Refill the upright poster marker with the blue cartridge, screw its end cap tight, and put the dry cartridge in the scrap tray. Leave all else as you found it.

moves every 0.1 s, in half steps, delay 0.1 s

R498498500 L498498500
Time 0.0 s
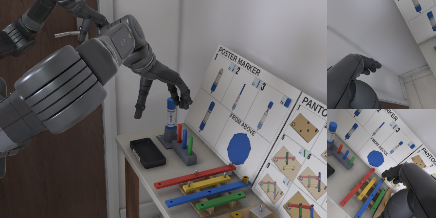C526 R500610481500600500581500559096t515488623i521606624m504606625r487607622l472604602e467558388 L448607584500600500419500441096t515512623i521394624m504394625r487393622l472396602e379609603

hold
Li501500500r500511501l500502501
Li502500500m501500500r500542494l502524507
Li502500500m502500500r502564467l506554496
Lr503551448l507561468
Lr502524456l505539455
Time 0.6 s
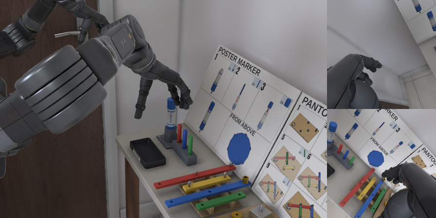C526 R500610481500600500581500559096t515488623i521606624m504606625r487607622l472604602e467558388 L448607584500600500419500441096t515512623i523395624m505394625r488437614l474423609e379609603

Lr501504479l501511465
Ll500499483
Lr500500498
Rm500498500 Lr500499496l501500497
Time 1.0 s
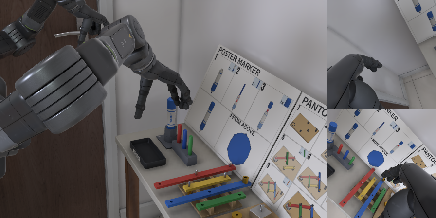C526 R501610481500600500581500559096t515488623i521606624m504606625r487607622l472604602e467558388 L448607584500600500419500441096t515512623i523394624m506394625r490461570l478461563e379609603

Ri498500500m500481499r500489501l500498501 Lr500499496
Ri496500500m500456485r500458494l502476507 Lr500500498
Ri495500500m502445462r502437467l506446496 Lr500500499
Rm502458456r503449447l507439468
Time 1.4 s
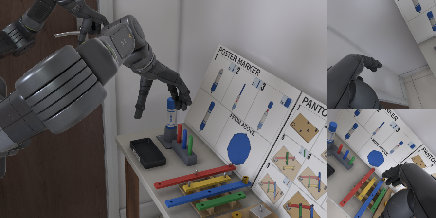C526 R500610481500600500581500559092t515488623i519606624m504584623r487591622l472598605e467558388 L448607584500600500419500441096t515512623i523394624m506394625r490460567l479461560e379609603

Ri498500500m502482469r502476456l505461455
Rr501496479l501489465
Rm500499494l500501483
Rm500500495r500500498
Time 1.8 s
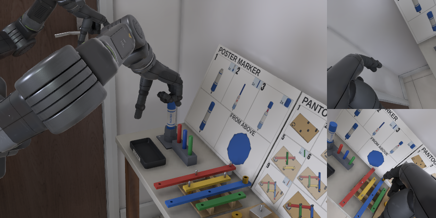C526 R500610481500600500581500559071t515488623i516605624m506544579r490539571l478538566e467558388 L448607584500600500419500441096t515512623i523394624m506394625r490460566l479461560e379609603

Rr500501496l501500497 B504499497
B515497488
Rr500500498 B529494476
Rr500500499 B541491466
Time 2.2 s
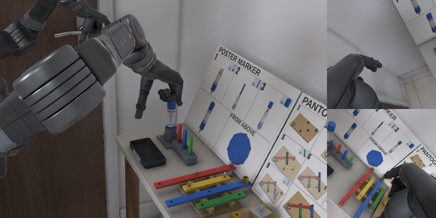C526 R502610480500600500581500558072t515488623i516605624m506544574r490540567l479539560e468558388 L451606584500600500419500442096t515512623i523394624m506394625r490460566l479461560e383609604

B548489460
B551489458
B549489460
B543491465
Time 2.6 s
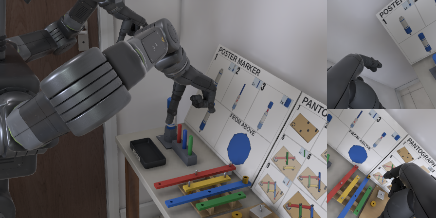C526 R522611474499600500587501548072t515488623i516605624m506544574r490540566l479539560e477558386 L484607583499600500412499452096t515512623i523394624m506394625r490460566l479461560e416609610

B532493473
B519496484
hold
hold
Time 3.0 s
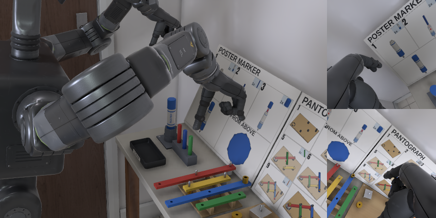C526 R536611467499600500591501541072t515488623i516605624m506544574r490540566l479539560e482558383 L506607579499600500409499459096t515512623i523394624m506394625r490460566l479461560e441609612

hold
hold
hold
hold
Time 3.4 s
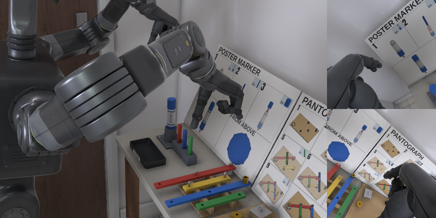C526 R534610467500600500591500541072t515488623i516605624m506544574r490540566l479539560e482558383 L504606579500600500409500459096t515512623i523394624m506394625r490460566l479461560e441609612

hold
hold
L496498500
R500498498
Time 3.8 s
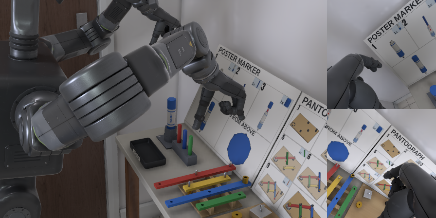C526 R535610467500600500591500541072t515488623i516605624m506544574r490540566l479539560e483558383 L505607579500600500409500459096t515512623i523394624m506394625r490460566l479461560e441609612

R503498492502502500500
R506496485504504500500
R507494475508508501500e488518479
R510494467510510501500e483524472
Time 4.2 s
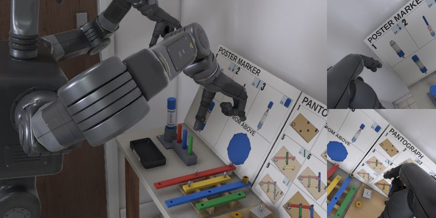C526 R536610465499600501592500540072t515488623i516605624m506544574r490540566l479539560e482559382 L505607579500600500409500459096t515512623i523394624m506394625r490460566l479461560e441609612

R512496461512510501500e481534468
R513502457514510504500e482546464
R513506457515510506500e484554462
R512510461517508506500e488564462
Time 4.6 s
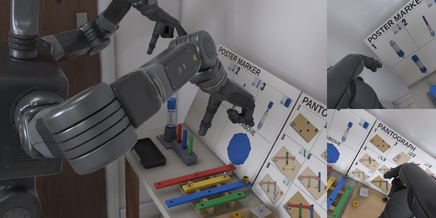C526 R539610458498599511595498533072t515488623i516605624m506544574r490540566l479539560e478567375 L505607579500600500409500459096t515512623i523394624m506394625r490460566l479461560e441609612

R512516467521506506500e492572467
R509522477521504508500e499578472
R507528491523500511500e508582481
R505532507523496511500e517586490 L498498502
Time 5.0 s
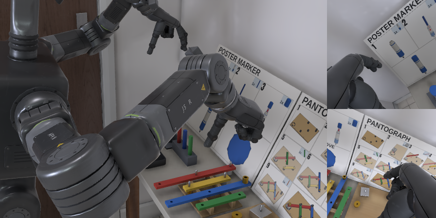C526 R541614451493596526596499528072t515488623i516605624m506544574r490540566l479539560e477583367 L505607579500600500409500459096t515512623i523394624m506394625r490460566l479461560e441609612

R501534524521490510500e530590501
R499530542519486510500e541584511
R495528560519480508500e548580523
R490524575517476506500e555570534
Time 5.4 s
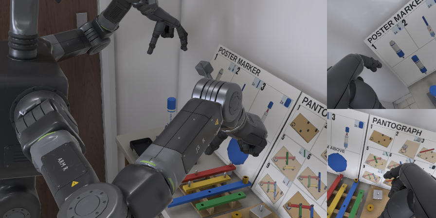C526 R542621456483590541594502534072t515488623i516605624m506544574r490540566l479539560e483602367 L505607579500600500409500459096t515512623i523394624m506394625r490460566l479461560e441609612

R485518587513472505500e561560545
R482508595510470503500e567544554
R473504598506468501500e566530557
R468502595502468498500e564518561
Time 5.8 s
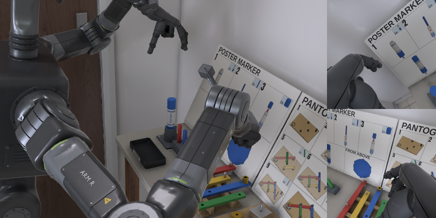C526 R539625474470584545585502553072t515488623i516605624m506544574r490540566l479539560e496615377 L506606579500600500409500459096t515512623i523394624m506394625r490460566l479461560e441609612

R466496591500470496500e560506563
R462494586497470494500e556498562
R461494578495472491500e550490562
R462492568495474491500e542484557
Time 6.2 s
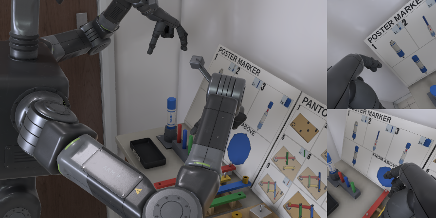C526 R532626494462585537570500572072t515488623i516605624m506544574r490540566l479539560e509617390 L505607579500600500409500459096t515512623i523394624m506394625r490460566l479461560e441609612

R466494557495478491500e535482550
R469496547495482491500e528480541
R476496536495484493500e522482537
R481496524495488493500e515486526
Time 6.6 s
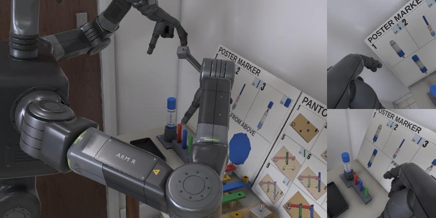C526 R525625506462589526557500582072t515488623i516605624m506544574r490540566l479539560e517613402 L505607579500600500409500459096t515512623i523394624m506394625r490460566l479461560e441609612

R486496515496494496500e510490517
R491498507e505496511
R496498502500498500500e502500502
hold
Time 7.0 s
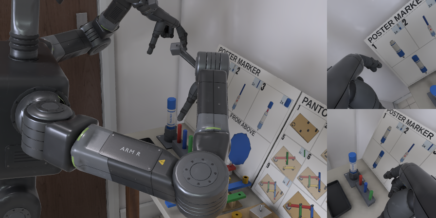C526 R522625510464591521552501586072t515488623i516605624m506544574r490540566l479539560e519611406 L505607579500600500409500459096t515512623i523394624m506394625r490460566l479461560e441609612

hold
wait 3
R496496500
hold
hold
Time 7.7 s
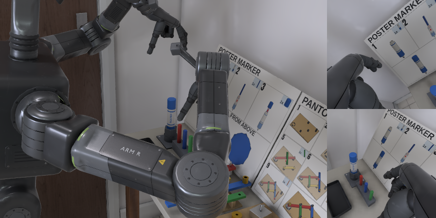C526 R522625510463591521551500586072t515488623i516605624m506544574r490540566l479539560e519610406 L505607579500600500409500459096t515512623i523394624m506394625r490460566l479461560e441609612

hold
R498522500t500505501i500496501 L499508490500516500500t500495501i500508501m500505500e483494510
R498542500t500510501i500490501 L502518480500536500500t500490501i500514501m500511500e466488520
R498532500t500512501i500489501 L503528474500554500500t500489501i501514501m500512500e462500520
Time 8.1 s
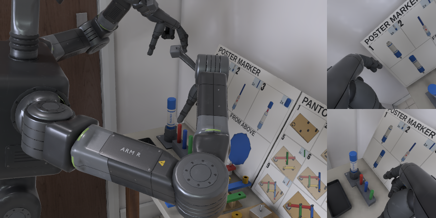C526 R522628510463591521551500586068t515491624i516603625m506544574r490540566l479539560e519611405 L506608578499600500406500467096t515509624i523400625m506397625r490460566l479461560e440609613

R498510500t500513500i500487500 L506536466500566500500t500487500i501511500m500512500e475522511
Rt500512500i500487500 L506540462498572500500t500488500i500511500m500512500
Rt500513500i500487500 L506540462498574498500t500487500i500511500m500512500
Rt500514500i500487500 L506540462498574498500t500487500i500511500m500512500
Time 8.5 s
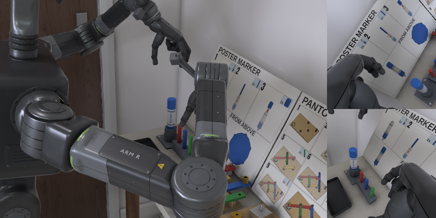C526 R522631510463591521551500586043t515506624i516586625m506544574r490540566l479539560e518613405 L507616571499600500401499515065t515494624i524416626m506413625r490460566l479461560e435612615

Rt500512500i500488500 L506540462498572500500t500489500i500505500m500511500
Rt500510500i500488500 L506538462500570500500t500497500i500505500m500505500
Rt500509500i500494500 L506534466500564498500t500498500m500504500
Rt500507500i500496500 L505526476498548498500m500501500
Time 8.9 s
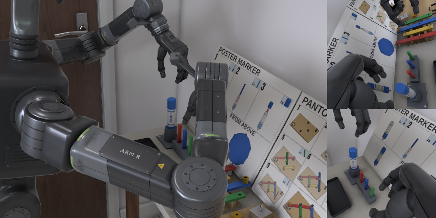C526 R522631510464591521551500586021t515521624i516571625m506544574r490540566l479539560e518613405 L509625563500600500422500563044t515483624i524424626m506424625r490460566l479461560e437619613

Rt500503500i499497500 L502516484498532500500t500492499i499504499m500505499r500499498l500500498
Rt500499500i499499500 L499506492500516500500t499500500i500501500m501500500r500499500l500500499
Rt500506499i500493499m500500499r500500499l500500499 Lt500499500i500499500l500500501
Rt500502500i500498500m500500501r500501500 Lr500500501l500500501
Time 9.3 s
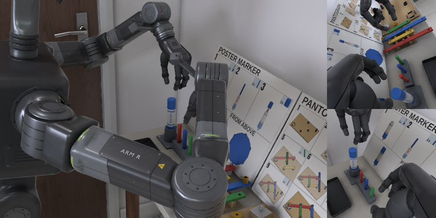C526 R522631510464591521551500586016t515525624i515568625m506544574r490540566l479539560e518613405 L510628560500600500437500578038t515480624i523427625m506427625r490459566l479461559e440622611

Rt500505499i500495499m500500499r500500499
Rt500499500i500502500m500500501r500500501
Rl500500501
L496496500
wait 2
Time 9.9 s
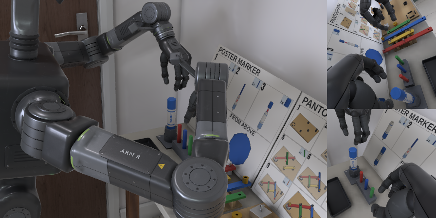C526 R522631510464591521551500586012t515528624i516567625m506543575r490540567l479539560e518613405 L510628560500600500437500577040t515481624i524426625m507425625r490459566l479461560e440622611

Rr500500499
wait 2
L498504500500530500500
L498512500500562500500
L498518500500582500500
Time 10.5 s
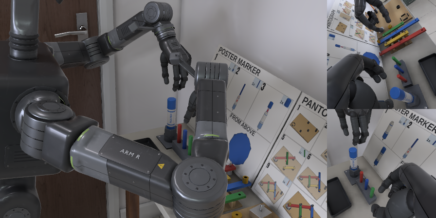C526 R522631510464591521551500586013t515527624i516567625m506543575r490540566l479539560e518613405 L509629560500600500449500586040t515481624i524426625m507425625r490459566l479461560e441622610

L498520500500596500500e550490465
L496522498500602500500e549460471
L496522498500604500500e547434477
L498524500500602498500e547424473
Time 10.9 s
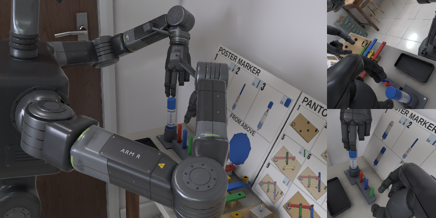C526 R522631510464591521551500586013t515527624i516567625m506544575r490540566l479539560e518613404 L509634560499600500518500598040t515480624i524426625m507425625r490459566l479461560e450619604

L498524500500600498500e546426465
L498526500500594500500e543434458
L498528500500584500500e537436460
L498524502500570500500e526438465
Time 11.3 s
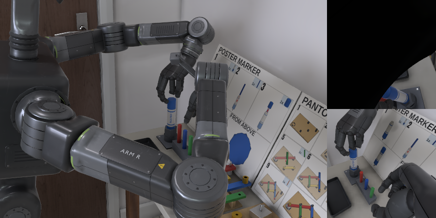C526 R522631510464591521551500586013t515527624i516567625m506543575r490540566l479539560e518613404 L509640560499600500578501562040t515480624i524426625m507425625r490459566l479461560e460604597

L498518502500556500500e517452470
L498508502500532500500e510476481
L498502500
hold
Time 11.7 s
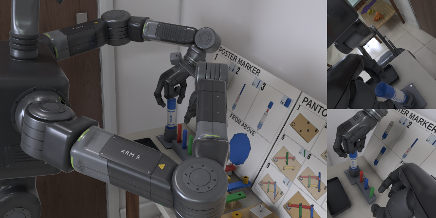C526 R522631510464591521551500586013t515527624i516567625m506543575r490540566l479539560e518613404 L509643560499600500594501533040t515480624i524426625m507425625r490459566l479461560e464594591

L498498500500500498500
hold
hold
Lt500497500i500503500m499503500
Lt500495500i500505500m499505500
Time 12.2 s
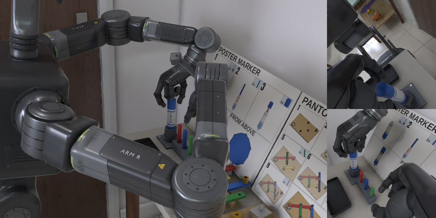C526 R522631510463591521551500586013t515527624i516567625m506544575r490540566l479539560e518613404 L509643560500600500594500533040t515480624i524426625m507425625r490459566l479461560e464594591

Li500505500m500505500
Lt500496500i500505500m500505500
Lt500496500i500505500m500505500
Li500505500m500505500
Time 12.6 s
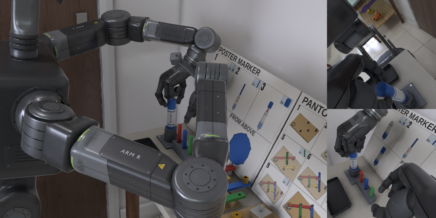C526 R522631510463591521551500586013t515527624i516567625m506543575r490540566l479539560e518613404 L509643560500600500594500533029t515475624i524432625m506431625r490459566l479461560e464594591

Lt500496500i500505500m500505500
Lt500501500i500506500m500505500
Lt500498499i500501499m500501499
Lt501491498i499502499m500502499r500500498l500500499
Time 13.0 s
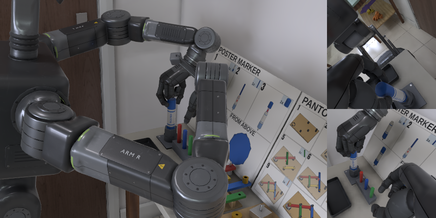C526 R522631510463591521551500586013t515527624i516567625m506543575r490540566l479539560e518613404 L509643560500600500594500533023t515475625i524437626m506437626r490459566l479461560e464594591

Lt501484496i499503498m500503498r500500497l501500497
Lt501485496i499506498m500506497
L498498502500496500500i499508498m500507497r500500497l501499497
L498498500500476500500r500500497l501500497e491486507
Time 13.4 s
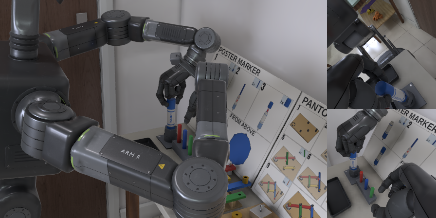C526 R522631510463591521551500586013t515527624i516567625m506543575r490540566l479539560e518613404 L509643560500600500594500533021t515471624i524436625m506436625r490460564l479461557e464594591

L498498500500448500500e478482522
L496498502500420500500i499507498r500500497l500500498
L496498502498400498500
L498498502498390498500t506486497i499505499r500499497l500500498
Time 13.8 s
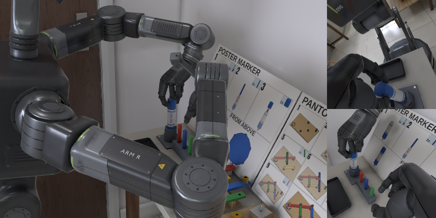C526 R522631510463591521551500586013t515527624i516567625m506543575r490540566l479539560e518613404 L509644560500600501571500571020t511472623i524438625m507435625r490460560l479460554e459592596

L498498500500388500500e420498566
L498498500500388500500t510487497m499508497r500499498l500499498
L498498500498388498500e412480553
L496498500498392498500t505487497i498507498r499499498
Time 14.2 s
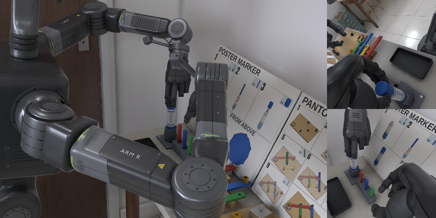C526 R522631510463591521551500586013t515527624i516567625m506543575r490540566l479539560e518613404 L510644560499600501496499600020t515472624i524437626m506436625r490459558l479460552e443592610

L496498500500398498500e431458525
L496498500500410498500t502486496m500506498r499499499l500499499
L498498498500422498500
L498498498500428498500e481436486
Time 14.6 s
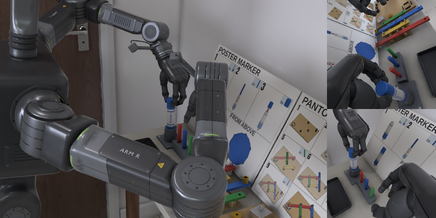C526 R522631510464591521551500586013t515527624i516567625m506543575r490540566l479539560e518613404 L509643560500600500431500572020t516472624i523436626m506437625r490458556l478459551e428584616

L498498500500434498500
L496498500500436500500e500450478
L496500498500436502500e509482489
L498500498502432502500e521508496
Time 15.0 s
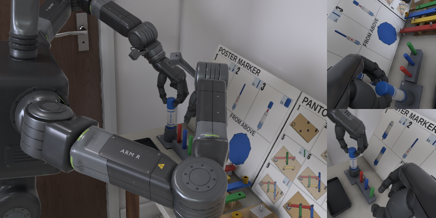C526 R522631510463591521551500586013t515527624i516567625m506543575r490540566l479539560e518613405 L509643560500600500405500531020t516472624i523436626m506436625r490458556l478458551e426571612

L500500500502420500500e534528500
L500500500500408500500
L500498500500398500500t502487496m500506498r500499500
L498498498502392500500
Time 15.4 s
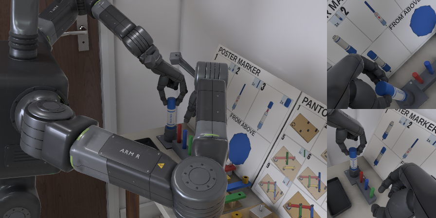C526 R522631510464591521551500586013t515527624i516567625m506543575r490540566l479539560e518613405 L510643560500600499405500470020t516472624i523436626m506436625r490458556l478458551e432574611

L498498500502390500500e584478431
L498498500502388502500e583482423
L498498500502388502500e575484420
L496498500500386502500e565492425
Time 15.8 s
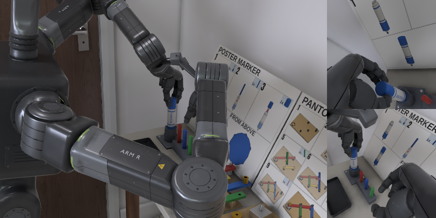C526 R522631510464591521551500586013t515527624i516567625m506543575r490540566l479539560e518613405 L510643560501600500456500410021t516472624i523436626m506436625r490457556l478458551e449570597

L496498500500388502500
L496498500500390502500
L496498500500406502500e536520464
L496500500500430502500e520500468
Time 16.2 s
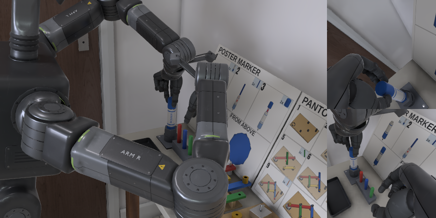C526 R522631510464591521551500586013t515527624i516567625m506543575r490540566l479539560e519613405 L510643560501600500536500407021t516472624i523436626m506436625r490457556l478458551e461571584

L496498500500460502500t501487497
hold
hold
L496498500498500500500
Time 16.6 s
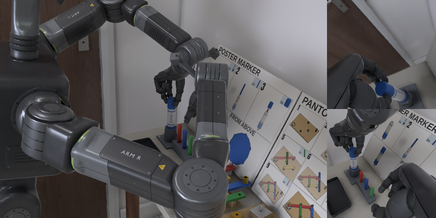C526 R522631510464591521551500586013t515527624i516567625m506543575r490540566l479539560e519613405 L510643560500600501558501418021t515472624i523436626m506436625r490457556l478458551e464571580

hold
hold
L498498502500502500500t501489497i499507498m500505498
L498500502500504500500t501495499i500503499m500502499
L498498502500508500500t500501500i500499500m500499500
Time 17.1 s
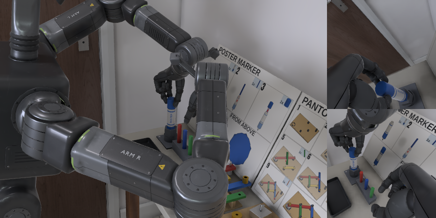C526 R522631510463591521551500586013t515527624i516567625m506543575r490540566l479539560e519613405 L510643560500600500557500418021t515472624i523436626m506436625r490457556l478458551e464571580

L498498500500518500500t500501500e496490498
L498500500500542500500t500502500i499498500m500498500
L496498500500568500500t500502500i500498500m500498500
L496498502500592500500t500504500i500495500m500495500
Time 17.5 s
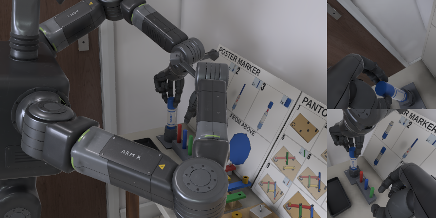C526 R522631510463591521551500586013t515527624i516567625m506543575r490540566l479539560e518613405 L510643560500600500543500410024t515474624i524435626m506435625r490457556l478458551e463569581

L498498502498610500500i500495500r500500503l500501501e453478547
L498498502498618500500t500502500r500503506l501502505
L496496500500618498500r500501504l500501504e432492567
L496498500500616498500r500503504l501501506
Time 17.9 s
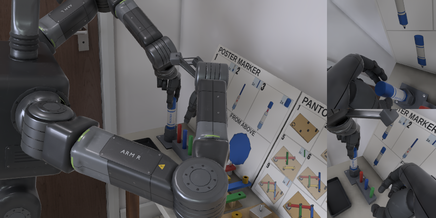C526 R522631510463591521551500586013t515527624i516567625m506543575r490540566l479539560e518613405 L510643560499600500467500405033t515477624i523429626m506430625r490458559l478460552e453565590

L498498500500616500500r500502503e419520578
L498498502498614500500r500502503l501501504
L496498502498608500500r500500502l500500502e421526560
L496498502498594498500e440516538
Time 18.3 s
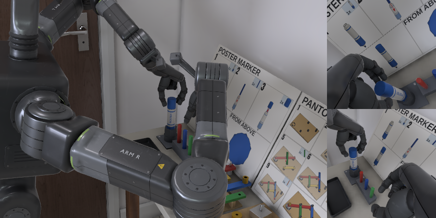C526 R522631510463591521551500586013t515527624i516567625m506543575r490540566l479539560e518613404 L510643559499600501407499464033t515478624i523429626m506430625r490461564l479461558e436569606

L500496502498578498500r500499501
L500498502498568500500r500499501
L500500502498566500500
L500498502498568500500e495560524
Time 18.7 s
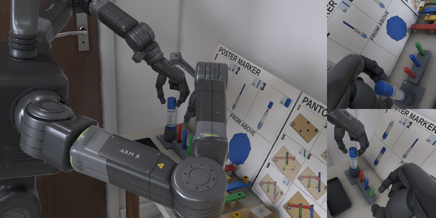C526 R522631510464591521551500586013t515527624i516567625m506543575r490540566l479539560e518613404 L509643559500600501403500525033t515478624i523429626m506430625r490460565l478461559e427573613

L500498502500570500500
L498498502500572500500
L498496500500578498500
L498498500500586500500e545544491
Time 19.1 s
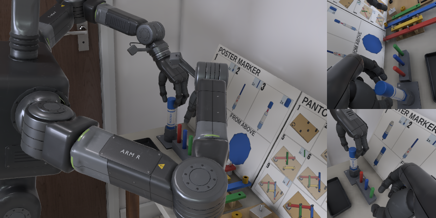C526 R522631510464591521551500586013t515527624i516567625m506543575r490540566l479539560e519613405 L509643560500600500428500569033t515478624i523429626m506430625r490460566l478461559e427584616

L498500500500594500500
L498500498500606500500e578530464
L498500498500616500500
L500498500500618500500e595512436
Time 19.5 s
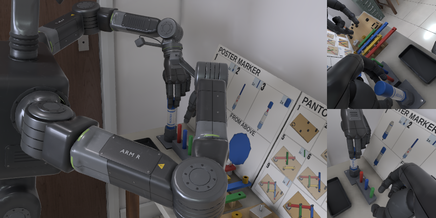C526 R522631510464591521551500586013t515527624i516567625m506543575r490540566l479539560e518613405 L509643560500600500490500599033t515478624i523429626m506430625r490460566l478461559e439593613

L498498500500620500500
L498498500502620500500e583498423
L498498500502610500500e568488427
L500496500504586500500e547472441
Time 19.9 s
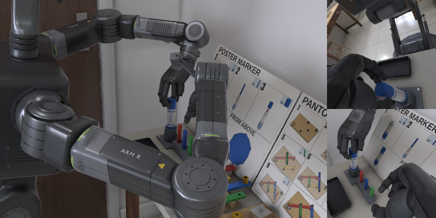C526 R522631510463591521551500586013t515527624i516567625m506543575r490540566l479539560e518613404 L509643560500600499570501571033t515478624i523429626m506430625r490460566l478461559e457595599

L498498502504556498500e528468461
L498498504502526498500
L498498504502508500500
hold
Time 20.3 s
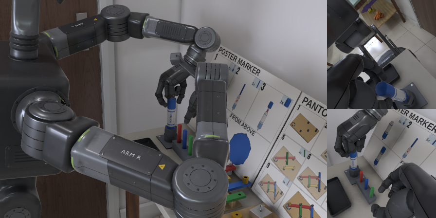C526 R522631510463591521551500586013t515527624i516567625m506543575r490540566l479539560e518613404 L510643560500600499594500533033t515478624i523429626m506430625r490460566l478461559e463590591

hold
Lt500496500i500506500m500504500
Lt500495500m500505500
Li500506500
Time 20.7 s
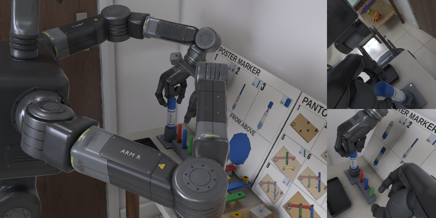C526 R522631510463591521551500586013t515527624i516567625m506543575r490540566l479539560e518613404 L510643560499600500594501533032t515477624i523430626m506430625r490460566l478461559e464590591

Lt500496500i500507499m500505500
Lt500501500i500507499m500505500
Li500501500m500505500
Lt500494499i500502499m500501499
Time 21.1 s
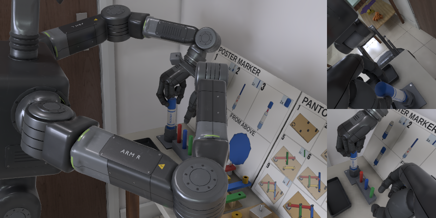C526 R522631510463591521551500586013t515527624i516567625m506543575r490540566l479539560e518613404 L510643560499600500594500533023t515475625i524437626m506436626r490460566l478461559e464590590

Lt501487498i499503499m500501499r500500498l501500498
Lt501487497r500500497
Lt501490498i499504499m500503499l501500497
L496498500500490500500t501490498i499507498m500506498r500500497
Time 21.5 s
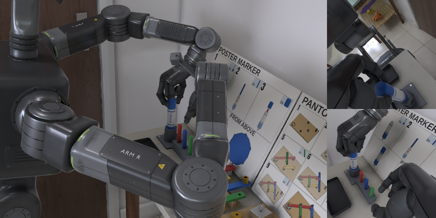C526 R522631510463591521551500586013t515527624i516567625m506543575r490540566l479539560e518613404 L510643560500600500594500533022t515473624i524436626m506436626r490460564l479461558e464590591

L498498500500468498500r500500497l501500498
L498498502500440498500l500500498e476504532
L496498502500412500500t501489497r500500497l500500498e456498550
L496498502500396500500t501487497l500500498
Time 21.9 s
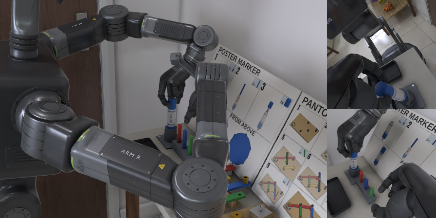C526 R522631510463591521551500586013t515527624i516567625m506543575r490540566l479539560e518613404 L510643560500600501584500554021t515473625i524437625m506436625r490460561l479461555e461591594

L498498502498390500500t501486496i499507498m500506497r500499497l500499498e426494566
L498498500498388498500l500499498
L498498500500388498500l500499498e413482557
L498498500500390498500r500499499
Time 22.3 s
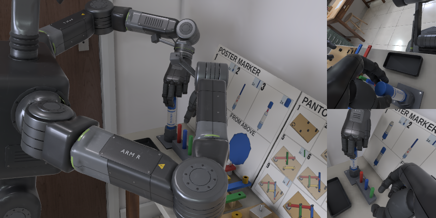C526 R522631510464591521551500586013t515527624i516567625m506543575r490540566l479539560e518613404 L510643560499600501520499598021t515472624i524437625m506436625r490459558l478460553e446589607

L498498500498392498500e422462534
L498498500498400498500
L498498500498412498500m500507498r499499499l500499499
L498498500500424498500e471432487
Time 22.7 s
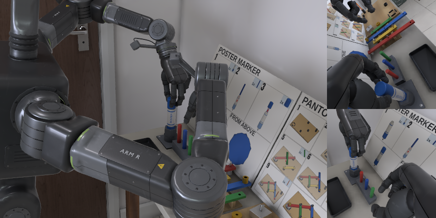C526 R522631510463591521551500586013t515527624i516567625m506543575r490540566l479539560e518613404 L510643560499600500445499584021t515472624i524437625m506436625r490459557l478459551e430581614

L498498500500430500500
L498498500500436500500e499408454
L498498500500442500500e505420452
L496498500500446500500e508454467
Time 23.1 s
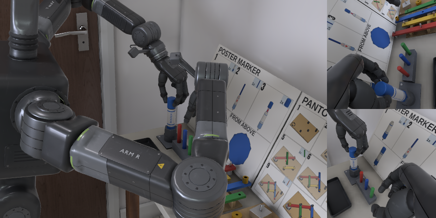C526 R522631510463591521551500586013t515527624i516567625m506543575r490540566l479539560e518613405 L510643560500600500410500545021t515472624i524437625m506436625r490458556l478458551e427565609

L498498498500444500500e512486485
L498500500500434500500e520516500
L500498500500420500500e536536506
L500498502500408500500t503487497r500499500e553532494
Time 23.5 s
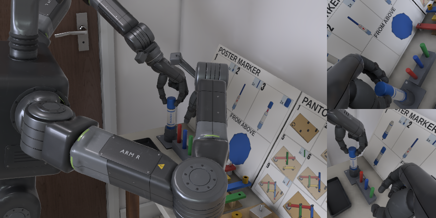C526 R522631510463591521551500586013t515527624i516567625m506543575r490540566l479539560e518613405 L509643559500600500400500503021t515472624i524437625m506436625r490458556l478458551e429560605

L500498500500398500500
L498498498500390500500
L498498498502388500500e581482422
L498498500502388502500
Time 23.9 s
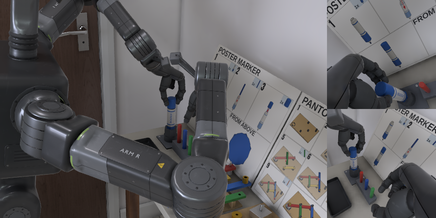C526 R522631510464591521551500586013t515527624i516567625m506543575r490540566l479539560e518613405 L510643560500600499424500435021t516473624i524437625m506436625r490457556l478458551e442563599

L498498500500388502500e568502427
L498498500500388500500
L496498500500388500500e550516445
L496498500498396502500
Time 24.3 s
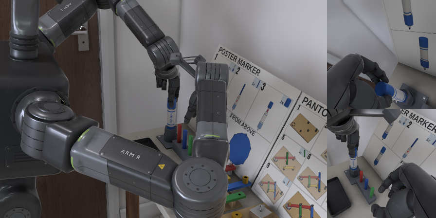C526 R522631510463591521551500586013t515527624i516567625m506543575r490540566l479539560e518613405 L510643560501600500496500400021t516473624i524437625m506436625r490457556l478458551e457563584

L498498500498418502500e530516467
L498498500500444502500
L496498500500472500500
hold
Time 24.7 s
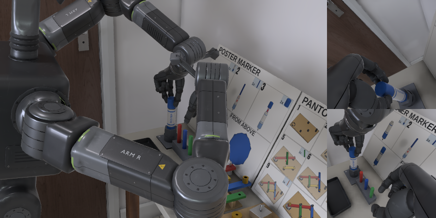C526 R522631510463591521551500586013t515527624i516567625m506543575r490540566l479539560e519613405 L510643560500600500555500416021t516473624i524437625m506436625r490457556l478458551e463566577

hold
L498498502500502500500t500488497i499506498m500505498
L498498502500504500500t500495499i500503499m500502499
L498498500500510500500t500501500i500499500m500499500
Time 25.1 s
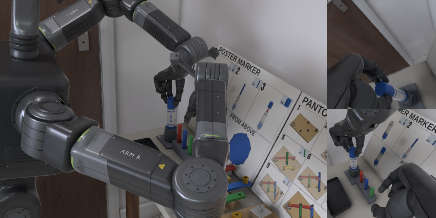C526 R522631510464591521551500586013t515527624i516567625m506543575r490540566l479539560e518613405 L510643560500600500557500418021t516473624i524437625m506436625r490457556l478458551e463566577

L498498500500518500500i500499500m500499500
L498498502500540500500t500502500i500498500m500498500e489488507
L498498502498568500500t500502500i500498500m500498500
L496498500498594500500t500505500i500495500m500495500
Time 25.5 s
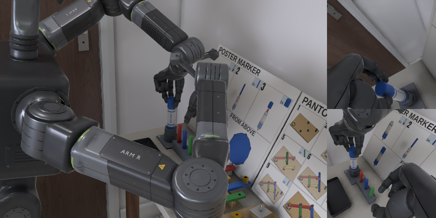C526 R522631510463591521551500586013t515527624i516567625m506543575r490540566l479539560e518613405 L510643560500600500543500410025t516474625i524435626m506435625r490457556l478458551e462565578

L496498500500610500500t500503500i499494500m500495500r500500503l500501501e457498560
L498498500500616498500t499501500r500501504l501502505
L498498502500616498500i500498500r500502507l501502504
L498498500500618500500l501502504e425506576
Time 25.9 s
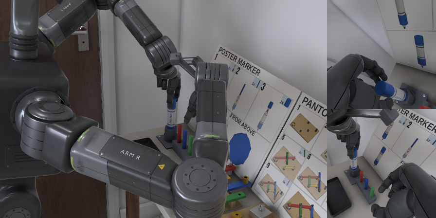C526 R522631510463591521551500586013t515527624i516567625m506543575r490540566l479539560e518613405 L510643560500600500468500405034t516478625i524429626m506429625r490458558l478459552e453563589

L496498500500616500500r500500503l500501505
L496498500498612500500r500500502e418528574
L496500502498604500500r500500502
L498498504498592498500
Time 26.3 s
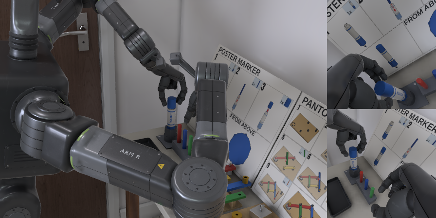C526 R522631510463591521551500586013t515527624i516567625m506543575r490540566l479539560e518613404 L510643559499600500407499463033t515477625i524429626m506429626r490459564l478461558e436567605

L500496502498578498500e458526532
L500498500498568500500r500501501
L500498502498566500500
L500498502498568500500e495564526
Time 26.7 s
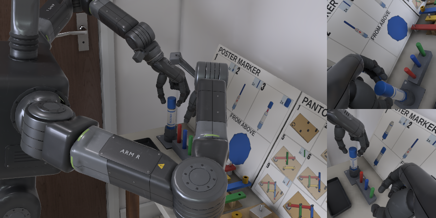C526 R522631510464591521551500586013t515527624i516567625m506543575r490540566l479539560e518613405 L509643559500600500403500524033t515477625i524429626m506429626r490459565l478461559e427573613

Re500500502 L500498502500570500500e505588527
L498500502500570500500e518590516
L498500502500578500500
L498498500500586500500
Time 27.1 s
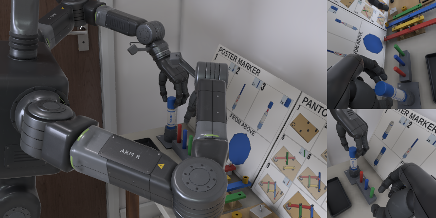C526 R522631510463591521551500586013t515527624i516567625m506543575r490540566l479539560e518613405 L510643560499600500427499568033t515477625i524429626m506429626r490460566l478461559e427588617

L498498498500592498500
L498498500500604500500
L498498500500616500500e590518449
L498500500500618500500
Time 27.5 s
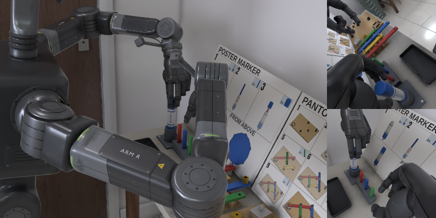C526 R522631510464591521551500586013t515527624i516567625m506543575r490540566l479539560e518613405 L509643560500600500488500599033t515477625i524429626m506429626r490460566l478461559e439597613

L500498500502620500500e590500427
L498498500502620500500
L498496498502612500500e569470425
L498500500502588500500e549452439
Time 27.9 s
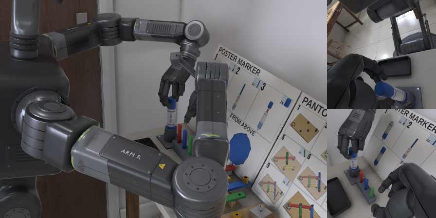C526 R522631510464591521551500586013t515527624i516567625m506543575r490540566l479539560e518613405 L509643560500600499569501572033t515477625i524429626m506429626r490460566l478461559e457598600

L500496502504560498500e529454457
L498498504504528498500
L498498504502508500500
hold
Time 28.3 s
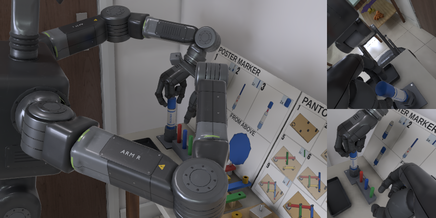C526 R522631510463591521551500586013t515527624i516567625m506543575r490540566l479539560e518613405 L510643560500600500594500533033t515477625i524429626m506429626r490460566l478461559e464591591

hold
Lt500495500i500505500m500504500
Lt500494500i500506500m500505500
Li500506500m500506500
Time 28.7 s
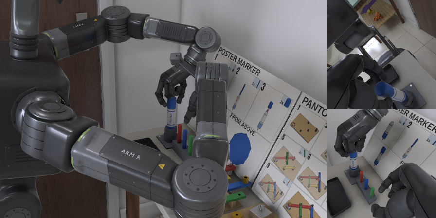C526 R522631510463591521551500586013t515527624i516567625m506543575r490540566l479539560e518613405 L510643560499600500594501533032t515476625i524430626m506430626r490460566l478461559e464591591

Lt500495500i500506500m500506500
Lt500500499i500506500m500503500
Lt500498499i499502499
Lt500492498i499502499m500503498r500500499
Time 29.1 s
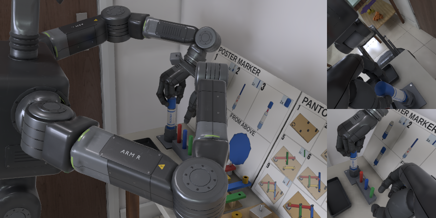C526 R522631510463591521551500586013t515527624i516567625m506543575r490540566l479539560e518613405 L510643560500600500594500533022t515473625i524437626m506435626r490460566l478461559e464591591

L498498500t501486497i499503498m500505498r500500497l501499498
L498498500500494498500t501488498m500504498l501499497
L498498500500470498500i499505499r500500497
L496498502500442500500m500505498r500500497l501499498e477500530
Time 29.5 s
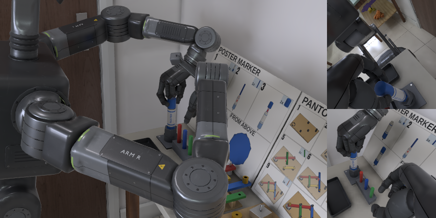C526 R522631510463591521551500586013t515527624i516567625m506543575r490540566l479539560e518613405 L510643560500600500593500537021t515471624i524436625m507435626r490460563l479460557e464591591

L496498502500416500500l501499498
L498498502500398500500t501489497i499506498m499506498r500500497l500500498e441498560
L498498502498390498500t501487497l500500498
L496498502498390498500t502487496i499506498m499507498r500499497l500500498e418492566
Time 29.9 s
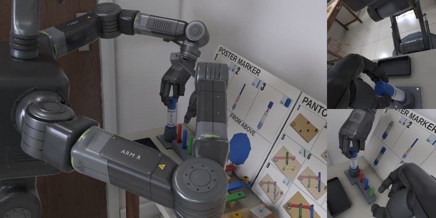C526 R522631510463591521551500586013t515527624i516567625m506543575r490540566l479539560e518613405 L510643560500600501551499586021t515472625i524437625m506435625r490460560l479460555e455591600

L496498500498388498500r500499497l500499498
L498498500500390498500l500499498e416476547
L498498500500394498500
Re502502504 L498496500498398498500r500499499l500499499e436452519
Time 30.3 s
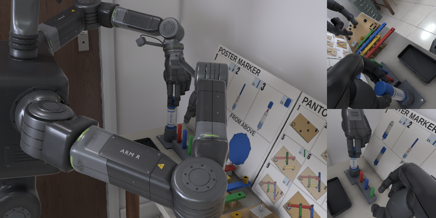C526 R522631510463591521551500586013t515527624i516567625m506543575r490540566l479539560e518613404 L510643560499600501472499596020t515471624i524437625m506436625r490459557l478459552e438587612

L498496500498412498500
L498498500500424498500e471434489
L500498498500430500500r499499499e485412470
L498496498500434500500
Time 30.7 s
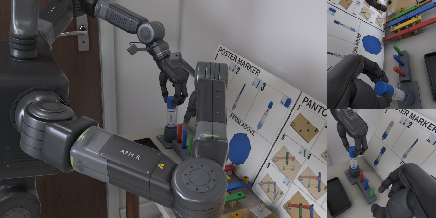C526 R522631510464591521551500586013t515527624i516567625m506543575r490540566l479539560e518613405 L510643560500600500421500561020t515471624i524437625m506436625r490458556l478458551e427576614

L498496500500440500500e503420454
L498498500500442500500e508452467
L498498500500442500500e512486485
L498498500500430500500e522520502
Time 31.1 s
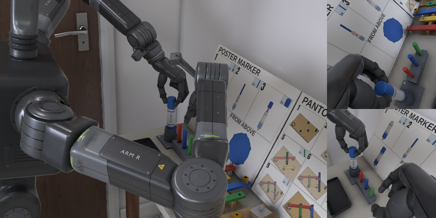C526 R522631510463591521551500586013t515527624i516567625m506543575r490540566l479539560e518613405 L510643559499600500402499520020t515471624i524437625m506436626r489458556l478458551e427560605

L500498500500418500500e538534504
L500498500500408500500
L500498500500398500500
L500498498502390500500
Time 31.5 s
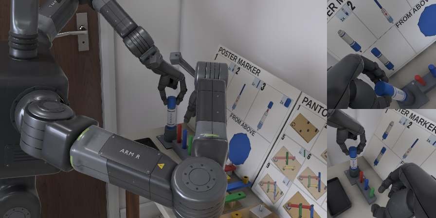C526 R522631510464591521551500586013t515527624i516567625m506543575r490540566l479539560e518613405 L510643560500600499409499459020t515471624i524437625m506436626r489458556l478458551e435563604

L498498498502388500500e579484422
L498498500500388500500t500487496r500499500
L498498502500388500500e566502427
L498498502500388502500
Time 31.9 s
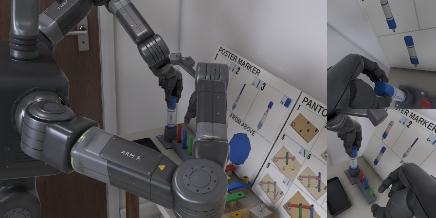C526 R522631510463591521551500586013t515527624i516567625m506543575r490540566l479539560e519614405 L510643560501600500469500405020t515471624i524437625m506436626r490457556l478458551e450561589

L496498500500390502500
L496498500498400500500e540524462
L498498500498420500500
L498498500500448500500
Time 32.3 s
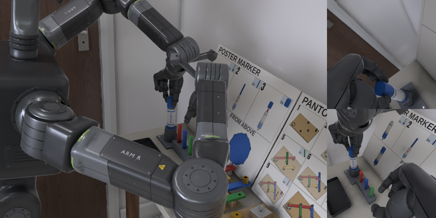C526 R522631510463591521551500586013t515527624i516567625m506543575r490540566l479539560e518613405 L510643560501600500543500410020t514471624i524437625m506436626r490457556l478458551e461564578

L498498500500476500500
hold
hold
L498498502500504500500t502490498i499505499m500505498
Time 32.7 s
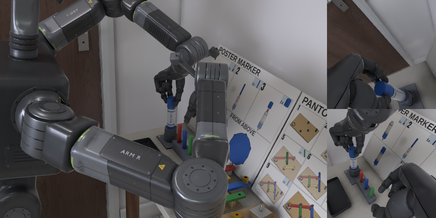C526 R522631510464591521551500586013t515527624i516567625m506543575r490540566l479539560e518613405 L510643560500600500558500419020t514471624i524437625m506436626r490457556l478458551e463566577

L498498502500506500500t501496499i500502499m500502499
L496498502498508500500t500501500i500499500m500499500
L496498500498516500500
L498498500500540500500t499501500i500498500m500498500
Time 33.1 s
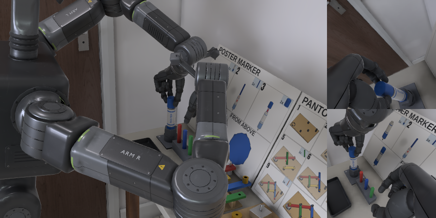C526 R522631510463591521551500586013t515527624i516567625m506543575r490540566l479539560e518613405 L510643560500600500554500416023t515473624i524436625m506435626r490457556l478458551e463566577

L498498500500568500500t500502500i500497500m500497500
L498498502500594500500t500505500i500494500m500494500r500501501l500500501e465474530
L498498502500610498500r500502503l500502503
L496498502500614498500t500502500m500498500r500501503l501503505e441482558
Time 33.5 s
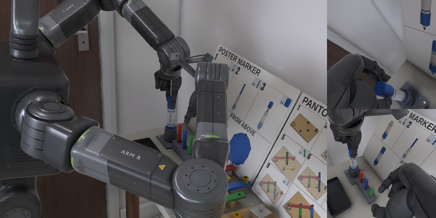C526 R522631510463591521551500586013t515527624i516567625m506543575r490540566l479539560e518613405 L510643560500600500500500400031t514476624i524431625m506430626r490458557l478458552e458562581

L496498500500618500500r500501506l501501504
L498496500500620500500t501500500r500501505l501500502e425508580
L498496500498618500500m501500500r500500504l500500502
L496498502498610500500r500500502e422528574
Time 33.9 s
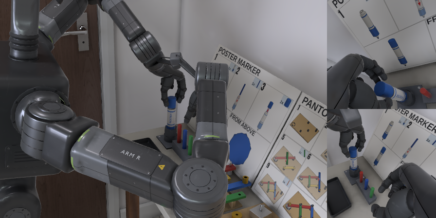C526 R522631510463591521551500586013t515527624i516567625m506543575r490540566l479539560e518613405 L510643559499600500423500436033t515477624i524429625m506429626r490459563l478460556e445561595

L496500502498602500500r500500502l500500502
L498498502498590498500
L500498502498576498500r500500502l501500501e460524532
L500498502498570500500
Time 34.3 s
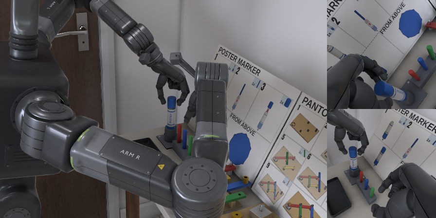C526 R522631510463591521551500586013t515527624i516567625m506543575r490540566l479539560e518613405 L509643559499600500400499504033t515477624i524429625m507429626r490459565l478460558e430568609

L500496502500566500500l501501501e483544528
L498498500500568498500e495572532
L498500502500570500500
L498500502498570500500
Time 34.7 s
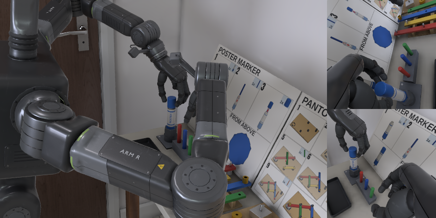C526 R522631510464591521551500586013t515527624i516567625m506543575r490540566l479539560e518613405 L510643559500600501414499552033t515477624i524429625m507429626r490459566l479461559e426577614

L498498500498576500500
L498498500500586500500
L498498500500594500500e554540484
L498498500500604500500
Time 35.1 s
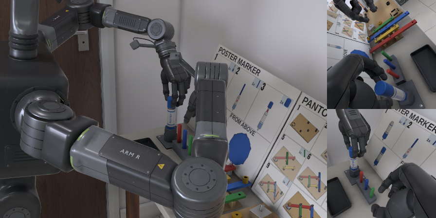C526 R522631510464591521551500586013t515527624i516567625m506543575r490540566l479539560e518613405 L509643560499600500458500591033t515477624i524429625m507429626r490459566l479461560e431589616

L500498500500614498500e588522453
L500498498500618500500
L498498498502620500500e594508428
L498498500502620500500
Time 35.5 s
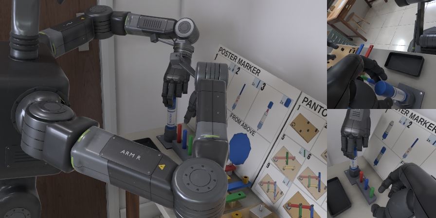C526 R522631510464591521551500586013t515527624i516567625m506543575r490540566l479539560e519613405 L510643560500600499539501592033t515477624i524429625m507429626r490459566l479461560e448594607

L498498500502612500500e568492427
L498500500502592500500e549474439
L500498502504564498500e529468457
L498498504504532498500
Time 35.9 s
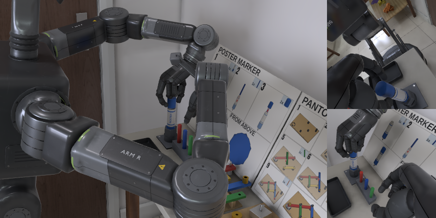C526 R522631510463591521551500586013t515527624i516567625m506543575r490540566l479539560e518613405 L510643559500600499591501541033t515477624i524429625m507429626r490459566l479461560e462592593

L498498502502510500500
hold
L498498502
hold
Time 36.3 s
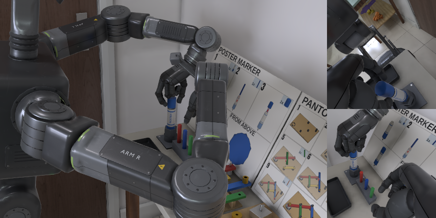C526 R522631510463591521551500586013t515527624i516567625m506543575r490540566l479539560e518613405 L510643560500600500594500533033t515477624i524429625m507429626r490459566l479461560e464590591

Li500501500m500501500
Lt500495500i500505500m500506500
hold
Li500505500m500506500
Lt500496500i500505500m500506500
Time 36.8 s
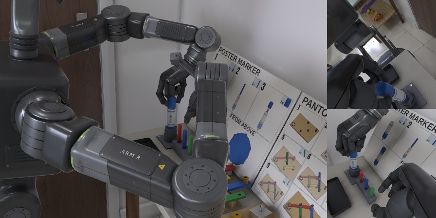C526 R522631510463591521551500586013t515527624i516567625m506543575r490540566l479539560e518613405 L510643560500600500594500533025t515474624i524433625m507434626r490459566l479461560e464590591

Lt500501500i500505500m500501499
Li500506500
Lt500496499i499501499m500504498
Lt500490498i499502499m499506499r500500498l500500499
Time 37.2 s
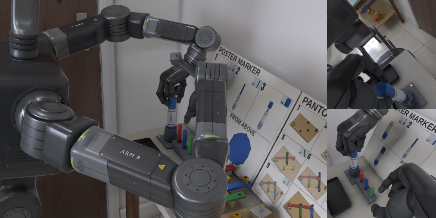C526 R522631510463591521551500586013t515527624i516567625m506543575r490540566l479539560e518613405 L510642560500600500594500533024t515475625i524438626m507435625r490459566l479461560e464590591

Lr500500497l501500497
Lt501490498i500503499
L498498500500484500500t501490498i500504499m500506498r500500497l501499497e496494504
L498500500500460498500r500500497l501500497
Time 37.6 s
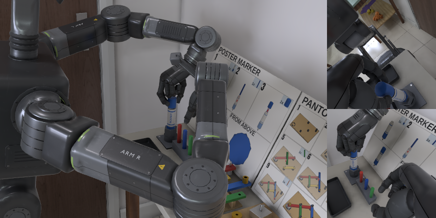C526 R522631510463591521551500586013t515527624i516567625m506543575r490540566l479539560e518613405 L510643560500600500594500534021t515473624i524437625m506437626r490460563l479461557e464590591

L496500502500432498500i499504499
L496498502500408500500t501489498r500500497l500500498e450502555
L498498502500394500500t501488497i499505498m500507497l500500498
L498498502500388500500t501487496i499506498m500508497r500499497e422490566
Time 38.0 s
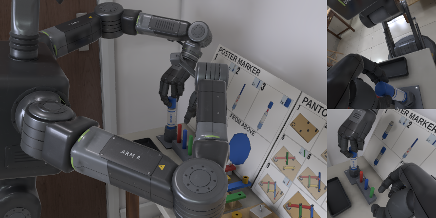C526 R522631510463591521551500586013t515527624i516567625m506543575r490540566l479539560e518613405 L510643560500600501561499579021t515473624i524437625m506437626r490460560l479461554e457590598

L496498502498388498500r500499497l500499498
L496498502498388498500e414480555
L498498500498390498500i499505499r500499498
L498498500500394498500e429460528
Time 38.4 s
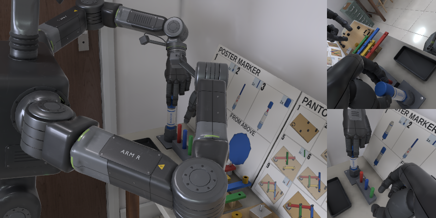C526 R522631510463591521551500586013t515527624i516567625m506543575r490540566l479539560e518613405 L510643560499600501483499599020t515473624i524438625m506437625r490459557l479460552e440587611

L498498500498404498500t501487497r499499499l500499499
L498498500498418498500e460438496
L498498500500426500500
L498498500500432500500
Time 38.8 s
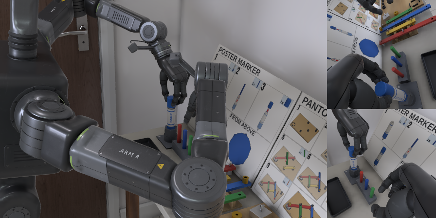C526 R522631510463591521551500586013t515527624i516567625m506543575r490540566l479539560e518613405 L510643560500600500426500567020t515473624i524438625m507437625r490458556l478459551e428577614

L498498498500438500500
L496498500500442500500e507426452
L496498500500444500500e510456467
L498500498500440500500e515492488
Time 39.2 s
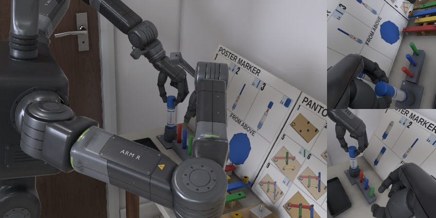C526 R522631510463591521551500586013t515527624i516567625m506543575r490540566l479539560e518613405 L510642560499600500404499528020t515473624i524438625m507437626r490458556l478459551e427560605

L500500500500428500500e526520501
L500498500500418500500e540536504
L500498500500406500500e558522482
L498498500500396500500
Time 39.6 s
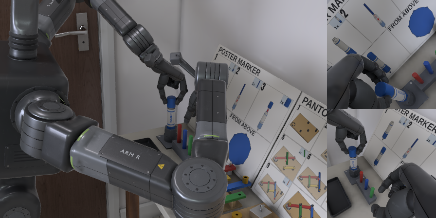C526 R522631510464591521551500586013t515527624i516567625m506543575r490540566l479539560e518613405 L510642560500600499404499473020t515473624i524438625m507437626r489458556l478459551e432562605

L498498500502390500500
L498498498502388502500e579484420
L498498498500388502500
L498498500500388502500e566504429
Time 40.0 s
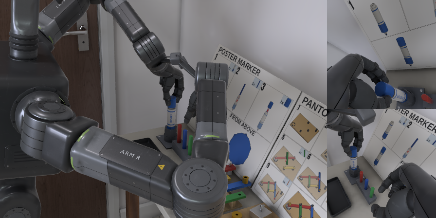C526 R522631510463591521551500586013t515527624i516567625m506543575r490540566l479539560e518613405 L510642560500600499453500412020t514473624i524438625m507437626r489458556l478459551e447560592

L496498500500388502500t503487497r500499500
L496500500500386502500
L496500500500402502500e538526466
L496498500500426502500
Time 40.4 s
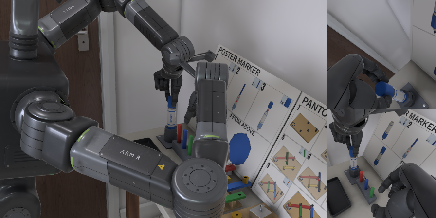C526 R522631510464591521551500586013t515527624i516567625m506543575r490540566l479539560e518613405 L510642560501600500532500405020t516473624i524438625m507437626r490457556l478459551e460563580

L496498500498454500500
L496494500498480500500
L496490500
L498488500
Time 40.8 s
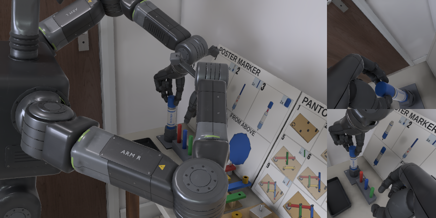C526 R522631510463591521551500586013t515527624i516567625m506543575r490540566l479539560e518613405 L510642560500600500558500419020t516473624i524438625m507437626r490457556l478459551e463566577

L498490500
hold
hold
L498494502
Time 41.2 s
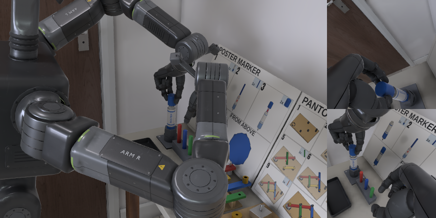C526 R522631510463591521551500586013t515527624i516567625m506543575r490540566l479539560e518613405 L510640560500600500558500418020t516473624i524438625m507437626r490457556l478459551e463565577

L498476502t500487497m499508496
L498456502500504500500
L495454510500528500500
L492462519500556500500e464466520
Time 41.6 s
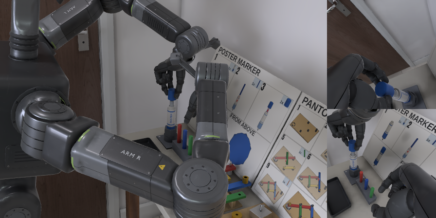C526 R522631510463591521551500586013t515527624i516567625m506543575r490540566l479539560e518613405 L510634560500600500555500416020t516473624i524438625m506438625r490457556l478459551e461563577

L491478529500582500500e450468539
L492490533500598500500e439480560
L492496535500606500500e427492577
L490496535500608498500e414504587
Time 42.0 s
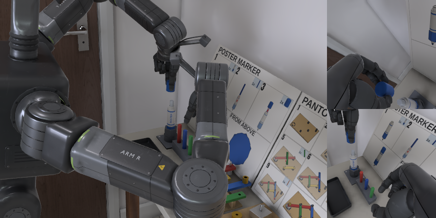C526 R522631510463591521551500586013t515527624i516567625m506543575r490540566l479539560e518613405 L509631566500600500494499400020t516473624i524438625m506438625r490457556l478459551e451557585

L490498535500608498500e406518590
L490496535500606500500e400532588
L490496533500602500500e401548582
L493498531500598500500t499487496e406556572
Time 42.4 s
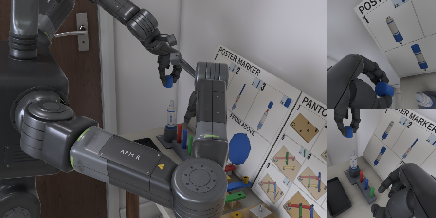C526 R522631510463591521551500586013t515527624i516567625m506543575r490540566l479539560e518613405 L507630573499600500424499435020t516473624i524438625m506438625r490457556l478459551e431560604

L493498529498590500500e420556556
L493498527498580500500e437552541
R498498502 L495498528498576498500e452550531
R497500512502504502500 L495496526500576498500e467548525
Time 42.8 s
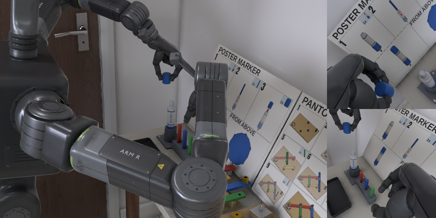C526 R522631510464591521551500586013t515527624i516567625m506543575r490540566l479539560e518613405 L506630579499600500400499494020t515473624i524438625m506437625r490457556l478459551e414572616

R493502525505508507500 L495496524500574500500e485558523
R490504535507512509500 L495498524500576500500e506574521
R488506553509516511500e509508513 L493500527500582500500e521578514
R482508570512522515500e515514546 L493498529500588500500e538572506
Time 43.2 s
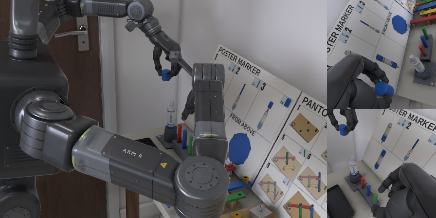C526 R520632517461588527557500582013t515527624i516567625m506543575r490540566l479539560e520614408 L505630585499600500413499549020t514473624i524438625m506437625r490457556l478459551e411584621

R481506584514526518500 L493496529500590500500e555548496
R478514590516528520500 L493500527500590500500
R477510596520530518500 L494494519500574500500
R475512596522530519500 L495496510500548500500
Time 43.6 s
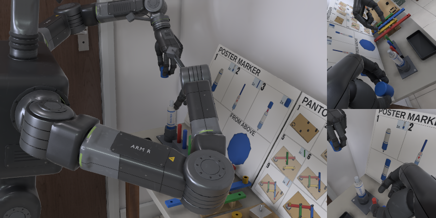C526 R516634536456578544572501570013t515527624i516567625m506544575r490540566l479539560e523619420 L504630592500600499460501592020t514473624i524438625m506437625r490457556l478459551e420595621

R474514588523528515500 L498496504502526500500
R477520580519526512500
R484526555513518507500
R491532527
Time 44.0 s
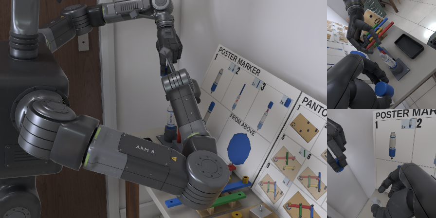C526 R511637556458566563583500555013t515527624i516567625m506544575r490540566l479539560e523629436 L503630593500600500476500597020t514473624i524438625m506437625r490457556l478459551e426596619

R495530510502504500500e493520507
R496526504e496512504
R498516502
hold
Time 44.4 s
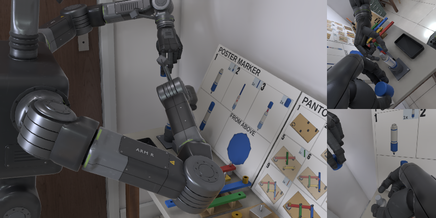C526 R510644559460564565585500553013t515527624i516567625m506544575r490540566l479539560e521634439 L503630593500600500476500597020t514473624i524438625m506437625r490457556l478459551e426596619

hold
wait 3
R500498496 L498498496
hold
hold
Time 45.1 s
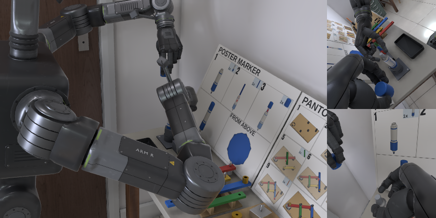C526 R511644559460565565585500553013t515527624i516567625m506544575r490540566l479539560e521635439 L503630593500600500476500597020t514473624i524438625m506437625r490457556l478459551e426596619

R498498496
Rt500504500i500497500
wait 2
Rt500503500i500497500
Rt500503500i500497500 Lt501487497
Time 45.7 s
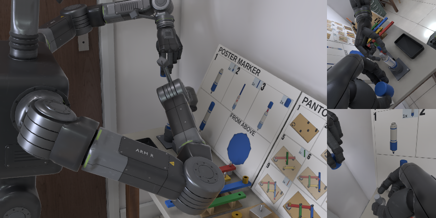C526 R511644559460565565585500553008t515531624i516564625m506543575r490540566l479539560e521635438 L503630593500600500476500597020t514473624i524438625m506437625r490457556l478459551e426596619

Ri500497500
R498496498t500503500i500496500
R498486498t500503500
R498474498t500503500i500496500
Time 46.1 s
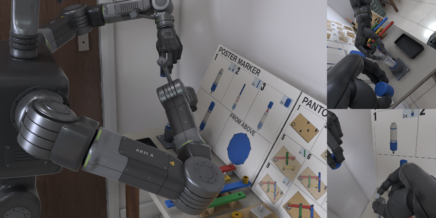C526 R511644559460565565585500553003t515534624i516561625m506543575r490540566l479539560e521635438 L503630593500600500476500597020t514473624i524438625m506437625r490457556l478459551e426596619

R500458498t500501500i500499500
R500446498t500505498i501495498m500500498r500500498l500500498
R498436498t500506498i501494498m500500497r500500497l501500497
R498430498t500507498i501493498m500500497r500500497
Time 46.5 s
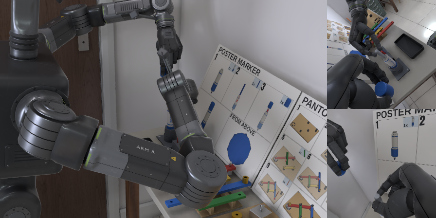C526 R511636559460565565585500553002t515535624i516559625m506544574r490540565l479539560e522631440 L503630593500600500476500597020t514473624i524438625m506437625r490457556l478459551e426596619

R498428496m500500497r500500497l501501497e513452511
R493432493494500497500m500500497r500500497
R477456487475502485500t501507498m500500497r500500497l500500498
R460482482455506473500m500500497r500500497l500500498
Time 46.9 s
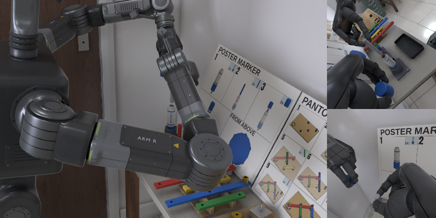C526 R510622558460566564585500553001t515535624i516559625m506544570r490540562l479540556e525621443 L503630593500600500476500597020t514473624i524438625m506437625r490457556l478459551e426596619

R452504477443508468500 L498496498
R448516474439508467500m500500497r500501498l500501498
R448522474439508467500e478406588
R448522476437508467500e464386591
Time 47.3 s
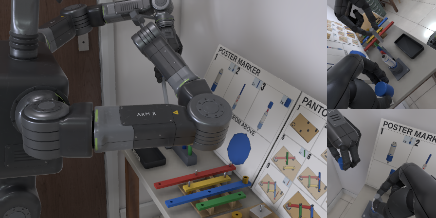C526 R502623553480591535588500548001t515535624i516559625m506544567r490540559l479540553e525603457 L503630593500600500476500597020t514473624i524438625m506437625r490457556l478459551e426596619

R450524476437508469500m500501498r499502499l500501499e446374591
R452528477437508469500e428378591
R456546477439506471500e419416594 Lt502487497i499506498
R462566482444506476500e429474595
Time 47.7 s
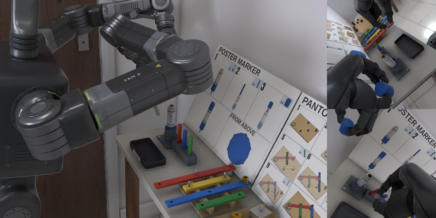C526 R492629546504600491590500543001t515535624i516559625m506545565r490542557l478541552e514578476 L503630593499600500476500597020t514473624i524438625m506437625r490457556l478459551e426596619

R479590490458504483500e455534582 Le502508500
R494598497473500489500e483578561 Le500492498
R498606498481500492500e499614544
R496602500485500492500e496622536
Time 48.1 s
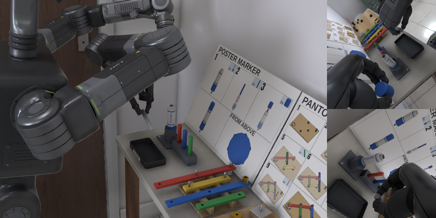C526 R488647543517590460592500540002t515535624i516559625m506545564r490542557l478542552e504582492 L503630593499600500476500597020t515473624i524438625m506438625r490457556l478459551e427596619

R496582500487500493500e489594527
R496558500490498495500e488556519
R498528498
R500508498500500498500
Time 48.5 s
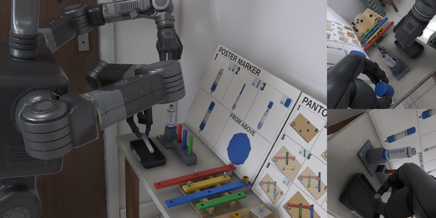C526 R488665543521584450592500540002t515535624i516559625m506545564r490542557l478542552e503602498 L503630593500600500476500597020t515473624i524438625m506438625r490457556l478459551e426595619

hold
R498498498
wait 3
R498498498
Lt500487497m501507497
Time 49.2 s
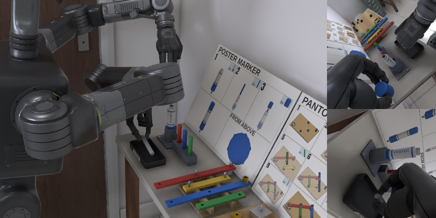C526 R488666543522584450592500540002t515535624i516559625m506545564r490542557l478542552e502602499 L503630593500600500476500597020t515473624i524438625m506438625r490457556l478459551e426596619

hold
hold
R498518498e498522500
R498536498e498542500
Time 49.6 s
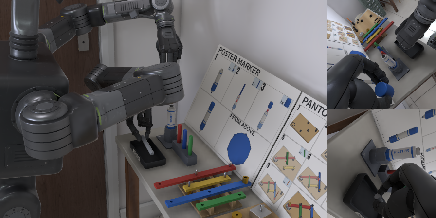C526 R488666543522584450592500540002t515535624i516559625m506545564r490542557l478542552e502602499 L503630593500600500476500597021t515474624i524439625m507438625r490457556l478459551e426596619

R500536498e498540500
R500526498e498528500
R500516498e498518500
R498510498
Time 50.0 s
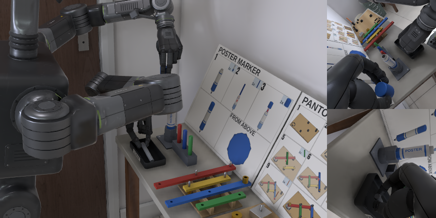C526 R488673543522584450592500540002t515535624i516559625m506545564r490542557l478542552e502610499 L503630593500600500476500597021t514474624i524439625m507438625r490457556l478459551e426595619

hold
hold
hold
Rt501503499i500497499
Rt501500500i500499500 Lt502486497
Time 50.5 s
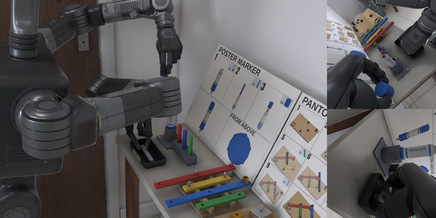C526 R487675543522584450592500540002t515535624i516559625m506545564r490542557l478542552e502611499 L503630593500600500476500597021t514474624i524439625m507438625r490457556l478459551e426595619

Rt500499500i500501500
Rt500499500i500502500
Rt500498500i500503500
Rt500497500i500503500
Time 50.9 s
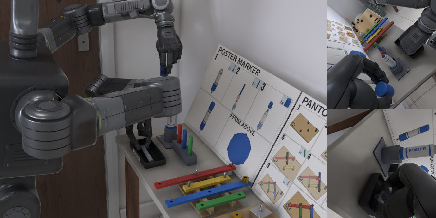C526 R487675543522584450592500540004t515533624i516560625m506545564r490542557l478542552e502611499 L503630593500600500476500597021t515473624i524438625m507438625r490457556l478459551e426595619

Rt500497500i500503500m500500502r500499501l500499501
Rt499497500i499502500m500499505r500500502l500498504
Rt500498500i499502500m500500504r501497504l500500503
Rm500501503r500499506l500500503
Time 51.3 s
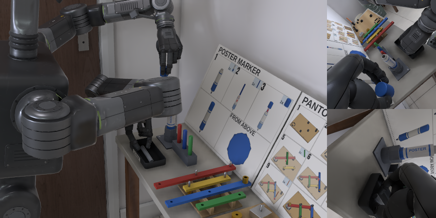C526 R487675543522584450592500540009t515530624i516564625m506544568r490542559l478540554e502611499 L503630593500600500476500597021t515473624i524438625m507438625r490457556l478459551e426595619

Rt500499500m500500502
R500496498m500500502r500500502
Rr500500501l501500501
R498494498m500500502
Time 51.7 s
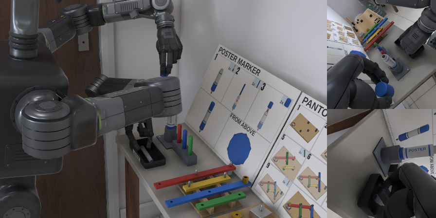C526 R488675543522584450592500540010t515529624i515565625m506544570r490540564l478540556e502611498 L503630593500600500476500597021t515473624i524438625m507438625r490457556l478459551e426595619

R498478498r500500501l500500501
R498452498504500502500m500500502r500500502l500500501e506460499
R501426494513500507500m500500502e520442482
R501408492531500513500l500500501e539446456
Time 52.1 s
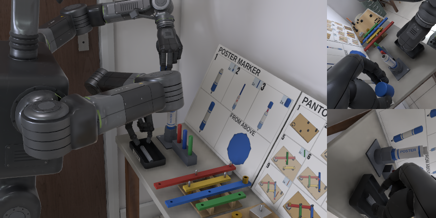C526 R487668543521585452592500540010t515529624i515565625m507544572r490540565l478540558e503607498 L503630593500600500476500597021t515473624i524438625m507438625r490457556l478459551e426595619

R509400489542500519500l500499501e554450431
R522400486548496521500m500499501e556430414
R548420481542490519500e556418389
R581456477529482515500l501500501e554452375
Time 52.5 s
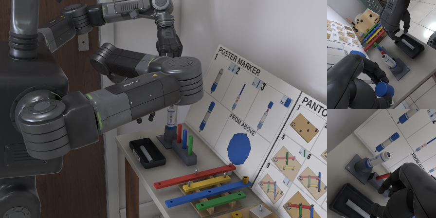C526 R491648543509598481591500543010t515529624i515565625m507544574r490540566l478540559e513594484 L503630592500600500476500597021t515473624i524438625m507438625r490457556l478459551e426595619

R604482473519476512500e553502365
R610494472515474510500l501500501e545536368
R597494474513476507500
R573494480510482505500
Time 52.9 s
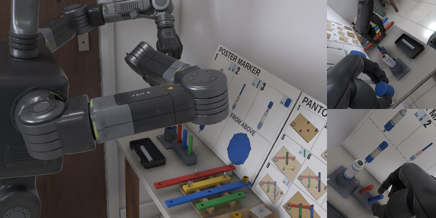C526 R512644538502600496582501558010t515529624i515565625m507543574r490540566l479540560e524591457 L504630592500600500476500597021t515473624i524438625m507438625r490457556l478459551e426595619

R543496489506490503500
R517498494
hold
hold
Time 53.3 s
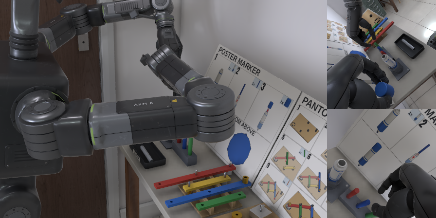C526 R520644536500600500578500563010t515529624i515565625m507543574r490540566l479539560e526595445 L503630593500600500476500597021t515473624i524438625m507438625r490457556l478459551e426595619

hold
Rt500498501i500502501m500500501
Rt500490502i500512502m499500509
Rt500476502i503526502m498513533
Rt500467500i507533499m496543548
Rt500471497i505525497m498558539 Lt503486497i499504499
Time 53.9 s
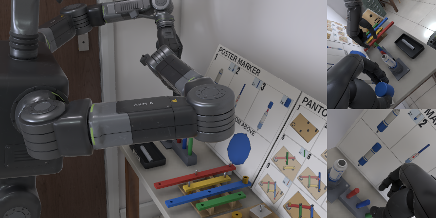C526 R520644536500600500578500563027t515519626i516578628m506544587r490540566l479539560e526595445 L503630592500600500476500597021t515473624i524438625m507438625r490457556l478459551e426595619

Rt500480496i506516496m502548517
Ri503507498m503526502
Rm502510499
hold
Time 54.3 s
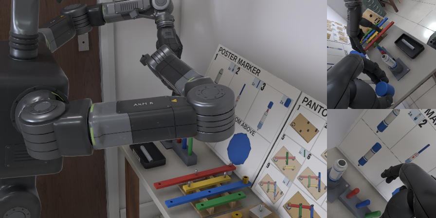C526 R520644536500600500578500563096t515489623i523605624m506602626r490540566l479539560e526595445 L503630593500600500476500597021t517473625i524438625m507438625r490457556l478459551e426595619

R500500498t500510502i500492501m500495500 Lt500486496
R498506498t500516502i500486501m500488500
R498510498t500516501i500486500m500488500
R498512498t500511500i500489500m500488500
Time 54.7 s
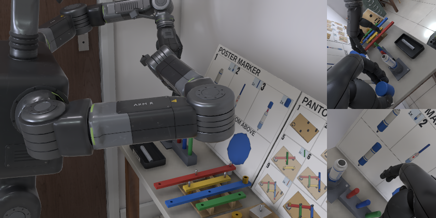C526 R520645536500600500578500563088t515496624i523597626m506600625r490540566l479539560e526595445 L503630593500600500476500597020t517473625i524438625m507437625r490457556l478459551e426595619

R498512498t500510500i500488500m500488500
R498512498t500513500i500487500m500488500
R498510498t500513500i500488500m500488500
R498512498t500510500i500488500m500488500 Lt500487497
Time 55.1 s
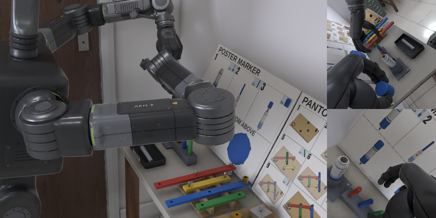C526 R520648536500600500578500563057t515511625i523581625m506584625r490540566l479539560e527597445 L503630593500600500476500597020t516473624i524438625m507437625r490457556l478459551e426595619

R498512498t500509500i500488500m500488500
R498512498t500509500i500495500m500488500
R498512498t500503500i500495500m500495500
R498512498t500504500m500496500
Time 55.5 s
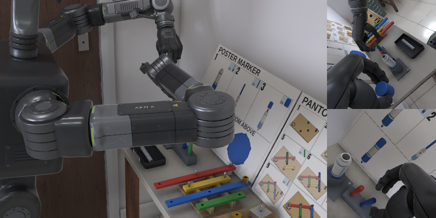C526 R520651536500600500578500563030t515524625i523568625m506570625r490540566l479539560e527599445 L503630593500600500476500597021t516473625i524438625m507437625r490457556l478459551e426595619

R498510498t500503499
R498510498t500501500
R498512498t500501500
R500512496
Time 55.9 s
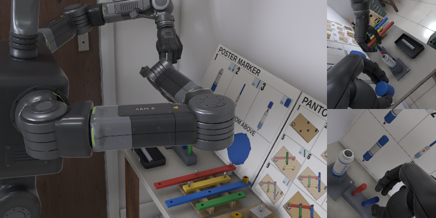C526 R520654537500600500578500563023t515528624i523565625m506566625r490540566l479539560e527600446 L503630593500600500476500597021t516473625i524438625m507437625r490457556l478459551e426595619

R500512496t500501500
R498510498 Lt499486496
R498508498e500500500
R498504498
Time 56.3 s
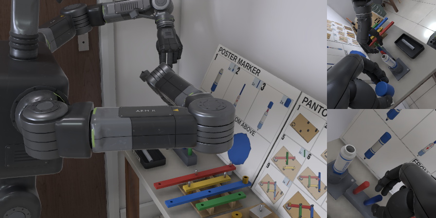C526 R520657536500600500578500563023t515528625i523565625m506566625r490540566l479539560e527602446 L503630592500600500476500597021t516473625i524438625m507437625r490457556l478459551e426595619

R500498498502500500500
R498498498
hold
Rt500505500i500495500m500496500
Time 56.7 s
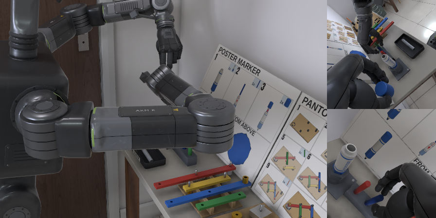C526 R520657536500600500578500563022t515528625i523565625m506566625r490540566l479539560e527602445 L503630593500600500476500597021t515473624i524438625m507437625r490457556l478459551e426595619

R500498498m500495500
Rt500505500i500495500m500495500 Lt502487497
Rt500505500i500495500m500495500
Rt500505500i500495500m500495500
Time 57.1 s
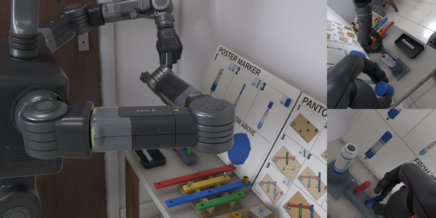C526 R520657536500600500578500563012t515533625i523560626m506561625r490540566l479539560e527602445 L503630593500600500476500597021t515473624i524438625m507437625r490457556l478459551e426595619

Rt500505500i500494500m500495500
Rt500500499i500494500
Rt500502499i500498499m500499499
R500494498t501508497i500498498m500497498r500500499l500500499
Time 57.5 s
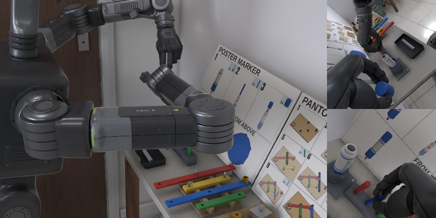C526 R520657536500600500578500563006t515534625i524555626m506557626r490540566l479539560e527602445 L503630592500600500476500597021t515473624i524438625m507437625r490457556l478459551e426595619

R498484498t501511497r500500497l500500497
R498468498i499498499
R498454498t500508498i499497499m500496498r500500497
R498440498500498500500i499496499r500500497l501500498
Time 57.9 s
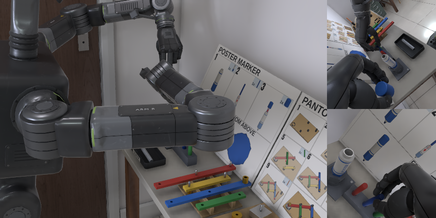C526 R520653537500600500578500563004t515537624i524556625m506557625r490540564l479540557e527600445 L503630593500600500476500597021t515473624i524438625m507437625r490457556l478459551e426595619

R500426498500492500500t500507498l501501498e497458494
R500414496500488500500r500500497l500501498e495452489
R500400498500482500500r500500497l500500498e493450487
R500400504502476504500
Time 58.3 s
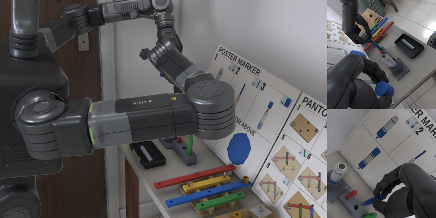C526 R520637536500600500574500568004t515537624i524555625m506557625r490540560l479540555e526592444 L503630593500600500476500597021t515473624i524438625m507437625r490457556l478459551e426595619

R498416522509470511500r500501498l500501498
R499444542514466518500
R500474558519464526500
R499496564519464530500t501507498r500502499
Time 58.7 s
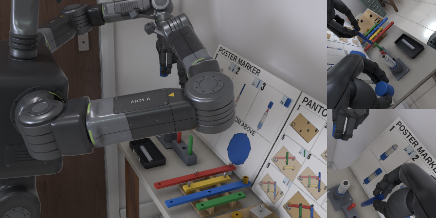C526 R519621544490599506556501583004t515537624i524555625m506557625r490541558l478541552e525588443 L503630592500600500476500597021t515473624i524438625m507437625r490457556l478459551e426595619

R501504561517468528500
R499508548514476522500
R497512526509486513500
R497512508
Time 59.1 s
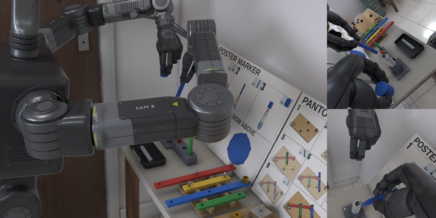C526 R519623556469594512537501593004t515537624i524555625m506557625r490542557l478541552e526598451 L503630593500600500476500597021t515473624i524438625m507437625r490457556l478459551e426595619

R498508500
R500504496500500500500
R500500496
hold
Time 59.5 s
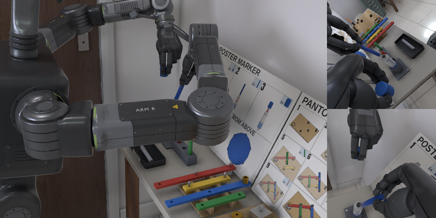C526 R519624556468594512536500593004t515537624i524555625m506557625r490542557l478541552e526600451 L503630592500600500476500597021t515473624i524438625m507437625r490457556l478459551e426595619

hold
R492502497504502500500
R486506498506502501500
R486508498e501504492
R488508499502500500500
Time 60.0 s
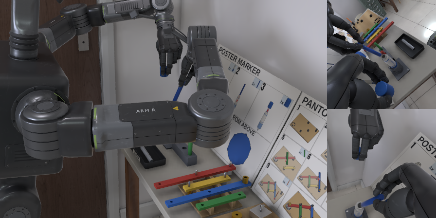C526 R517625557468594514537498593004t515537624i524555625m506557625r490542557l478541552e526601450 L503630593500600500476500597021t515473624i524438625m507437625r490457556l478459551e426595619

R492506499
R496506500
R500502498
R502502496
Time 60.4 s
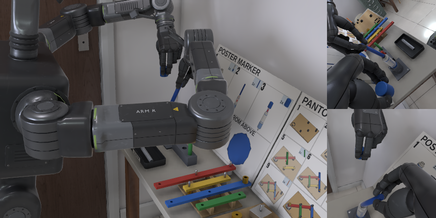C526 R516627557468593515537498593004t515537624i524555625m506557625r490542557l478541552e526601450 L503630593500600500476500597021t515473624i524438625m507437625r490457556l478459551e426595619

R503500494
R503500494
R496498498499500494500
R490498503496500485500
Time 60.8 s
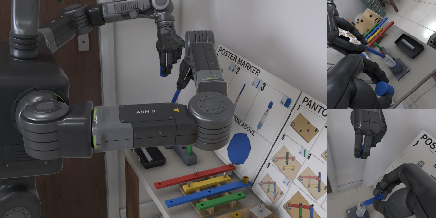C526 R516628557468593515537498593004t515537624i524555625m506557625r490542557l478541552e526602450 L503630592500600500476500597021t515473624i524438625m507437625r490457556l478459551e426595619

R479496506490500477500
R473494507489500473500
R481496504494500481500
hold
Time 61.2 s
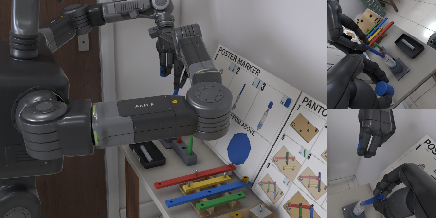C526 R513628558482598509536498593004t516537624i524555625m506557625r490542557l478541552e526596454 L503630593500600500476500597021t515473624i524438625m507437625r490457556l478459551e426595619

R500498496
hold
R496498498498500498500
R486500502495500487500
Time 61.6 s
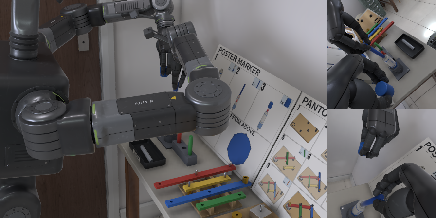C526 R513628558485598509536497593004t516537624i524555625m506557625r490542557l478541552e525596454 L503630592499600500476500597021t515473624i524438625m507437625r490457556l478459551e426595619

R477502506492500479500
R477510506492500479500
R486520502496500485500
R492532499497498494500e499506508
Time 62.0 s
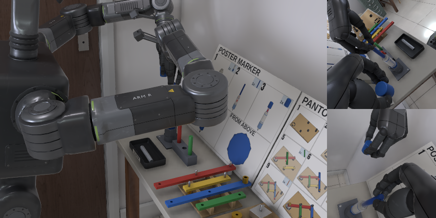C526 R510629559497600504536497593004t516537624i524555625m506557625r490542557l478541552e524592458 L503630593500600500476500597021t515473624i524438625m507437625r490457556l478459551e426595619

R498542498e502516502
R500542498500500500500e502520502
R498538498
R496530498
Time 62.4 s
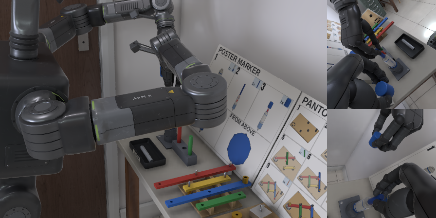C526 R509638559499600502536498593004t516537624i524555625m506557625r490542557l478541552e524595459 L503630592500600500476500597021t515473624i524438625m507437625r490457556l478459551e426595619

R498524498
R500514498
R500508496
hold
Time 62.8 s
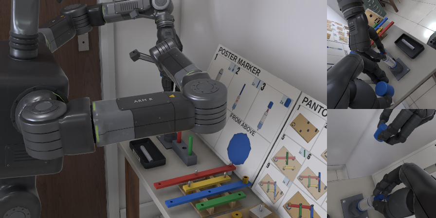C526 R509643560499600503536498593004t516537624i524555625m506557625r490542557l478541552e525598459 L503630593500600500476500597021t515473624i524438625m507437625r490457556l478459551e426595619

R498498498
hold
hold
Rt500505499i499497499m500497499
Rt500502500i500499500m500499500
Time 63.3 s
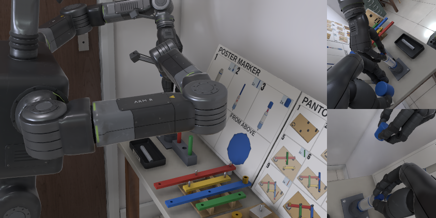C526 R509644559499600503536498593004t516537624i524555625m506557625r490542557l478541552e525598459 L503630593500600500476500597021t515473624i524438625m507437625r490457556l478459551e426595619

Rt500499500i500501500m500501500
Ri500502500m500501500
Rt500498500i500502500m500502500
Rt500498500i500503500m500503500
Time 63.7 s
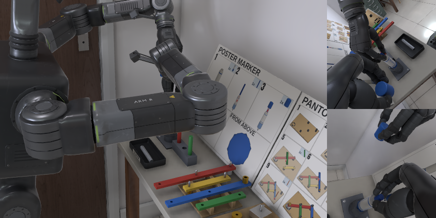C526 R509644559499600503536498593007t515535625i524556625m506558625r490542557l478541552e525598459 L503630593500600500476500597021t515473624i524438625m507437625r490457556l478459551e426595619

Rt500494500i500507500m500506500r500499501l500499501
Rt500492500i500509500m500508500r500499502l500500503
Ri500508500r500497504l500498505
Rr500499506
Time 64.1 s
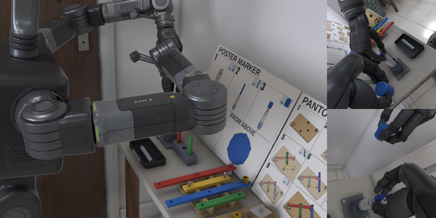C526 R509644559499600503536498593018t515530625i524563625m506564625r490542558l478541553e525598459 L503630593500600500476500597021t515473624i524438625m507437625r490457556l478459551e426595619

Rl500500502
Rr500501503l501500502
Rr500500502
R500496498l501499502
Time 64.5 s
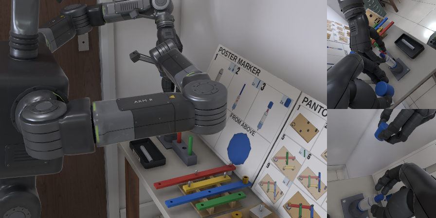C526 R509644559499600503536498593026t515526625i524567625m506567625r491541564l479540558e525598459 L503630593500600500476500597021t515473624i524438625m507437625r490457556l478459551e426595619

R498494498
R498494498r499500501
R498490498
R500468496
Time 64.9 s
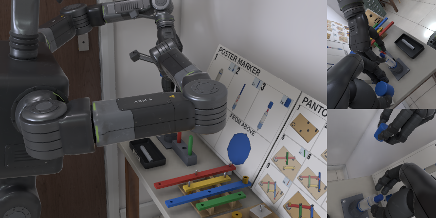C526 R509643560499600503536498593026t515526625i524567625m506567625r490540566l479539559e525598459 L503630593500600500476500597021t515473624i524438625m507437625r490457556l478459551e426595619

R501444490502502502500 Lt500486497m499508498
R509444457503504508500
R519456422506506517500e514494413
R527472396508510523500e512508387
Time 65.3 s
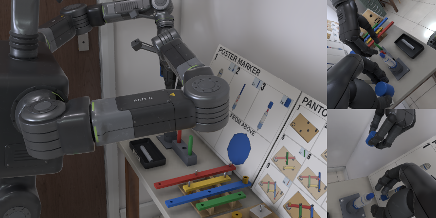C526 R510634554495600504537498593026t515526625i524567625m506567625r490540566l479539560e525595455 L503630593500600500476500597020t515473625i524438625m507437626r490457556l478459551e426595619

R528482386509512525500e504522374 L501496494500496500500
R529490384511510525500e492530370 L501498490500476500500
R527492384511510525500e480528367 L500500484500452500500
R524492390509510525500 L501500474502428500500
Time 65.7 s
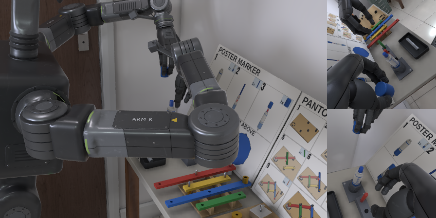C526 R516630531478597513545498589026t515526625i524567625m506567625r490540566l479539560e526598429 L504630591499600500464500593020t515473625i524438625m506437626r490457556l478459551e424595619

R523490398510510523500 L503498468502412498500
R518494424506506517500 L506498466500410498500e449476509
R513498451505504511500 L505500468498416498500e466468502
R509498471503502508500 L505500472498418498500
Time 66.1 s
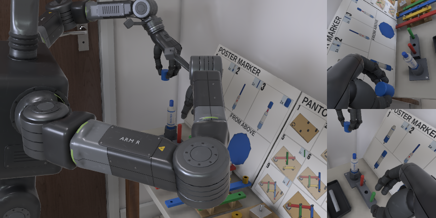C526 R520629512466592521551499586026t515526625i524567625m506567625r490540566l479539560e519603406 L505630585499600501416499555020t515473625i524438625m506437626r490457556l478459551e414593622

L503498472500418500500
R498498496 L503500470500418500500
L505498470500418498500e538458482
L505500470500414498500e555450474
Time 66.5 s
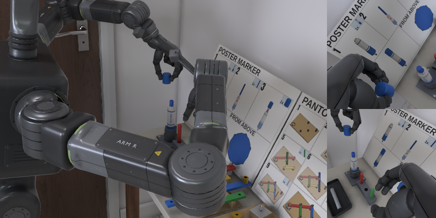C526 R521629510463590522551500586026t515526625i524567625m506567625r490540566l479539560e518604402 L506631579499600500400499498020t515473625i524438625m506437626r490457556l478459551e414586621

L503498468500408500500e577448462
L506498466500402500500e596454450
L506498464500396500500e608456435
L506502462500394502500e611468426
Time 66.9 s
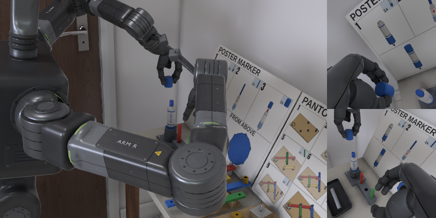C526 R521628510464590522551500586026t515526625i524567625m506567625r490540566l479539560e518604402 L507631572500600500425500434020t515473625i524438625m506437626r490457556l478459551e429576613

L504500462500394502500e602462411
L504502462500394502500e584438392
L504500464502394502500t502487496i500504499m499509496e569432381
L504500466502396502500e560456390
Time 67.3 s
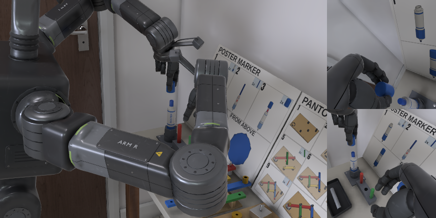C526 R521629510463590522551500586026t515526625i524567625m506567625r490540566l479539560e518604402 L509632565500600500493500400020t515473625i524438625m506437626r490457556l478459551e449566595

L503504470500406500500e551492421
L502512484500428500500e537514458
L499516494498452500500
L498508500498478500500
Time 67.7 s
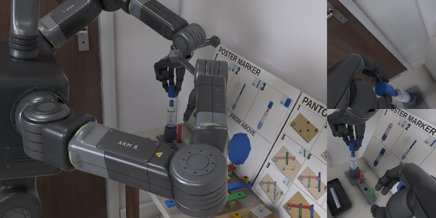C526 R521629509464590522551500586026t515526625i524567625m506567625r490540566l479539560e518604402 L510634559500600500553500415020t516472624i525437626m506437625r490457556l478459551e460562577

hold
hold
hold
hold
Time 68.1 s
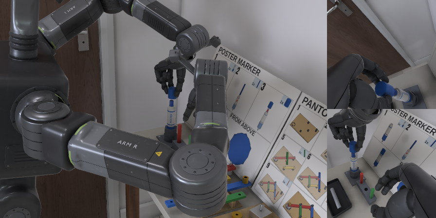C526 R521628509464590522551500586026t515526625i524567625m506567625r490540566l479539560e518604402 L510634559500600500558500418020t516472624i525437626m506437625r490457556l478459551e462563577

hold
R498498504 L496500504
R498498504 L495500506t500487497m500508497
hold
R498498502
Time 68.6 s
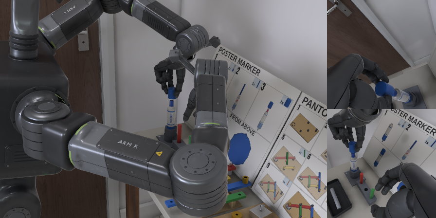C526 R521629510464590522551500586026t515526625i524567625m506567625r490540566l479539560e518604402 L510635560500600500557500418020t516472624i525437626m506437625r490457556l478459551e461563577

hold
hold
L496506502
L496518502
L496524502
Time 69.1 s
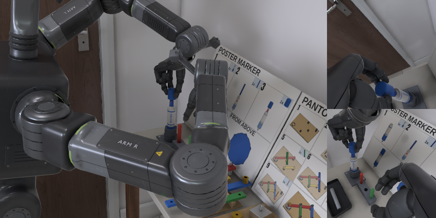C526 R521629510464590522551500586026t515526625i524567625m506567625r490540566l479539560e518604402 L510636560500600500557500418020t516473624i525437626m506437625r490457556l478459551e461564577

L496524502
L496520500
L498514500
L498508502
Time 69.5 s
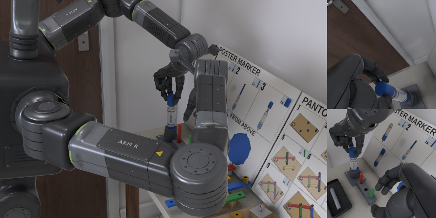C526 R521629510463590522551500586026t515526625i524567625m506567625r490540566l479539560e518604402 L510641560500600500557500418020t516473624i525437626m506437625r490457556l478459551e463566578

L498506502
L498504502
hold
hold
L498500502500524500500t499486496i498505498m500509496
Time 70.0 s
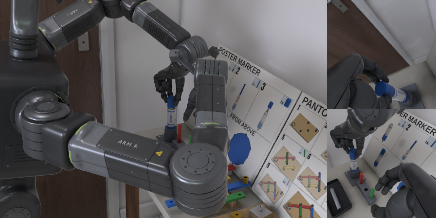C526 R521629510464590522551500586026t515526625i524567625m506567625r490540566l479539560e518604402 L510642560500600500557500418020t515472624i525437626m506437625r490457556l478459551e463567578

L498500502500554500500
L498500502500582500500e474476519
L498500500500600500500t500486496
L498500500500608500500
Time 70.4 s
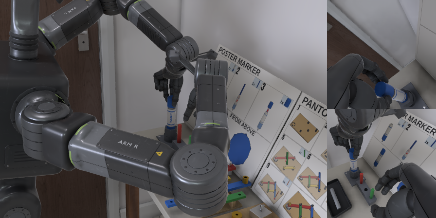C526 R522629510463590522551500586026t515526625i524567625m506567625r490540566l479539560e518604402 L510642560500600500525500403020t515473624i523438625m506438625r490457556l478459551e460564581

L498500502500610500500e443488558
L498500502500612498500
L498500500500610500500e430508573
L498500500498610500500
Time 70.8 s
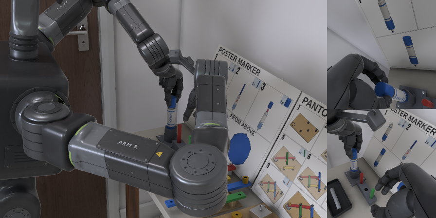C526 R521629510463590522551500586026t515526625i524567625m506567625r490540566l479539560e518604402 L510643560500600500446500416020t515473624i523438625m506438625r490457556l478459551e448562593

L498500500498608500500e424528572
L498500502498600498500
L498500502500588498500
L498500502500580500500e460526532
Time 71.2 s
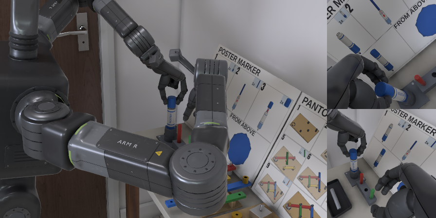C526 R521628510464590522551500586026t515526625i524567625m506567625r490540566l479539560e518604402 L510643560499600500402499480020t515473624i523438625m506438625r490457556l478459551e433567607

L498500500498574500500
L500500500498570500500e483548528
L500500502498568500500e493572531
L498500502498570500500
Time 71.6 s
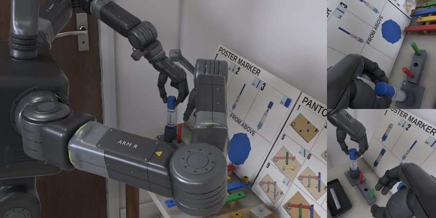C526 R521629510464590522551500586026t515526625i524567625m506567625r490540566l479539560e518604402 L510643559500600501406499535020t515473624i523438625m506438625r490457556l478459551e426574613

L498500502498572500500
L498500500498574502500
L498500500500584502500
L498500500500594502500e558536480
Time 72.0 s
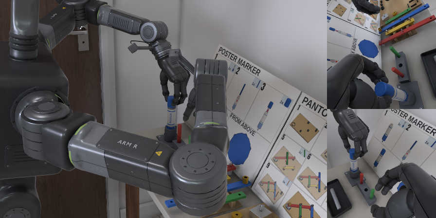C526 R521629510464590522551500586026t515526625i524567625m506567625r490540566l479539560e518604402 L510643560500600500437500578020t515473624i523438625m506438625r490457556l478459551e429587616

L498500500500604502500
L498500498500608502500e581522455
L496500498498612502500
L496500500500612502500e586508435
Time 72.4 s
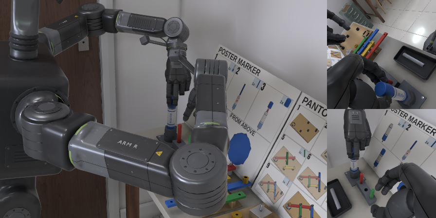C526 R521629510464591522551500586026t515526625i524567625m506567625r490540566l479539560e518604402 L510643560501600501507499600020t515473624i523438625m506438625r490457556l478459551e443594610

L496500500502612502500
L498500500502610502500e570496427
L498500500502592502500e551482439
L496498500502570502500e533470453
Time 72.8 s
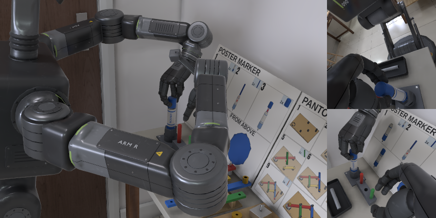C526 R521629510464590522551500586026t515526625i524567625m506567625r490540566l479539560e518604402 L510643560501600499578500563020t515473624i523438625m506438625r490457556l478459551e459595597

L496500502502542502500
L498498502502516500500
hold
hold
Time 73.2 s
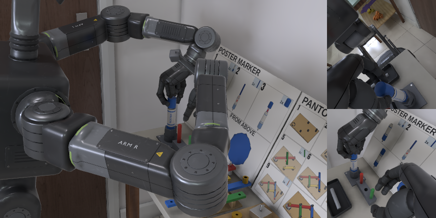C526 R521629510463590522551500586026t515526625i524567625m506567625r490540566l479539560e518604402 L510643560500600500594500533020t515473624i523438625m506438625r490457556l478459551e464591591

L500498502500498500500t500488497i500504499m500508497
L500498502500496500500t500495499i500502500m500503499
L500498502500492500500t500501500i500499500m500499500
L498498502500482500500t500501500e498496504
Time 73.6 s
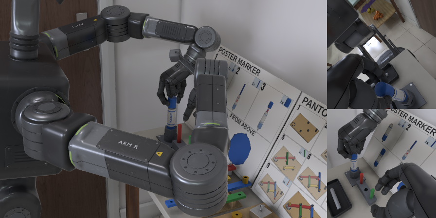C526 R521629510464590522551500586026t515526625i524567625m506567625r490540566l479539560e518604402 L510643560500600500594500534021t515473624i524437625m506437625r490457556l478459551e464591591

L498498502500458500500t500502500i500498500m500499500
L496498500500432500500t500502500i500497500m500498500
L496500502500408500500t500504500i500495500m500495500e452498553
L496498502500390500500i500495500m500494500r500500503l501502502
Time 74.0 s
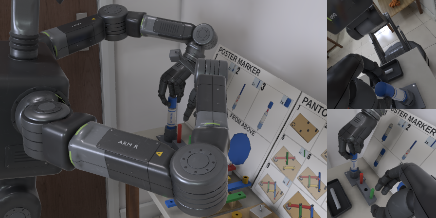C526 R522629510464590522551500586026t515526625i524567625m506567625r490540566l479539560e518604402 L510643560500600501580500560025t514475624i524435625m506435625r490457556l478459551e460591595

L496496502498382498500t500501500i500496500r500501504l501502505e416488571
L496496500498382498500r500502507l500501504
L498496500500380498500t501499500l500501503e410480555
L498496498500384498500r500500503l500499503e415464539
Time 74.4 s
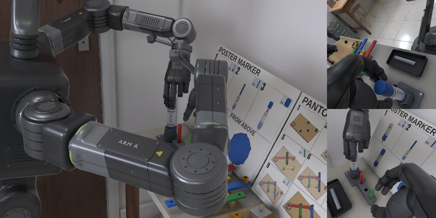C526 R521629510464590522551500586026t515526625i524567625m506567625r490540566l479539560e518604402 L510643560499600501508499600033t514478624i524430625m506429625r490458561l479461555e443588609

L498496498498396498500r500500502l500500503
L498496498498412498500r500500502e449446507
L498498498498420498500l500500502
L498496498500430498500l501500501e481422476
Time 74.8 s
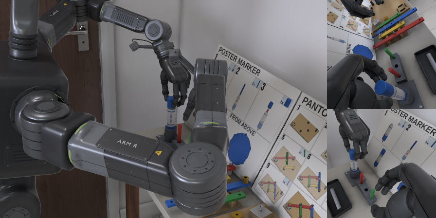C526 R521629510464590522551500586026t515526625i524567625m506567625r490540566l479539560e518604402 L510643560499600500436499577033t515477624i524430625m506429625r490459565l478461558e429579614

L498496498500440498500r500501501l501500501e494410459
L498496500500444500500
L498498500500446500500e509434455
L498500500500442500500e513472473
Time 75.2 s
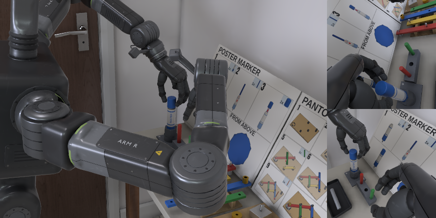C526 R521628510464590522551500586026t515526625i524567625m506567625r490540566l479539560e518604402 L510643560500600500408500539033t515477624i524430625m506429625r490460566l479461559e427561607

L498498498500440500500e515506496
L500498500500438500500e521528508
L500496502500432500500e532530505
L500496500500414500500
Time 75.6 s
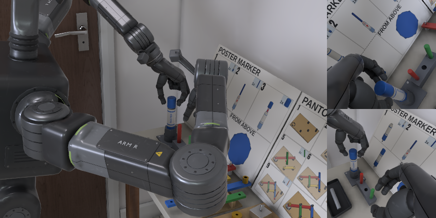C526 R521629510463590522551500586026t515526625i524567625m506567625r490540566l479539560e518604402 L510643560499600500400499496033t515477624i524430625m506429625r490460566l479461559e430560604

L498498498500398500500
L500500498500388500500e579474420
L500500500502384500500
L498498500502380500500
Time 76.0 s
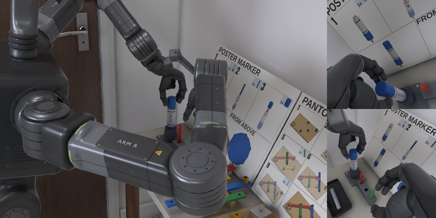C526 R521629510464591522551500586026t515526625i524567625m506567625r490540566l479539560e518604402 L510643560500600499427499431033t515477624i524430625m506429625r490460566l479461559e443559595

L498498500500380500500e573522436
L496498500500380502500
L496500500500384502500
L496500500500404502500
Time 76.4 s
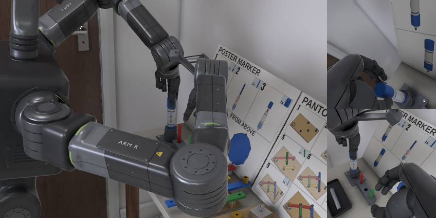C526 R521629510464590522551500586026t515526625i524567625m506567625r490540566l479539560e518604402 L510643560501600500507500400033t515477624i524430625m506429625r490460566l479461559e458562581

L498500500500432502500e524520479
L498498502500464500500
hold
L496498500498498500500
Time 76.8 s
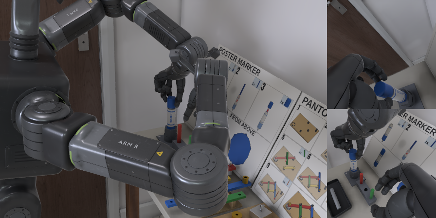C526 R522629510464590522551500586026t515526625i524567625m506567625r490540566l479539560e518604402 L510643560500600501557501418033t515477624i524430625m506429625r490460566l479461559e463566577

hold
Lt500498500i500502500m500502500
Lt500495500i500504500m500505500
Li500504500m500505500
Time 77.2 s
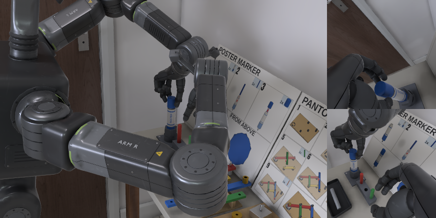C526 R521629510464590522551500586026t515526625i524567625m506567625r490540566l479539560e518604402 L510643560500600500558500418032t515477624i524430625m506430625r490460566l479461559e463566577

Lt500496500i500504500m500505500
Lt500496500i500504500m500505500
Lt500501500i500504500m500501500
L498498502i500505500
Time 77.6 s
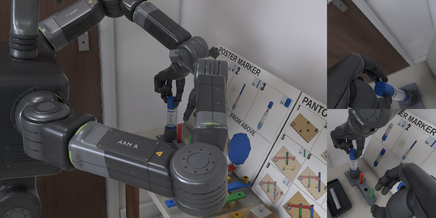C526 R521629510464590522551500586026t515526625i524567625m506567625r490540566l479539560e518604402 L510643560500600500558500418023t515473625i524435625m506435626r490460566l479461559e463566577

Lt500496499i500501500m500503499
Lt501488497i499502499m500506498r500500498l500500499
Lt501489498i499501499m500505498r500500497l501500497
L498498500500502500500t501489498i499503499m500505498
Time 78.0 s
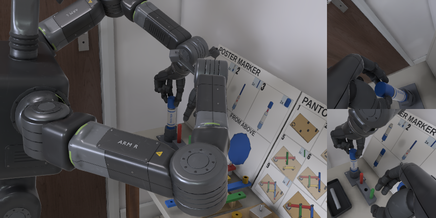C526 R521629510464590522551500586026t515526625i524567625m506567625r490540566l479539560e518604402 L510643560500600500558500418022t515473624i524436626m506436626r490460566l479461559e463566577

L498498500500522500500i499504499m500506498r500500497l501499497e494490499
L496498500500548500500r500500497
L496500502500578498500l500500498
L498500502500600500500t499489497i500505499r500500497l500500498e465492548
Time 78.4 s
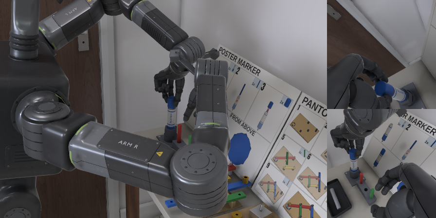C526 R522629510463590522551500586026t515526625i524567625m506567625r490540566l479539560e518604402 L510643560500600500543500410021t516472624i523436625m506436625r490460562l479460555e462564577

L498498502500608500500t499488497l500500498
L498500502498610500500t499487496i499506498m500507497r500499497l500499498
L498500500498610500500t500486496i499506498l500499498
L498498500500610500500r500499498e432510573
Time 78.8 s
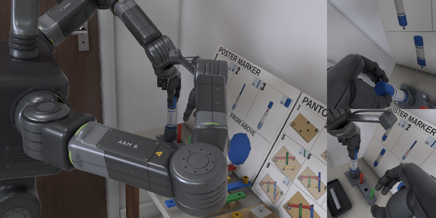C526 R521629510464590522551500586026t515526625i524567625m506567625r490540566l479539560e518604402 L510643560499600500467499406020t516471624i524436625m506436625r490460559l479460553e452563589

L496498500500610498500r500499498l500499499
L496500500498610498500l500499499e420528574
L496500502498600500500
L498498502500590500500r500498499
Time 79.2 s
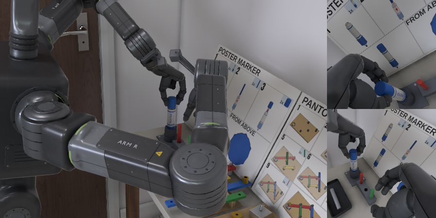C526 R521629510464590522551500586026t515526625i524567625m506567625r490540566l479539560e518604402 L510643559499600500408499461020t516471624i524437625m506436625r490459556l478458551e437567605

L498498502498584500500e456528533
L498500502498576500500
L500498502498570500500
L500498500498570500500e493564527
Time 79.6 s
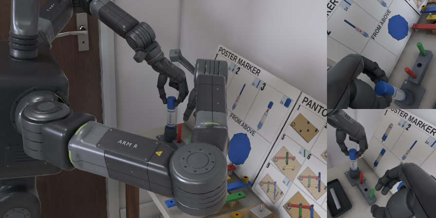C526 R521629510463590522551500586026t515526625i524567625m506567625r490540566l479539560e518604402 L510643559499600501403499523020t516471624i524437625m506436625r490457556l478458551e427572612

Re500498500 L500498500498572498500e505588527
L498500502500576500500e518596518
L498500502500580500500
L498500502500590500500
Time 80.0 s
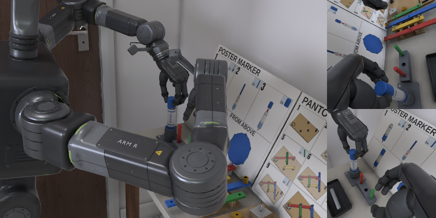C526 R521628510464591522551500586026t515526625i524567625m506567625r490540566l479539560e518604402 L510643560499600500428499569020t516471624i524437625m506436625r490457556l478458551e428588617

L498498500500598500500
L498500500500606500500
L498500500500610500500e584514451
L498498500500612500500
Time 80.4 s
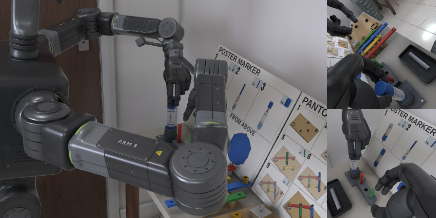C526 R521629510464591522551500586026t515526625i524567625m506567625r490540566l479539560e518604402 L510643560500600500490500600020t516471624i524436625m506436625r490457556l478458551e440598613

L500498500502610500500e586498431
L500500500502612500500
L498498500502608498500e568472429
L498498500504590498500e549458441
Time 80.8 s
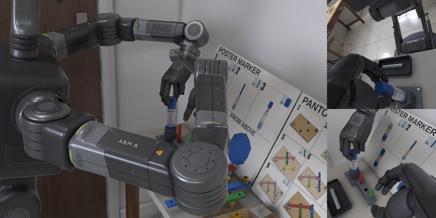C526 R521628510464591522551500586026t515526625i524567625m506567625r490540566l479539560e518604402 L510643560500600499567501575020t516471624i524436625m506436625r490457556l478458551e457599600

L498498502504564500500e529456455
L498498502502536500500
hold
hold
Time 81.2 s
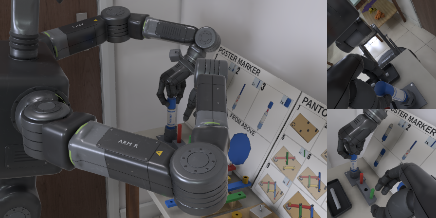C526 R521628510464590522551500586026t515526625i524567625m506567625r490540566l479539560e518604402 L510643560500600499594500533020t516471624i524436625m506436625r490457556l478458551e464591591

Lt499486496
Lt499490497i499504499m500506498
L498498500502498500500t500497499i500501499m500502499e500492496
L498498500502496500500t500501500i500499500m500499500e500490496
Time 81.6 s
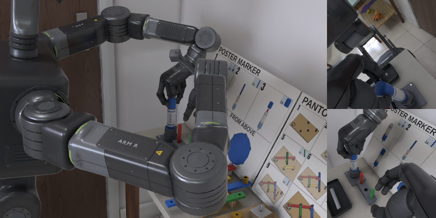C526 R521629510463590522551500586026t515526625i524567625m506567625r490540566l479539560e518604402 L510643560500600500594500533021t516472624i524436625m506436625r490457556l478458551e464591591

L498498502500492500500t500501500i500499500e498490500
L498498502500484500500t500502500i500498500m500498500e491490505
L498498502500458498500t500502500i500497500m500498500
L496498502500432498500t500504500i500495500m500495500r500501501l500501501
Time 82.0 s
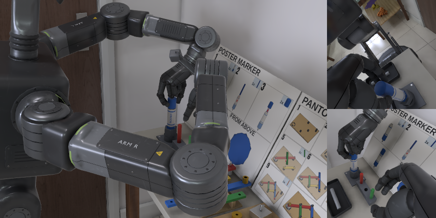C526 R521629510463590522551500586026t515526625i524567625m506567625r490540566l479539560e518604402 L510643560500600500590500543025t516474624i524434625m506434625r490457556l478458551e463589591

L496498502500408500500r500501502l500500503
L496498502498390500500r500502506l500501504e432500567
L496498502498382498500r500501504l501503504
L496496502500380498500r500503504l501502505e406482566
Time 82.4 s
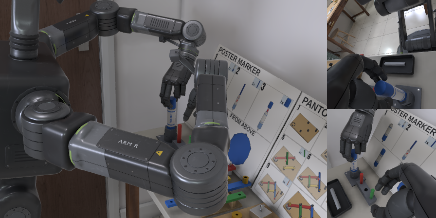C526 R521629510463590522551500586026t515526625i524567625m506567625r490540566l479539560e518604402 L510643560500600501540499592033t515477624i524430625m506429625r490459560l478459554e453589602

L498498500498382500500r500501505l500500503
L498498500498384498500l500500503e417460537
L498496498498396498500
L498494498498412498500
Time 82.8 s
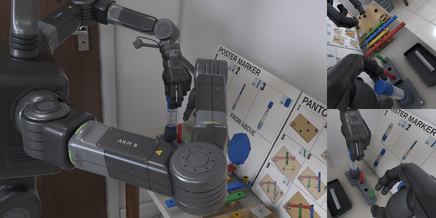C526 R521628510464590522551500586026t515526625i524567625m506567625r490540566l479539560e518604402 L510643560499600501456499590033t515478624i524430625m506429625r490460565l478460559e434583613

L498498498500422498500r500500501e471430485
L500496498500432498500
L498496498500442498500
L498498500500446500500e506412444
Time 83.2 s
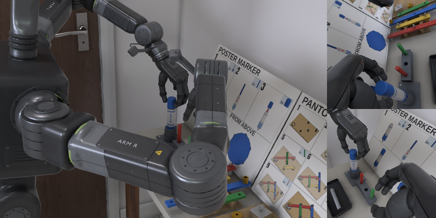C526 R521629510463590522551500586026t515526625i524567625m506567625r490540566l479539560e518604402 L510643560500600500415500553033t515478624i524430625m506429625r490460566l478461559e427569611

L498498500500448500500e510422441
L498498500500448500500e511454459
L498498498500444500500e512490485
L500496500500442500500e515514506
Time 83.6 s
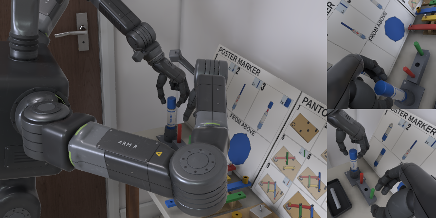C526 R521629510463590522551500586026t515526625i524567625m506567625r490540566l479539560e518604402 L510643560499600500402499517033t515478624i524430625m506429625r490460566l478461559e428555601

L500498500500444500500e521528512
L498498500500434500500e532522499
L498500500500410500500e555508474
L500496500500390500500e574500450
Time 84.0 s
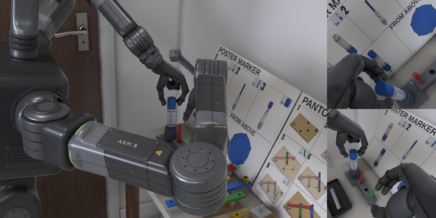C526 R521629510464590522551500586026t515526625i524567625m506567625r490540566l479539560e518604402 L510643560499600500405499469033t515478624i524430625m506429625r490460566l478461559e433559602

L500498498500382500500
L498500498502380500500
L498498500502380500500
L498498500500382500500e566528445
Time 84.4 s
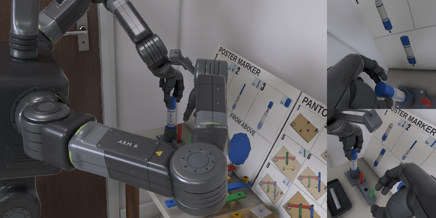C526 R522629510464590522551500586026t515526625i524567625m506567625r490540566l479539560e518604402 L510643560501600500462500407033t515478624i524430625m506429625r490460566l478461559e449559589

L496500500500382502500
L496500502500390502500
L498498500500416502500
L496498500498444500500e517506478
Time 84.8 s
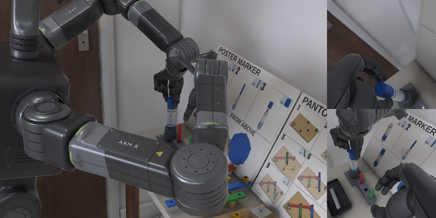C526 R522629510464590522551500586026t515526625i524567625m506567625r490540566l479539560e518604402 L510643560500600500542500409033t515478624i524430625m506429625r490460566l478461559e461565579

L496498502498474500500
L498496502500494500500
L498500502
hold
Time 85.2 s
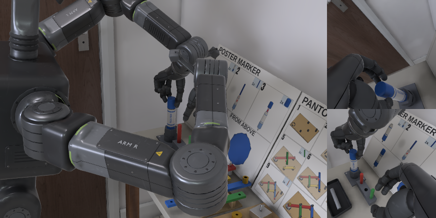C526 R521629510464590522551500586026t515526625i524567625m506567625r490540566l479539560e518604402 L510643560500600500558500418033t515478624i524430625m506429625r490460566l478461559e463566576

Lt500496500i500504500m500505500
Lt500495500
Li500504500m500505500
Lt499496500i500504500m500505500
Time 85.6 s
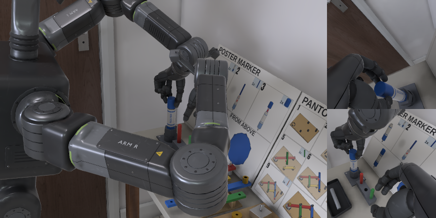C526 R521629510463590522551500586026t515526625i524567625m506567625r490540566l479539560e518604402 L510643560500600500557500418026t516474624i524433625m506433625r490460566l478461559e463566576

Lt499499500i500504500m500505500
Lt500501500i500504500m500500499
Li500505500m500499499
L498498500i500502500
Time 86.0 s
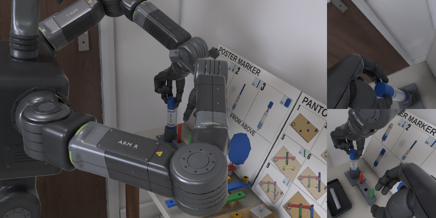C526 R521629510464590522551500586026t515526625i524567625m506567625r490540566l479539560e518604402 L510643560500600500557500418024t515475625i524437625m506435625r490460566l478461559e463566576

Lt500493499m500504500
Lt500490498i499501499m500505499r500500497l501500498
L498498502500508500500t500491498
L498498502500532500500t500491498i499503499m500505498r500500497l501500497
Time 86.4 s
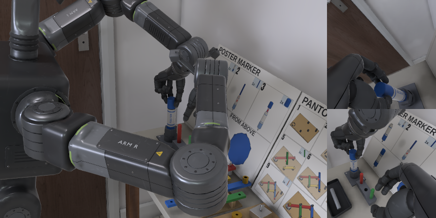C526 R521629510464590522551500586026t515526625i524567625m506567625r490540566l479539560e518604402 L510643560500600500557500418022t515473624i524437625m506436626r490460565l479461558e463566576

L498498500500560498500t500491498i499504499m500506498r500500497
L496498500500586500500t500490498i499505499l500500498
L496498500500604500500t500489498m499507498r500500497l500500498e462494552
L496498500498610500500t500488497i499505498r500500497l500499498
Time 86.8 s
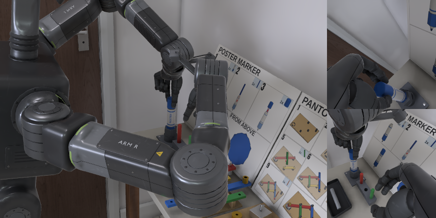C526 R521629510463590522551500586026t515526625i524567625m506567625r490540566l479539560e518604402 L510643560500600500509500400021t515473624i523438625m507436625r491460561l479461555e460563580

L498500502498610500500t501486496i499506498m500508497l501499498
L498500502500612500500m500508497r499499497l500499498e434502571
L496498500500610498500t500486496l500499498
L496498500498610498500e419522578
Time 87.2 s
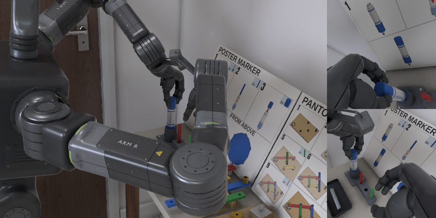C526 R521629510464590522551500586026t515526625i524567625m506567625r490540566l479539560e518604402 L510643560499600500433499426020t516472624i523438625m506436625r490460558l479460553e448563594

L496500502498606500500
L498498502500598500500r500498499l500499499
L498498502498588500500e447528541
L498500502498580500500
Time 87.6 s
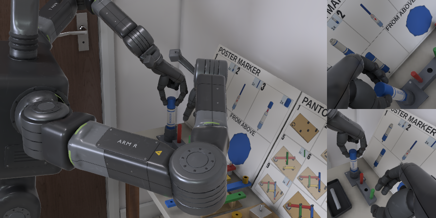C526 R521629510464590522551500586026t515526625i524567625m506567625r490540566l479539560e518604402 L510643559499600501400499493020t516472624i523438625m506436625r490458557l478458551e432569608

L498500502498574500500
L500498502498570500500e485548527
L500498502498568500500t498487496r500499499e497572528
L500500502498572500500e508584523
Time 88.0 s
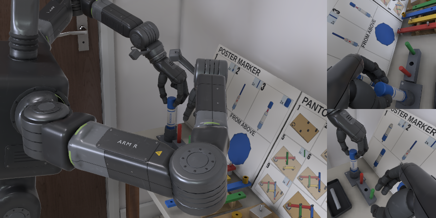C526 R521628510464590522551500586026t515526625i524567625m506567625r490540566l479539560e518604402 L510643559500600501411499546020t516472624i523438625m506436625r490458556l478458551e426576614

L498500502498576500500
L498500502500584500500
L498498500500594500500
L498500500500602500500
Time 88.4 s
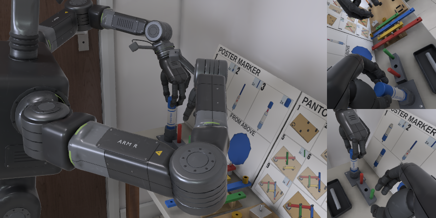C526 R521629510464590522551500586026t515526625i524567625m506567625r490540566l479539560e518604402 L510643560500600501452499588020t515472624i523438625m506436625r490457556l478458551e430590617

L498500500500608500500e581524459
L498500500500612500500
L500500500502612500500e590504435
L500500500502610500500
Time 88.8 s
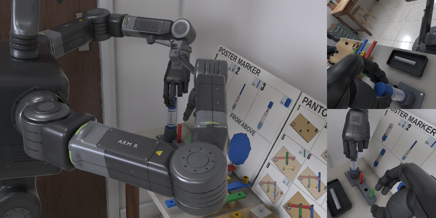C526 R521629510464591522551500586026t515526625i524567625m506567625r490540566l479539560e518604402 L510644560501600499529501596020t515472624i523438625m506436625r490457556l478458551e446597609

L498498500504612500500e574494428
L498498500504600500500e562476432
L500498500504580500500e542462444
L500498502504554500500e529466459
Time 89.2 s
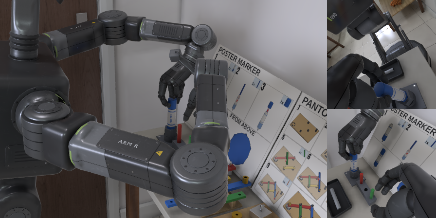C526 R521629510464590522551500586026t515526625i524567625m506567625r490540566l479539560e518604402 L510644560500600499587500549020t515472624i523438625m506436625r490457556l478458551e461595595

L498498502504526500500
L498498502
Lm500509496
hold
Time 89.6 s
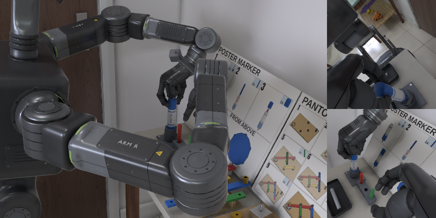C526 R521629510464590522551500586026t515526625i524567625m506567625r490540566l479539560e518604402 L510644560500600500595500533020t515472624i523438625m506436625r490457556l478458551e464591591

Lt500492498i500503499m500505498
L498498500500498500500t500498500i500501500m500501500
L498498500500494500500t500501500i500499500m500499500
L498498502500490498500t500501500i500498500m500498500
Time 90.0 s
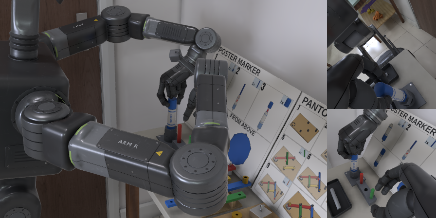C526 R521629510464590522551500586026t515526625i524567625m506567625r490540566l479539560e518604402 L510644560500600500594500534022t515474624i524438625m506436626r490457556l478458551e464591591

L496500502500476498500t500501500i500497500m500498500
L496500502500450500500t500502500i500497500m500497500e481500524
L498498502500424500500t500504500i500494500m500495500r500502502l500501502
L498496502500402498500t500503500r500501504l500501503e445498558
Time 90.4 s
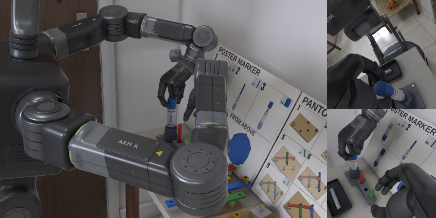C526 R521629510463590522551500586026t515526625i524567625m506567625r490540566l479539560e518604402 L510644560500600501582500558027t515475624i524435625m506433626r490457556l478458551e462591594

L496498500498386498500t500501500i500496500r500503505l501502506
L496498502498382500500r500501506l500501504e414488569
L496496502498380500500l500500503
L498496500498380498500r500500504l500500502e410474551
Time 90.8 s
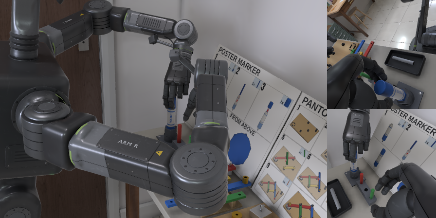C526 R521629510463590522551500586026t515526625i524567625m506567625r490540566l479539560e518604402 L510644560499600501512499599033t515477624i524430625m506429626r490460562l478460556e447590607

L498496498498388498500
Re502500504 L498496498498402498500r500500502e438452517
L498496498500416498500l500500501
L498496498500426498500r500500501
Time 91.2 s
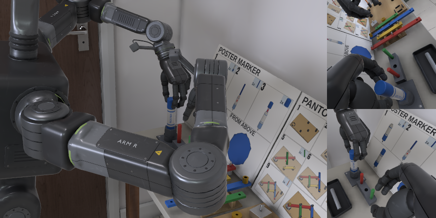C526 R521629510464590522551500586026t515526625i524567625m506567625r490540566l479539560e518604402 L510644560499600500439499579033t515477624i524430625m506429626r490460565l478460558e431582614

L498496498500432498500e484426476
L498496498500440498500l501501501
L498496500500444500500
L498500500500442502500e509458471
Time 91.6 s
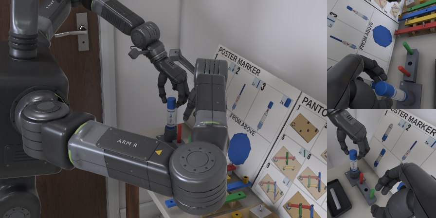C526 R521629510464590522551500586026t515526625i524567625m506567625r490540566l479539560e518604402 L510644560500600500409500541033t515477624i524430625m506429626r490460566l479461559e427567610

L498500498500438500500e513496491
L500498500500432498500e519524506
L502496502500428498500e529536509
L500498500500414500500e551530491
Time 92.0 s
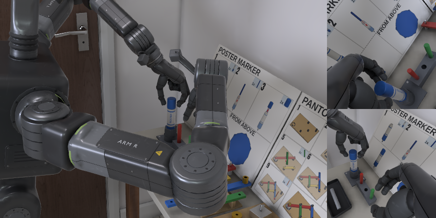C526 R521628510464590522551500586026t515526625i524567625m506567625r490540566l479539560e518604402 L510644560500600500400500495033t515477624i524430625m506429626r490460566l479461560e429564607

L498498498500396500500
L500498498500384500500e586480429
L500498498500380500500
L498498500502380500500e582490416
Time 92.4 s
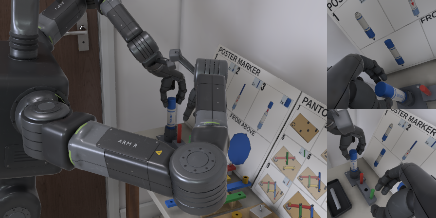C526 R521629510464590522551500586026t515526625i524567625m506567625r490540566l479539560e518604402 L510644560500600499432500427033t515477624i524430625m506429626r490460566l479461560e443566600

L496498500500382502500
L496498500500380502500
L496500502500382502500e553514439
L496500500500400502500
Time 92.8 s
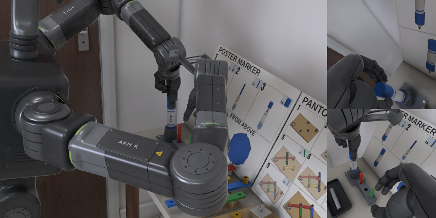C526 R521629510464590522551500586026t515526625i524567625m506567625r490540566l479539560e518604402 L510644560501600500514500401033t515477624i524430625m506429626r490460566l479461560e458566585

L498498500500426500500
L498500500500456500500e516512484
hold
L498496502498496500500
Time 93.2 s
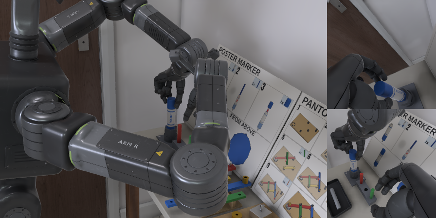C526 R521629510464590522551500586026t515526625i524567625m506567625r490540566l479539560e518604402 L510644560500600501557500418033t515477624i524430625m506429626r490460566l479461560e464569579

hold
Lt500499500m500502500
Lt500495500i500504500m500505500
Lm500505500
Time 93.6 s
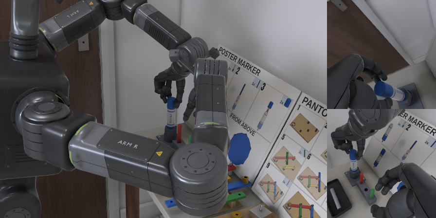C526 R521629510464590522551500586026t515526625i524567625m506567625r490540566l479539560e518604402 L510644560500600500558499418032t515477624i524430625m506430626r490460566l479461560e464569579

Lt500495500i500504500m500506500
Lt500496500i500504500m500506500
L496498500t500501500i500504500m500500499
Li500504500
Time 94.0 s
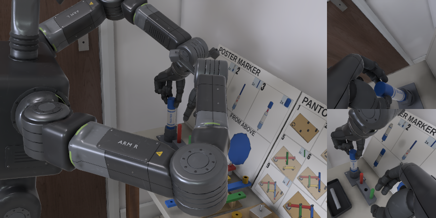C526 R521629510464590522551500586026t515526625i524567625m506567625r490540566l479539560e518604402 L510644560500600500558500418023t515473625i524435625m506435626r490460566l479461560e464569579

Li500505500
Lt500497500i499500500m500501500
Lt501491498i499501499m500503499r500500499l500500499
L498498502500502500500t501490498i499502499m500504499r500500497l500500497
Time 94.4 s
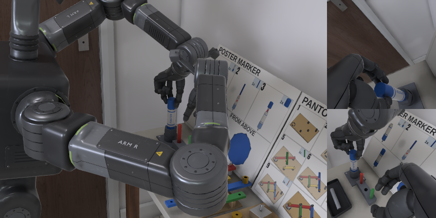C526 R521629510464590522551500586026t515526625i524567625m506567625r490540566l479539560e518604402 L510644560500600500558499418023t515474625i523437626m506434625r490460566l479461560e464569579

L498500502500518500500t501492498
L498500502500542500500t501492498i500505499m500504499r500500497l501500497
L496498502500572500500t500491498m500505499r500500497l501499498
L496498500500598500500r500500497l501499498e465474530
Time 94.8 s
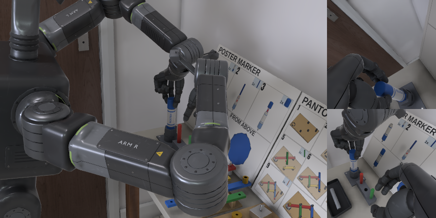C526 R522629510463590522551500586026t515526625i524567625m506567625r490540566l479539560e518604402 L510644560500600500539500408021t515472624i524437625m506435625r490460563l479461556e463568580

L498498500500610500500t500490497i499506498m500505498r500500497l500500498
L498500500500614500500t500488497m500506498r500500497l500500498e446484556
L498500500500614500500t500486497i499507498l500500498
L496498500498614500500t500486496r500499498l500499498e428506575
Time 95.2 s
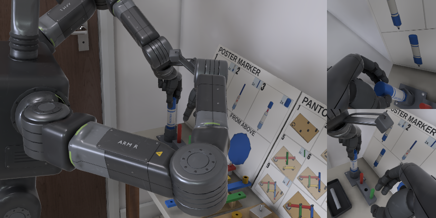C526 R521628510464590522551500586026t515526625i524567625m506567625r490540566l479539560e518604402 L510644560499600500459500409021t515472624i524437625m507435625r491460559l479460553e453563589

L496500502498616500500
L496500502498614498500m499507497r499499498l500499499e415526577
L496498502498602498500r499499499l500499499
L498498502500588498500e443518540
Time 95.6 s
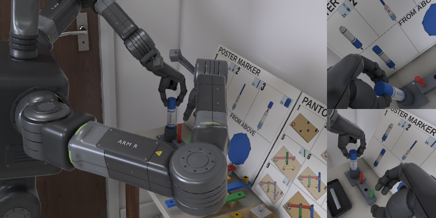C526 R521628510464590522551500586026t515526625i524567625m506567625r490540566l479539560e518604402 L510644559499600500404499471020t515471624i524437625m506435625r490459557l479459552e437566604

L498500502498580500500
L498498502498574500500m500506498r500498499
L500498502498568500500
L500498502498566500500e491562529
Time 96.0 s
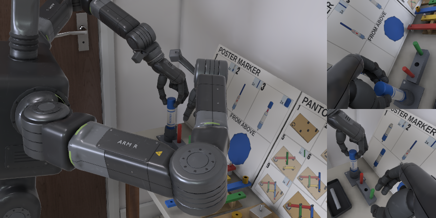C526 R521629510464590522551500586026t515526625i524567625m506567625r490540566l479539560e518604402 L509644559500600501404499529020t515471624i524437625m506435625r490458556l478459551e427571612

Re500502500 L500498502498570500500e503594532
L500500502500576500500e516608524
L498500502500580500500e529604509
L498500502500588500500
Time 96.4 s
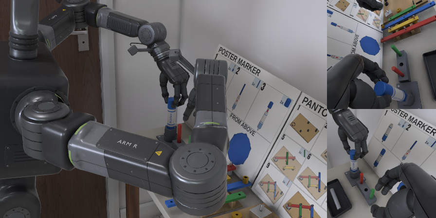C526 R521629510464591522551500586026t515526625i524567625m506567625r490540566l479539560e518604402 L510644560500600501432499574020t515471624i524437625m506435625r490457556l478459551e428588617

L498500502500600500500
L498500500500610500500
L498500500500614500500
L500500498502610500500e587502439
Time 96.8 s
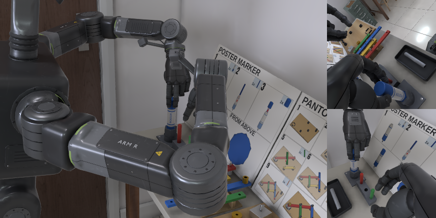C526 R521629510464591522551500586026t515526625i524567625m506567625r490540566l479539560e518604402 L509644560500600500501500600020t515471624i524437625m506435625r490457556l478459551e440600613

L500498498502604500500e579486436
L498498500502592500500
L498498500502580500500t497487497e556488446
L500498500504568500500e546474451
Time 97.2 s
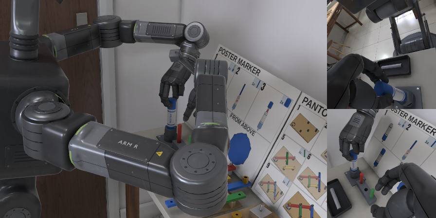C526 R521629510464590522551500586026t515526625i524567625m506567625r490540566l479539560e518604402 L509644560500600498567501574019t519471624i524438625m506436625r490457556l478459551e455600601

L500498500504560500500t493488497e533462457
L498498500504550498500e526460465
L498498500504542498500e519466470
L498498500502530500500t489489496i499507498m501505498
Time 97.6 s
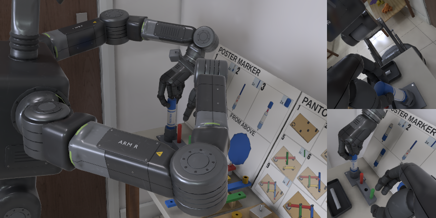C526 R521629510464590522551500586026t515526625i524567625m506567625r490540566l479539560e518604402 L510644560500600499591500542018t521470624i524437625m505437625r490457556l478459551e462594593

L498498500502514500500e507488487
hold
hold
L500498498i499503499
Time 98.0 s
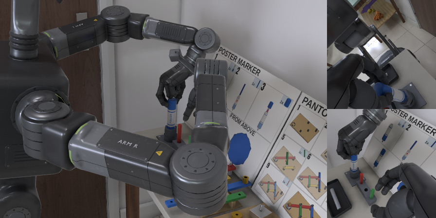C526 R521629510464590522551500586026t515526625i524567625m506567625r490540566l479539560e518604402 L509644560500600499594501533017t519470624i524440625m506435625r490457556l478459551e464591591

hold
hold
L498498498502504498500t495495499i500502500m500504499
Lt500501500i500501500m500501500e505488492
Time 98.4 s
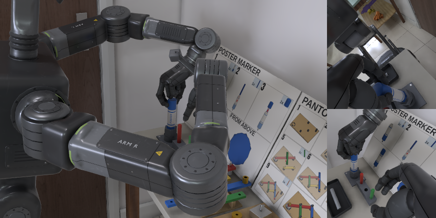C526 R521629510464590522551500586026t515526625i524567625m506567625r490540566l479539560e518604402 L510644560500600499594501533017t519470624i523440625m506435625r490457556l478459551e464591591

L500498498502504498500i500499500m500499500
L500498500t499502500i500498500m500498500e503486492
L500494500502500500500t498502500i500497500m500497500e501486492
L498486502502496500500t499503500i500497500m500497500
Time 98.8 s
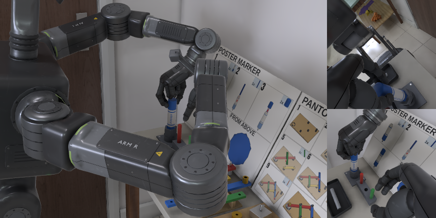C526 R521629510464590522551500586026t515526625i524567625m506567625r490540566l479539560e518604402 L510644560500600499595500531021t520472624i524438625m506433625r490457556l478459551e464589590

L498468502t498507500i500489500m500494500r500501504l500500502
L496450504500494498500t497506500l500501503
L493438509500476500500i500493500m500497500r500502507l501502506
L490438519500454500500t498502500e473470523
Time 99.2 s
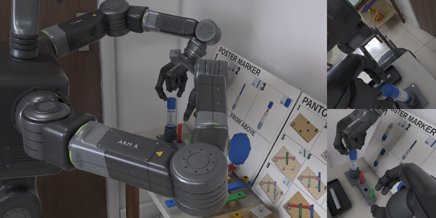C526 R522629510463590522551500586026t515526625i524567625m506567625r490540566l479539560e518604402 L510636560500600500593500536035t517478624i524428625m506427625r490458559l478459553e463585590

L487446527500432500500r500499503l500500503
L482456534500414500500t499500500r500500502l500500502
L482462536500406500500r500500502l500500502
L482464536500406500500r500501502
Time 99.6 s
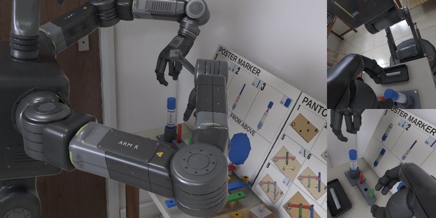C526 R521629510463590522551500586026t515526625i524567625m506567625r490540566l479539560e518604402 L507626566500600501561499579037t516479624i524427625m506427625r490459564l478460558e454580599

L482466534500408500500e409486557
L483468530498414500500e412484547
L487472523498432500500e428486532
L490482517500454500500e452490519
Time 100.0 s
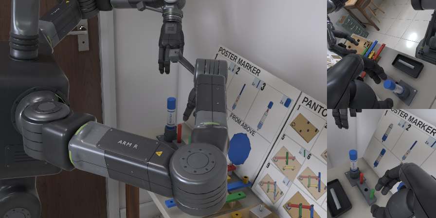C526 R521629510464590522551500586026t515526625i524567625m506567625r490540566l479539560e518604402 L504619573500600500500500600037t515479624i524427625m506427625r490459566l478460559e435577611

L495490508500476500500
L498498502500492500500
hold
hold
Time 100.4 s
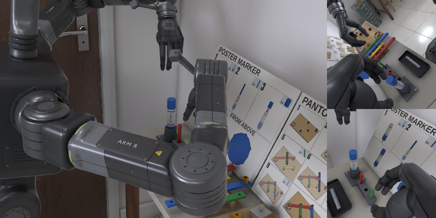C526 R521629510463590522551500586026t515526625i524567625m506567625r490540566l479539560e518604402 L503617575500600500484500599037t515479624i524427625m506427625r490459566l478460559e428576613

hold
hold
hold
hold
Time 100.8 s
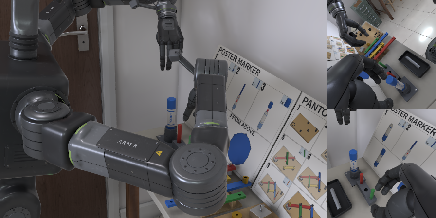C526 R521629510464590522551500586026t515526625i524567625m506567625r490540566l479539560e518604402 L503617575500600500485500599037t515479624i524427625m506427625r490459566l478460559e428576613

L498498498
hold
hold
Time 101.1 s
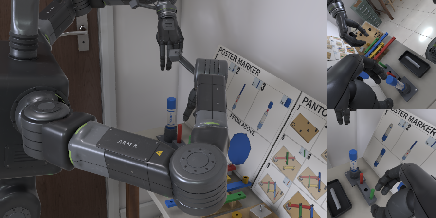C526 R521629510464590522551500586026t515526625i524567625m506567625r490540566l479539560e518604402 L503617574500600500485500599037t515479624i524427625m506427625r490459566l478460559e428576613

hold
hold
hold
hold
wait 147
done
